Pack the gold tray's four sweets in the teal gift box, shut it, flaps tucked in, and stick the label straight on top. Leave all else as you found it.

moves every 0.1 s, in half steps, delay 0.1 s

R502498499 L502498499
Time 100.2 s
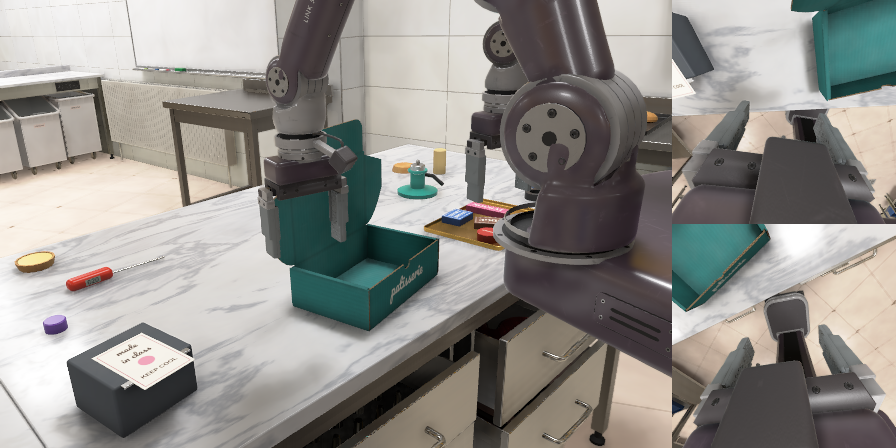C522 R563577469500600500587500549094e600465447 L487584439500600500587500549094e518471411

B500499505
B501496516
L504498498 B503491532
B504487547
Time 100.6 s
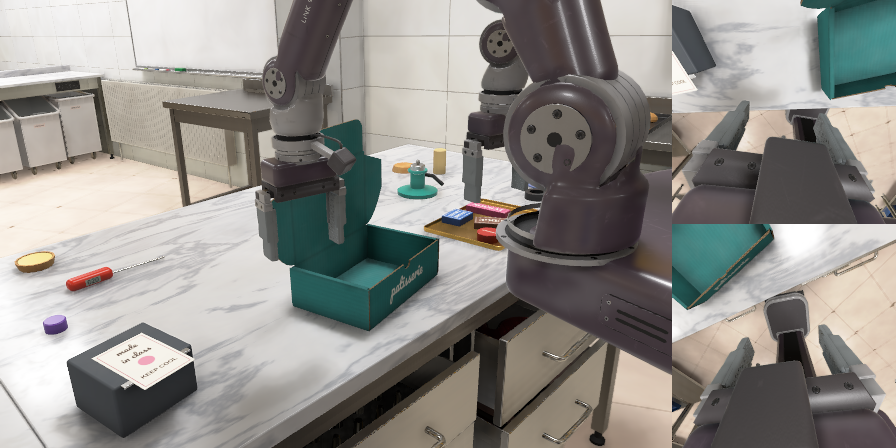C522 R561576468500600500586500552094e600465447 L486584436501600500586499552094e518471409

B505484558
B505482565
B506481570
B506482568
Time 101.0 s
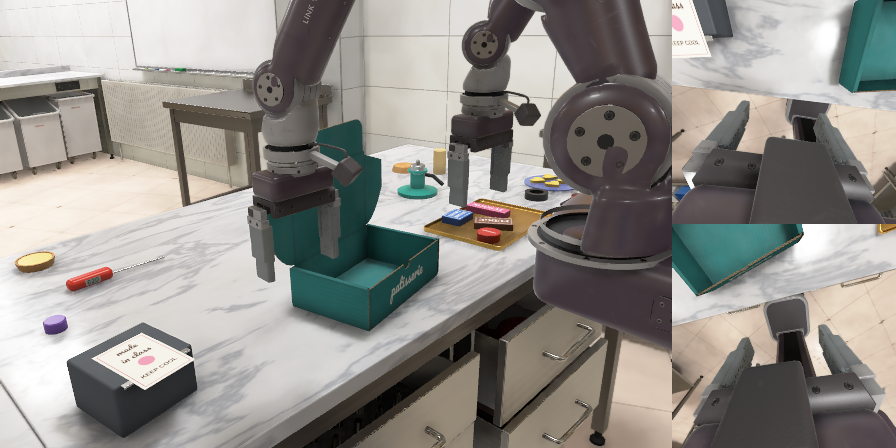C522 R553577466500600500575500566094e595465451 L485584420501600500575500566094e521471400

B505483563
B504486554
B503489542
B502493527
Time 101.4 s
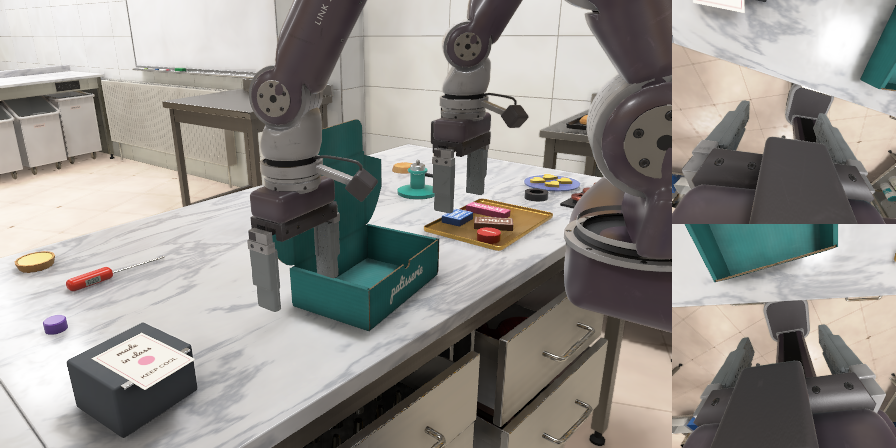C522 R545577461500600500562500579094e588465455 L486584404501600500562499579094e525471390

hold
hold
hold
hold
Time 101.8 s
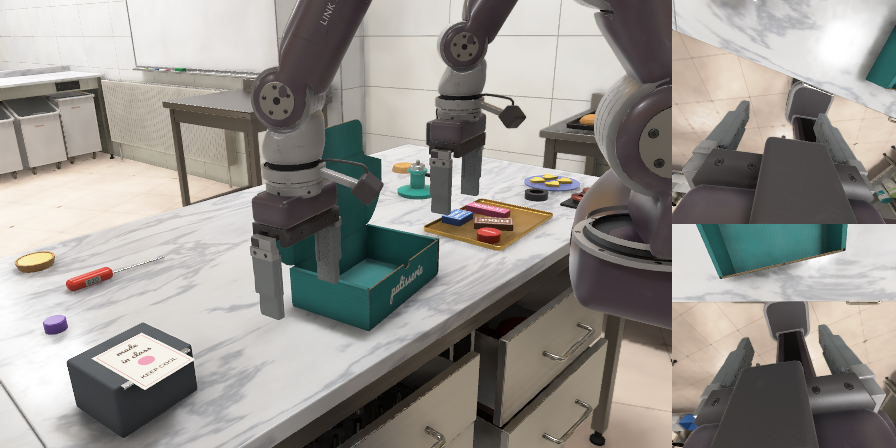C522 R543577460500600500559500581094e586465455 L487584401501600500559499581094e527471388

hold
hold
R506502515500500500485
R509508531
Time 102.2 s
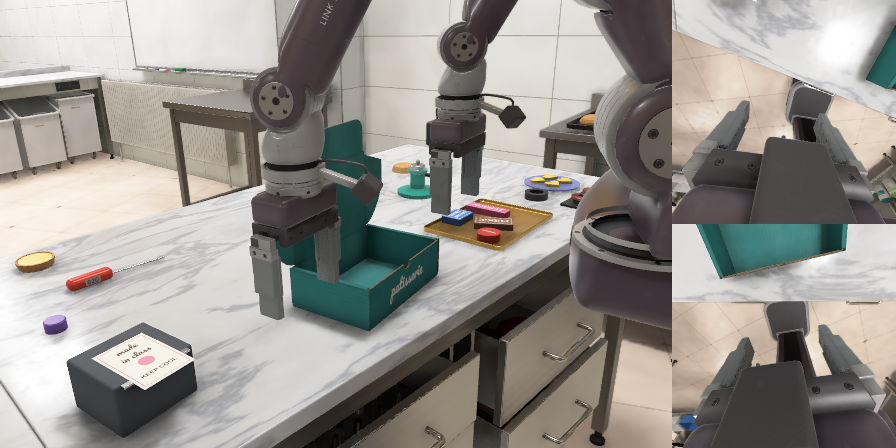C522 R543577460500600500559500581093e587465455 L487584401501600500559500581094e527471388

R513516555500502500500
R518522577
R522528591
R524530596501502502500
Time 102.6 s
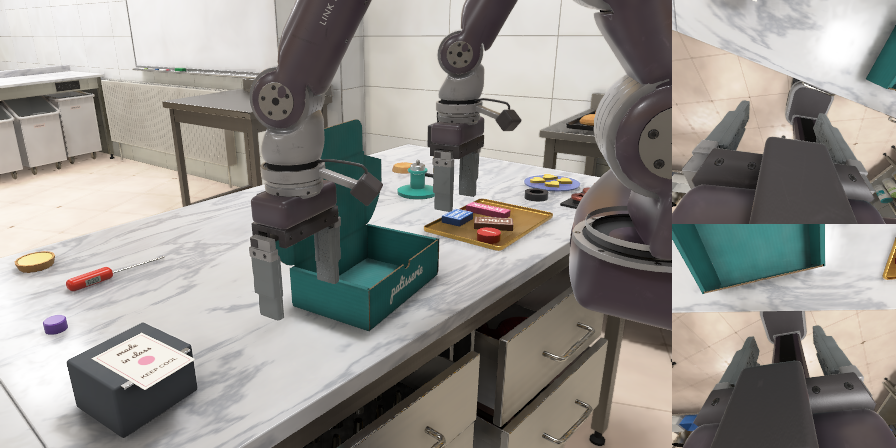C522 R546581473501600499560500580079e585467461 L487584401501600500559499581094e527471388

R525528598
R525528598502502499500
R523528599
R523530599503502501500
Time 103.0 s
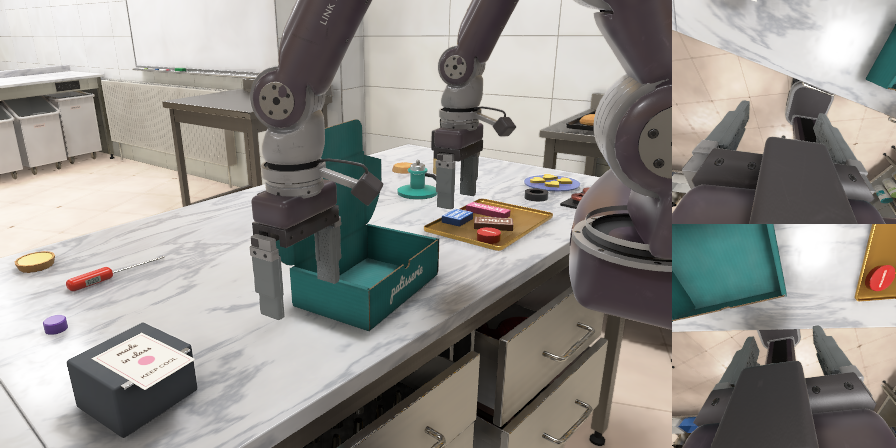C522 R551587494500600499561501579079e584471474 L487584401501600500559499581094e527471388

R523530599503502501500
R525530598
R523530599502502499500
R522528597
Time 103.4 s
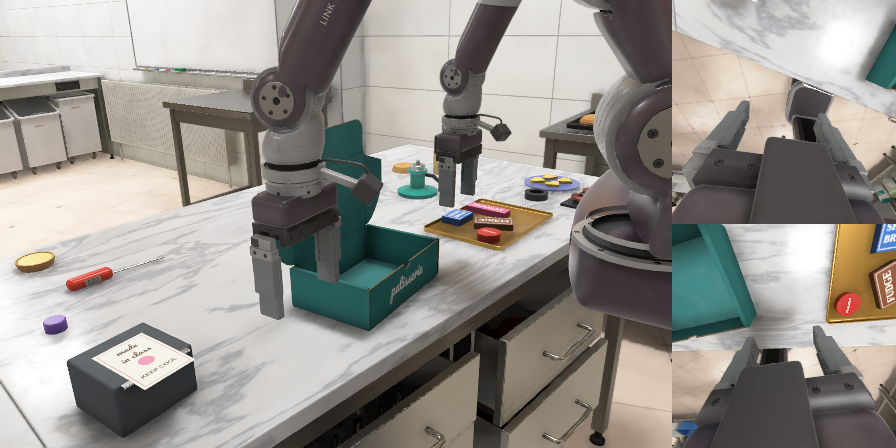C522 R556594516500600499562501579079e585478488 L487584401501600500559499581094e527471388

R523528599503502501500
R523530599
R522530597504502498500
R522530597504504498500
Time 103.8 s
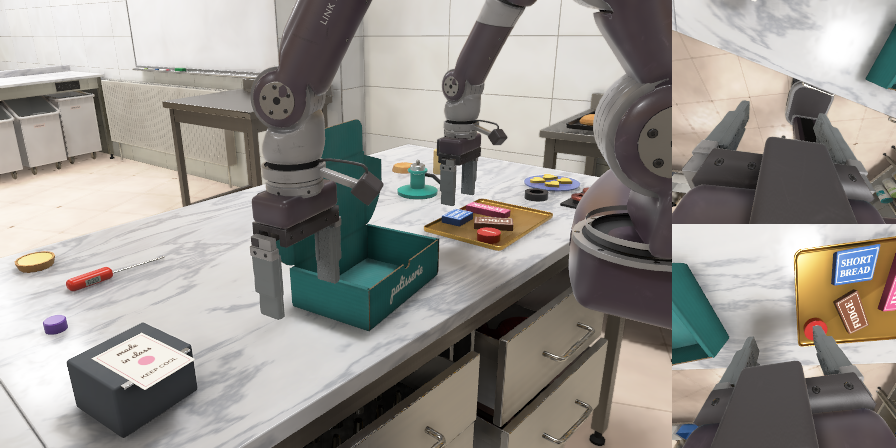C522 R561601537500600499563501578079e587488502 L487584401501600500559500581094e527471388

R521530600
R521532595503502501500
R520534592
R519532583503502501500
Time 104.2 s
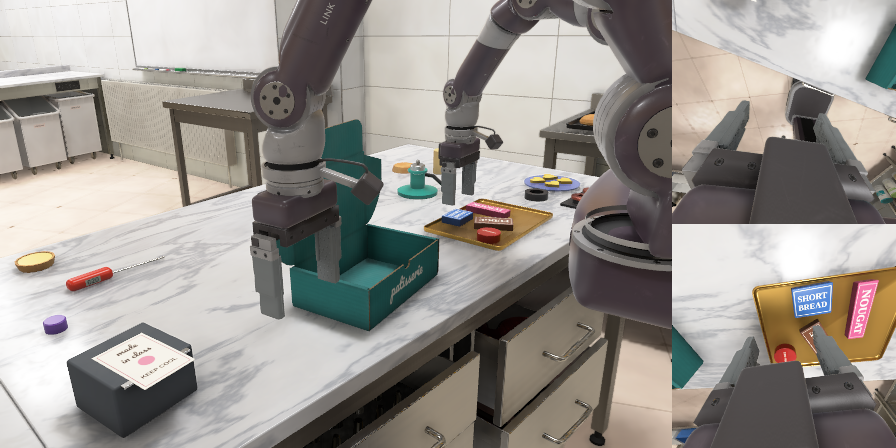C522 R566608558500600499564501576079e590500513 L487584401501600500559500581094e527471388

R515524559
R510518537
R503508518
hold
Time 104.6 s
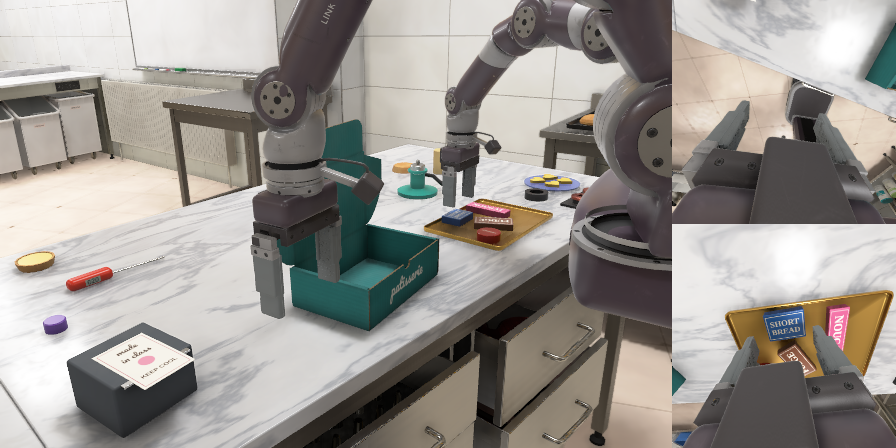C522 R568613570500600499565501576079e593513520 L487584401501600500559500581094e527471388

hold
hold
R501498497
hold
R501506497
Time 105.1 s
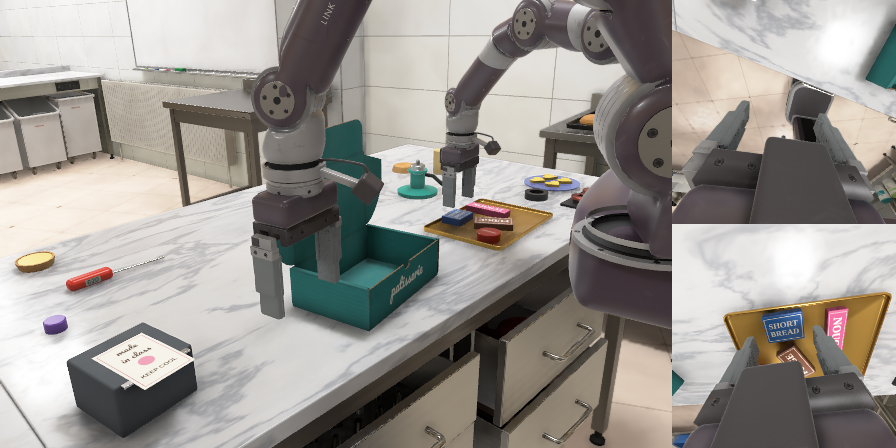C522 R568613570500600500565500576079e593513520 L487584401501600500559500581094e527471388

R501514497
R500524500
R500530500
R500534500500502500500
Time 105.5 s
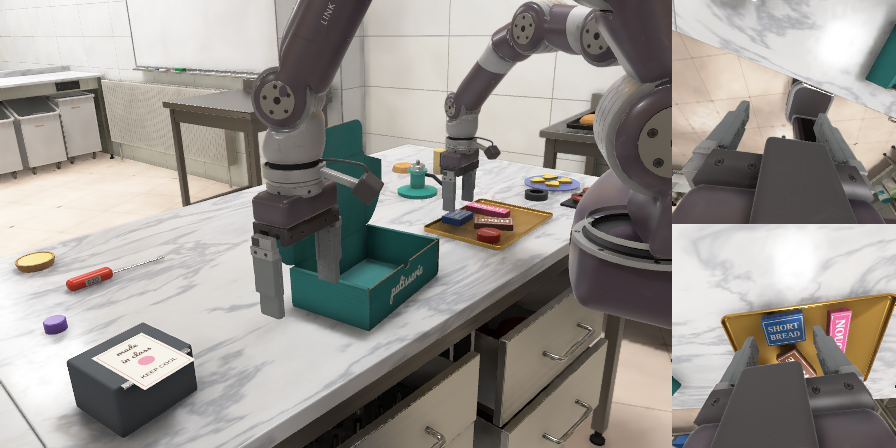C522 R568616570500600500565500576079e592516521 L487584401501600500559500581094e527471388

R500530500
R501520497
R501510497
hold
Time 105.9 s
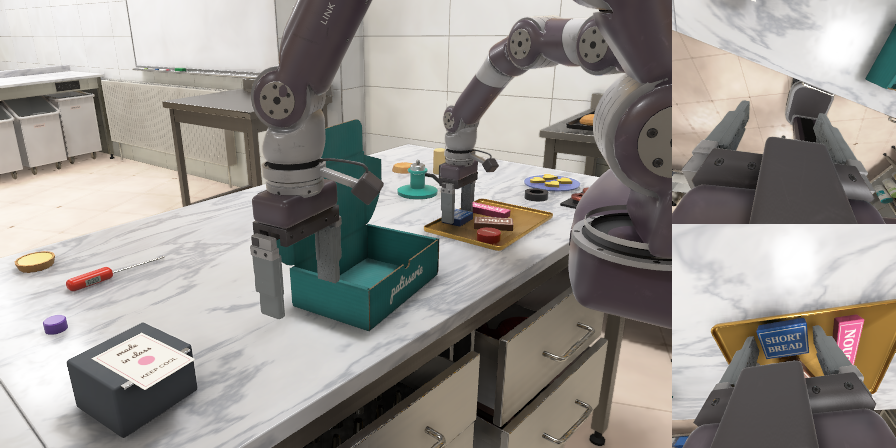C522 R568623570500600500566500575079e592522522 L487584401501600500559500581094e527471388

R502500499
R502498499500500500497
R501498497
R501498497500500500497
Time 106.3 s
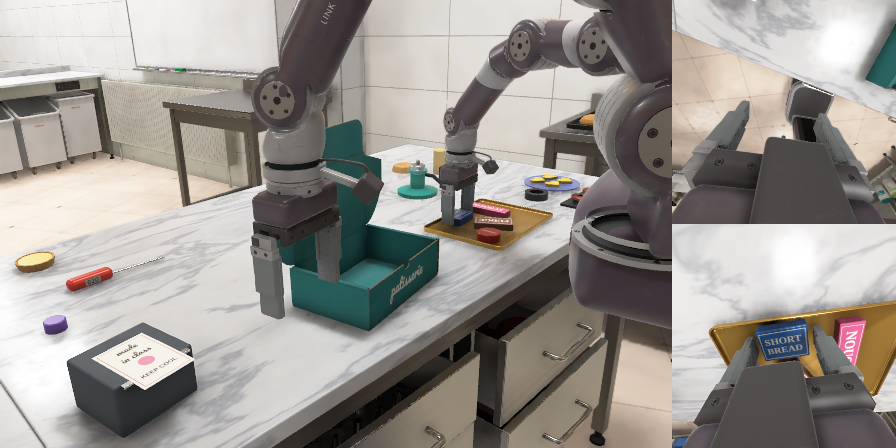C522 R568624571500600500566500575076e592523522 L487584401501600500559500581094e527471388

hold
R501498497500500500497
hold
R501498497500500500497
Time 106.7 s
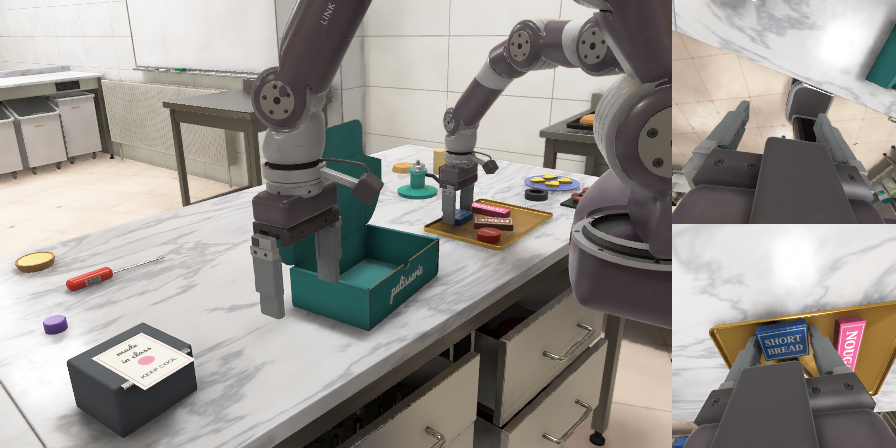C522 R568624570500600500566500575070e592523522 L487584401501600500559500581094e527471388

hold
R502498499500500500497
hold
R501496497500500500497
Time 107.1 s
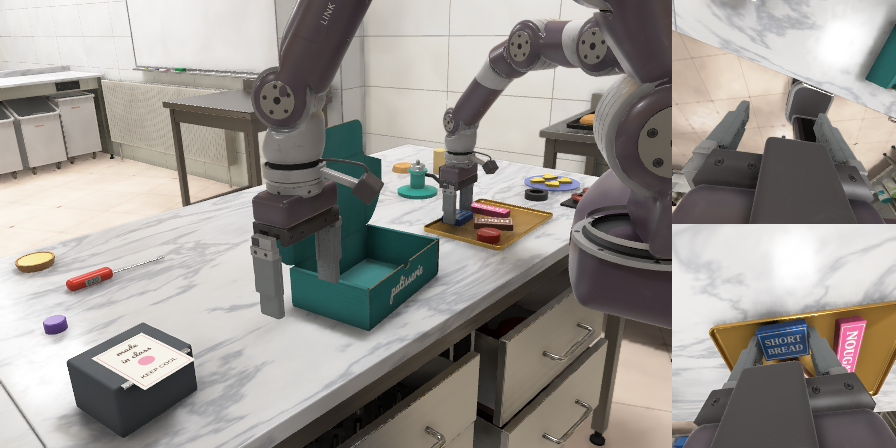C522 R568624570500600500566500575065e592523522 L487584401501600500559500581094e527471388

hold
R501498497500500500497
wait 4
R501496497
R503494497
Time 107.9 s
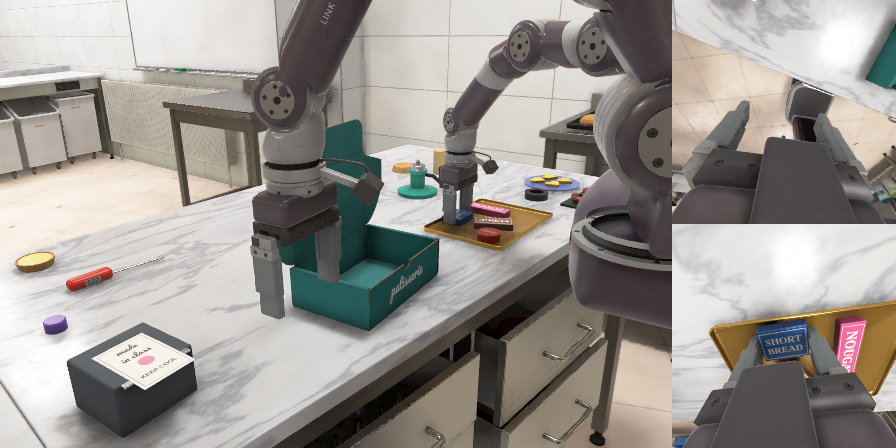C522 R568624570500600499566500575064e592523522 L487584401501600500559500581094e527471388

hold
hold
hold
R501482497
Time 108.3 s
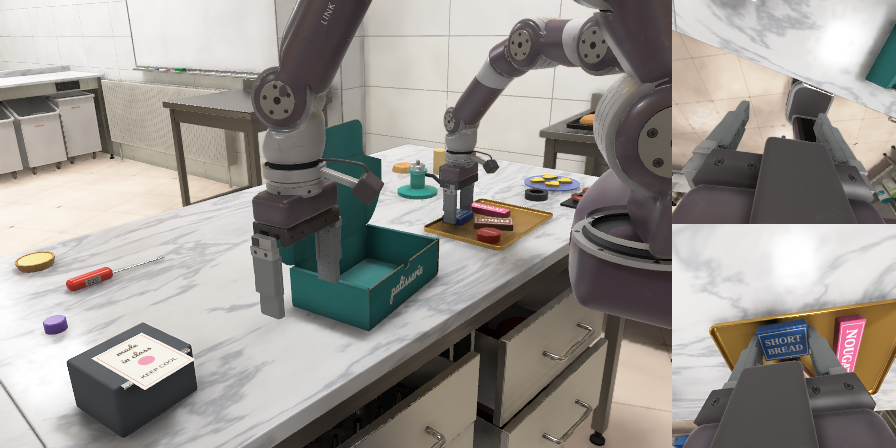C522 R568624570500600499566500575064e592522522 L487584401501600500559500581094e527471388

R499464494
R492444482501498502500
R484434463
R472440440500498500500
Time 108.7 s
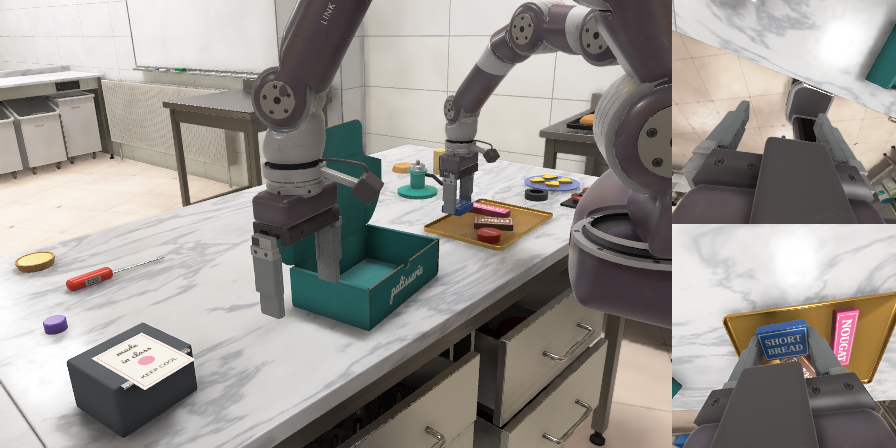C522 R567615568499600500565501576064e592515520 L487584401501600500559500581094e527471388

R464454422499498498500
R459468409499496498500
R454478404
R454482402498498501500
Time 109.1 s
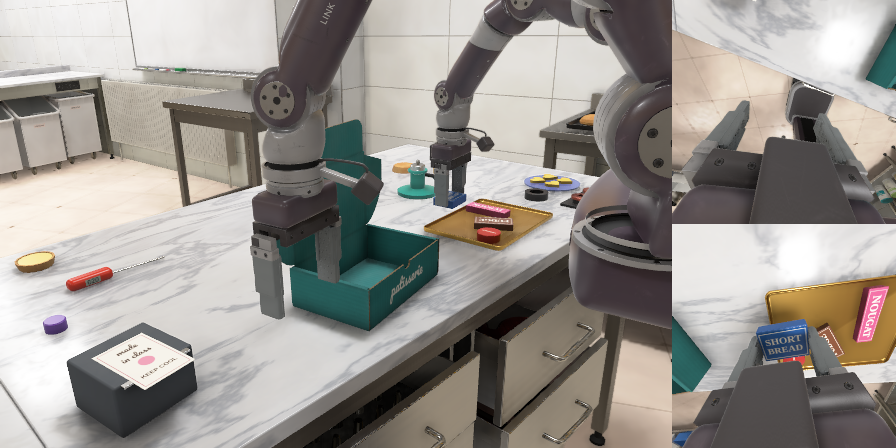C522 R558606551500600501564500577064e587501512 L487584401501600500559500581094e527471388

R455482400498496501500
R455484400
R453484401498498501500
R454488402498496501500
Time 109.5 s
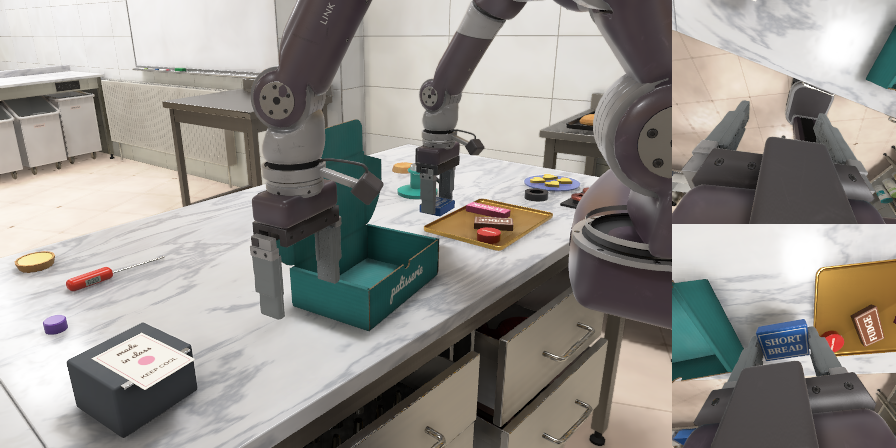C522 R548603530500600501562500578064e580493500 L487584401501600500559500581094e527471388

R451490401
R449494402498498501500
R448498405498496501500
R449502411
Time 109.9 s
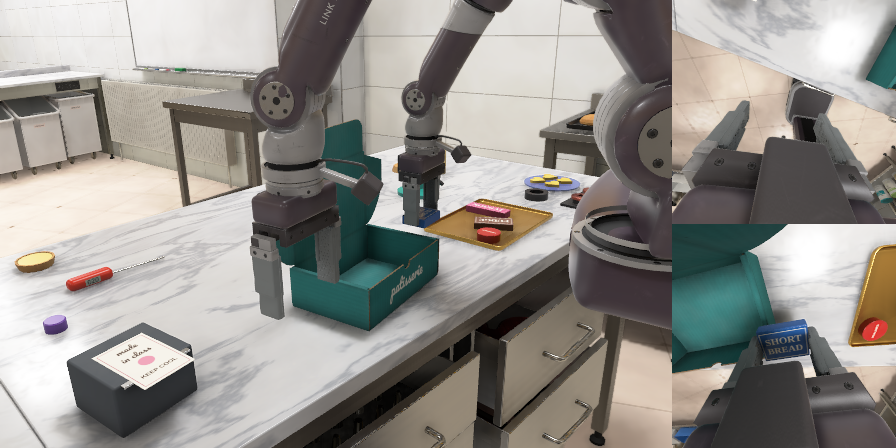C522 R536602509500600500560500580064e573489487 L487584401501600500559500581094e527471388

R452506418
R462506438498498501500
R477504462
R489502481
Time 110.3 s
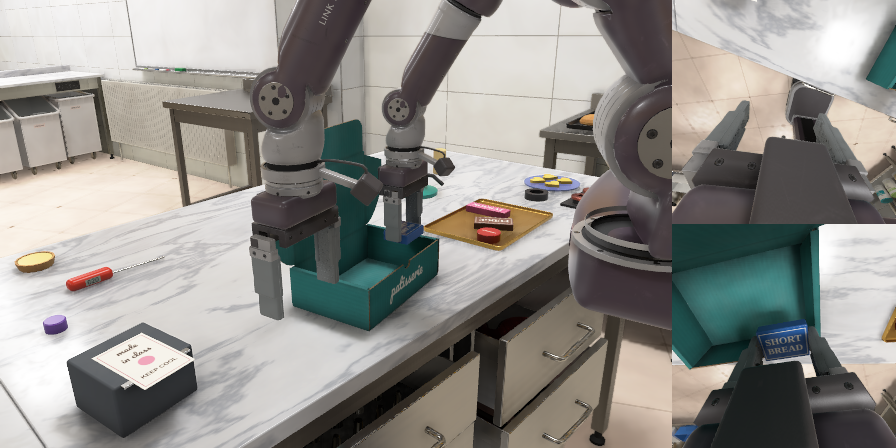C522 R526603495500600500559500581064e567491478 L487584401501600500559500581094e527471388

hold
R502498499
hold
hold
hold
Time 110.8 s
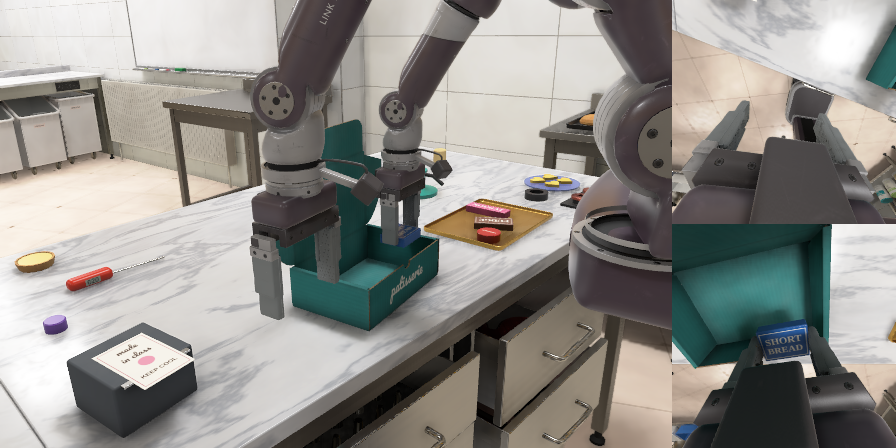C522 R525603493500600500559500581064e566491476 L487584401501600500559500581094e527471388

R503498501
hold
hold
R503498501
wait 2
R500516500
R501534502
R499556503
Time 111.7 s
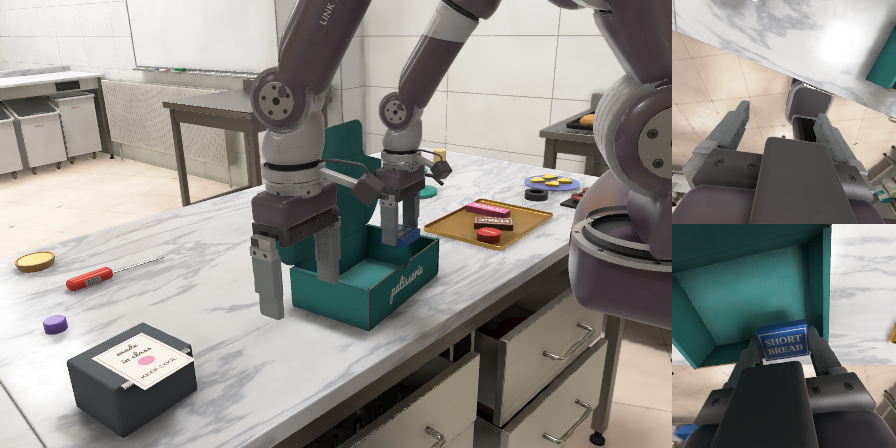C522 R525605493500600500559501581064e565492477 L487584401501600500559500581094e527471388

R499570503502500499500
R499568503
R500554500
R502532499
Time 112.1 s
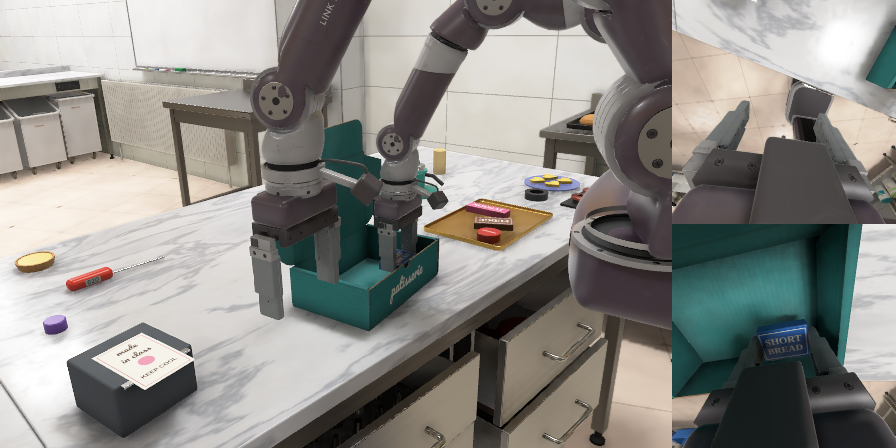C522 R525619494501600500559499581064e560503479 L487584401501600500559500581094e527471388

R504516498500500500507
hold
hold
hold
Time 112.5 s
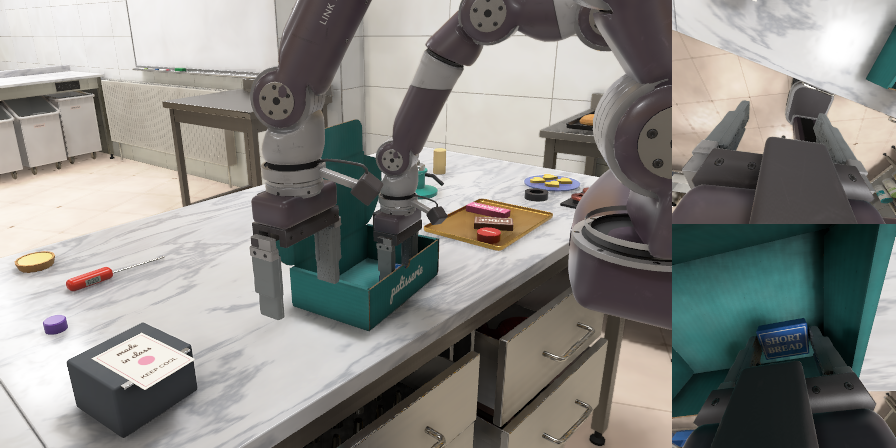C522 R525624494501600500559499581071e559508479 L487584401501600500559500581094e527471388

hold
hold
R503482501
R503462501
R503432501501498502500
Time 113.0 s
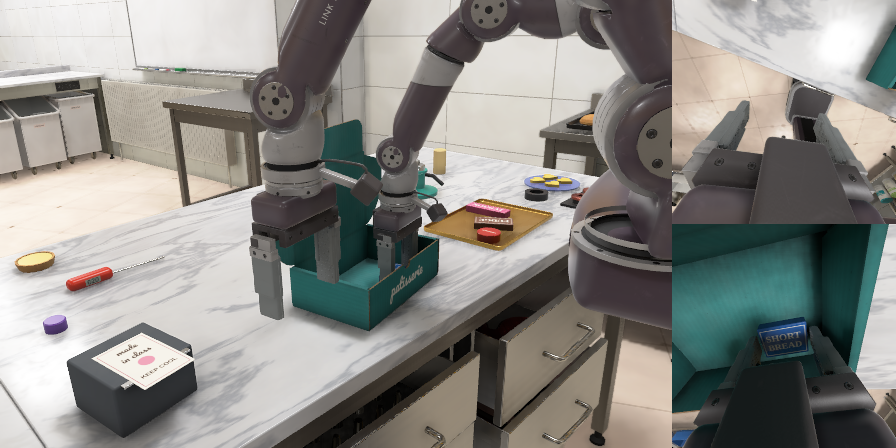C522 R525621494501600500559499581071e559507479 L487584401501600500559500581094e527471388

R505410502500496500500
R512404512500494500500
R521412528500490500500
R539440551499488498500
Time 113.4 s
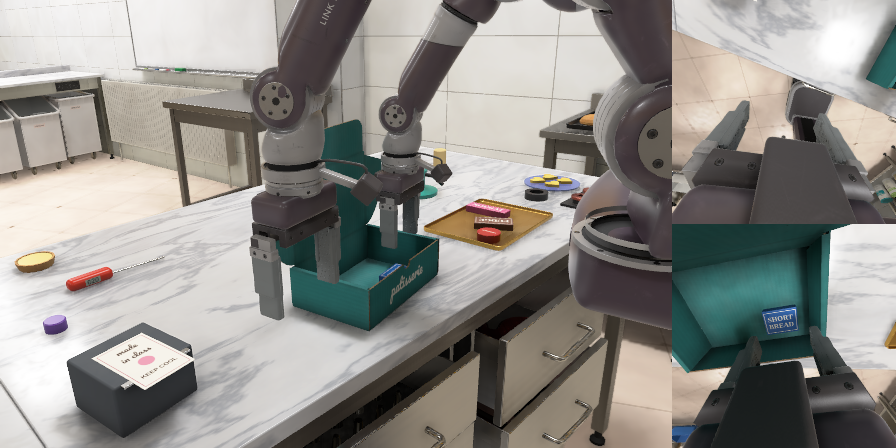C522 R526603496499600501556500583071e565493477 L487584401501600500559499581094e527471388

R554470570499488498486
R565494581499490498500
R571510585500490500500
R576520580500488500500
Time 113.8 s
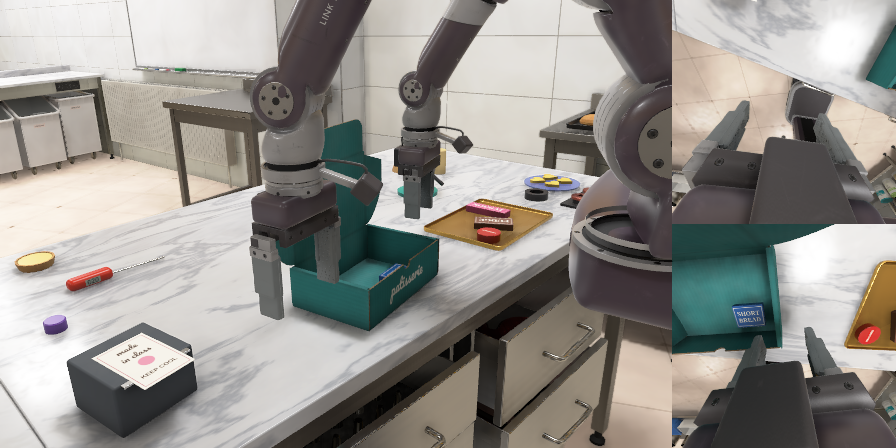C522 R538598511500600500548500588057e574486485 L487584401501600500559499581094e527471388

R579522581502488499500
R580524579502488499500e530512559 Le500500500
R580526579501488497500
R579526577501488497500
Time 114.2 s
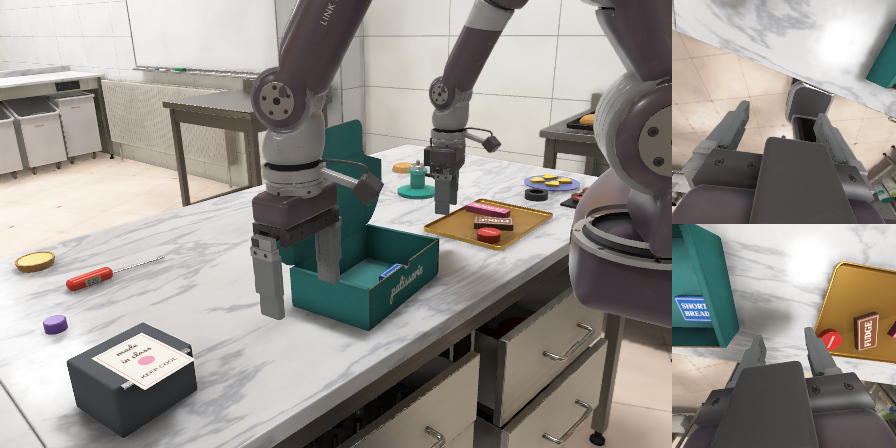C522 R555603528500600500540501592057e581488497 L487584401501600500559499581094e527471388

R581528576502488499500
R581526576502490499500
R578526575502490499500
R577526573502488499500
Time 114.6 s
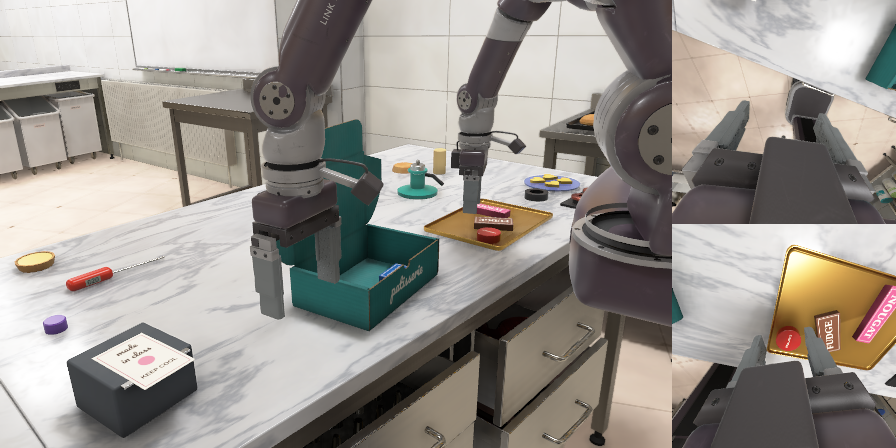C522 R572608544500600499532501595057e591493509 L487584401501600500559500581094e527471388

R571524568502490499500
R555518552502492499500
R537510534502494499500
R518504516
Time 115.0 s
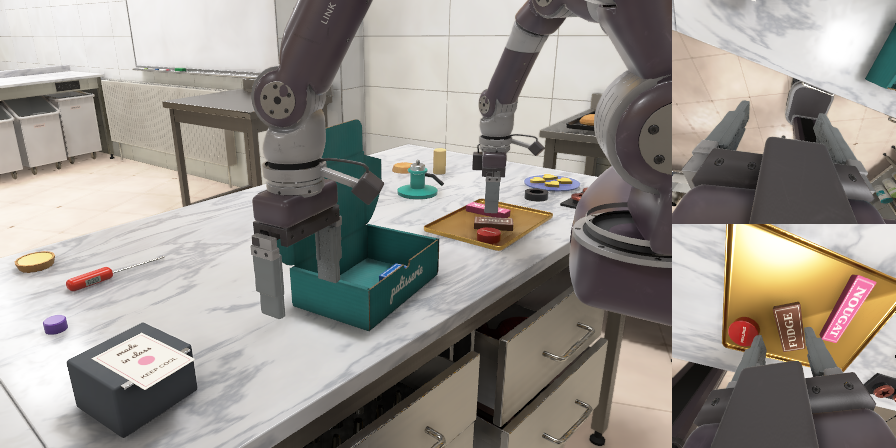C522 R585613557500600499526501597057e600500517 L487584401501600500559500581094e527471388

hold
hold
R501498497
hold
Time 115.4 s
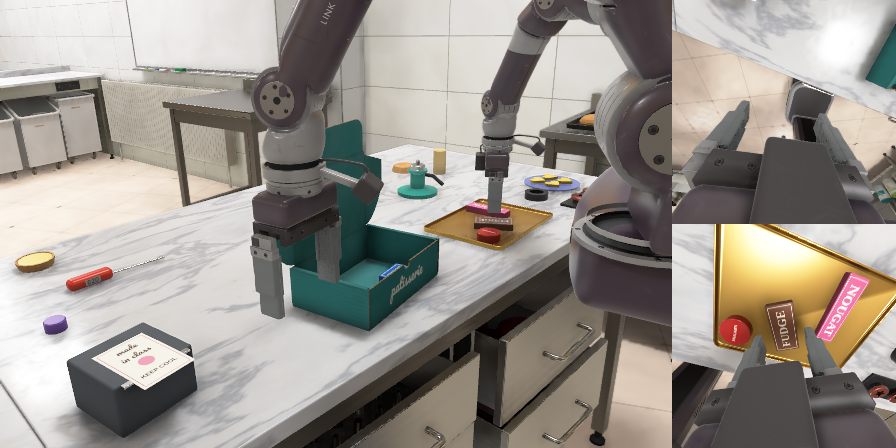C522 R586614559500600500525500597057e601501519 L487584401501600500559500581094e527471388

hold
R501498497
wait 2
R501504497
R503512497
R503524497
R504530498
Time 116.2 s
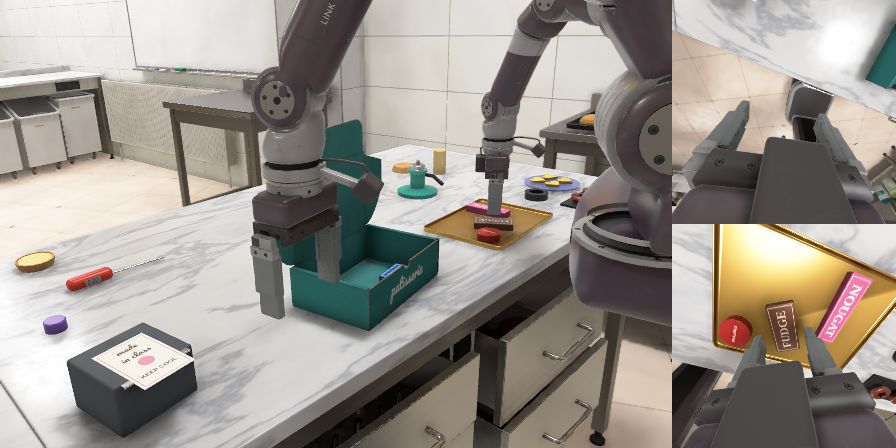C522 R586615558500600500525500597057e601502519 L487584401501600500559500581094e527471388

R502532499
R502528499
R501520497
R501510497
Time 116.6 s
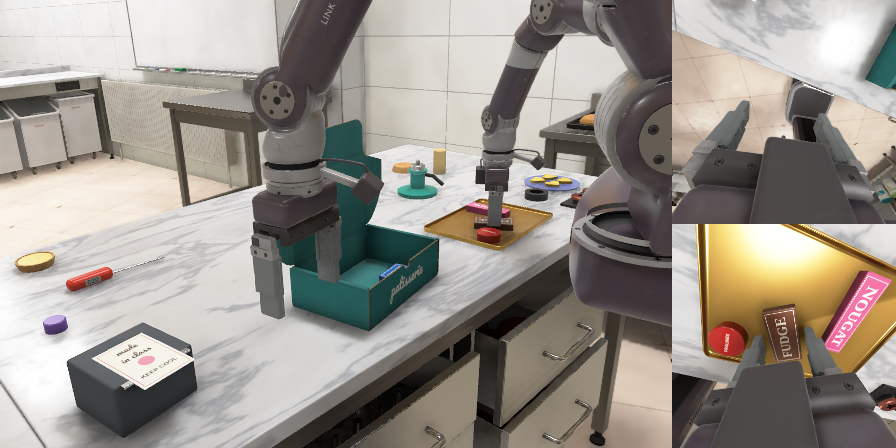C522 R587622558500600500525500597057e600508521 L487584401501600500559500581094e527471388

R501504497
hold
hold
R502498499500500500497
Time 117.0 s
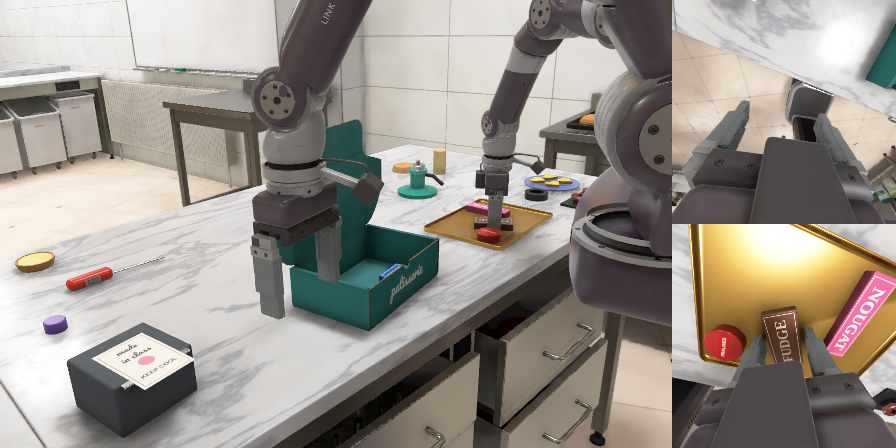C522 R587624558500600500525500597057e600509521 L487584401501600500559500581094e527471388

hold
R501498497500500500497
hold
R501496497501500502497
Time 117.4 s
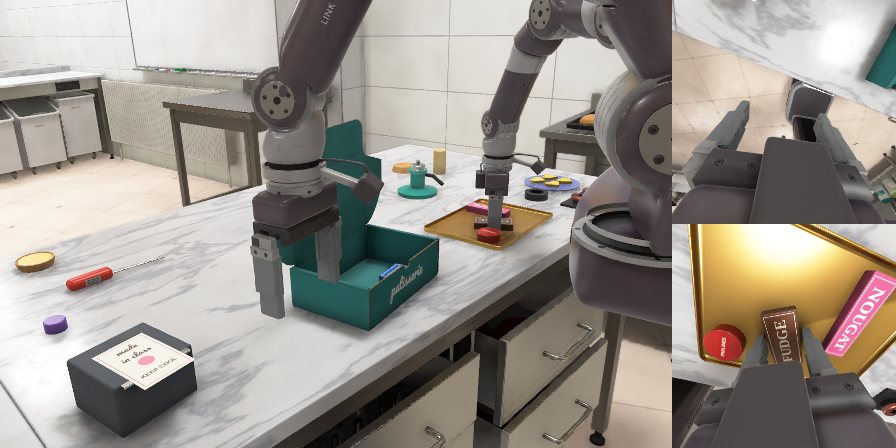C522 R587624558500600500525500597051e600509521 L487584401501600500559500581094e527471388

hold
R502498499500500500497
hold
R501498497500500500497
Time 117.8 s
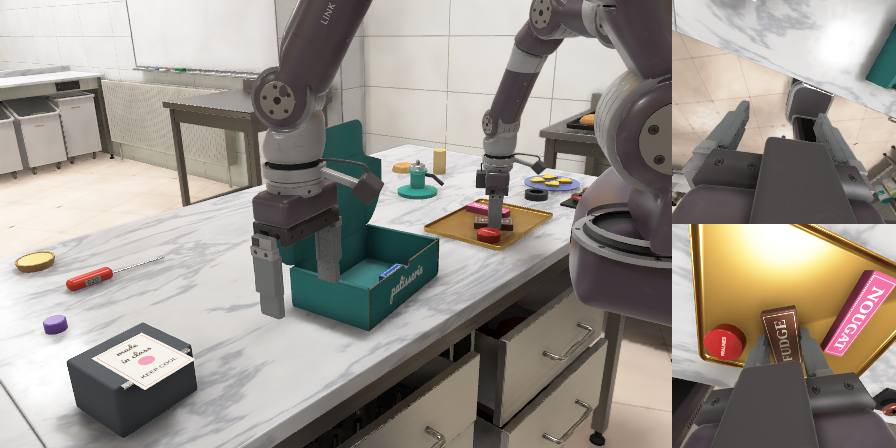C522 R587624558500600500525500597045e601509521 L487584401501600500559500581094e527471388

hold
R499498498500500500497
hold
R502498499
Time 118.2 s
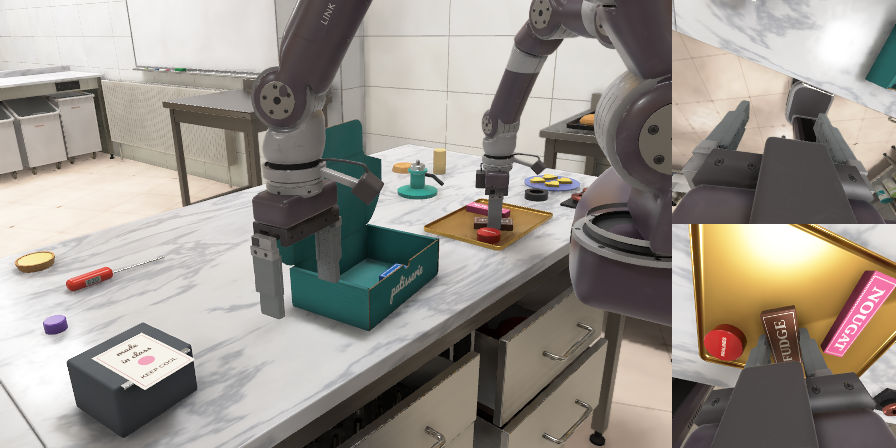C522 R587624558500600500525500597043e600509521 L487584401501600500559500581094e527471388

R502498499500500500497
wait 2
R501482497
R498466494500502500500
R487446486
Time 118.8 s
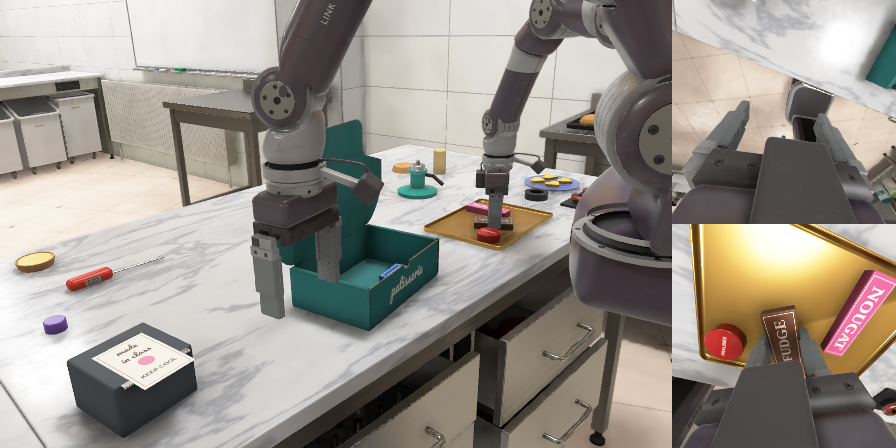C522 R587623558500600500525500597043e601508521 L487584401501600500559500581094e527471388

R474434474500504500500
R454440459500506500500
R437454444500508500500
R427470436500510500500
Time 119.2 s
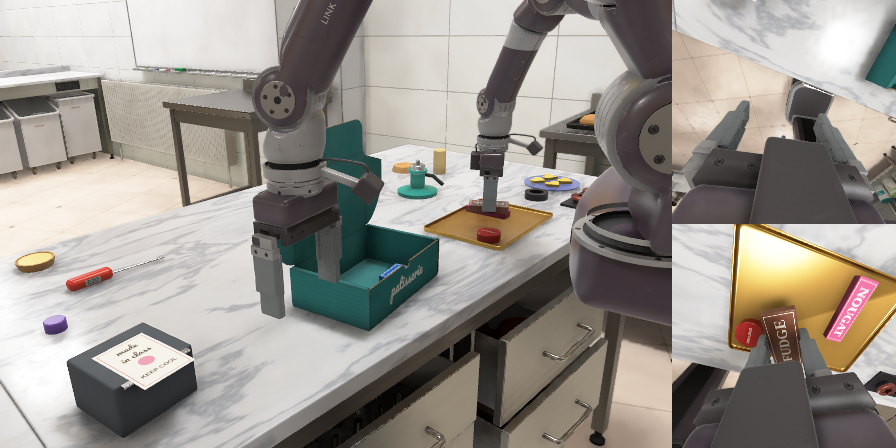C522 R581611553500600500528500596043e598498515 L487584401501600500559500581094e527471388

R421480434500510500500
R421484432498508501500
R422484429498508501500
R422484429498510501500
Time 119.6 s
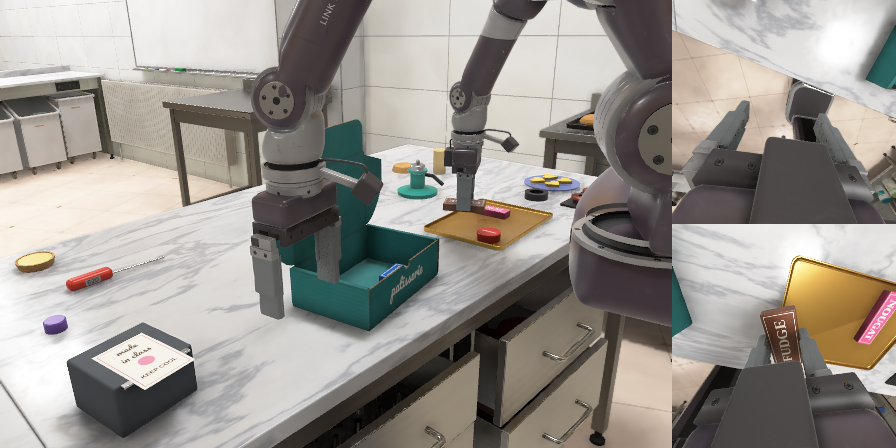C522 R563606540500600501535499594043e587492506 L487584401501600500559500581094e527471388

R422484429498510501500
R421486427498508501500
R423488427499508503500
R424490424501508502500
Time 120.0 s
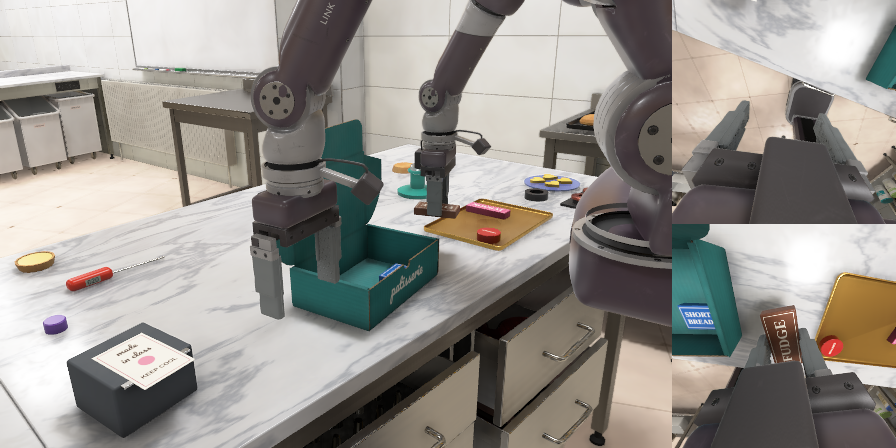C522 R546603525501600500541500591043e578491496 L487584401501600500559500581094e527471388

R427492422500510500500
R433496420498510501500
R432498418499508503500
R433500416498508501500
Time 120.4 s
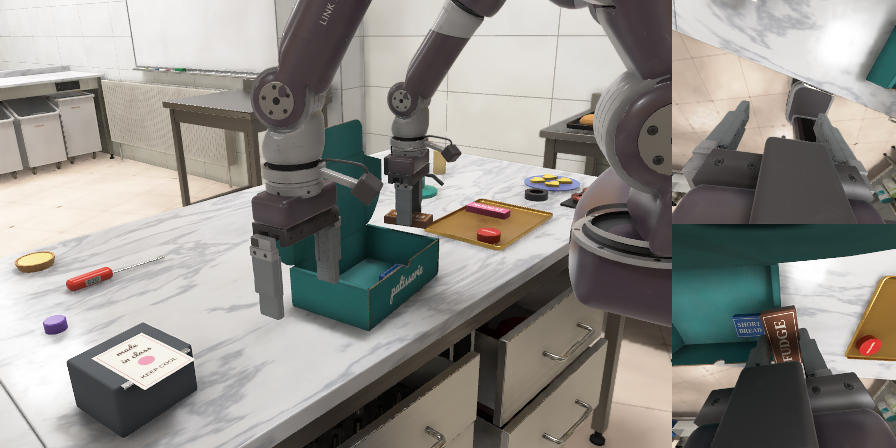C522 R530601509501600501548499588043e569492485 L487584401501600500559500581094e527471388

R437502414498508501500
R438506411498510501500
R440506412499510503500
R444506415499508503500
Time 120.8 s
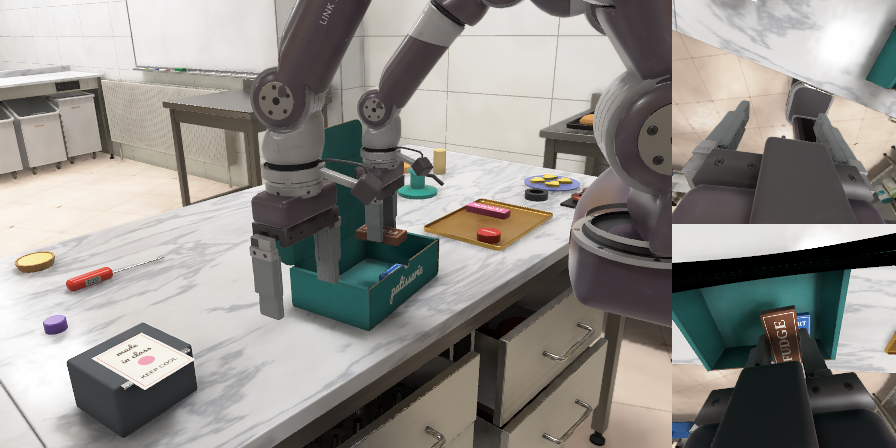C522 R515602490501600500553499585043e561496474 L487584401501600500559500581094e527471388

R449506422498508501500
R461504440
R475502463501504502500
R490500482
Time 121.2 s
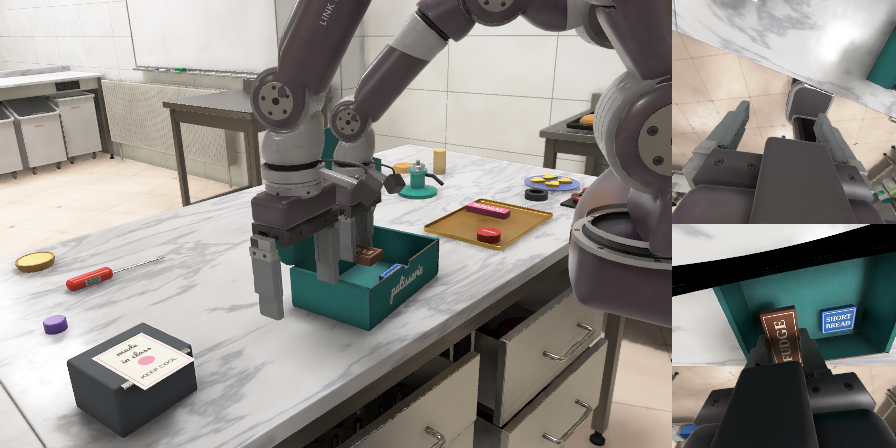C522 R504603475501600500558500582043e555501464 L487584401501600500559500581094e527471388

hold
hold
R503498501498500501500
hold
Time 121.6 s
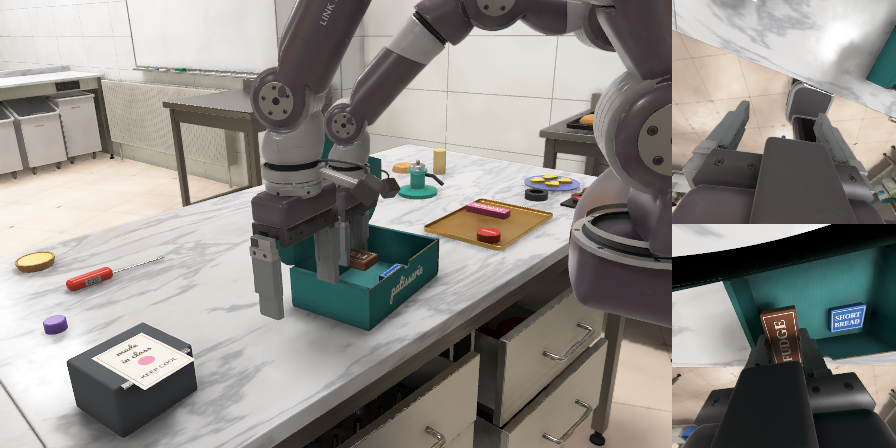C522 R502604472500600501559499581043e555502463 L487584401501600500559500581094e527471388

hold
hold
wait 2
R505498502
hold
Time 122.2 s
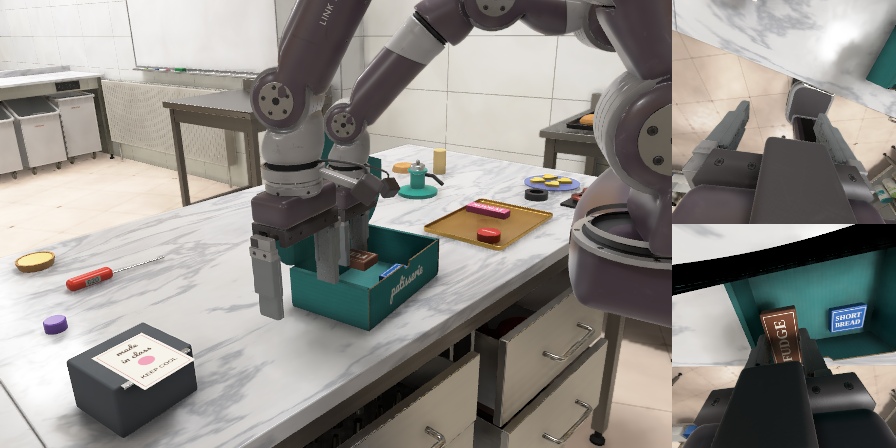C522 R502604472500600500559500581043e555502463 L487584401501600500559499581094e527471388

hold
hold
R503514501
R500532500
R500556500
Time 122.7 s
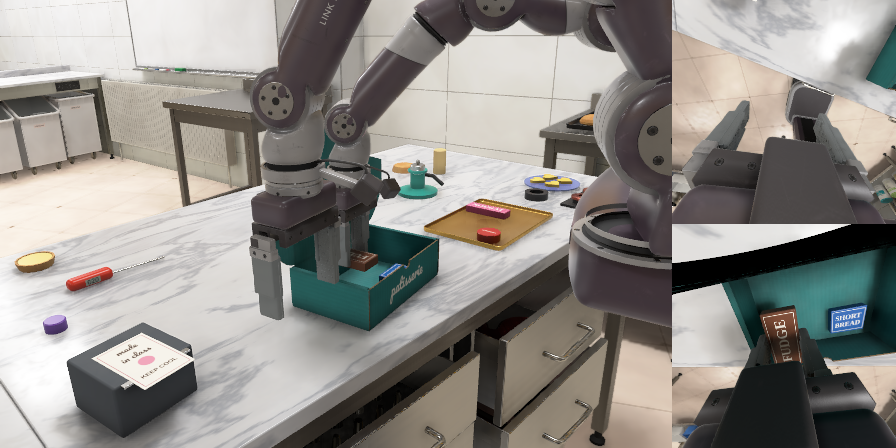C522 R502605473500600500559500581043e555503463 L487584401501600500559499581094e527471388

R499570498
R502568499
R504552498
R503532501
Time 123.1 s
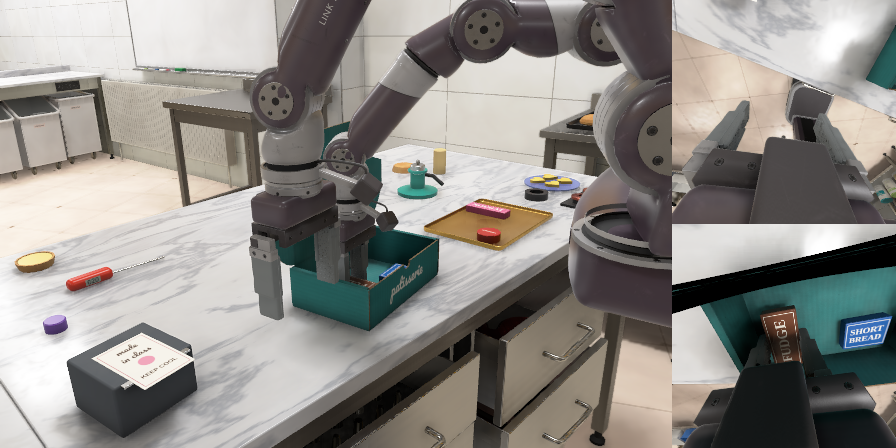C522 R502619472501600500559500581043e551514464 L487584401501600500559499581094e527471388

R504518500500500500507
hold
hold
hold
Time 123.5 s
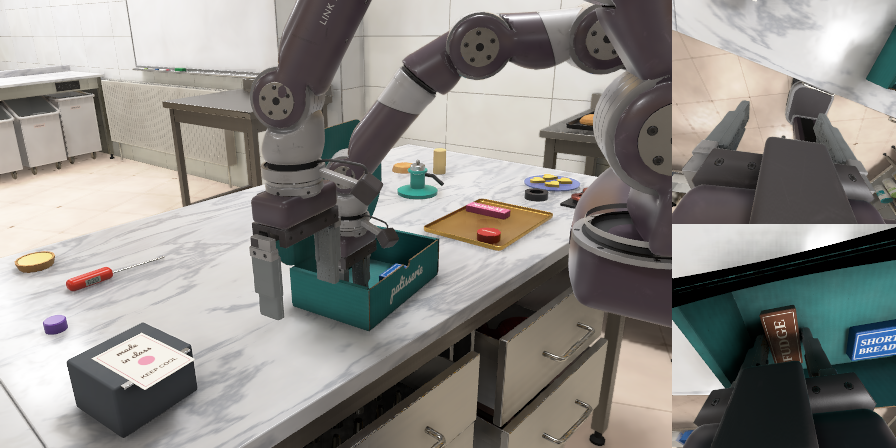C522 R502624472501600500559500581050e550518464 L487584401501600500559499581094e527471388

hold
hold
R502482499
R503462501
R503434501
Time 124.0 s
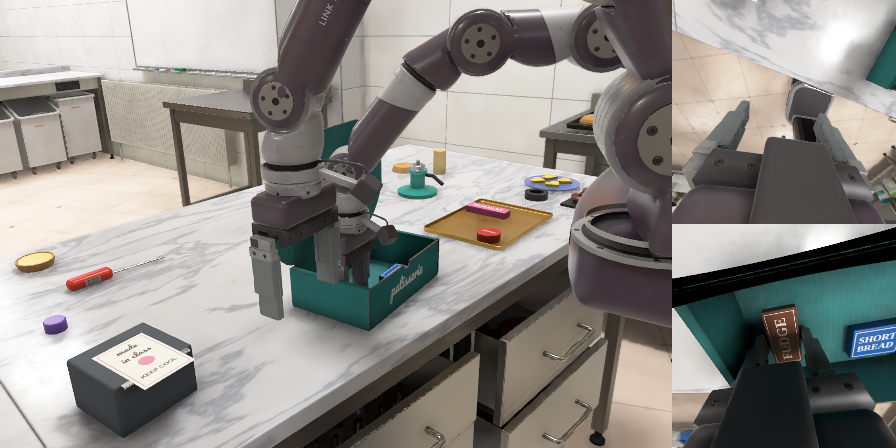C522 R502622472500600500559500581050e551517464 L487584401501600500559499581094e527471388

R507412506
R515410520
R527422536500502500500
R542446558500504500500
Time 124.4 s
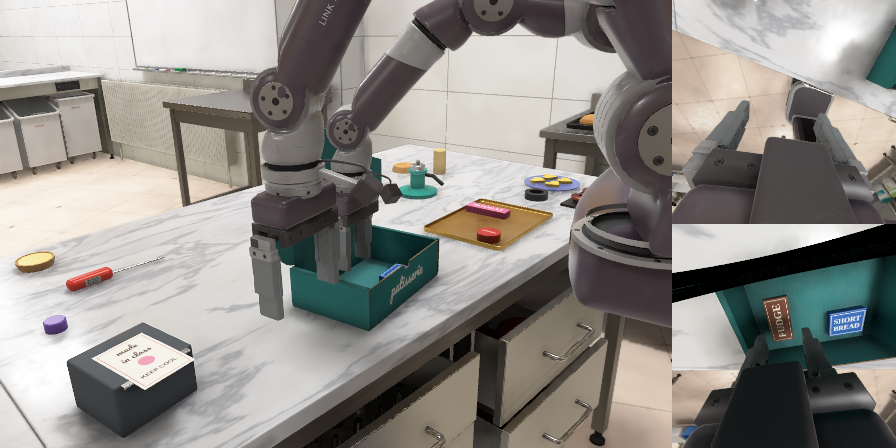C522 R504605475500600500559500581050e555504464 L487584401501600500559499581094e527471388

R555470577500504500495
R561488587
R565498590
R567502589501502497500
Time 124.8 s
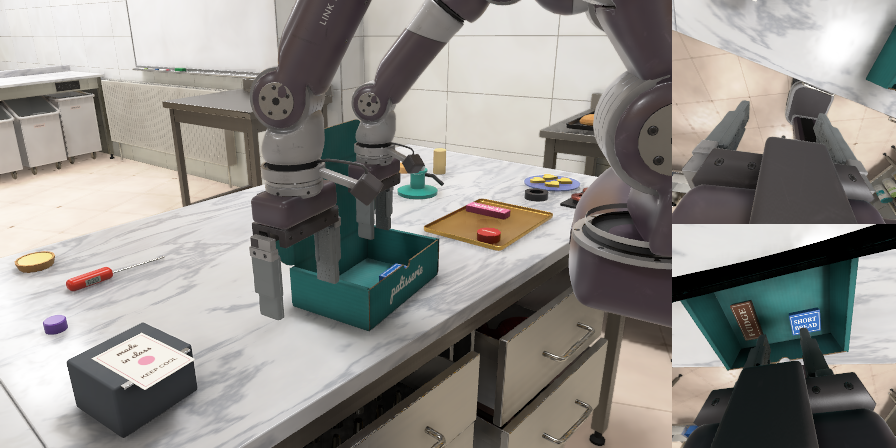C522 R515599491499600500561501579045e562494473 L487584401501600500559499581094e527471388

R567504591502504499500
R569506590
R568508588502502499500
R569510590501502497500
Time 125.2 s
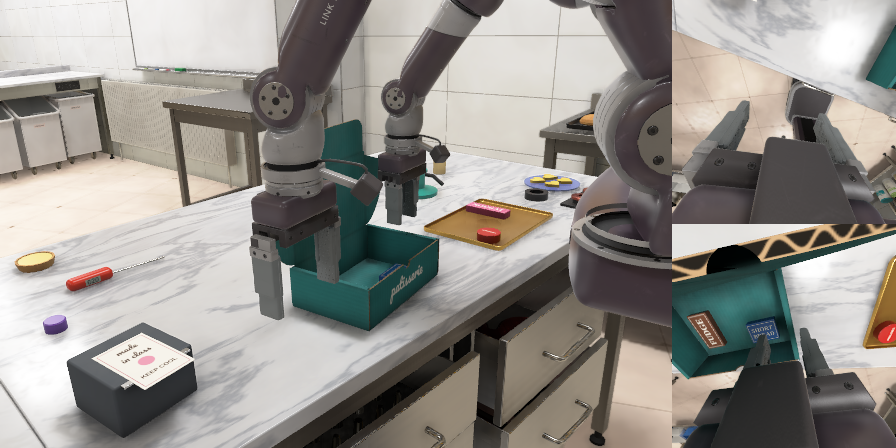C522 R530600510499600500562501578045e569492484 L487584401501600500559499581094e527471388

R571510589499502498500
R570512587500504500500
R571514585
R571516585502502499500
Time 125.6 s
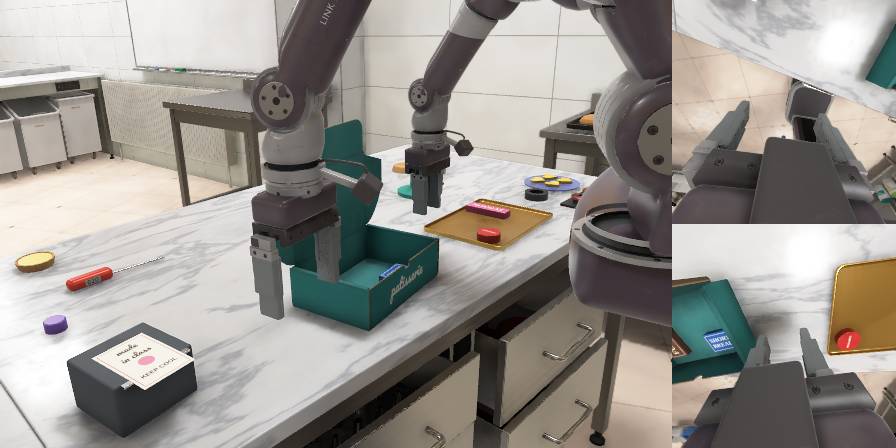C522 R545603529499600499564501577045e577493496 L487584401501600500559499581094e527471388

R571516585
R571516585502502499500
R571514585502504499500
R571516585
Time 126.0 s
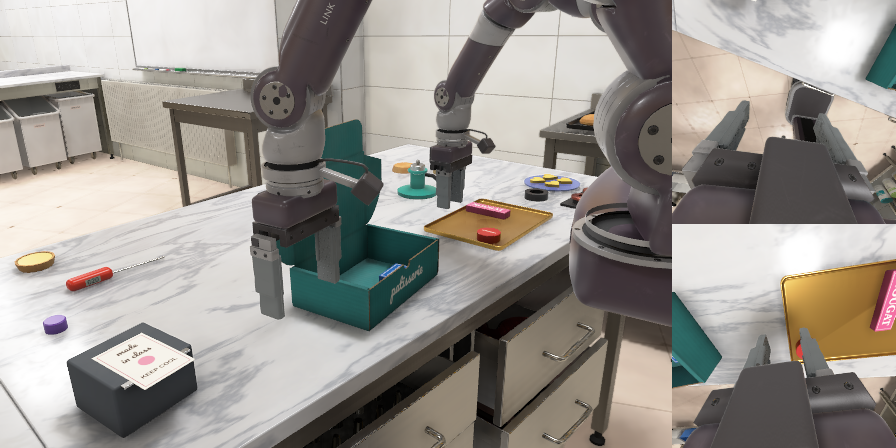C522 R560607547500600499565501576045e586497508 L487584401501600500559500581094e527471388

R571516585502502499500
R571516585
R571516583504502498500
R570516581504504498500
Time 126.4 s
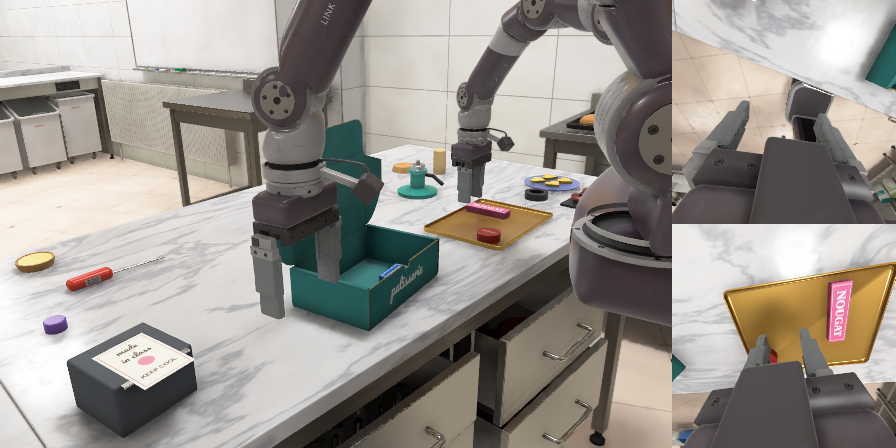C522 R575610565500600499566501575045e595505518 L487584401501600500559500581094e527471388

R563514575
R548510556
R530506535502502499500
R516502517
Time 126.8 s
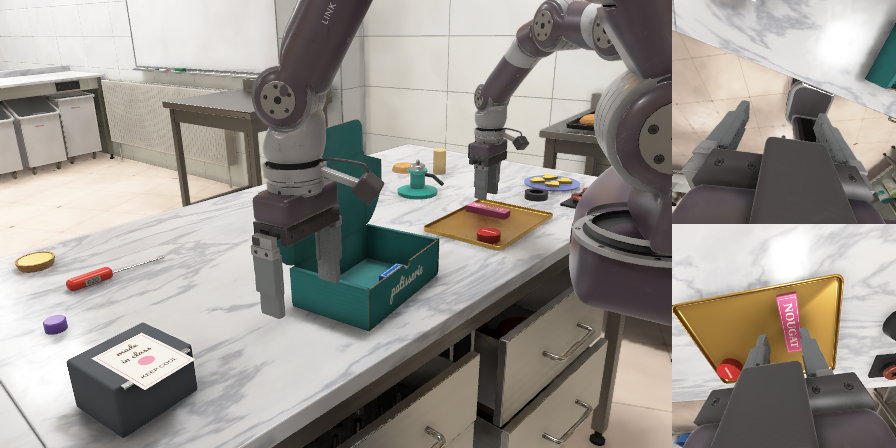C522 R588613579500600499568500574045e603515525 L487584401501600500559500581094e527471388

hold
hold
hold
hold
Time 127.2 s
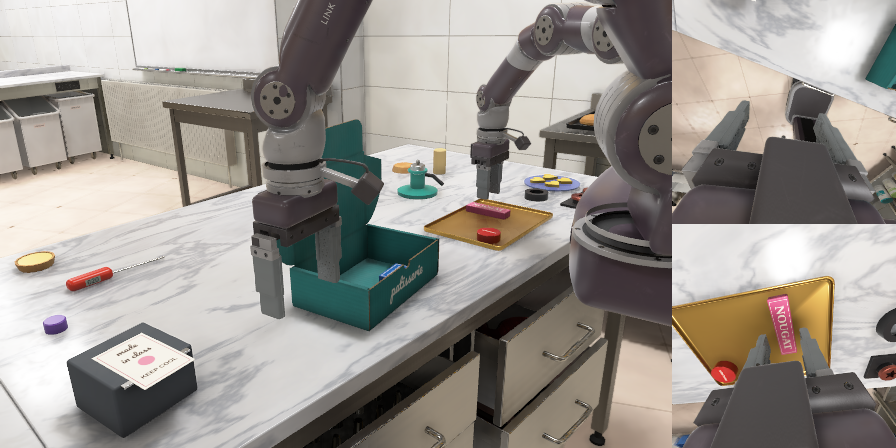C522 R589614581500600500568500573045e605517526 L487584401501600500559500581094e527471388

hold
R498498496
hold
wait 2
R501504497
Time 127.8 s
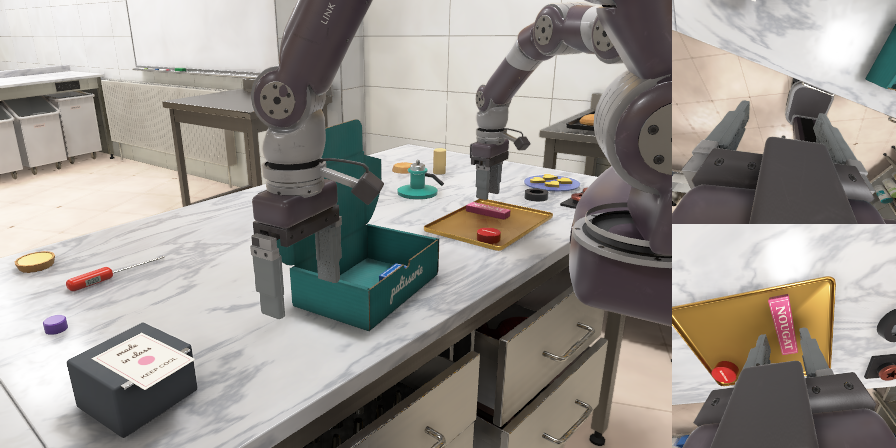C522 R588614580500600500568500573045e604517526 L487584401501600500559500581094e527471388

R501512497
R503524497
R504530498
R502530499501498502500
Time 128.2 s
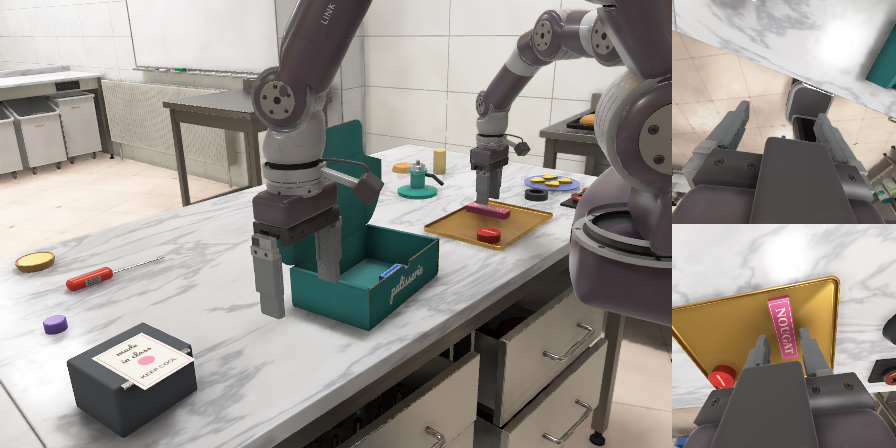C522 R589618580501600500568500573045e604519526 L487584401501600500559500581094e527471388

R501528497
R501520497
R501512497
hold
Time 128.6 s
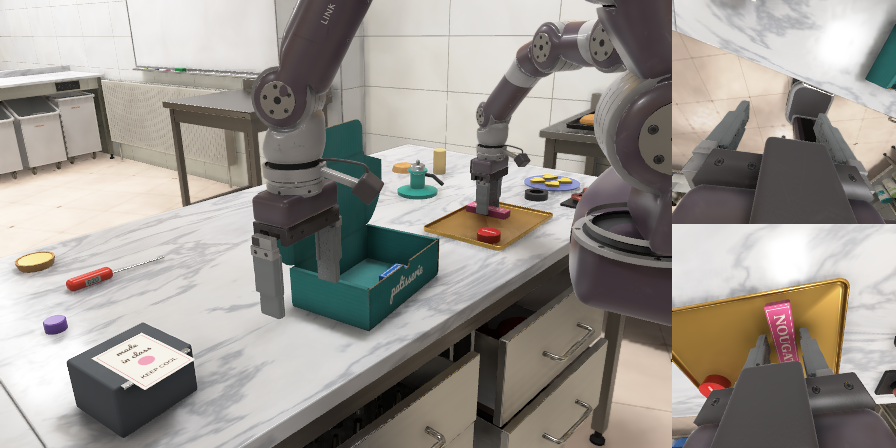C522 R589623580500600500567500574045e604524527 L487584401501600500559500581094e527471388

hold
R501498497500500500497
R501498497
R501498497500500500497
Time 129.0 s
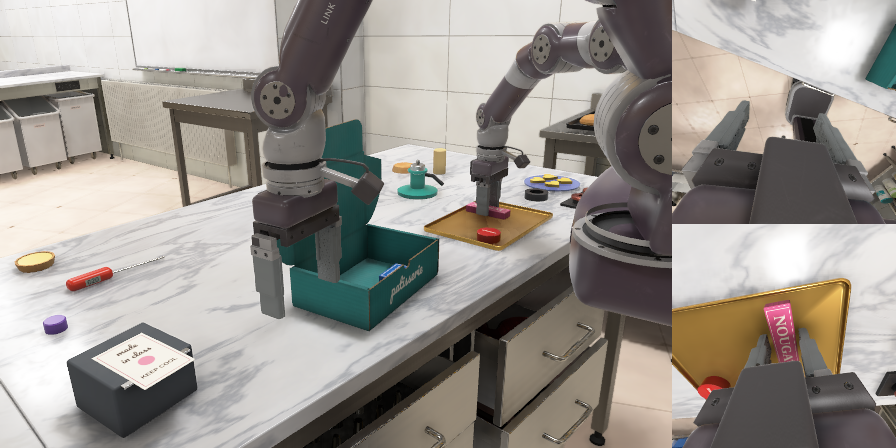C522 R589624580500600500568500574042e604525527 L487584401501600500559500581094e527471388

hold
R501496497500500500497
hold
R501498497500500500497
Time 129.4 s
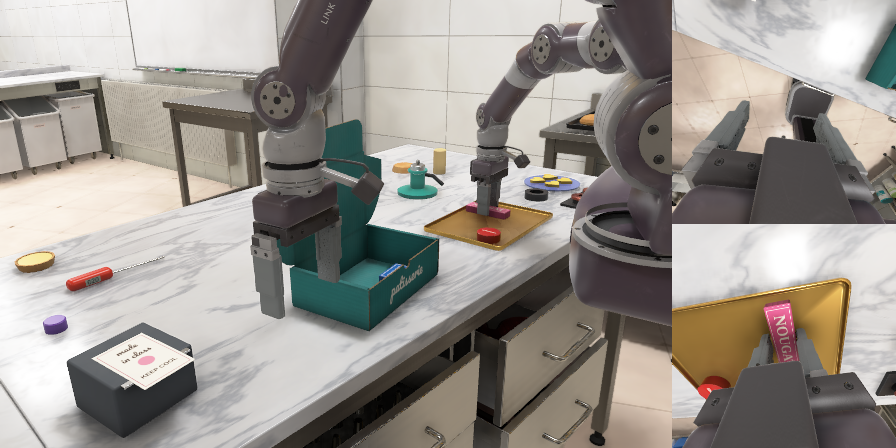C522 R589624580500600500567500574036e604525527 L487584401501600500559500581094e527471388

hold
R500498500500500500497
hold
R501496497502500499497
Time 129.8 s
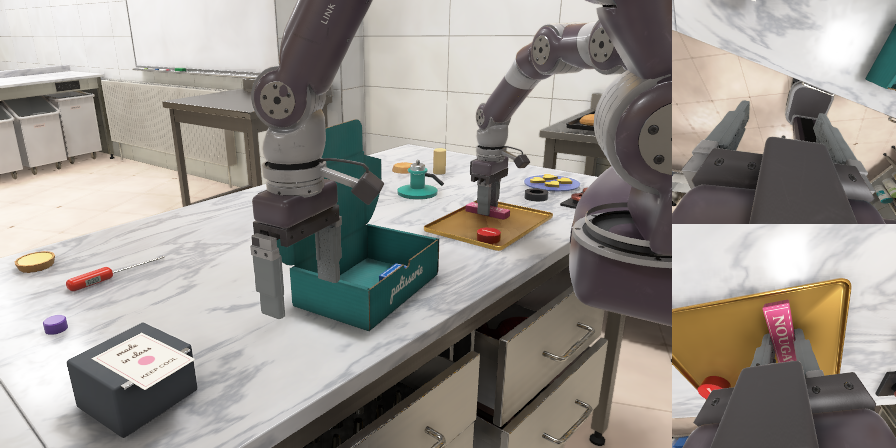C522 R589624580500600500567500574031e604525527 L487584401501600500559500581094e527471388

hold
hold
R501498497500500500497
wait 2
R499480498
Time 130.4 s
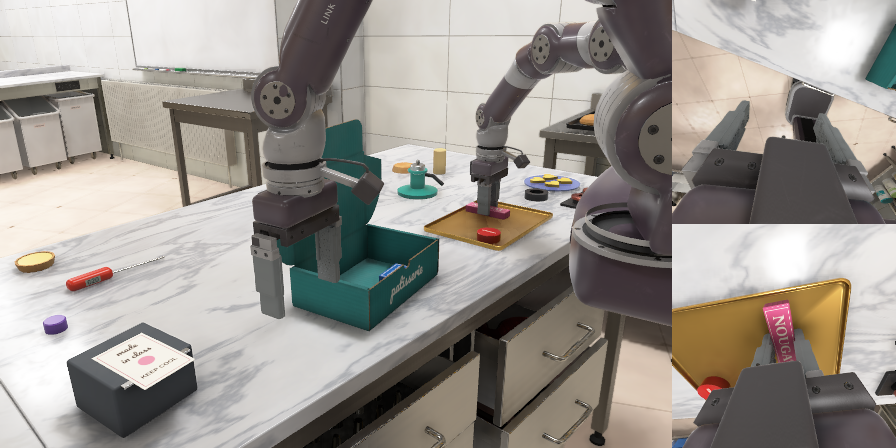C522 R589624580500600500567500574030e604525527 L487584401501600500559500581094e527471388

R498462494
R488444481
R477434466
R460440448500498500500
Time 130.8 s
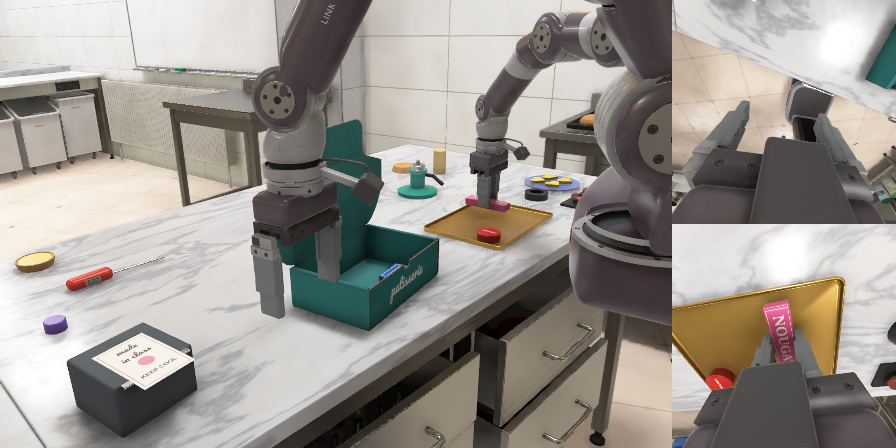C522 R587617579500600500568500574030e604518526 L487584401501600500559500581094e527471388

R444456431
R435472419498496501500
R431482416
R430486415498496501500
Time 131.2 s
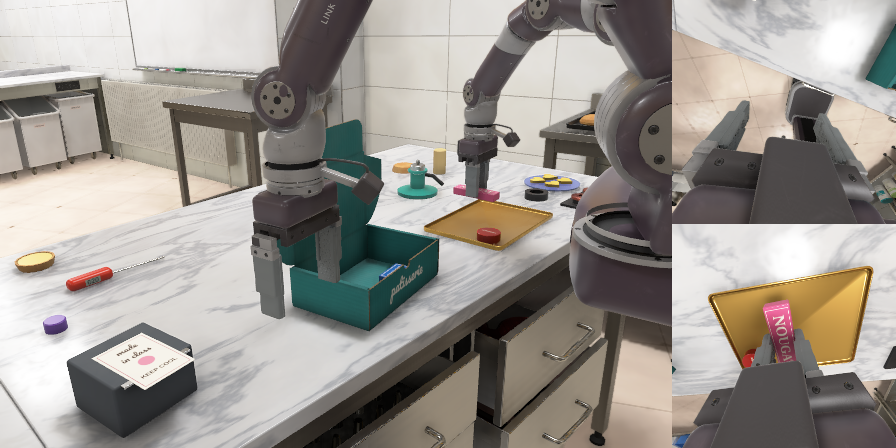C522 R576608566500600501566499575030e597504518 L487584401501600500559500581094e527471388

R430486413
R430486413498498501500
R430484413498496501500
R430486413
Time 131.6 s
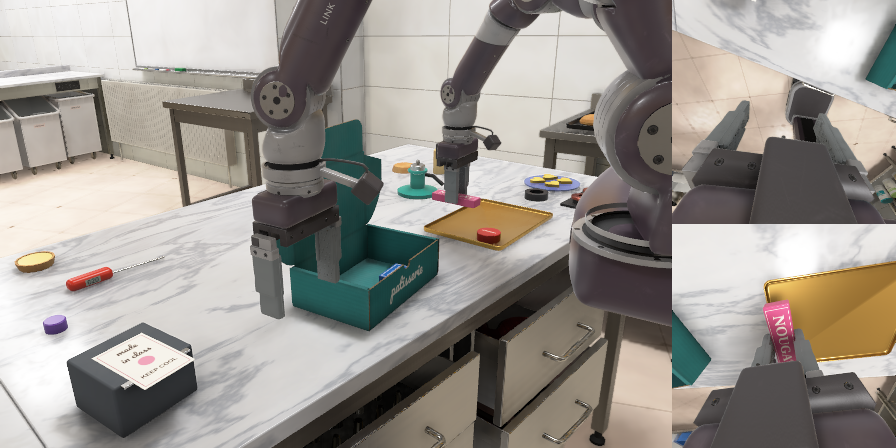C522 R561605548500600500565500576030e587497508 L487584401501600500559500581094e527471388

R430486415500498500500
R432488414500496500500
R432490412
R434492413498498501500
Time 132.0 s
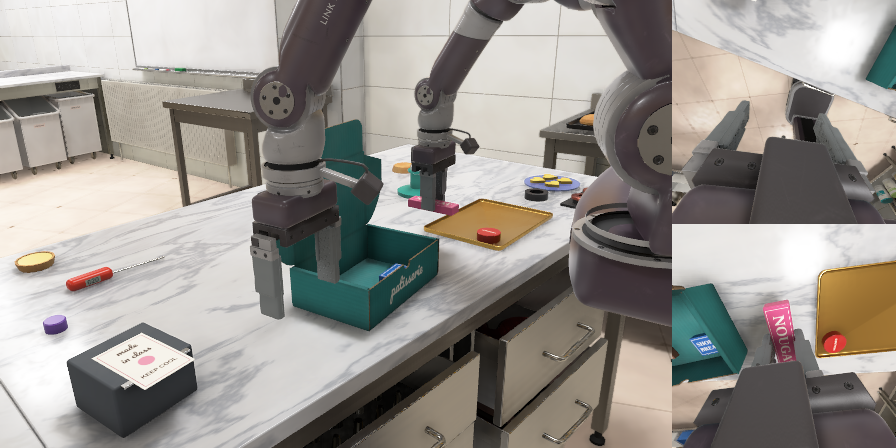C522 R545603530500600501563499578030e578493497 L487584401501600500559500581094e527471388

R435494415498496501500
R433496411
R436498412499498503500
R435502410499496503500
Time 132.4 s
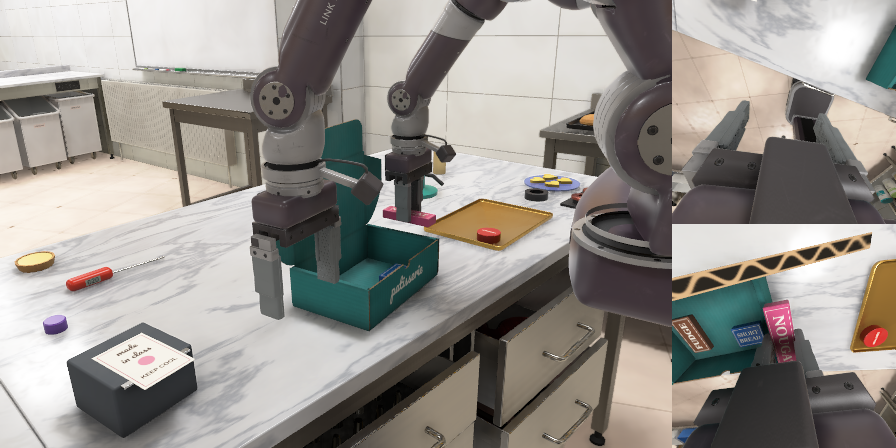C522 R530602512501600501561499579030e570493486 L487584401501600500559500581094e527471388

R438506411498496501500
R441506414
R445506419498498501500
R459504439
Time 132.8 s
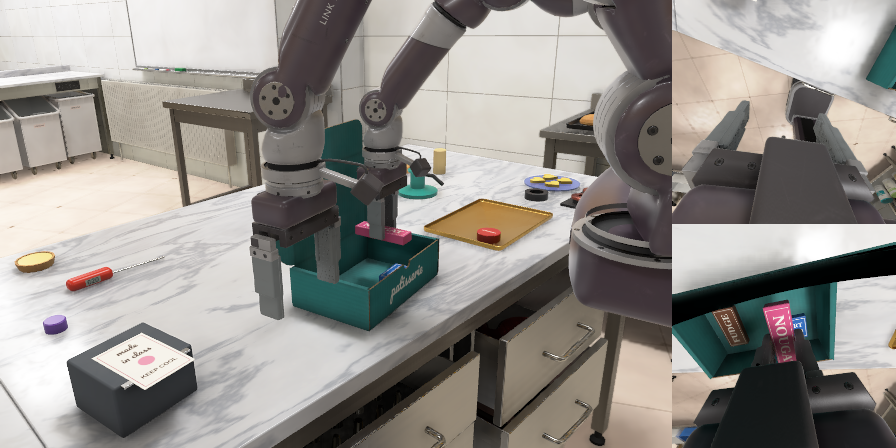C522 R516603493500600501560499580030e562496475 L487584401501600500559500581094e527471388

R474502461
R489500481499498503500
Re491498499
R502498499
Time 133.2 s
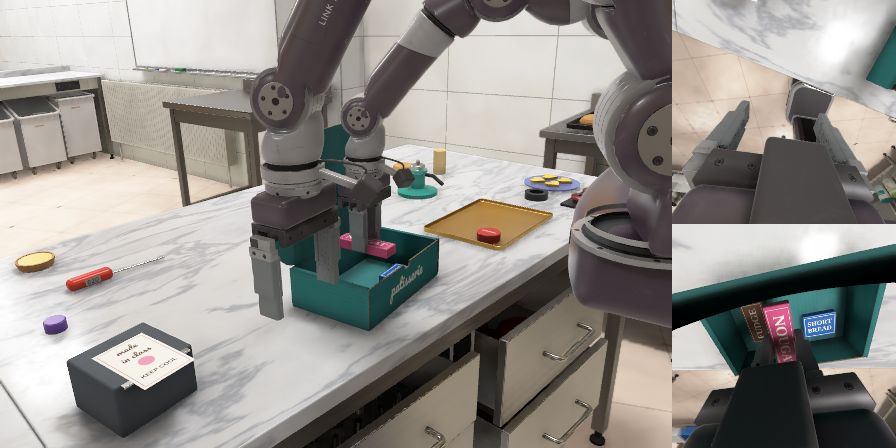C522 R509604484500600500559500581030e559499470 L487584401501600500559499581094e527471388

hold
R502502499
R503514501
R503532501
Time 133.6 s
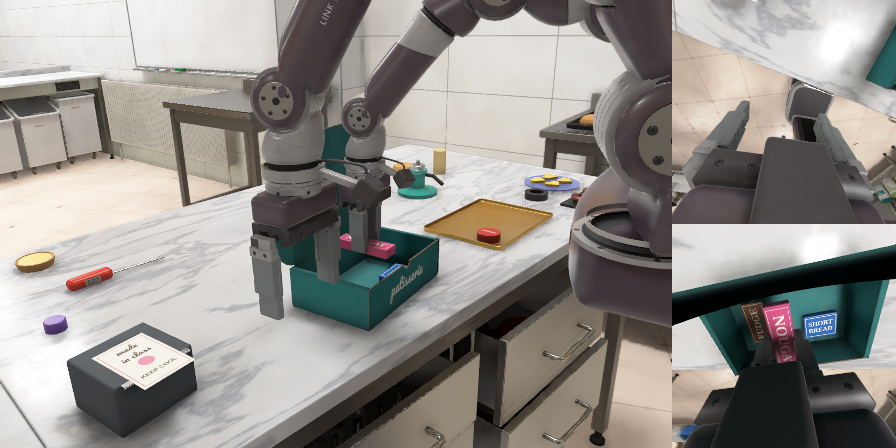C522 R509604484500600500559500581030e558499470 L487584401501600500559500581094e527471388

R501554502
R503572501
R503568501500500500500
R502552499
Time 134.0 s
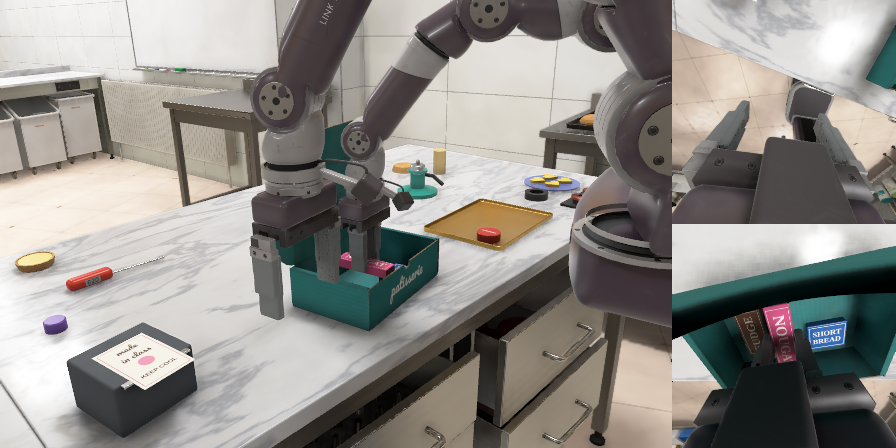C522 R509616484500600500559500581030e555508471 L487584401501600500559500581094e527471388

R502532499
R504518500500500500507
R503506501
hold
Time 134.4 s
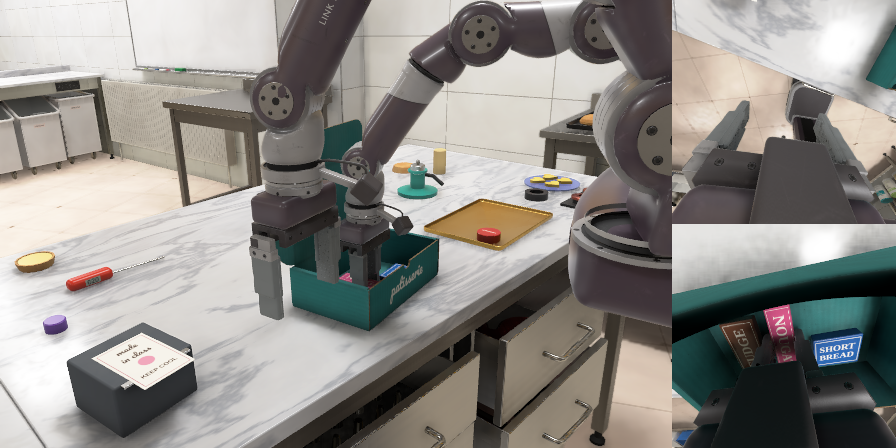C522 R509624484501600500559500581036e553515471 L487584401501600500559499581094e527471388

hold
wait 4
R504498500
R505498502
hold
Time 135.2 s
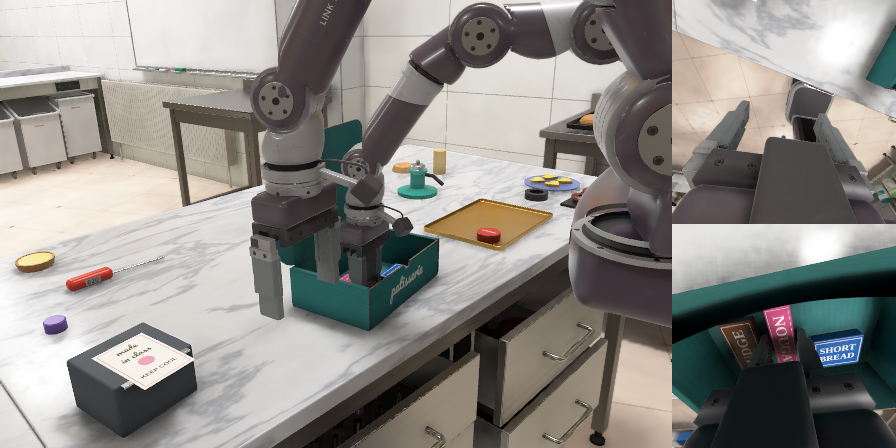C522 R509624484500600500559500581037e553515471 L487584401501600500559499581094e527471388

hold
hold
R502482499
R502460499
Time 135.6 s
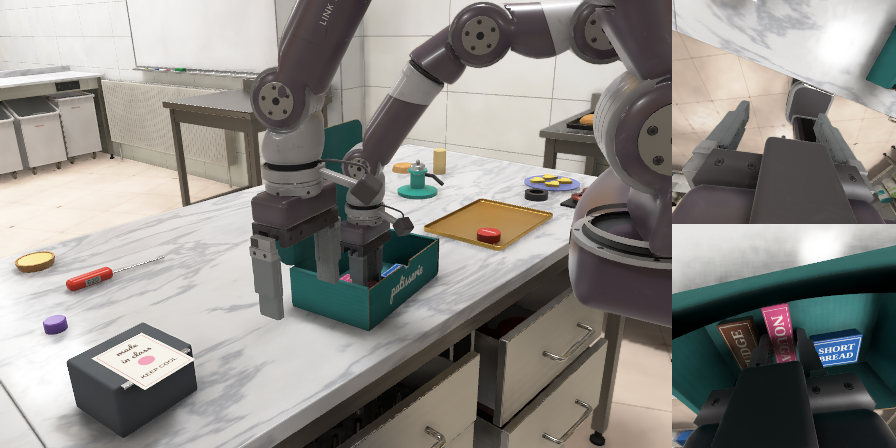C522 R509624484501600500559500581037e553515471 L487584401501600500559499581094e527471388

R503432501501496502500
R507412506501492502500
R515410520501486502500
R527422536502480504500
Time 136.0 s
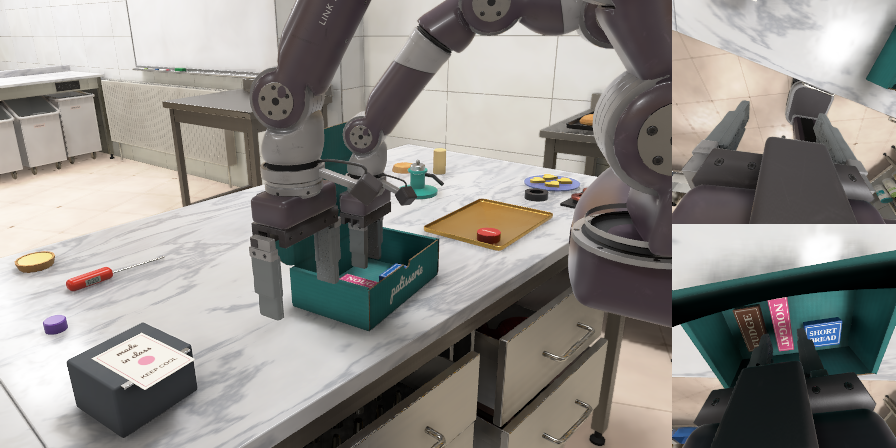C522 R510609485499600500555500583037e557504471 L487584401501600500559499581094e527471388

R543446560500478504500
R557474578500476504526
R565494585502476504500
R570502585502476506500
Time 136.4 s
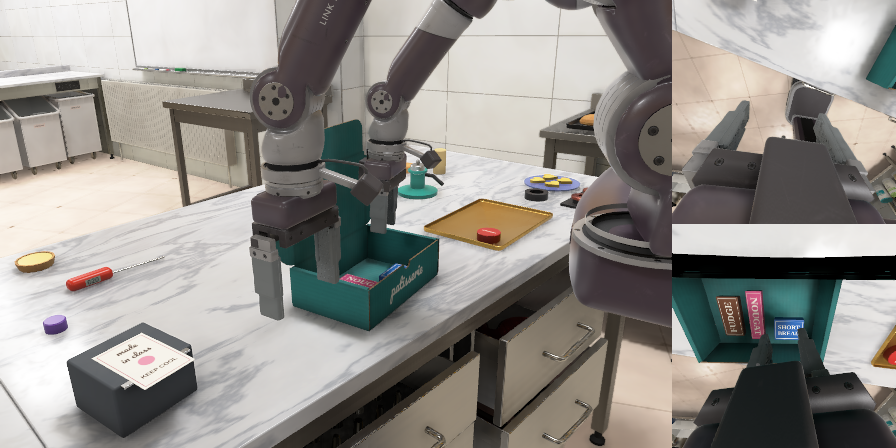C522 R519599498495600500540502592055e565492477 L487584401501600500559499581094e527471388

R577508582502476506500
R580510574502476504500
R586514568502476504500
R591516565504476505500
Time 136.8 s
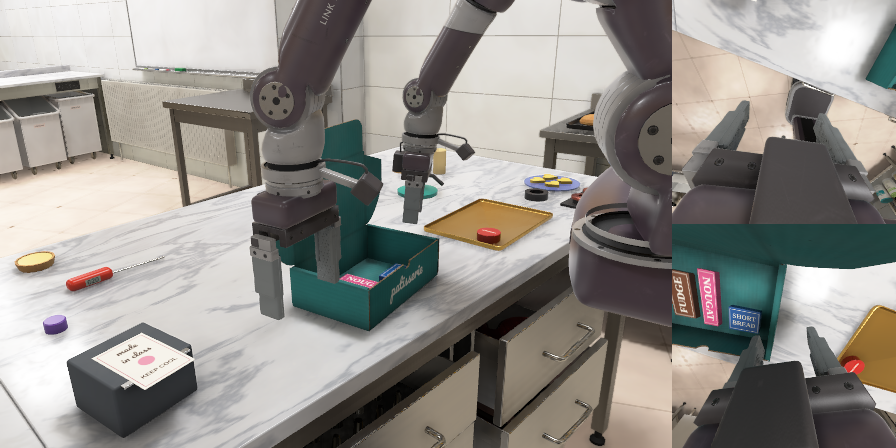C522 R536601515491600500522503597063e574490488 L487584401501600500559499581094e527471388

R593518560504476505500
R594520557502476504500
R597522554502476504500
R596520552502476504500
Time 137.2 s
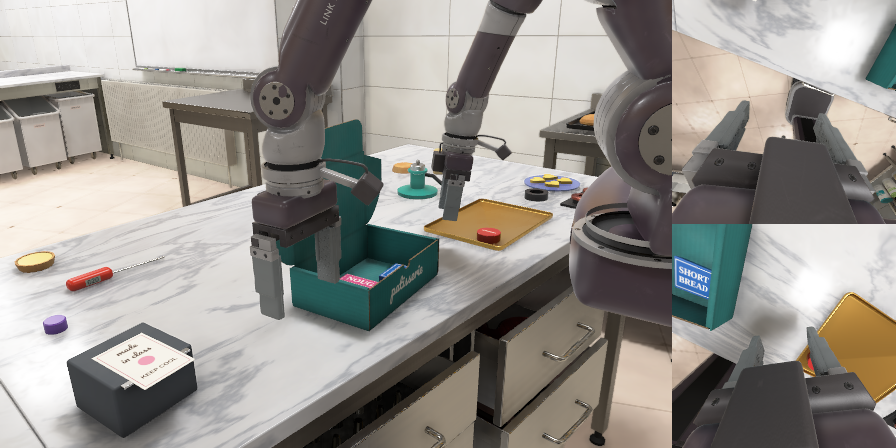C522 R556606528487599499504502600063e585490499 L487584401501600500559499581094e527471388

R595520548502478504500
R586520543502480504500
R564514533503484503500
R544510520503488501500
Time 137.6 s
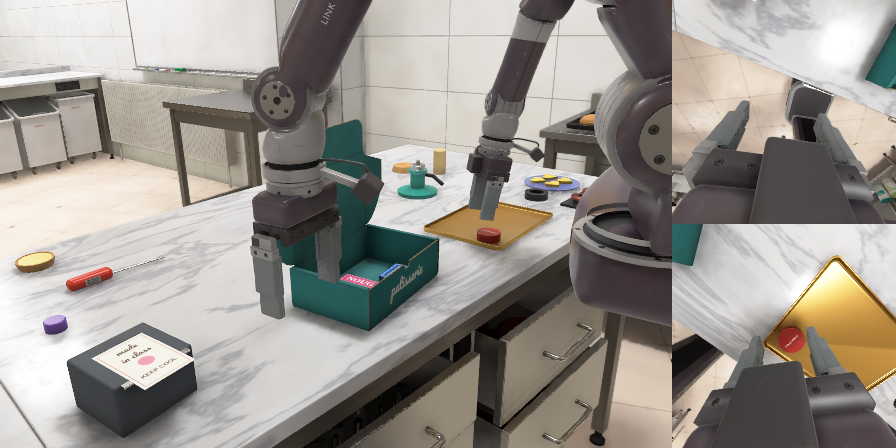C522 R575610538483598497488501599063e598493507 L487584401501600500559500581094e527471388

R522504510
hold
hold
hold
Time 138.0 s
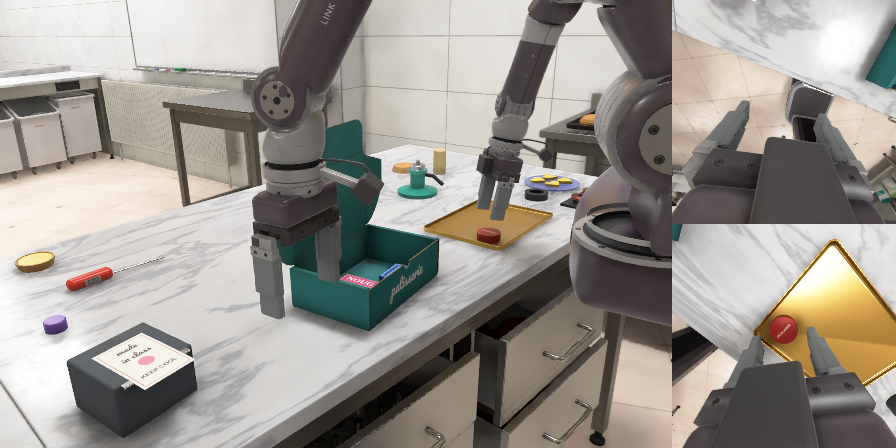C522 R579611540483598497484500599063e602494510 L487584401501600500559500581094e527471388

hold
hold
R501498497
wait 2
R501500497
hold
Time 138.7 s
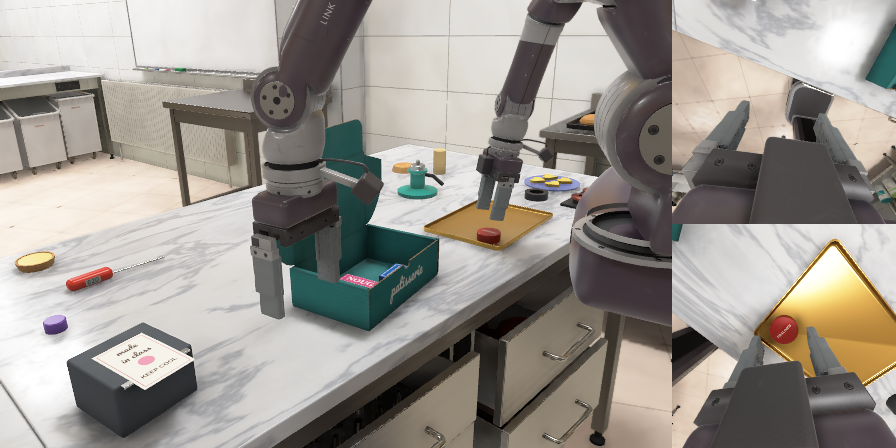C522 R578611540483599497484500599063e602494509 L487584401501600500559500581094e527471388

R501500497500500500497
R502506499500496500500
R502516499500490500500
R502528499500486500500
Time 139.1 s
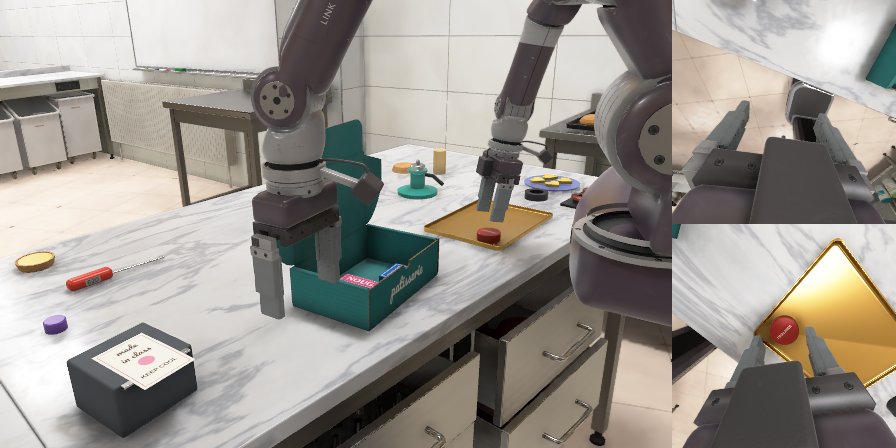C522 R579612540483599497482500598060e602495510 L487584401501600500559500581094e527471388

R503538501501484502500
R502542499501486502500
R504536498500492500500
R504524498500496500500
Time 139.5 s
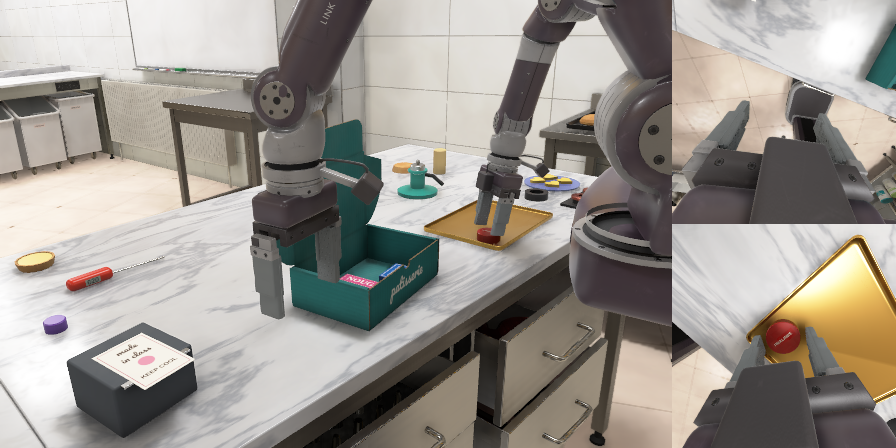C522 R579621540483598495472500596060e601502513 L487584401501600500559500581094e527471388

R501512497
R501504497
hold
hold
R501498497500500500497
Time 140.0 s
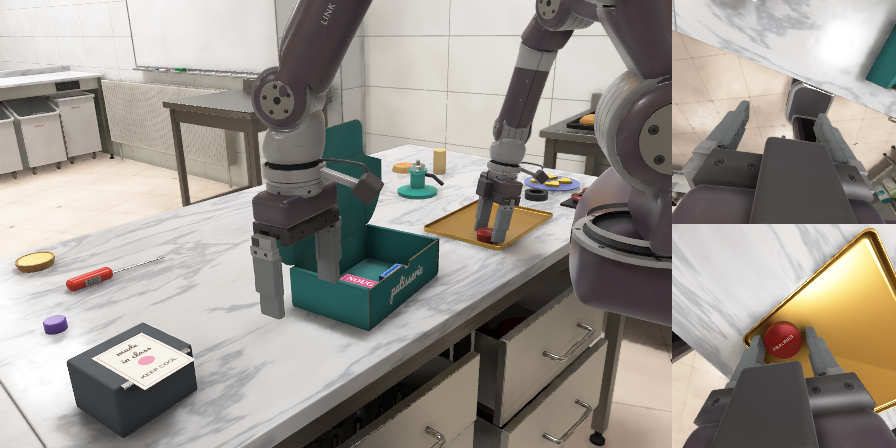C522 R579624540483598495471500596060e601505514 L487584401501600500559500581094e527471388

hold
R500498500500500500497
R500498500502500499497
R501498497502500499497
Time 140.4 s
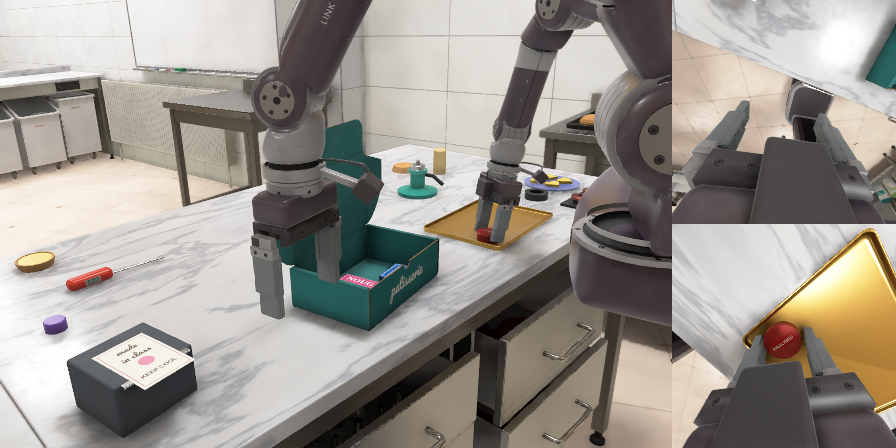C522 R579624540483598495471500596054e601505514 L487584401501600500559500581094e527471388

R501498497500500500497
R502498499500500500497
R502498499500500500497
hold
R501498497500500500497
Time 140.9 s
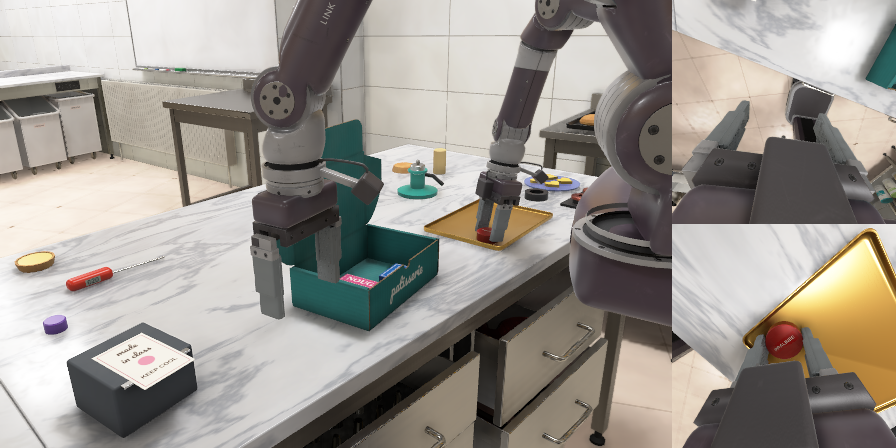C522 R579624540484599495471500596050e600505514 L487584401501600500559500581094e527471388

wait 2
R499482498
R497464497501504502500
R484442489501510502500
R466430482500518500500
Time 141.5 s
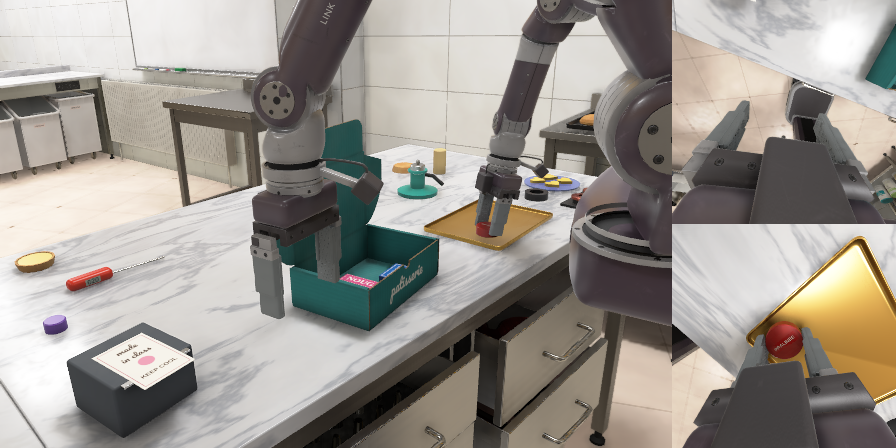C522 R578619540483598496473500596050e601502512 L487584401501600500559500581094e527471388

R442438471500526500500
R422454460500532500500
R410468452498534501500
R405476452498536501500
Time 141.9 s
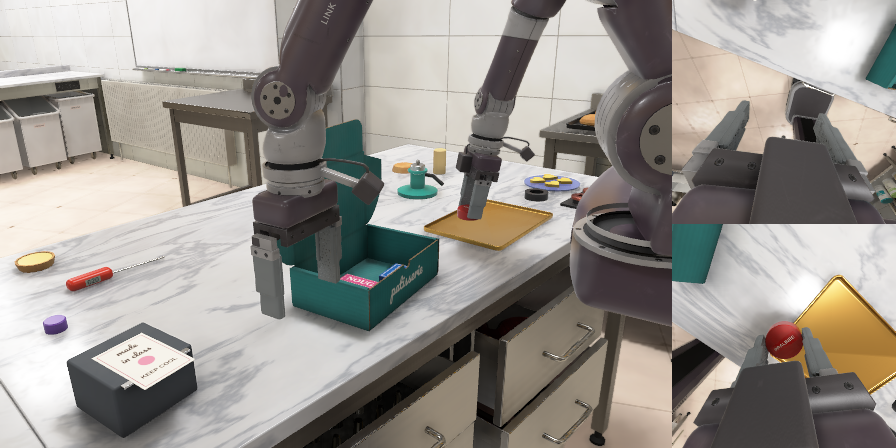C522 R564607533483599500493499600050e594491504 L487584401501600500559500581094e527471388

R404480450498536501500
R405482447499534503500
R405484445501534502500
R406486445501536502500
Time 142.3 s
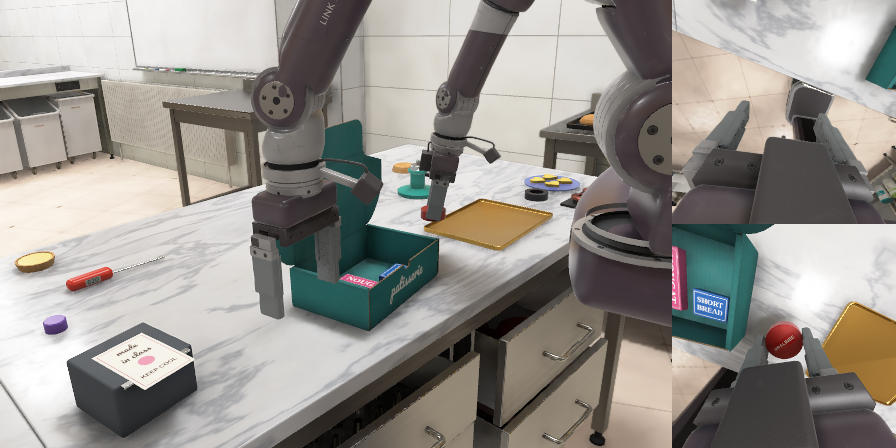C522 R543603522483599504520500598050e582489495 L487584401501600500559500581094e527471388

R407492442499536503500
R411496440499534503500
R417500440498532501500
R423504442498530501500
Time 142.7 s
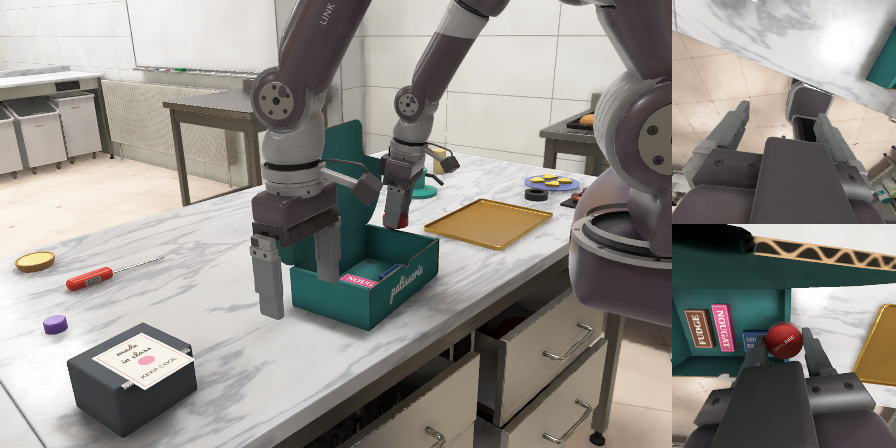C522 R523602510485599508545499589050e571491485 L487584401501600500559500581094e527471388

R443506453501524502500
R465504469501516502500
R483500486
R497498497
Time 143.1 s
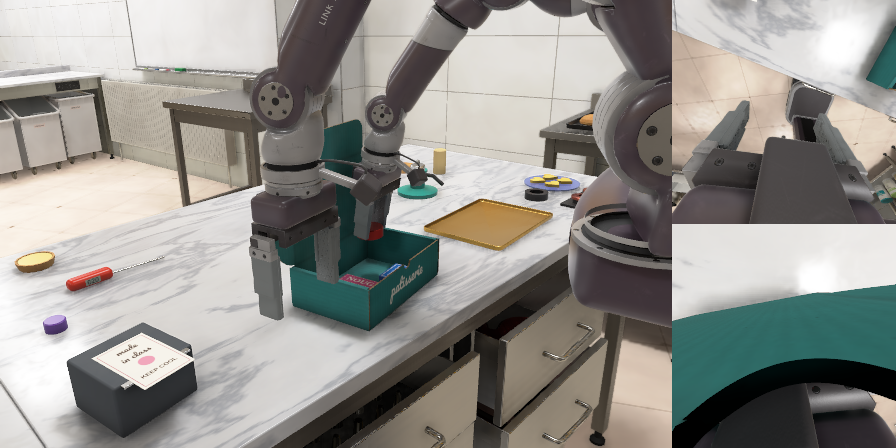C522 R511604502487599511559499581050e563496478 L487584401501600500559500581094e527471388

hold
hold
hold
hold
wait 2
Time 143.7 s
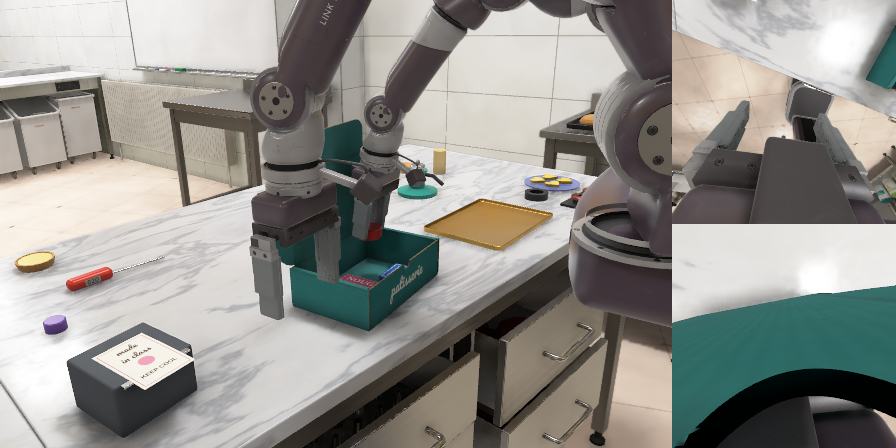C522 R511604502486598510558500581050e563496477 L487584401501600500559499581094e527471388

hold
R503514501
R503532501
R503556501
R504570498
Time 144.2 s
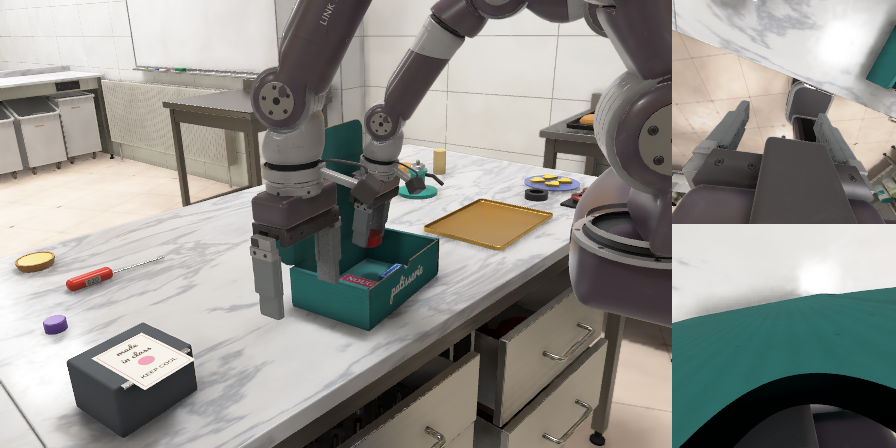C522 R511609502486598510558500581050e562499478 L487584401501600500559500581094e527471388

R502566499
R504552498
R504534498
R502516499501502502508
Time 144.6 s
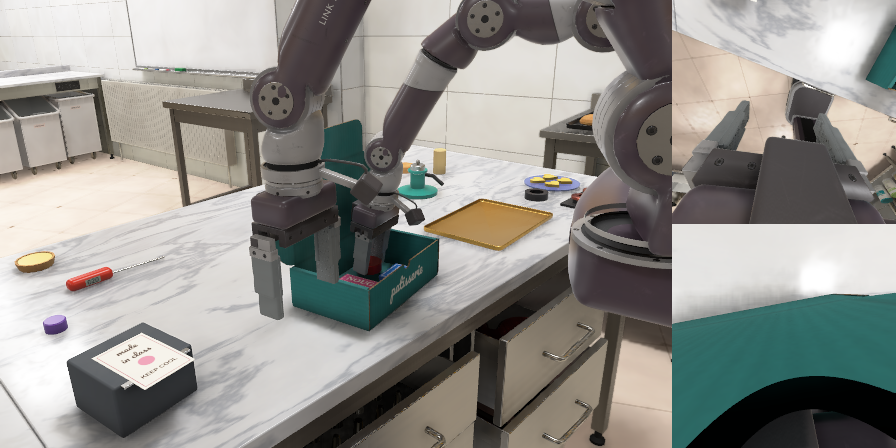C522 R511623502487599510558500581050e558510479 L487584401501600500559500581094e527471388

R503504501
hold
hold
R502500499
hold
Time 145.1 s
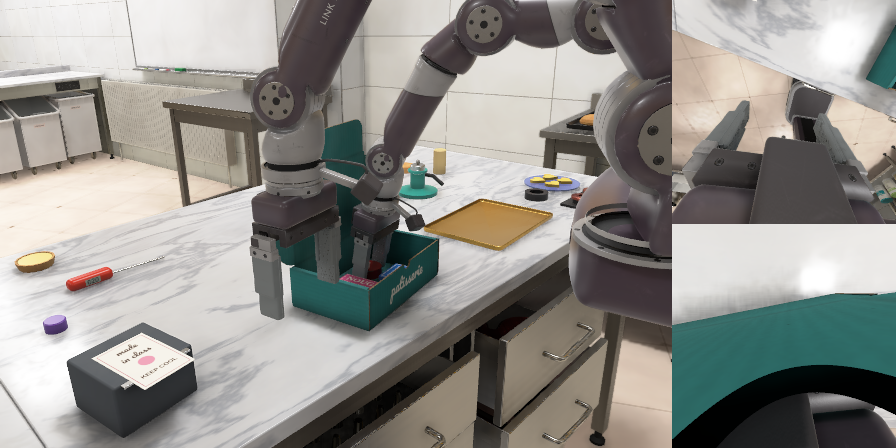C522 R511624502486598511559500581058e558512479 L487584401501600500559500581094e527471388

hold
hold
R504482498 L501498506502502506460
R504466500501498502500 L498498512503506512460
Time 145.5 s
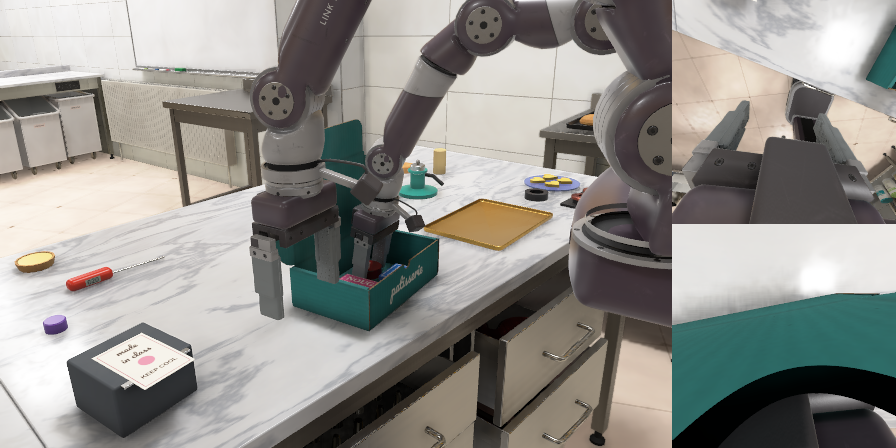C522 R511624502486598511559500581058e558512479 L487584401500600500559500580094e527471388

R506454499501494506500 L498498520503512518460
R506446499503488512494 L495496528507516525488
R509446501508484518500 L492496536508520529500
R512452502511480521500 L492496536509520531500
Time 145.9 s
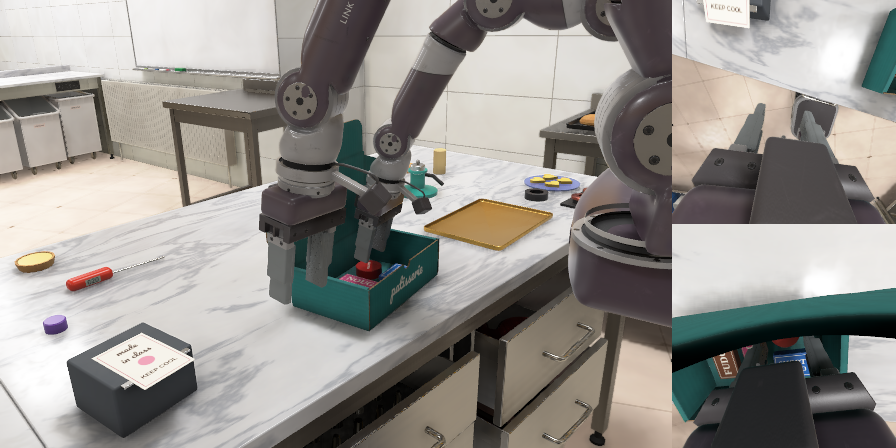C522 R512613502478597512554502584052e561503479 L485584406485599505567506574052e530470389

R514458503514480522500 L492496538509520531500
R514458503516480521500e545474489 L491496539510520533500e505500507
R516460506519480520500 L491494539509518531500
R518462512523480518500 L493494540509520531500
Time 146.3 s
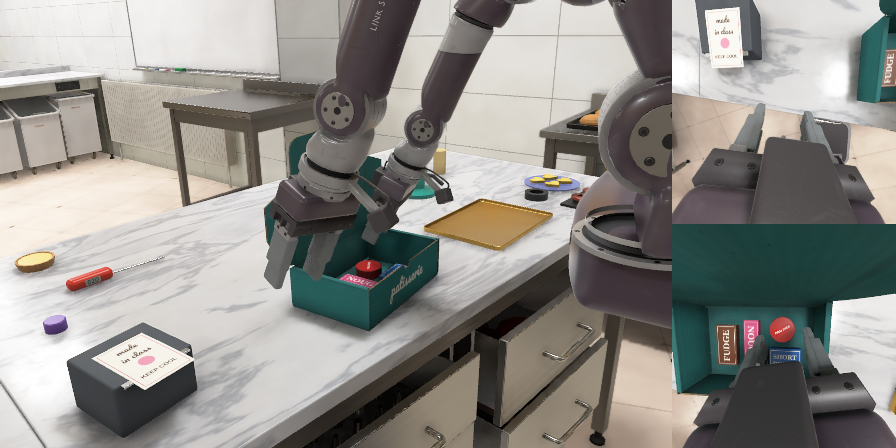C522 R514604502461590518540500592052e569494477 L483584414464592516574518565052e533469391

R519464518525482518500 L495494539508520534500
R520466522525482518500 L494496542508518534500
R521468524524484516500 L493496540508518529500
R522470525525484513500 L494496542508520525500
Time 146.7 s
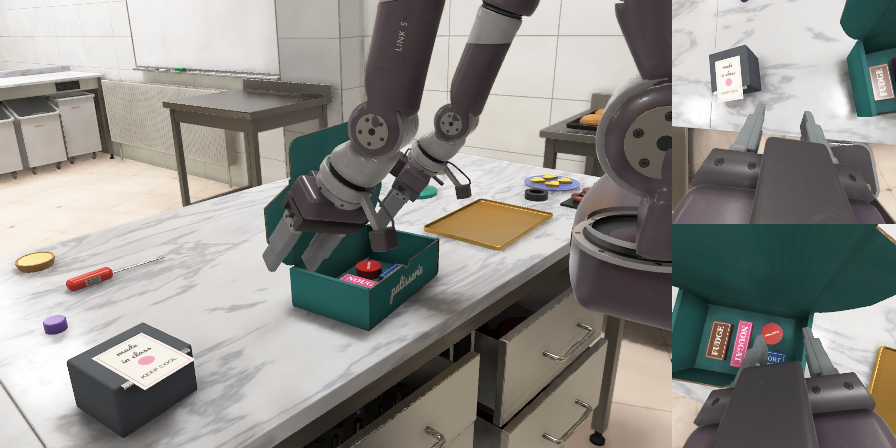C522 R518597506446580527527486595052e578490476 L481583423447580527577532555052e534471395

R523472527520482511500 L497496545508524514500
R523474529509478507500 L499498548505528502500
R526476530500472500500e535486535 L500498550505532491500
R528478534494470496500e532482545 L498498551504534485500e485500500
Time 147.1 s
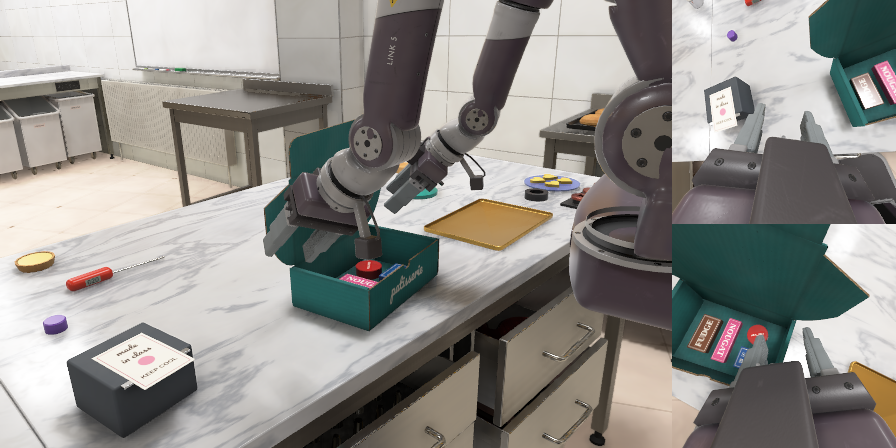C522 R523591512437573526513477596052e584487479 L480582433448574541584536542052e532474397

R528478536489468496500e516490528 L496498547504534483500e474502500
R525478533488466497500 L495496544505532481500
R523478534488466497500 L491492539505532481500
R517478534486466497500e503488566 L488490538505534482500e477504501
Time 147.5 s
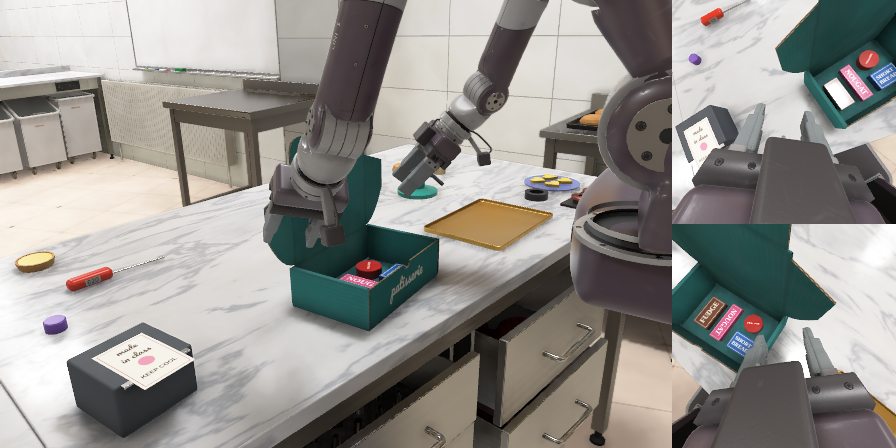C522 R529586520435575506489484598052e591484489 L479581444469578554595523520052e526475398

R508474534487466499500 L485488535507534482500
R503472533487464501500 L483484531510534483500
R497470534489466500500 L481482526508534483500
R490470533489466500500 L477478523509532485500
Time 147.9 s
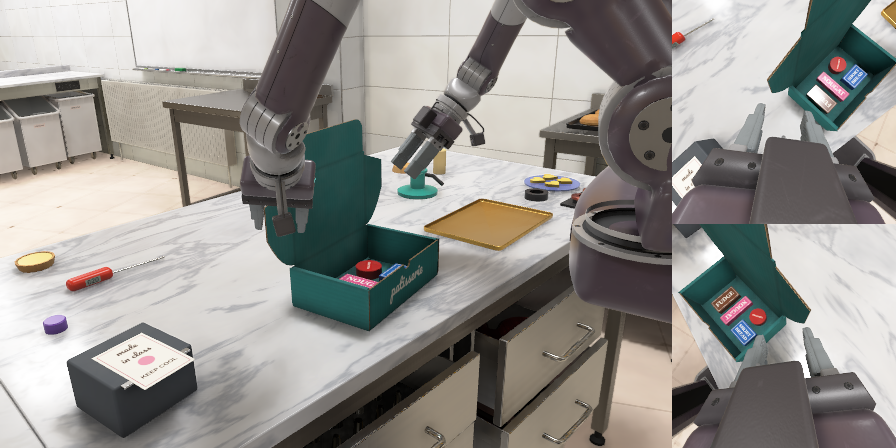C522 R530580529436575482465493593052e592483501 L476579453495577563599510496052e518478398

R484470529488468503500 L476478519512532486500
R483474527489472505500 L476480515510530489500
R485478520493476503500 L481482511509522492500
R490486511494484502500 L490486507507514495500
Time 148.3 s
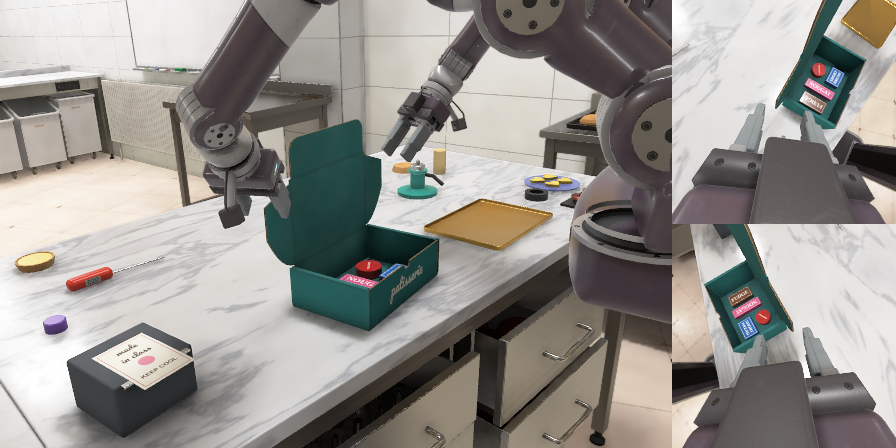C522 R527575535442572462445500583052e591491509 L470574457517573567596501474052e510486398

R494492502 L496492502
L500496500502502499500
R501496497501500502500
hold
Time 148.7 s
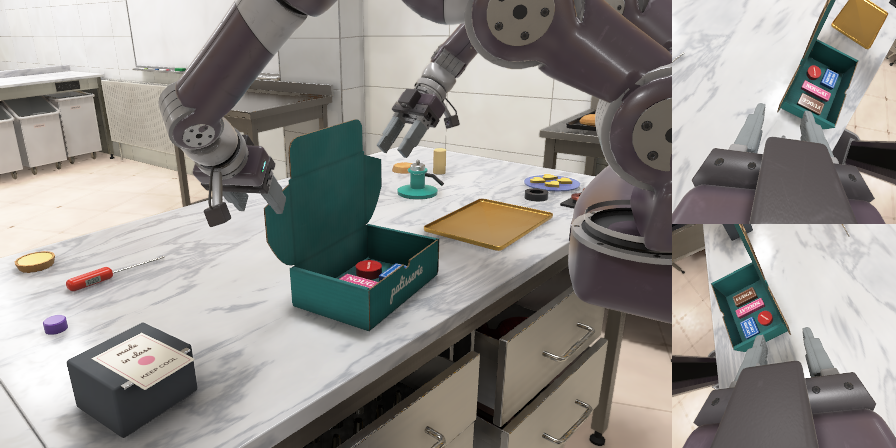C522 R525573536443571458441501580052e589495512 L469573458522571567595500469052e507490398

hold
hold
L503496497
R501498497
hold
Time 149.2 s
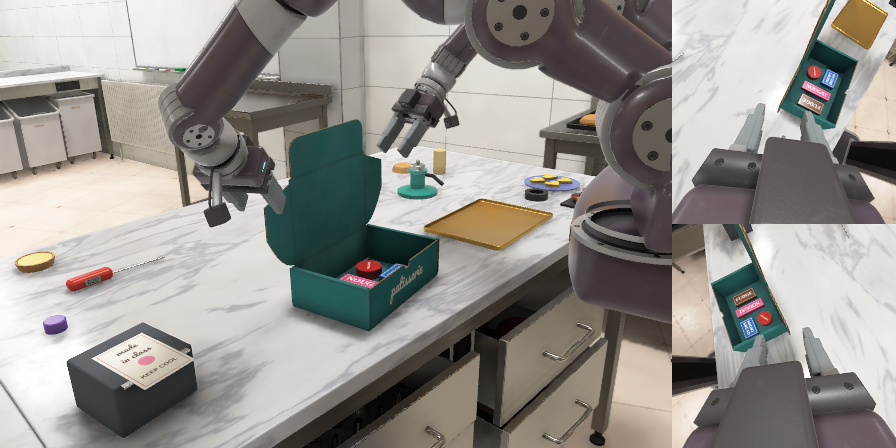C522 R525573537443571458441500580052e589495512 L469573458522571567595500469052e507490398

hold
hold
R497506493 L504506505
R494512487 L508514509
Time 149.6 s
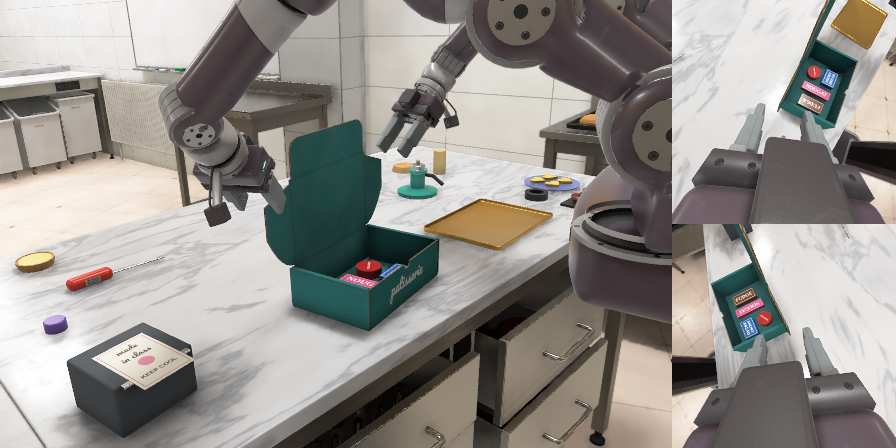C522 R525574536443571458441500580052e589495512 L469573458522571567595500469052e507490398

R489522479 L513524516
R484532472 L516534521
R481536471 L519538524
R484532472 L519534524
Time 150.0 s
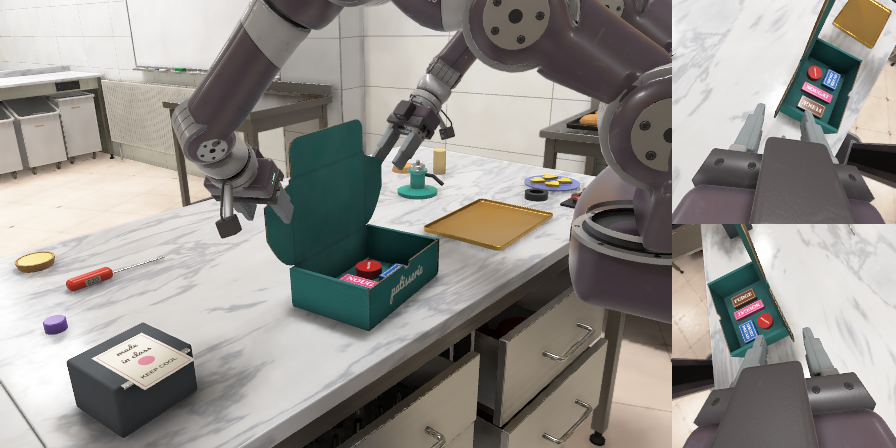C522 R522580532443571458440500580052e587497511 L472580462522571567595500469052e507493401

R488524477 L517524519
R494512485 L514514512
R499504492
hold
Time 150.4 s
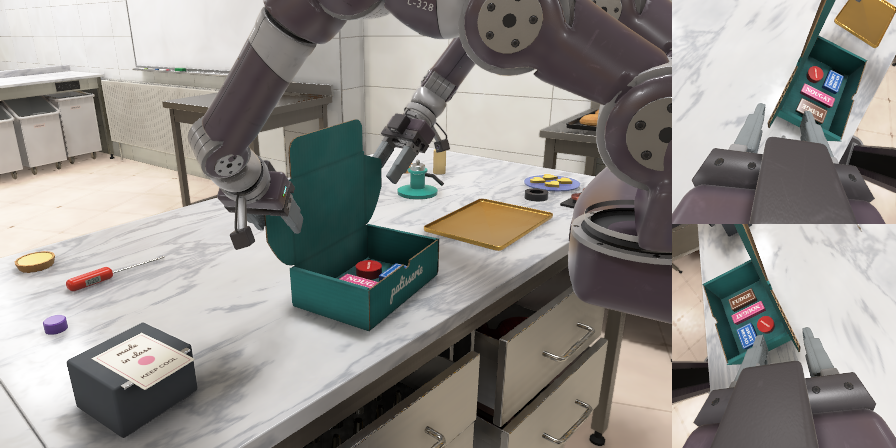C522 R519585528443571458440500580052e584499510 L475585466522571567595500469052e507496404

hold
R502498499501502502460 L502498499500500500460
R502498499501500502460 L502498499500500500460
R504498498500500500460 L502498499500500500462
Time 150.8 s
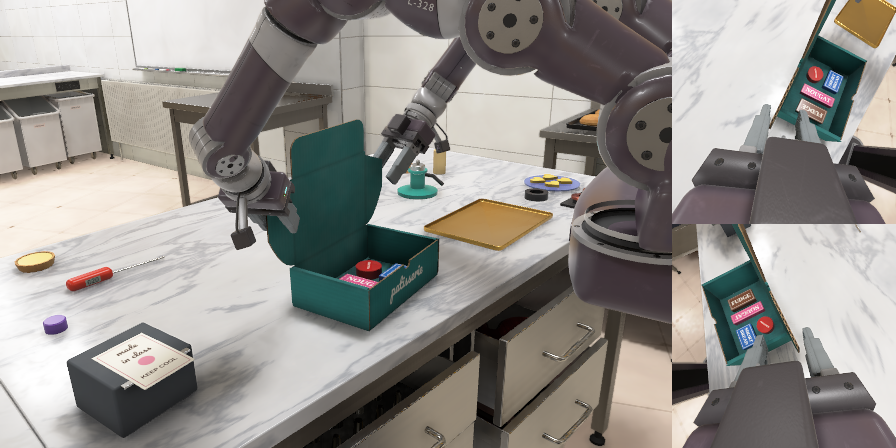C522 R519585528442570458441500581052e584499510 L475585466522571567595500469022e507496405

hold
L501500497
hold
R499498498500500500460
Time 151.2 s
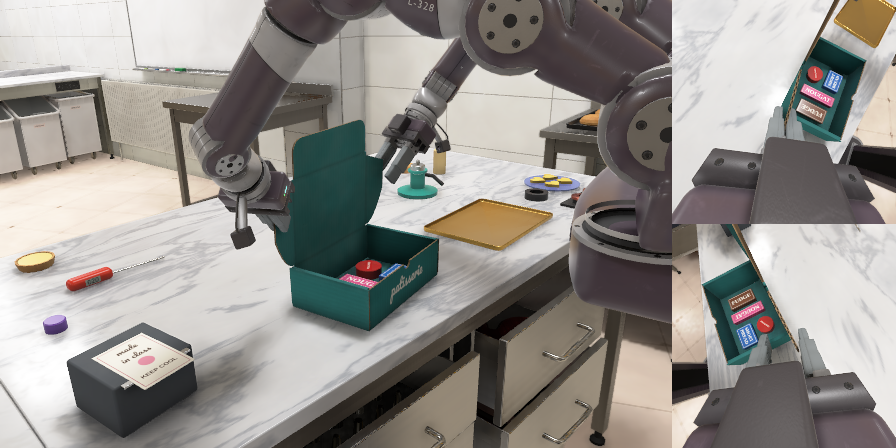C522 R519585528443570458441500581025e584499510 L475584466522571567595500469006e507496405

hold
hold
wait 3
R502498495503506501500 L504500498500494500500
R503498492503512501500 L506500498501488502500
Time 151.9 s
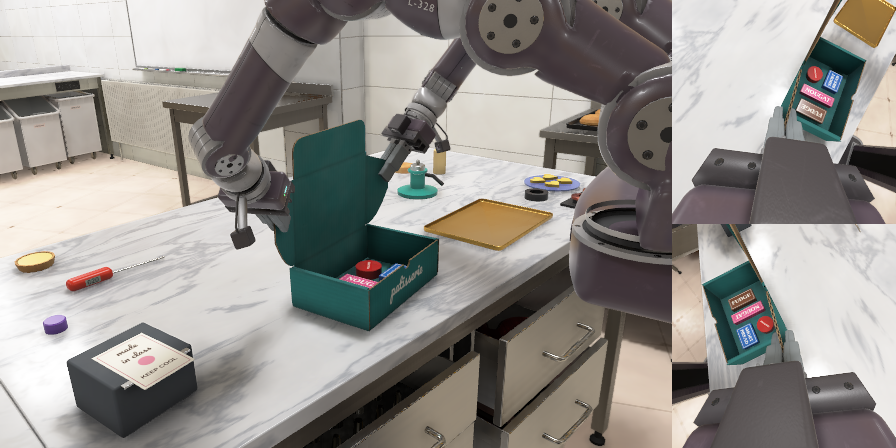C522 R519585528443570458441500581006e584500510 L475584466522571567595500469006e507496405

R506498489501520502500 L512500497502478504500
R506498484502528504500 L516500497503470503500
R507498482502534506500 L518500497504466505500
R509500481503536507500 L521500498505466507500
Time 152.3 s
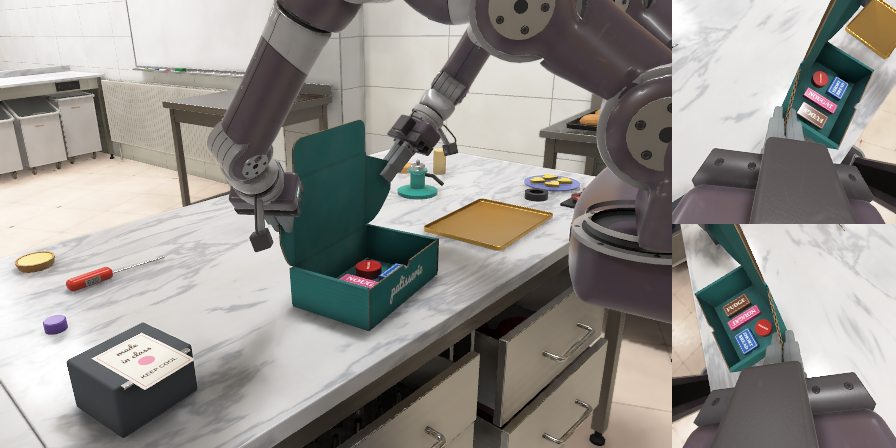C522 R520585527436570468453498588006e586494507 L477585466510570571599502484006e510491404

R511500480503536507500 L521502498505466507500
R511502480503534507500 L521502498507466506500
R508502479504534509500 L521502498507464506500
R508504479504536509500 L522504499507464506500
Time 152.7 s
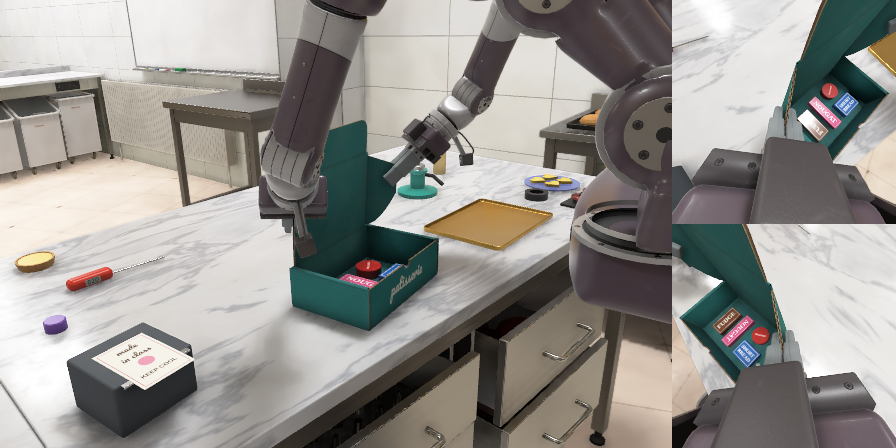C522 R522585523426566488479494597006e588488501 L480585465489566574599506510006e516486405

R508504479502534510500 L522504499509466505500
R508506479502534510500 L522506499509466505500
R507506482502534510500 L520506500509466507500
R505506482500534511500 L519506503511466504500
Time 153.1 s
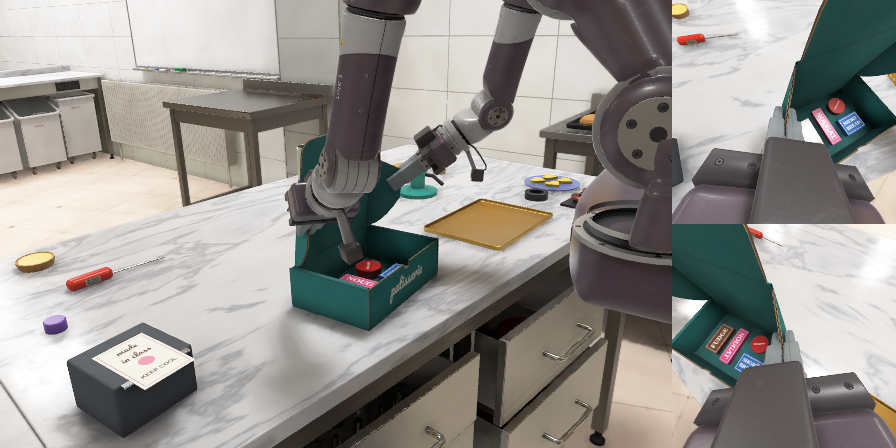C522 R524586519420560510506491599006e588488494 L485586464466560572593508537006e522486409

R505506481500534511500 L519508503511466504500
R503508481500534511500 L517508504511466504500
R504508483499534513500 L517510504513466505500
R504510483500532515500 L517510504516468506500
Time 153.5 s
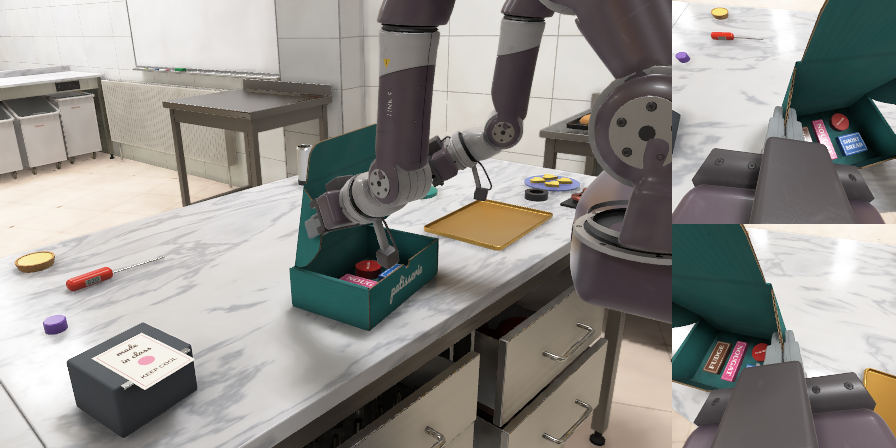C522 R525587515420552530532493595006e584490487 L489587464446553566580507560006e529489416

R504512483502530519500 L519514503517470508500
R505514482505528522500 L519516503518474512500
R508518483507524525500 L520520500522478515500
R509520485509518527500 L516522497523482518500
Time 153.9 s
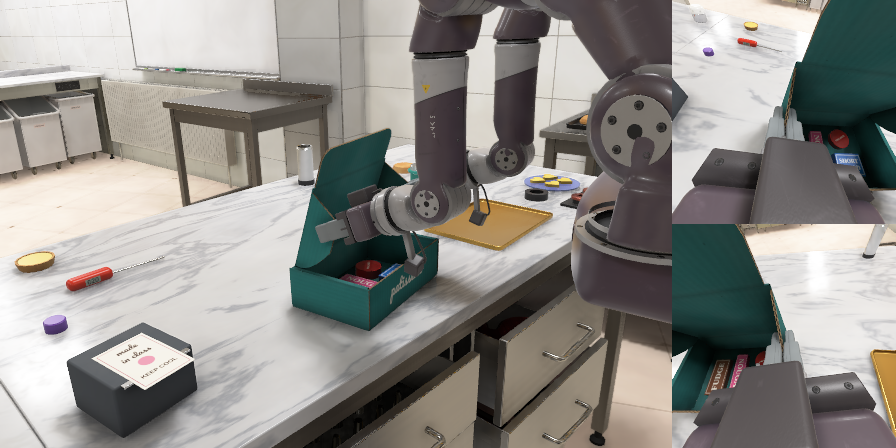C522 R526590512423540549553498585006e576498480 L492589465429540558564503577006e536498426

R510522487514512527500 L515524496520488522500
R509522490516508526500 L515526494518494521500
R508518492512504519500 L511522495514498518500
R505512496508502514500 L507514497510500513500
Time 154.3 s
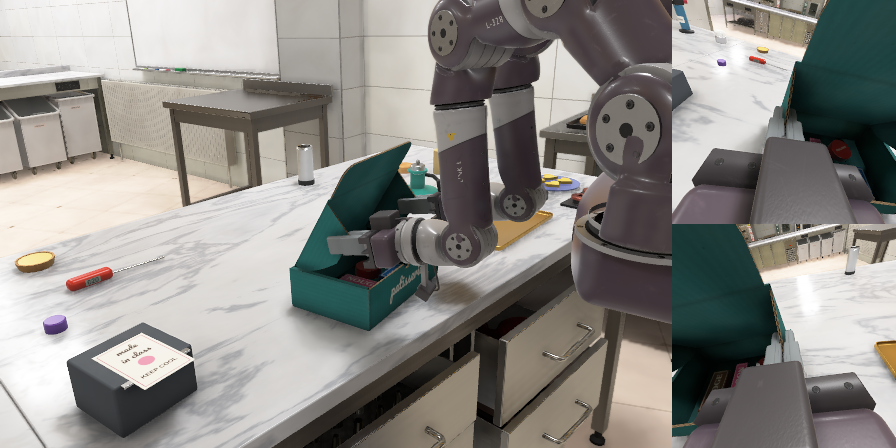C522 R528594509422519559561501579006e570515475 L496594463419520555556499583006e541514434

R503504497 L504508498
hold
hold
L500502500500500500511
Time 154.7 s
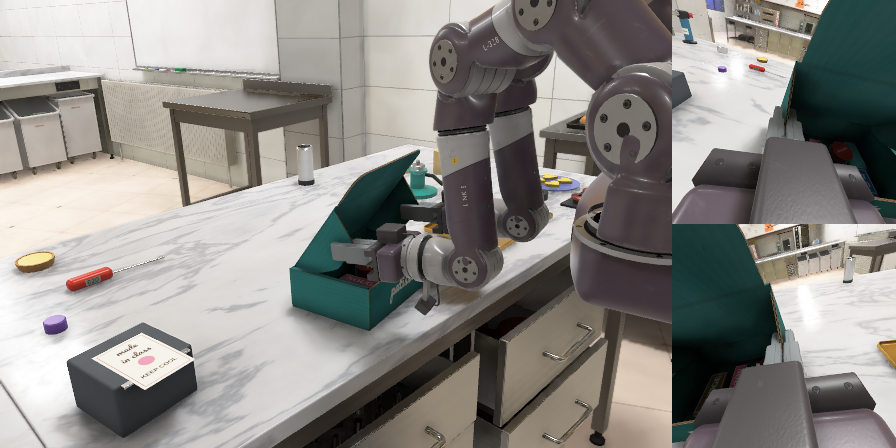C522 R529596508421512561561502579006e570521474 L497595463418512556556498583006e542521435

hold
hold
hold
L508496494
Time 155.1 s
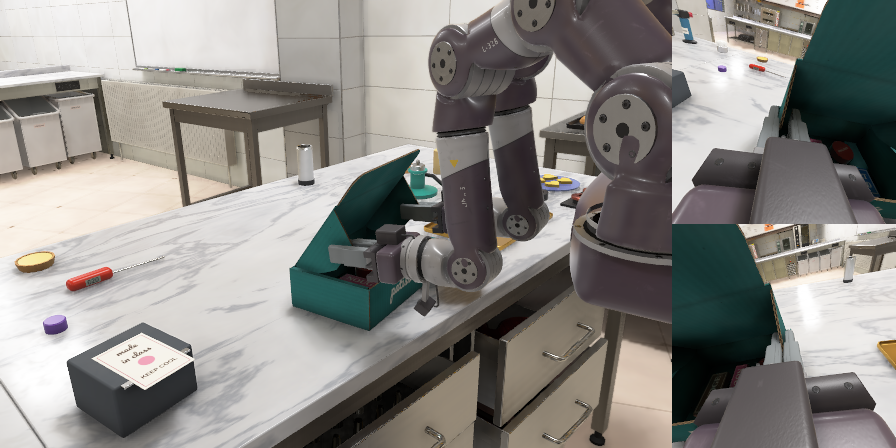C522 R528596508421512560561502579006e570521474 L496596463418512556556498583017e542521435

L522494486
R500500500 L536490473498502501500
L547484458494504502500
L538474453488508507500
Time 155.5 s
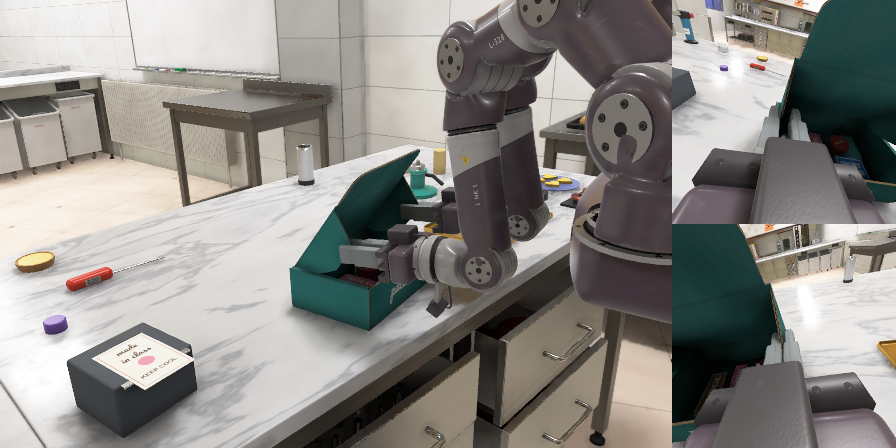C522 R529596508421512560561502579006e570521474 L502595459418513557557499582017e544520435

L514466457481512512500
L493460464479516516500
L480454474475518517500
L476450489473520518500
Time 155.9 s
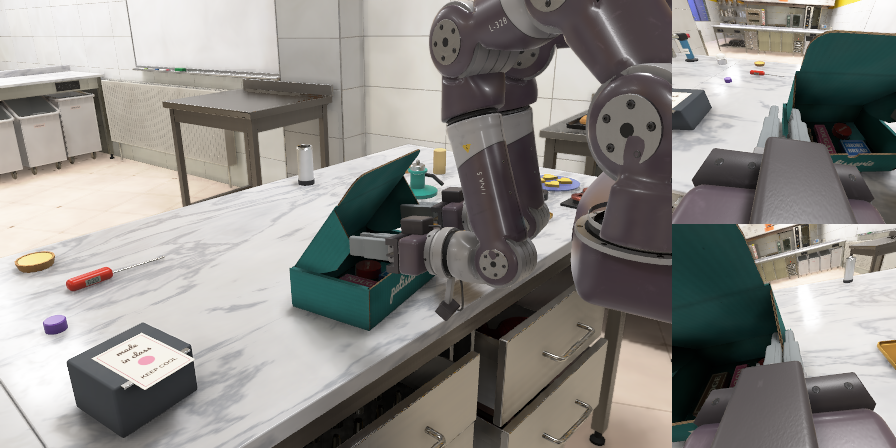C522 R529596508421512560561502579006e570521474 L504587450423514563564516575017e541515430

L474446500473520518500
L475444508473518518500
L478444514473520518500
L479444516473520518500
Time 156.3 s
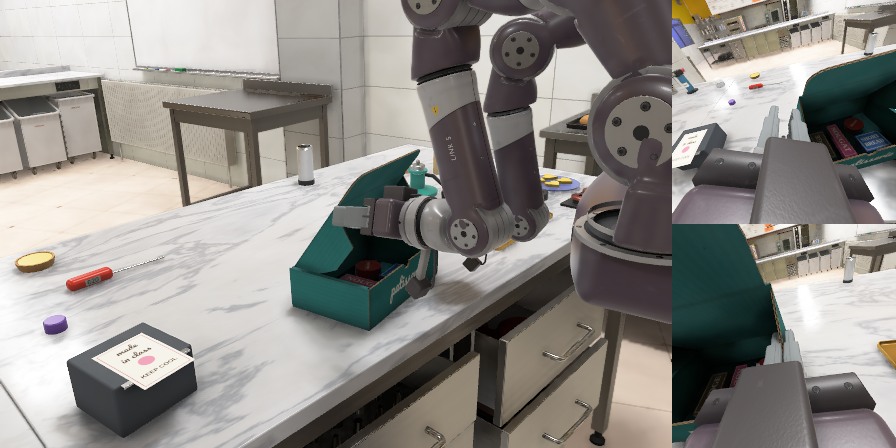C522 R529596508421512561561502579006e570521474 L499576451431518570570540559017e531500419

L479446516473518518500
L479446516473518518500
L479444516473520518500
L482448519472520516500
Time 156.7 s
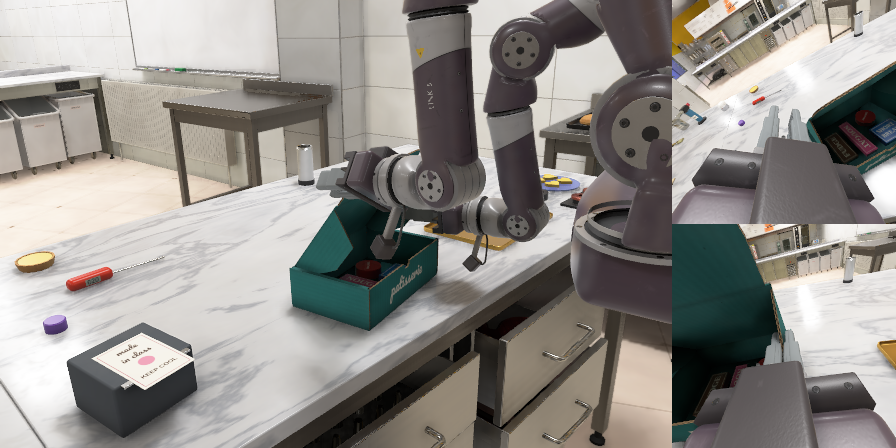C522 R528596508421512560561502579006e570521474 L494564454439524575570560538017e531484409

L487450525472520516500
L496456532472518516500
L507464541472518516500
L521476548472518516535
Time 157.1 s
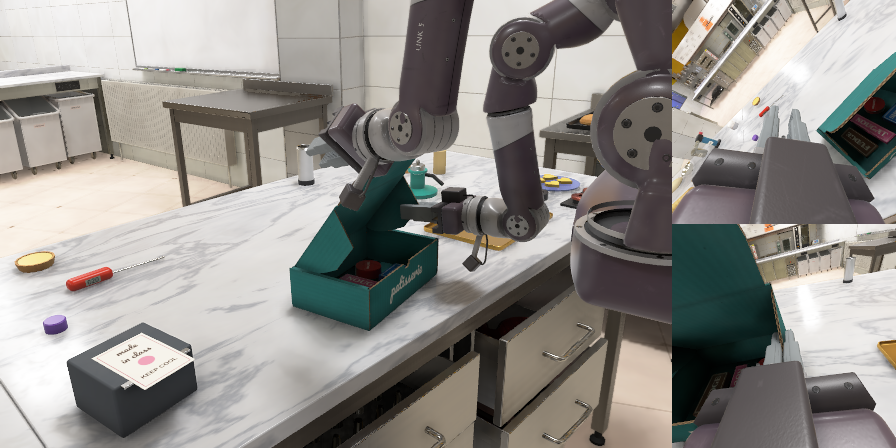C522 R528596508421512561561502579006e570521474 L492554461446532578565575514017e538471402

L528488551473520518500
L533496551475520517500
R500500500500500500500 L537500550474518516500
L541502550472518516500
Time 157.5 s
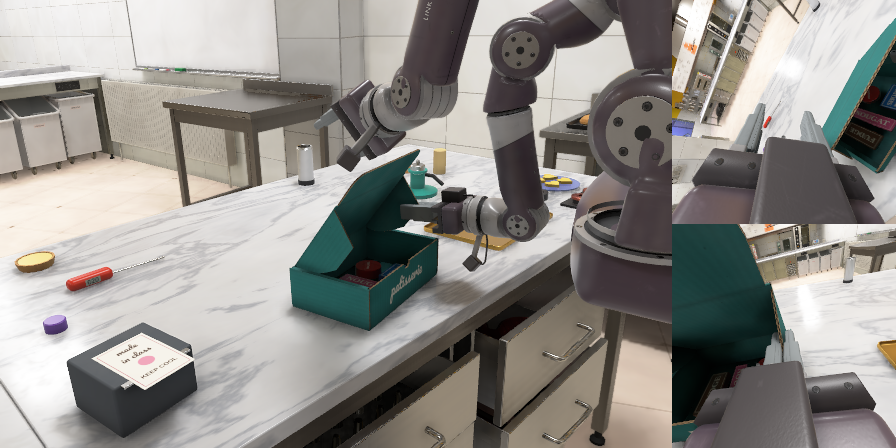C522 R528596508421512560561502579006e570521474 L498552472452541578555583489052e545467403

L542504547472520516500
L541506545472520516500
L543508545473520518500
L543510538474518516500
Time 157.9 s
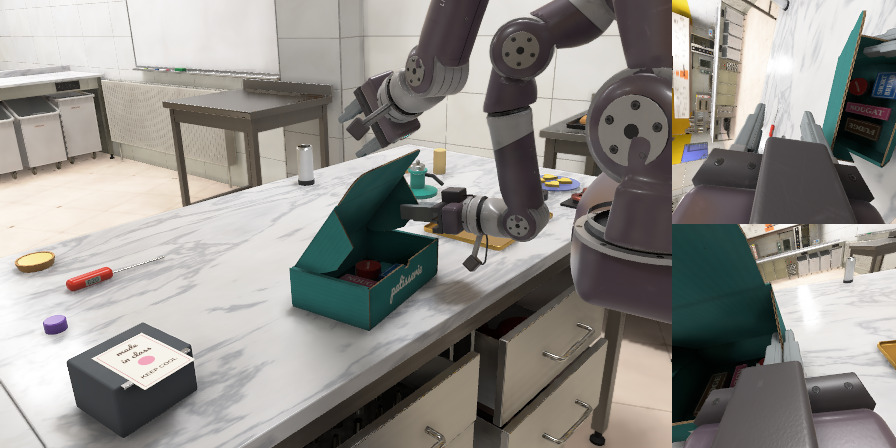C522 R528596508421512560561502579006e570521474 L507554482457552574540584464052e550465407

L540512526479512511500
L537520510483504505500
L530528494487496499500
L522534486489488494500
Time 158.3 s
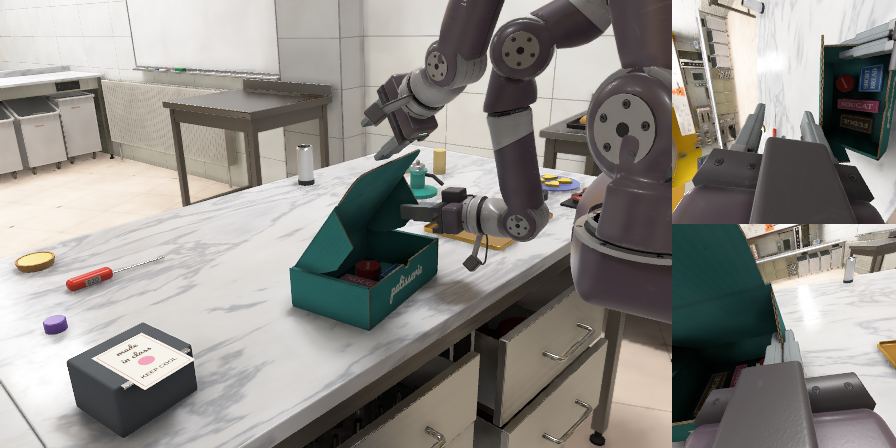C522 R528596508421512560561502579006e570521474 L516558486458560569531580449052e555466411

L518540486487482490500
L512548488484480489500
L505552491484480487500
L497552497485478485500
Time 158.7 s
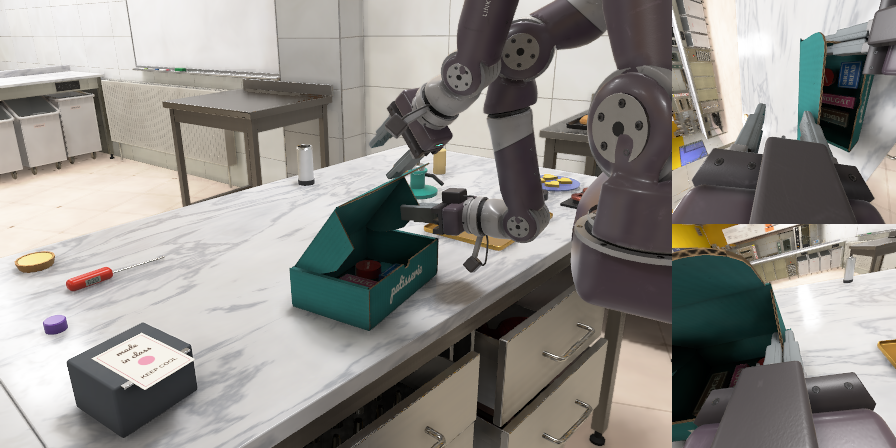C522 R529596508421512560561502579006e570521474 L519566484454569556543572446051e557467416

L487548501485478485500
L486540504488480488500
L486530504492486492500
L491518504497492497500
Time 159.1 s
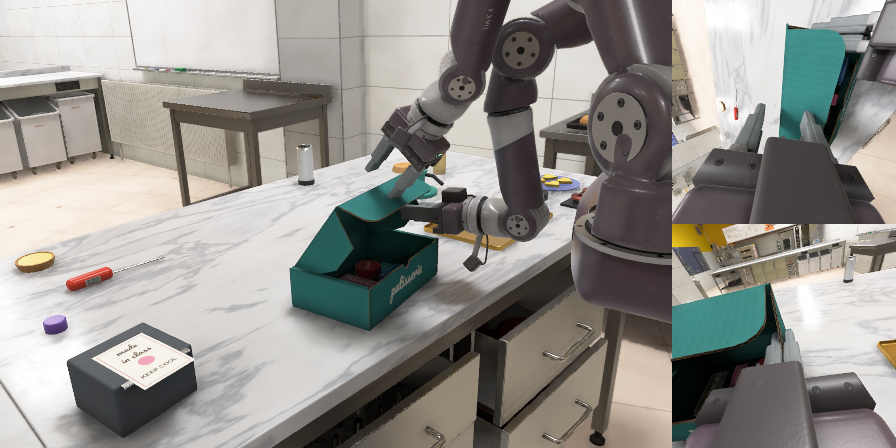C522 R529596508421512560561502579006e570521474 L518575484455579541558561446052e555471423

hold
hold
hold
R500498500500500500511
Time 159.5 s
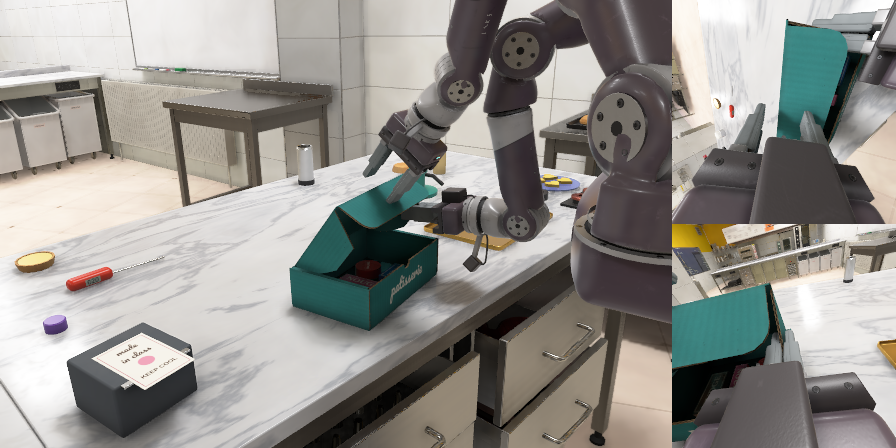C522 R529596508421512560561502579006e570521474 L517576484455580539560560447052e555472425

hold
hold
hold
R508498492
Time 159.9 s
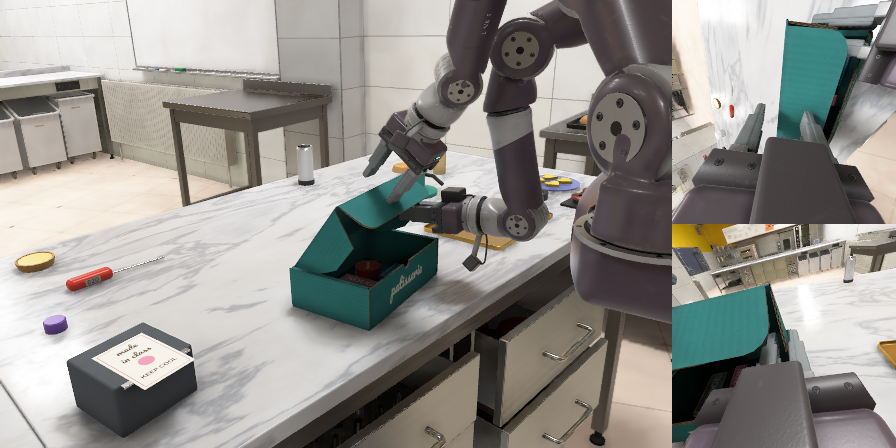C522 R528596508421512560561502579017e570521475 L517576484455580539560560447052e555472425

R520496485
R537492480
R557490475502498499500
R561494491504492494500
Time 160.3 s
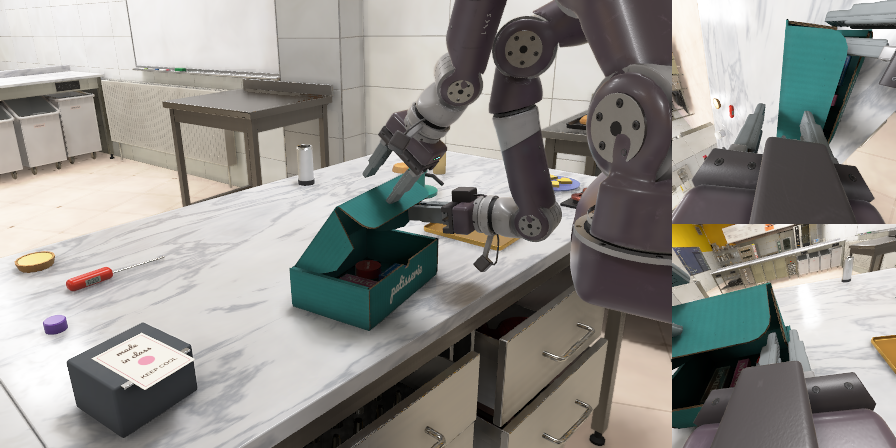C522 R534595505421513560561502579017e570520473 L517577484455580539560560447052e555472425

R551496517505486491500
R528498540505480487500
R501500554508474483500
R479498557509470481500
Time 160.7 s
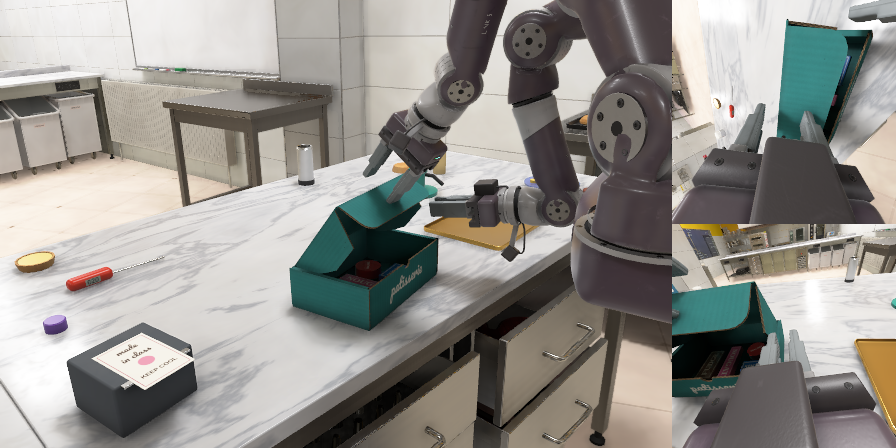C522 R543595509416518551551495586017e579518486 L517576484455580539560560447052e555472425

R461498556509470481500
R452498549509470481500 L497500499502500499500
R445500545510470478500
R443500540510472478500 L499502498
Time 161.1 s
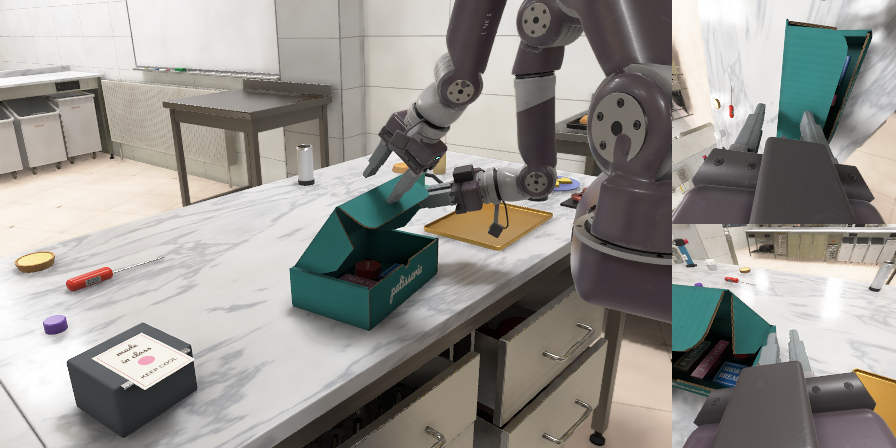C522 R534595521409527533529482594017e588511499 L517577484455580539560560447052e554472425

R439500535508472479500 L501506497
R437500525508472479540 L505510496
R432502519510472478540 L508514494
R430504509508472479530 L508516494
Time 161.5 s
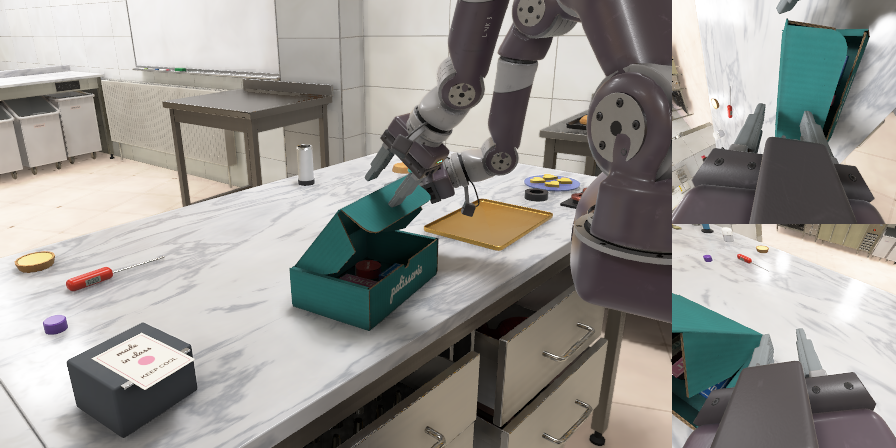C522 R520595529409540515505473596050e587507503 L518578483455580539560560447052e555473426

R427504503508470479500 L508516494
R429504496508470479500 L507512495
R430506489508472479500 L505512496
R431508482509472481500 L505512496
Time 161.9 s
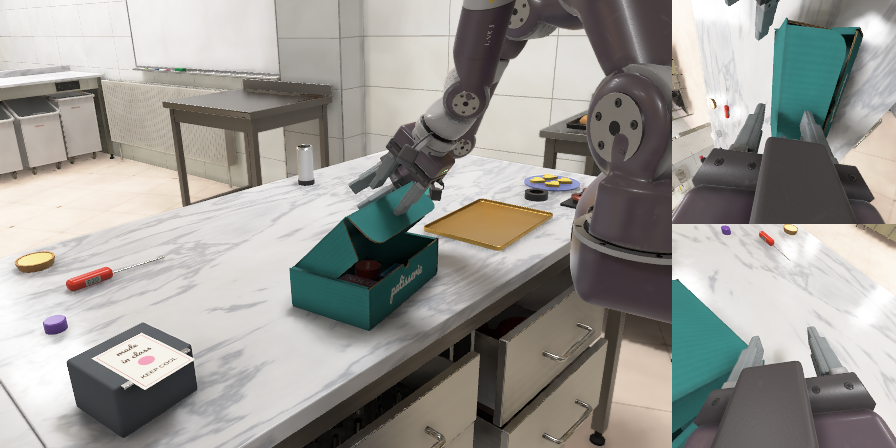C522 R504597530415553499478468592065e580508503 L520582482455580539560560447052e555475427

R432510473509472481500 L505512496
R435512465509472481500 L503510497
R441514458509472481500 L501510497
R448516450508472479500 L501508497
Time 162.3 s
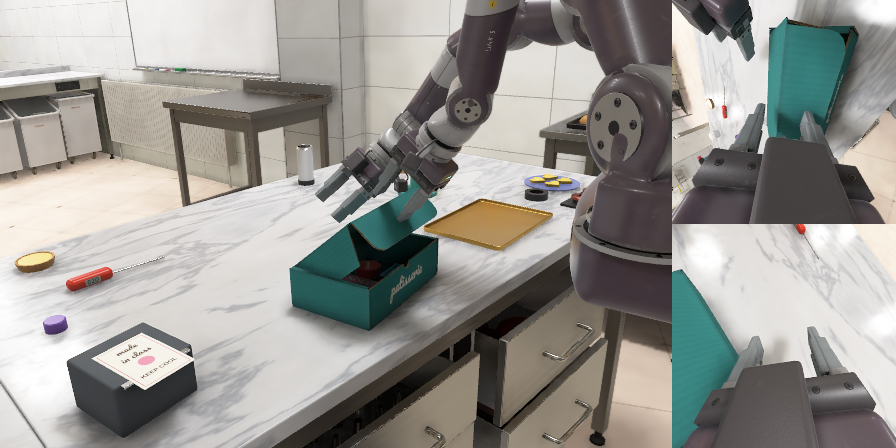C522 R490600525426566486455467583065e571512501 L521584481455580539560560447052e556476428

R454518444508470479500
R461520440509472481500 L498502501
R468520440510474483500
R476514449509478485500
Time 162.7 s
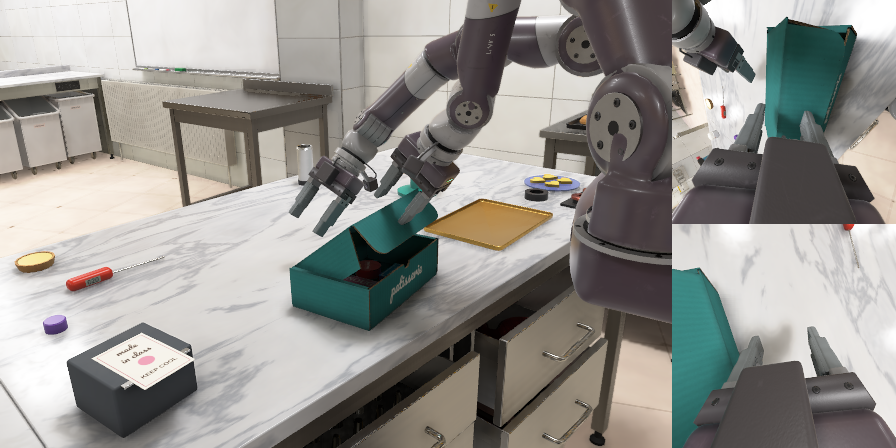C522 R479604513441577476434471569065e562520496 L522585481455580539560559447052e556477428

R485510465506484489500 L498500501
R494506481502492495500
R498502490
R501498497500500500500
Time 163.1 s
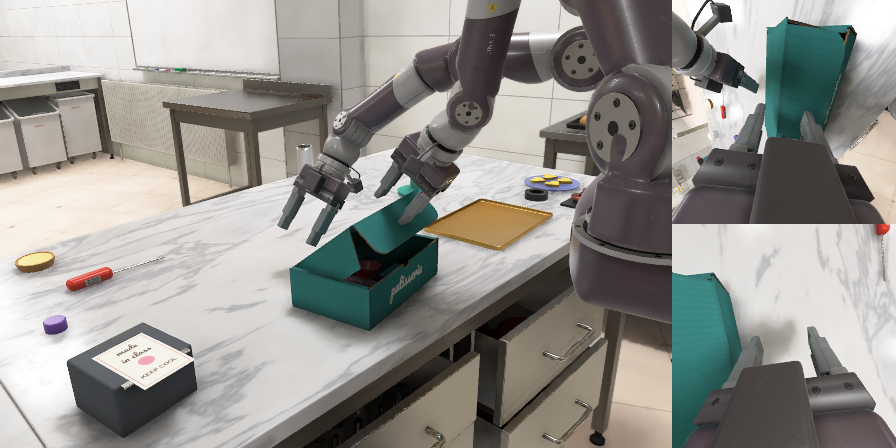C522 R476606507449582473425474561065e558526492 L522585481455580539560559447052e556477428

R502498499
hold
R504500498
R507502497
R512506493
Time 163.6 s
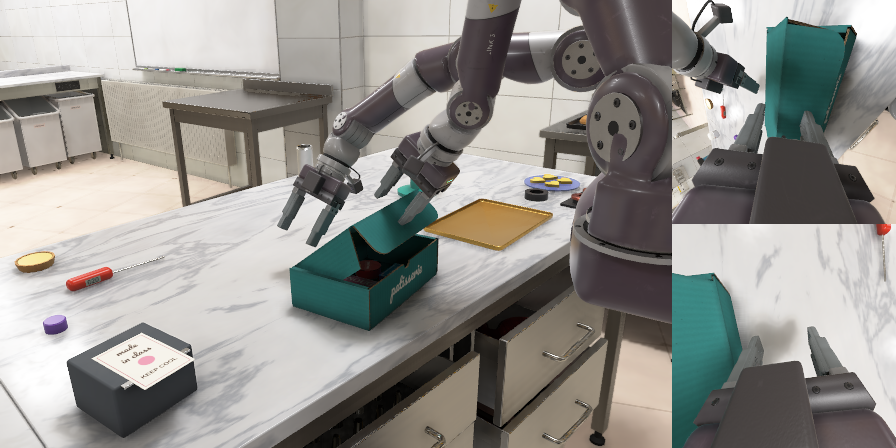C522 R476606506449582473425474561065e558526491 L522585481455580539560559447052e556477428

R517508488
R520510487 L496502502
R520506487 L496506502
R516502491 L494514501
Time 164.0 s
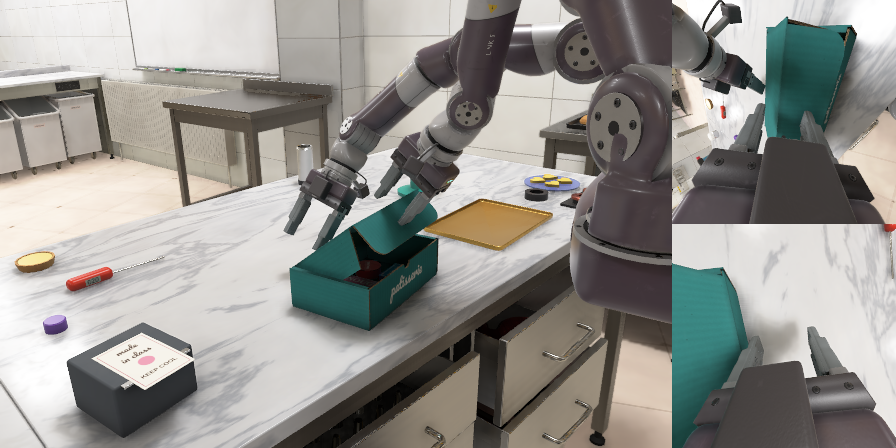C522 R480608504449582473425474561065e558523491 L522585481455580539560559447052e556477429

R510502493 L490524502
L490532502
L494534501
L497536499
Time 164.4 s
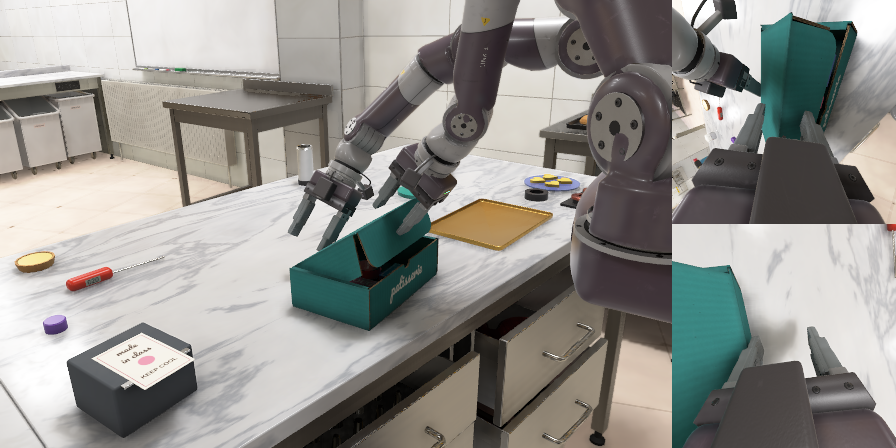C522 R481609503449582473425473561064e559520491 L521591481456581539560559447053e554480431

R503500497 L497534499
L501534497
L505532496503500501497
L506526493501500502508
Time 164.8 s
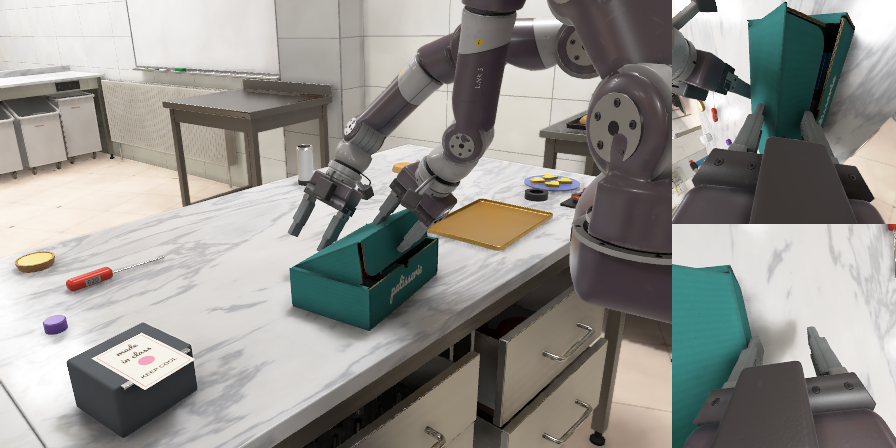C522 R481609503449582473425474561064e559520491 L521598481455580539560560447053e554486434

L504518494
L501512497
hold
hold
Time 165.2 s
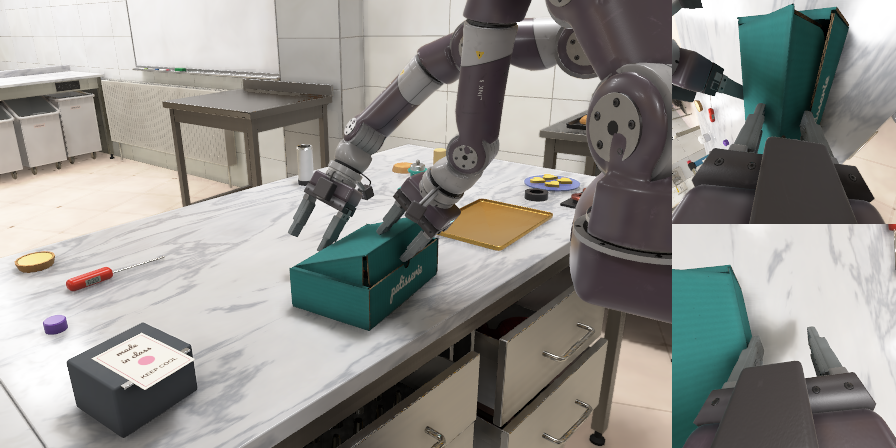C522 R481609503449582473425474561065e559520491 L522602480454580539560560447052e554490436

L497500499
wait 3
L503498497
L506498493
L510502489
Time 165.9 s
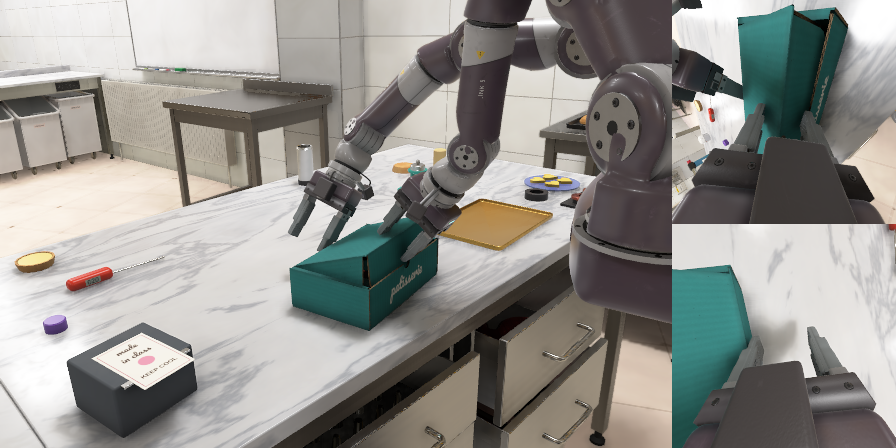C522 R481609503450582473425474561065e559520491 L523601480454580539560560447052e554490436

L514508487
L514520487
L509530492499502498500
L505534496
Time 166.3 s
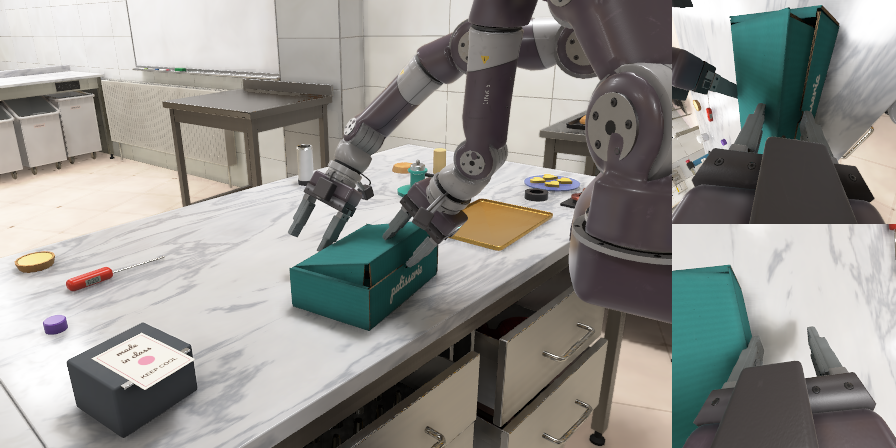C522 R481609503449582473425474561065e559520491 L525604478454580540560560447052e556491437

L501534497
L500532496
L500524496
L501516497
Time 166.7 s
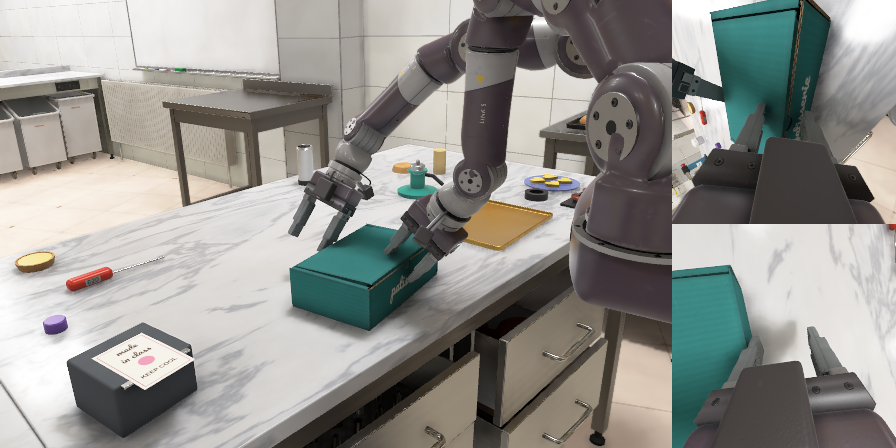C522 R481609503449582473425474561065e559520491 L525611478455580540560560447051e555497440

L501510497
hold
hold
R498490501 L503490492500500500508
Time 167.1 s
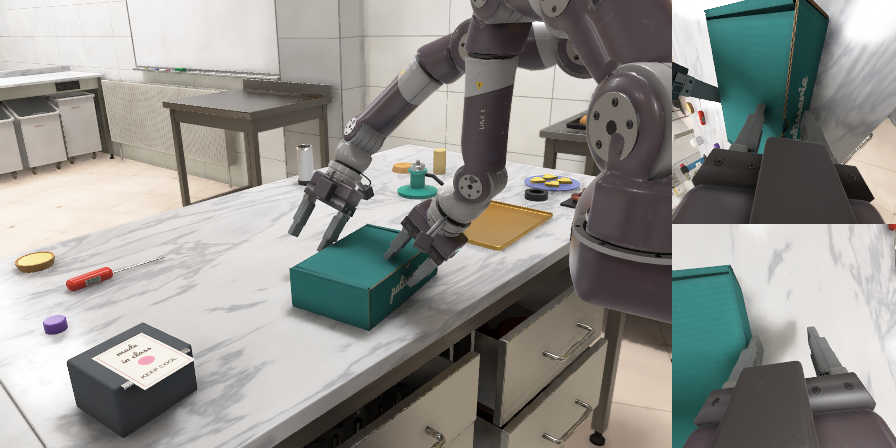C522 R481609503449582473425474561065e559520491 L525613478455580540559561447052e555499440

R496478502 L505476482501500502500
R496458502497502499500 L498462466504498505500
R498444501495502498500 L484458448508498509500
R512444502492504497500 L466468432513498514500
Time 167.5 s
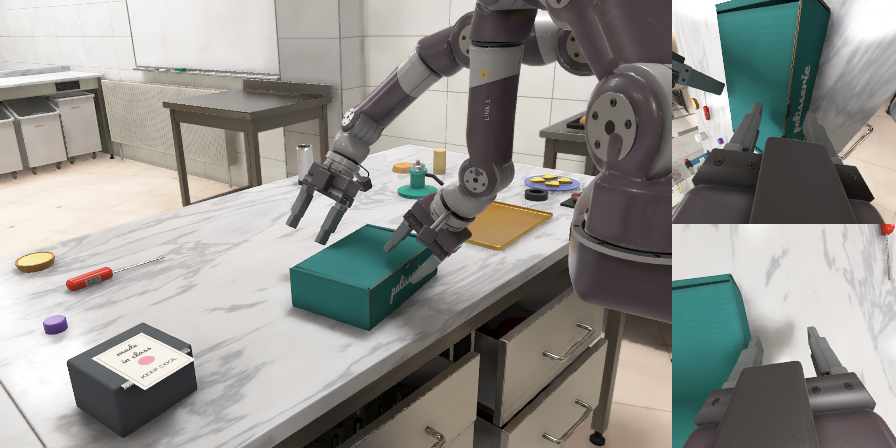C522 R480603504450582472425475562065e559518491 L525607473452577542558563449060e555495438

R529452501489506496460 L450480419515498520500
R547468497487508495460 L442488416516498521500
R558484499485508496460 L439492415516498521466
R568496501485508496474 L437496414516498521500
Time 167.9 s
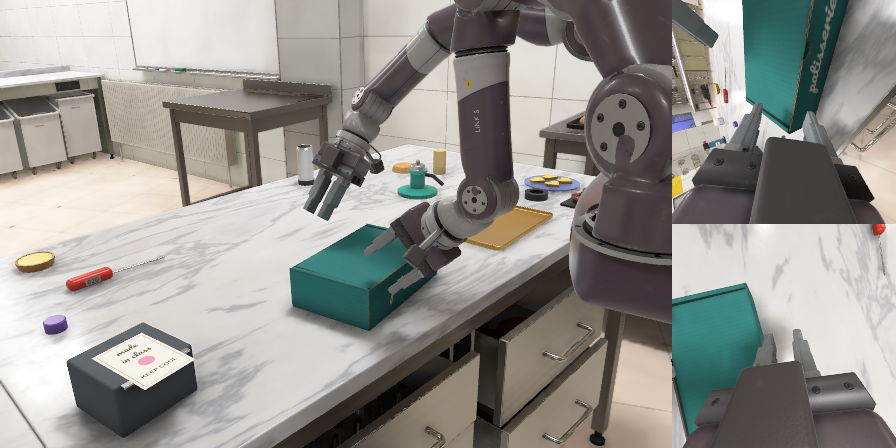C522 R488594504450581468428483567022e563508492 L513603456442565549549576457055e547496432

R571502502485508496500 L436498417518498521500
R572506500487508495500 L434500417518498521500
R570508500487508495500 L433502416516496521500
R565506498487506495500 L431504416516496521500e402562399
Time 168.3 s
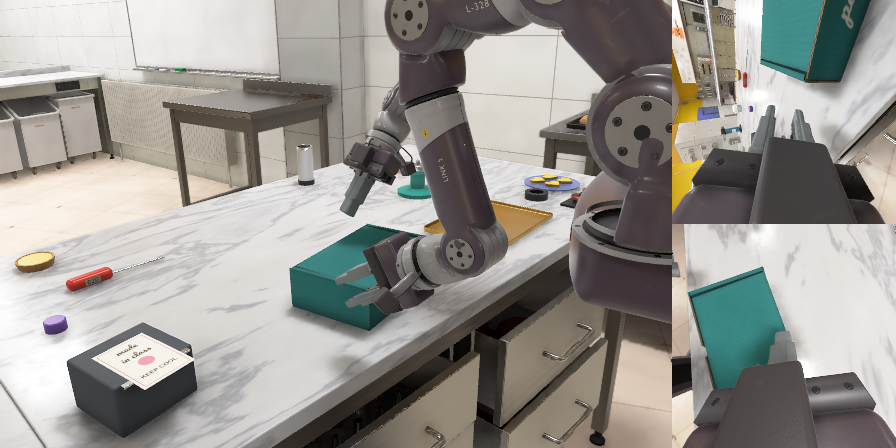C522 R503595505450578463433492573000e569501496 L498603439433550555538587467026e527507420

R556506498487504495500e511498510 L431506421518498521500e414560382
R539504500492504497500 L429508422518498521500
R522502501495502498500 L431506421515496520500
R510500498 L431506421515496520500
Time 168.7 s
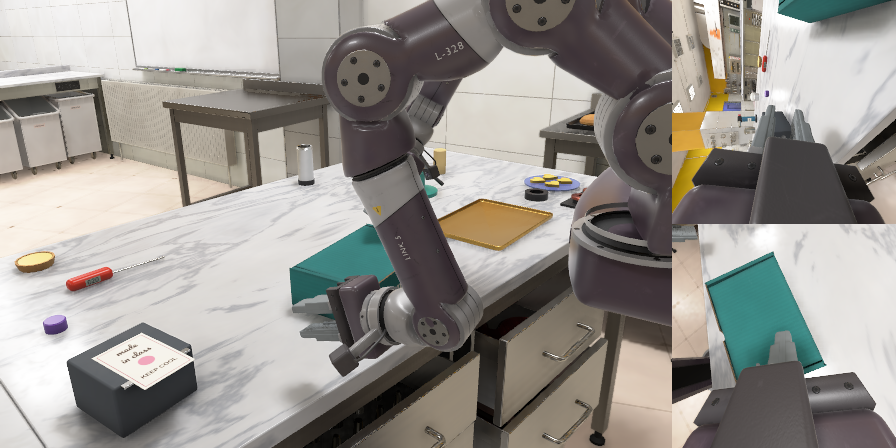C522 R512596505451577459435499576000e574499499 L482605422426532559524595480026e509520395

L432506423516498521500
L430506423516498521500
L427506427515498520500
L429504437513498516500
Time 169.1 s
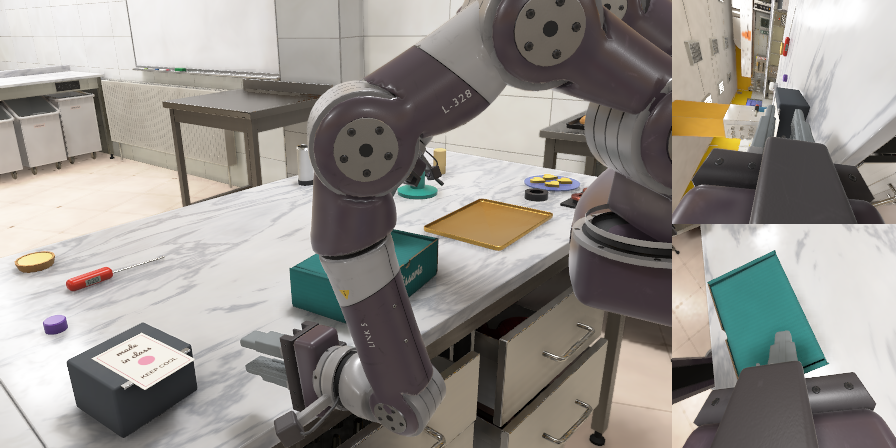C522 R513597505451577458435500576000e574499499 L466607406422512561509599492026e504531371

L431502445510498513500
L447500462507498510500
L467498479504498505500
L485496491
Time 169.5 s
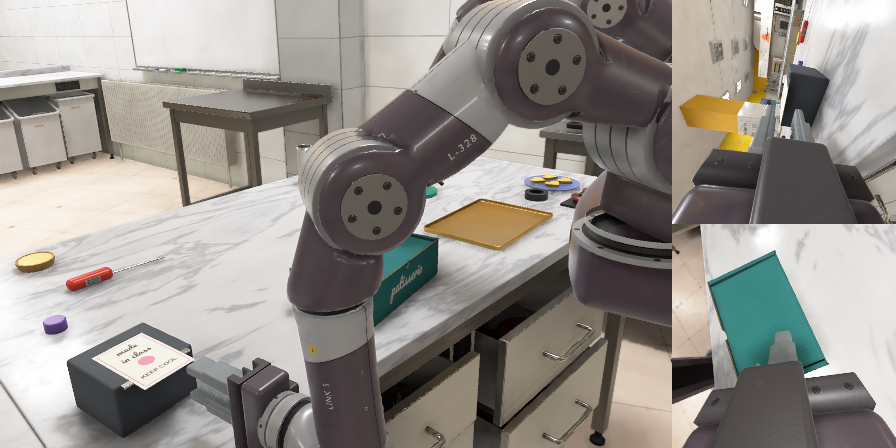C522 R513597504451577458435500576000e574499499 L452608396421500561500600500026e503539360

hold
R504498500
L503498501
hold
hold
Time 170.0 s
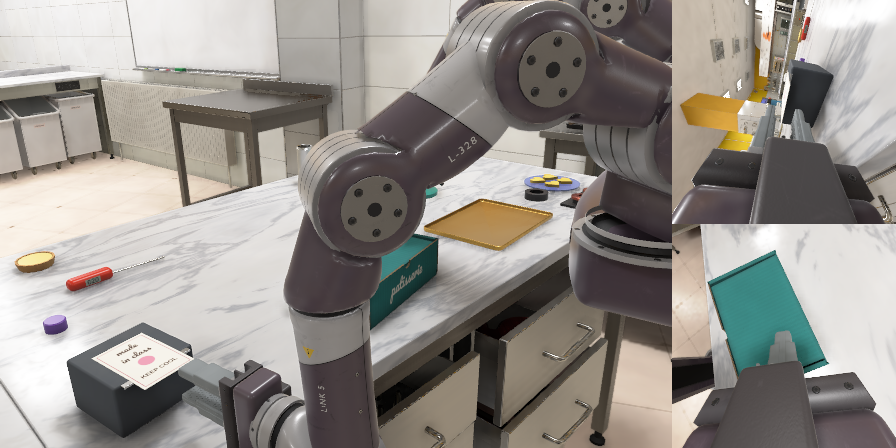C522 R513597505451577458435500576000e574499499 L451607395420500561500600500026e503539360

R503498501
R505498502 L503498503
hold
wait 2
L494496502
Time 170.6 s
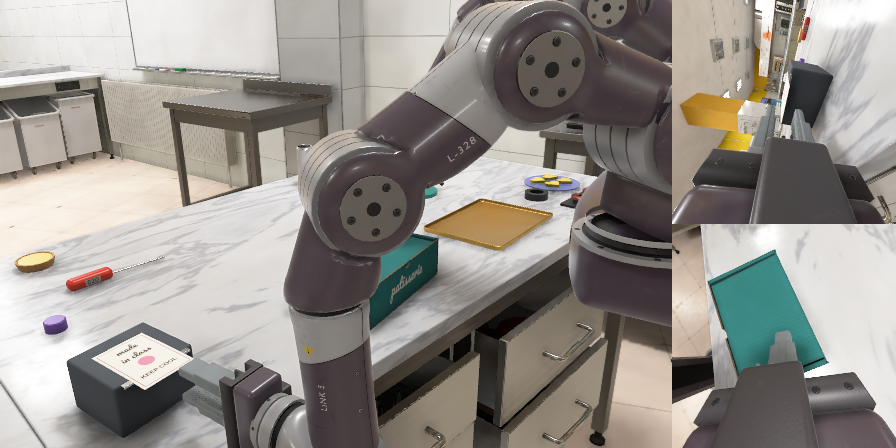C522 R513597505451577458435500576000e574499500 L451607396420500561500600500026e503539360

L487496506
L479498511
L472498516
L473498518
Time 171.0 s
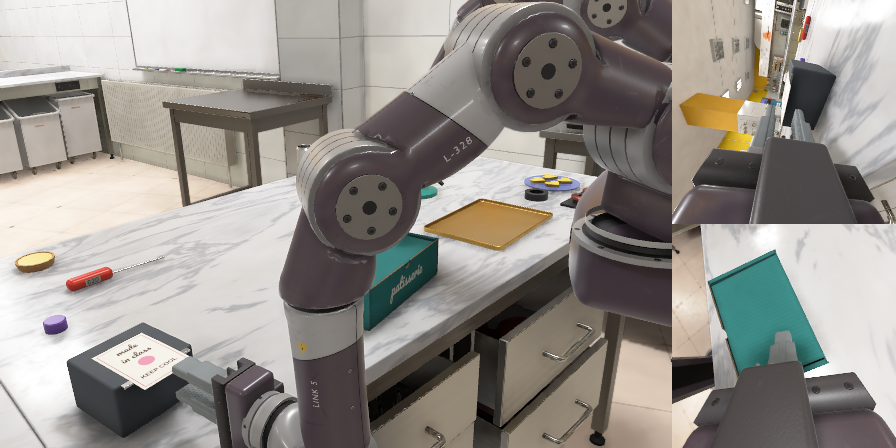C522 R513597505451577458435500576000e574499500 L448607397420500561500600500026e502539362

L477498517
L484498513
L492498508
L497496503
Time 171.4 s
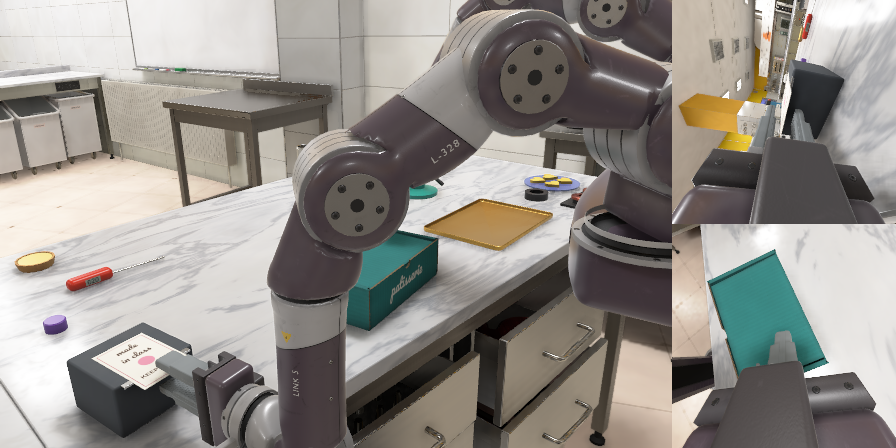C522 R513597505451577458435500576000e574499500 L442608401421500561500600500026e501540365

hold
hold
L502498499501500502474
hold
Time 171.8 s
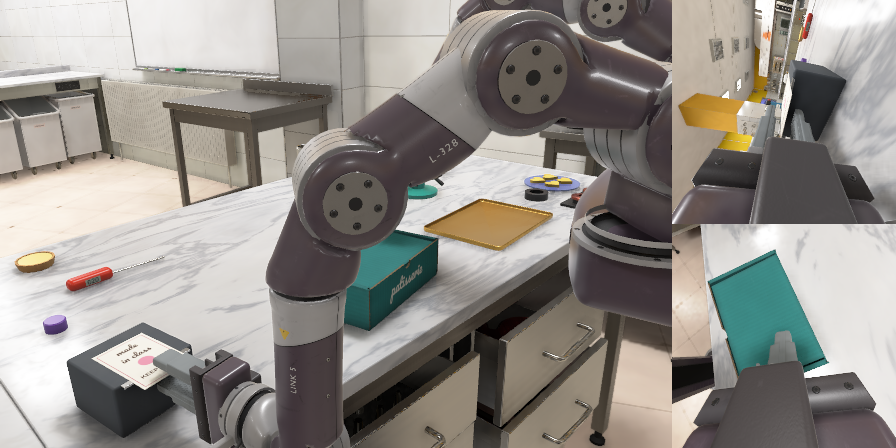C522 R513597505451577458435500576000e574499500 L442607401420500561500600500026e501540366

hold
hold
hold
hold
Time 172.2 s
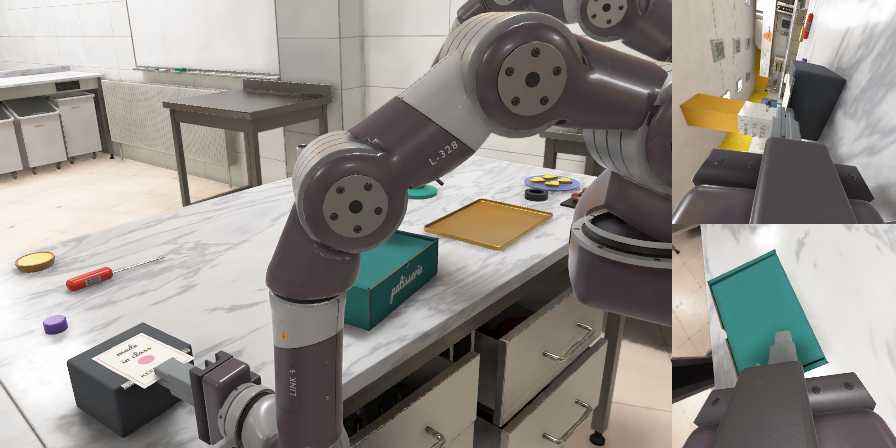C522 R513597505451577458435500576000e574499500 L442607401420500561500600500000e501541366

L504488500
L505474502
L512456508
L521440517
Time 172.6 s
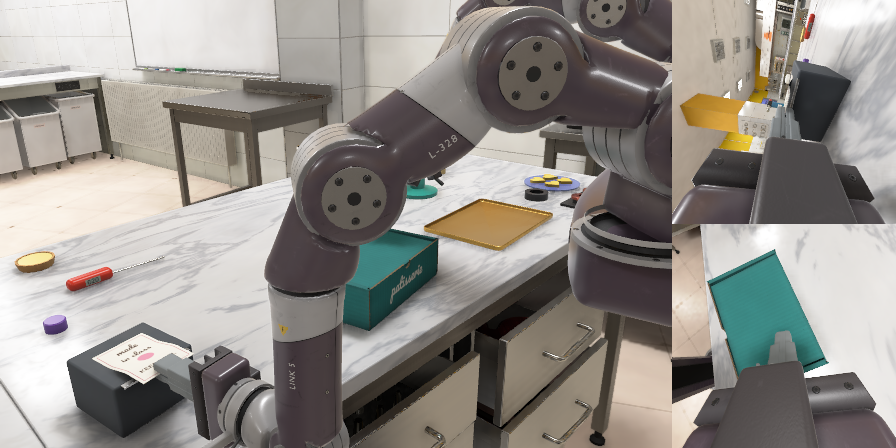C522 R513597505451577458435500576000e574499500 L442605401420500561500600500000e501538366

L538442538
L553458558500500500500
L566476572
L573490579
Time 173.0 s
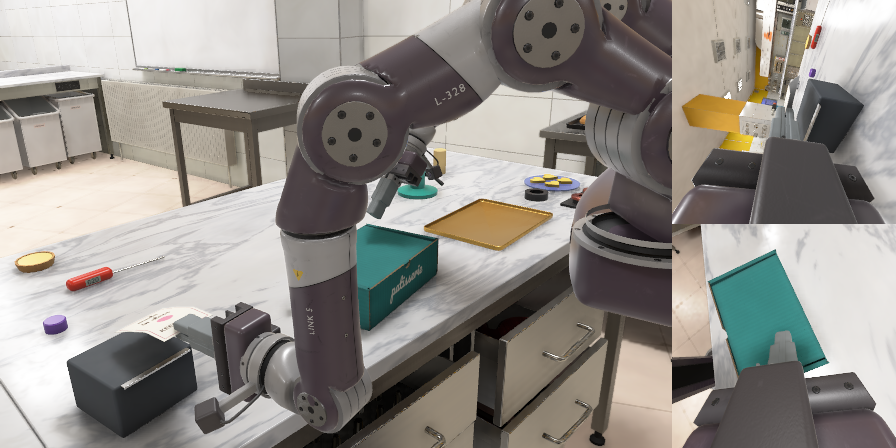C522 R513596505451577458435500576000e574499500 L449594408420500560500600500000e502526372

L579496581e513502590
Re499498503 L581498581501500502500e519508599
L578500580
L578502580500500500500
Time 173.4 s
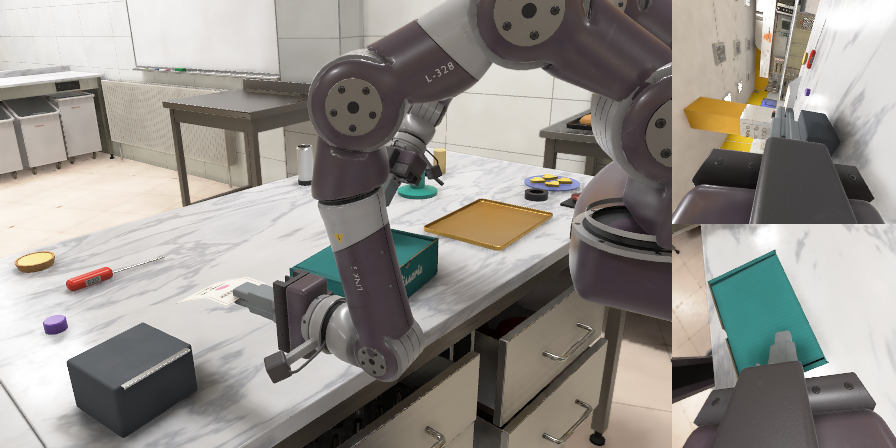C522 R513596505451577458435500576000e574498500 L466593425420500560500600500000e506525391

L576498580e571504609
L579498581e593502604
L578498580501498502500e597502598
L575500579e597502593
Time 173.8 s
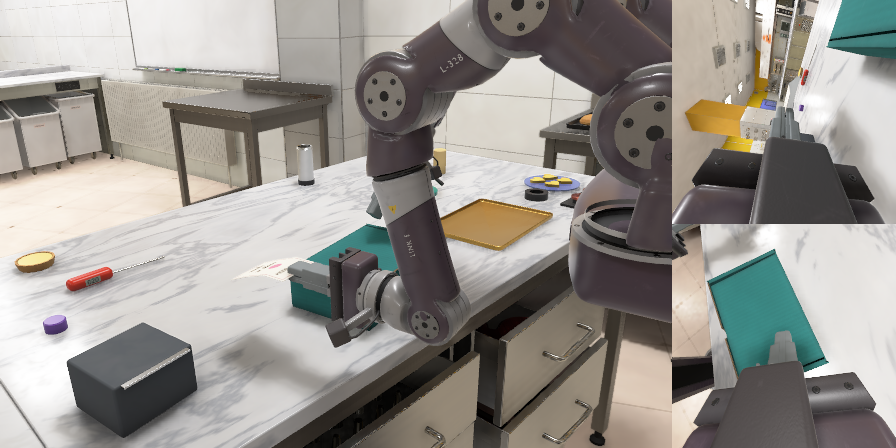C522 R513597505451577458435500576000e574499500 L483594443420500560500600500000e521526414

L574502581
L574506581
L573508579
L572510580
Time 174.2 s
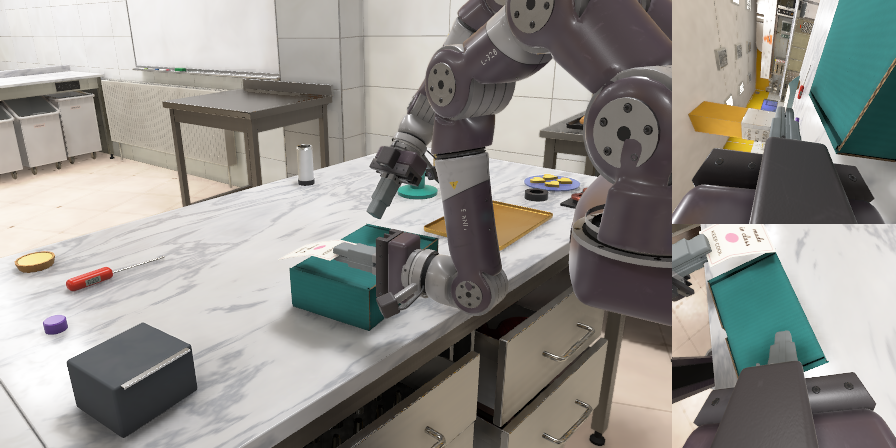C522 R514597505451577458435500576000e574499500 L499594460419500559499600500000e543527432

L566512578
L561512572499498498500
L547510554
L529506533
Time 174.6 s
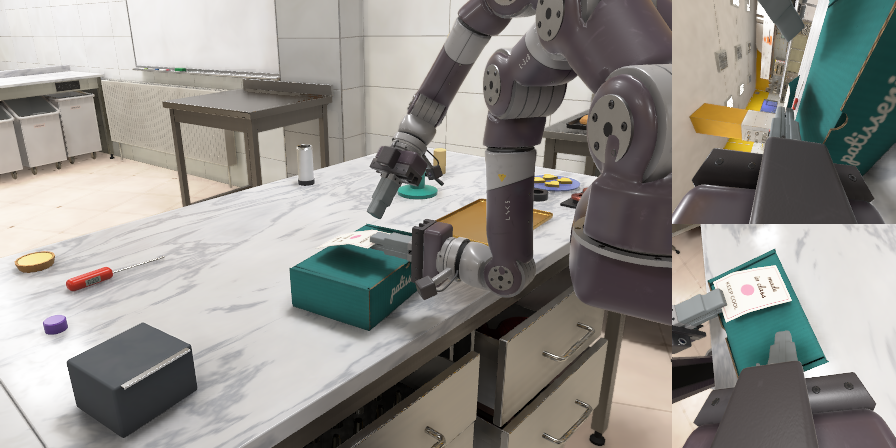C522 R514597505451577458435500576000e574499500 L514597477418500558500600500000e562529441

L513502516
hold
hold
hold
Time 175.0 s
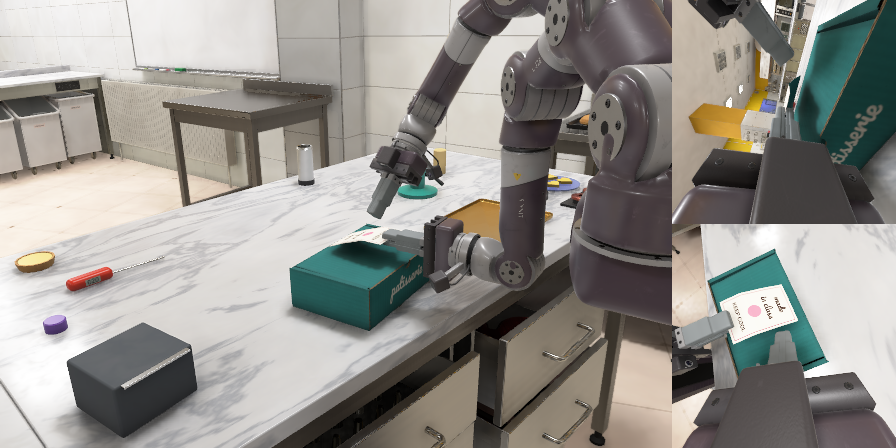C522 R514597505451577458435500576000e574499500 L519598482418500558500600500000e566530442

hold
hold
L500498496
L498498494
L498498494
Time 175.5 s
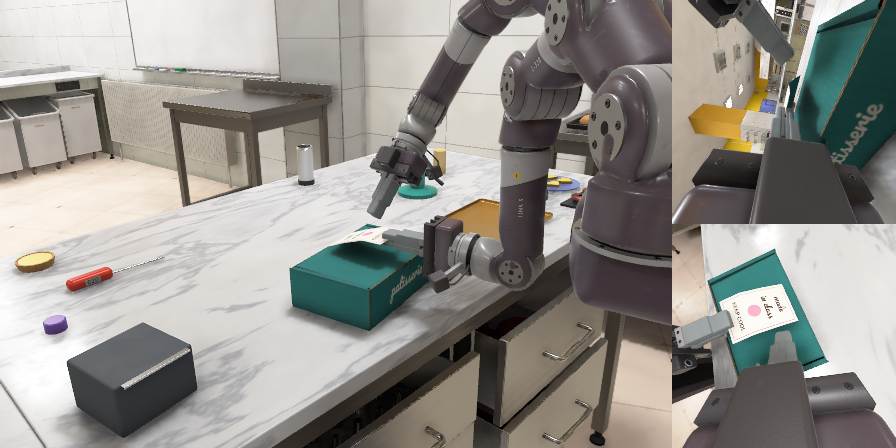C522 R514597505451576458435500576000e574499500 L518598482419500558500600500000e566530442

hold
hold
hold
R493498490 L503502497
R486500482 L502506495
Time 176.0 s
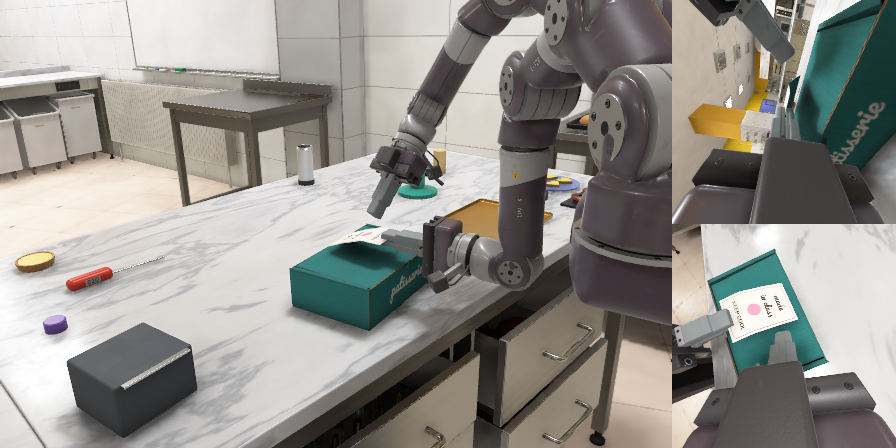C522 R513597505451576458435500576000e574499500 L518598482418500558500600500000e566530442

R474500470 L504510494
R466502460 L504512494
R459508456 L503512492
R459514456 L504508494
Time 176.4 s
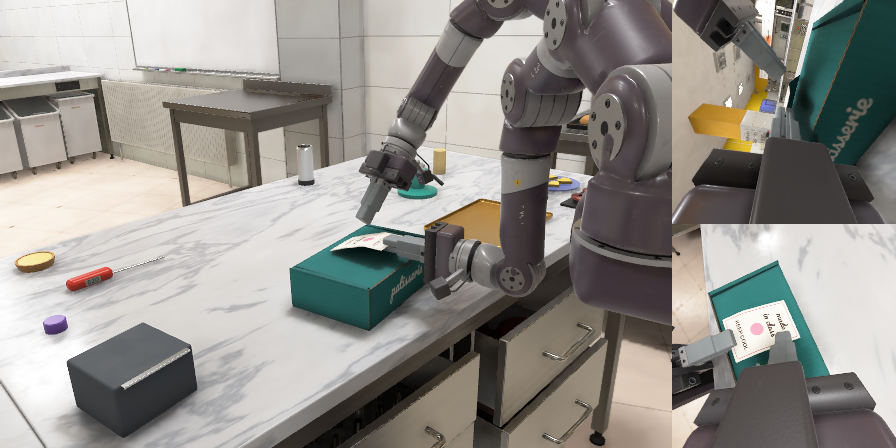C522 R507598499451577458435500576000e571500496 L519601481418500558500600500000e567533442

R470520465
R481528476
R490528487
R496524495
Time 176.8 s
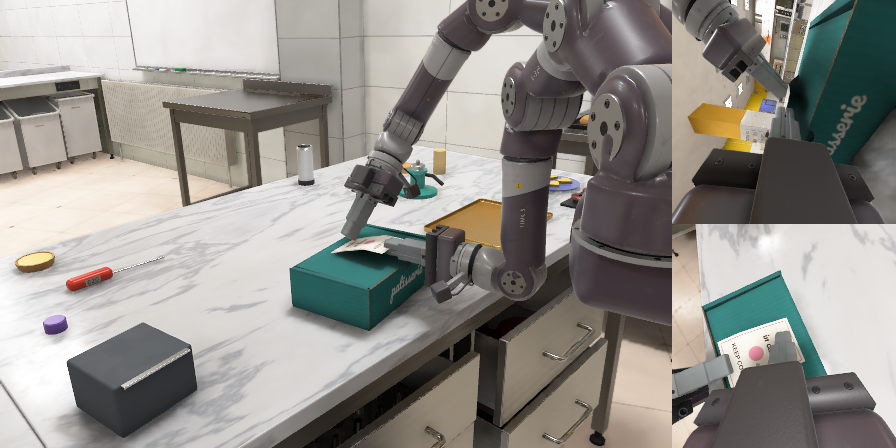C522 R501603492451577458435500576000e566504492 L519602481418500558500600500000e567534442

R499514498
R502508499
hold
hold
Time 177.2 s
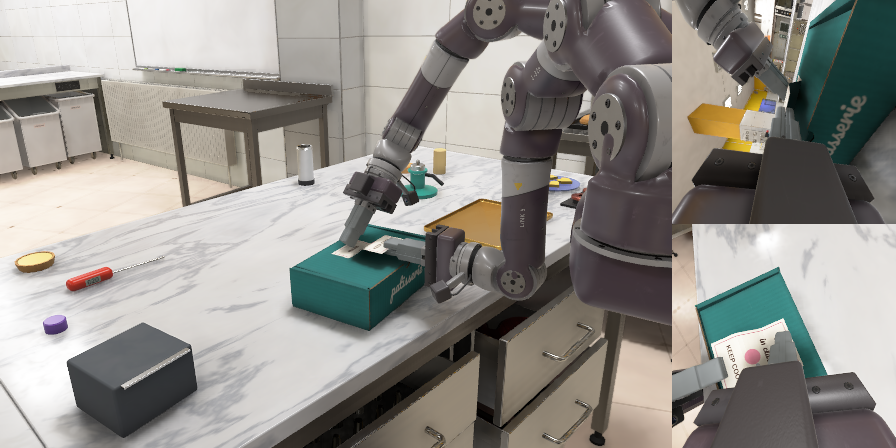C522 R500605492451576458435500576000e565507493 L519602481418501558501600500000e567534442

L503498497501500502512
hold
R503504497502500499500
L499498498
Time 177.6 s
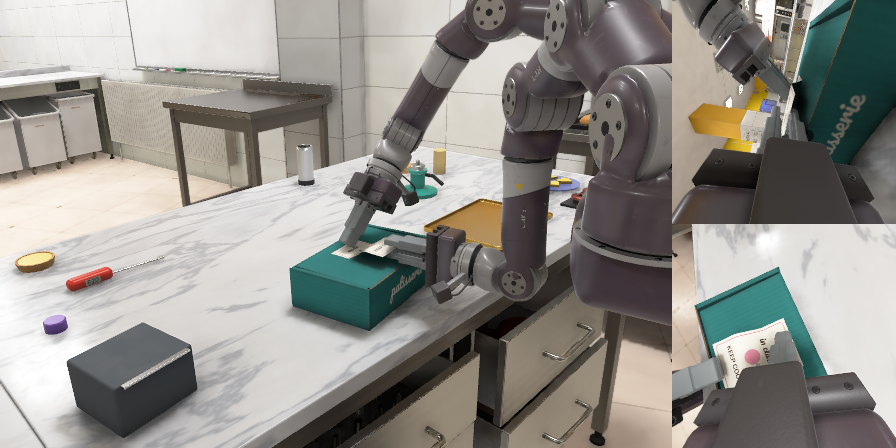C522 R500605492451576458435500576000e565508493 L519602480418500558500600500012e567534442

L503498497
L508498492
L510496483
L511492469
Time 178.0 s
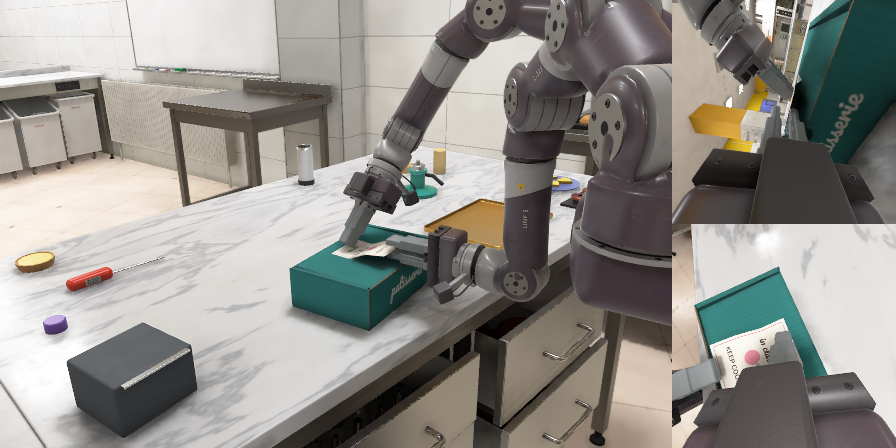C522 R500605492451576458435500576000e565507493 L520602480419500558500600500012e568534442

R505502496 L499488457
R508494494 L479482446
R520490485 L461478440
R531486476 L454472439
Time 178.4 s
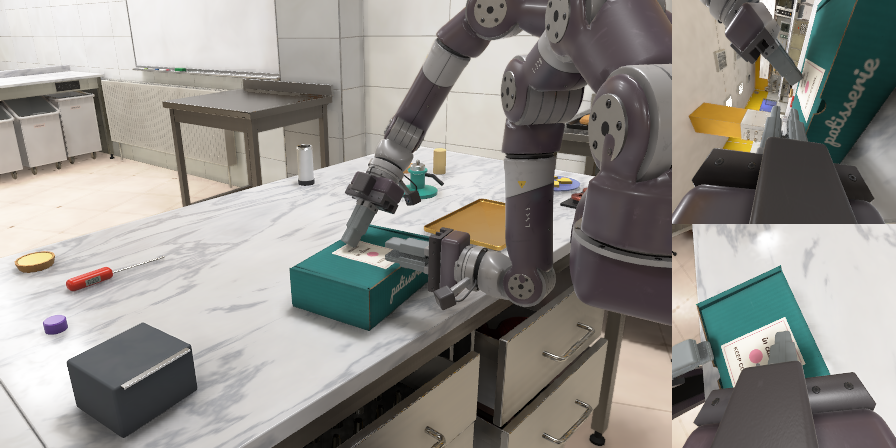C522 R501605492451576458435500576000e565507492 L518599470419500558500600500012e566532440

R536492473 L450468441
R533506475 L450466445
R523514483 L457470455500500500528
R511510491 L468478470
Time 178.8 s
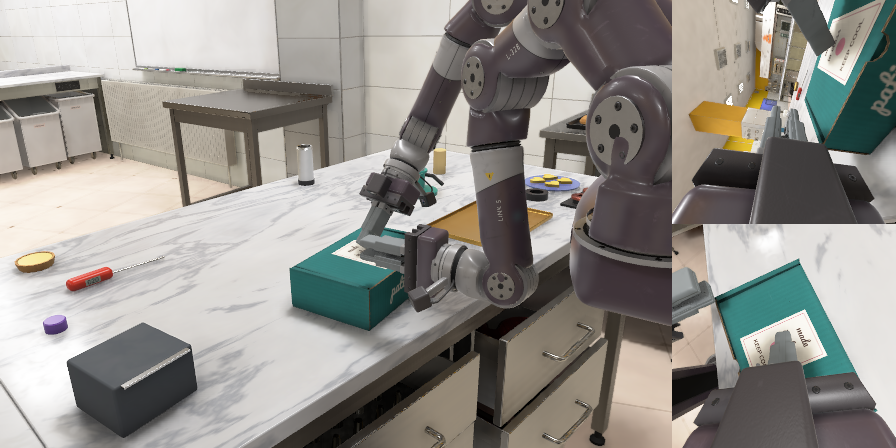C522 R508605487451577459435500576000e567502491 L507593458419500558500600500012e552526435

R508502494 L481488482
R515492489 L493494490
R525488483
R534490477
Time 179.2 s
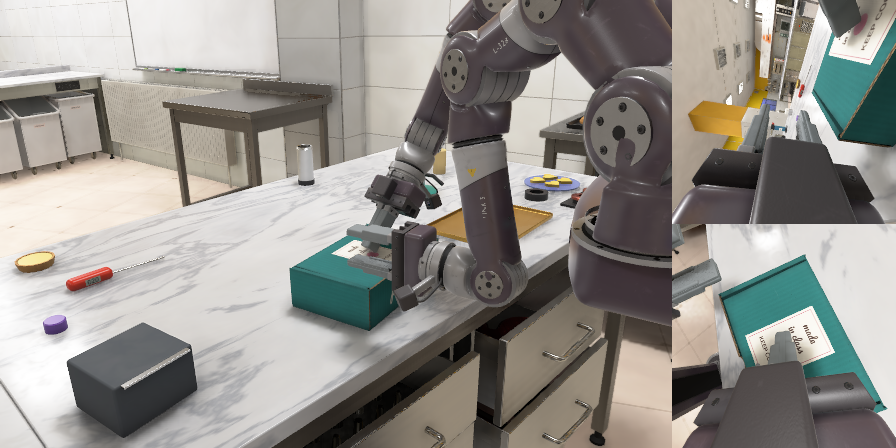C522 R510605485451577459435500576000e568501490 L503590455419501558500600499040e545523432

R533500475 L502498499
R526510480
R515510489
R507502497
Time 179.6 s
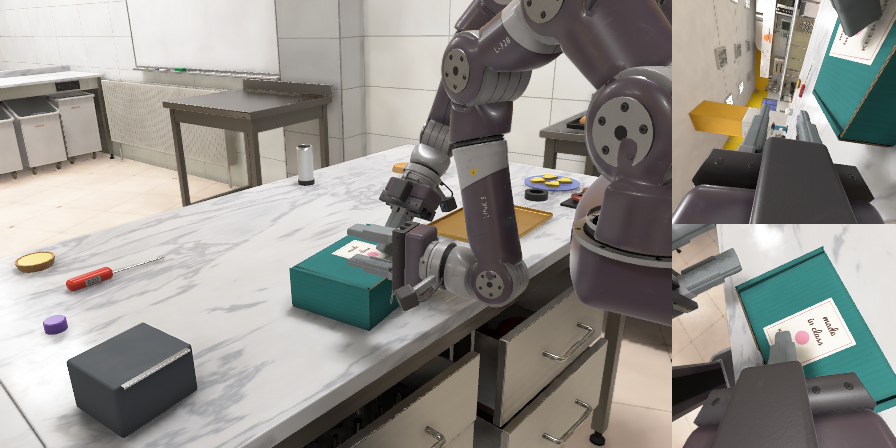C522 R517606481451577458435500576000e569499489 L503590455419500558500600500040e545523432

R507482506
R511456515
R521440534500500500540
R535436557500500500540
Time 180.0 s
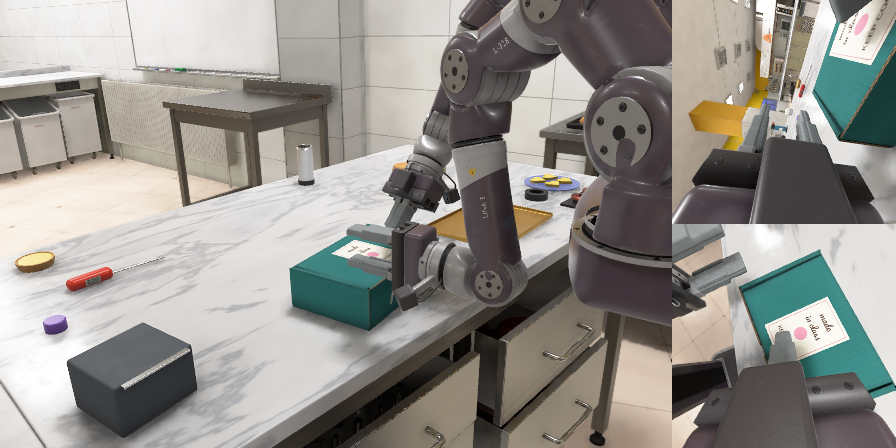C522 R518600483451577459435500576000e571495489 L503590455419500558500600500040e545523432

R544444572500500500540
R545456579
R539468570
R530478550
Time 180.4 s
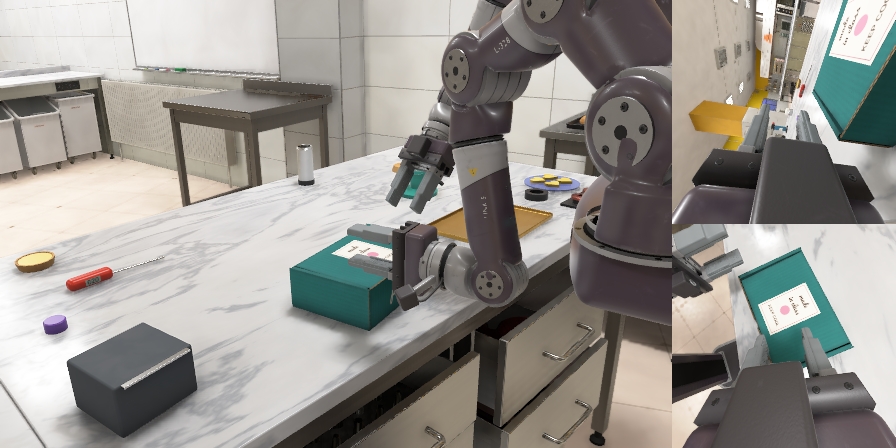C522 R528589499451577459435499576050e581487495 L503590455419500558500600500040e545523432

R518486527
hold
hold
hold
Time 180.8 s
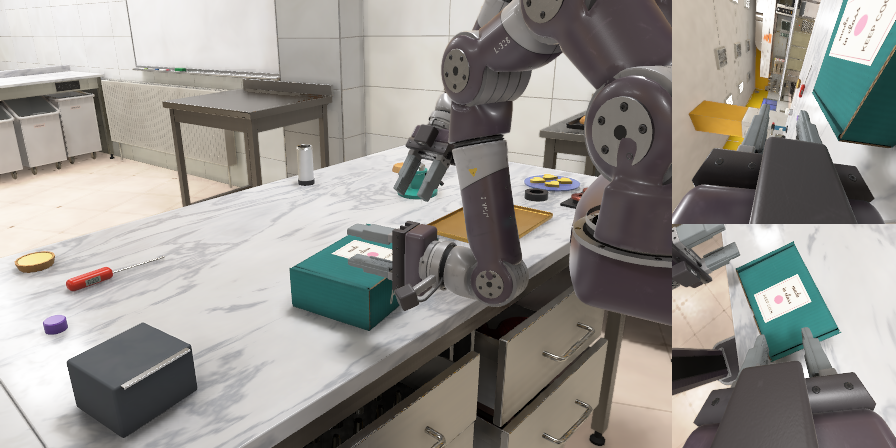C522 R531587504451577459435500576050e585486499 L503590455419500558500600500040e545523432

hold
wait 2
R498498496
hold
hold
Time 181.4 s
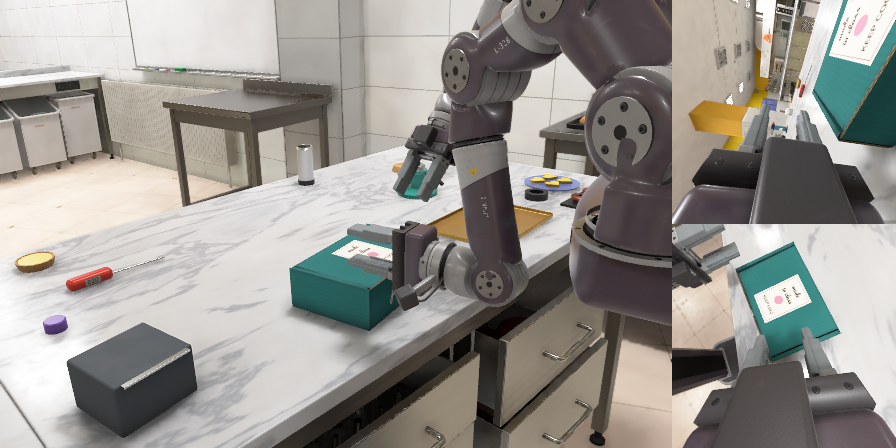C522 R531587504451577459435500576050e585486499 L503590455419500558500600499040e545523432

hold
hold
hold
hold
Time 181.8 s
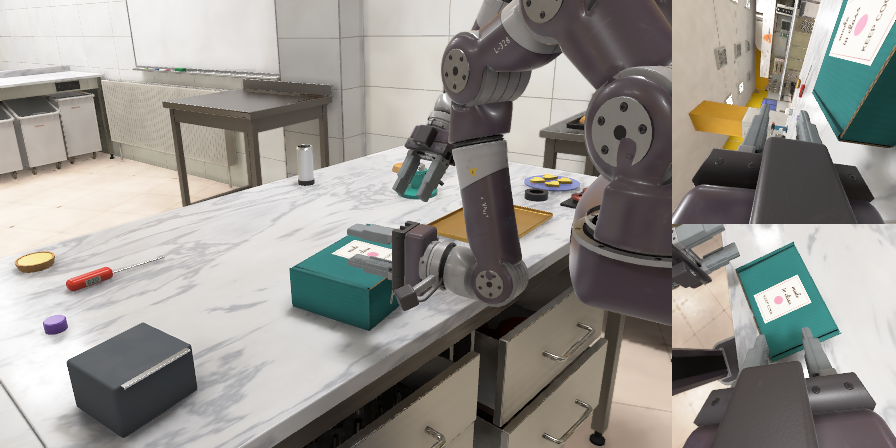C522 R530587504451577459435500576050e585486498 L503590455419500558500600499040e545523432

hold
hold
hold
hold
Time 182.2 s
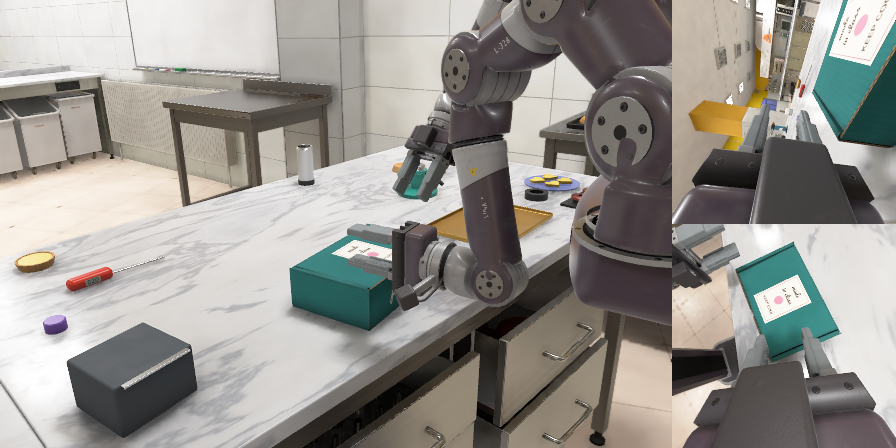C522 R530587504451577459435500576050e585486499 L503590455419500558500600499040e545523432

done
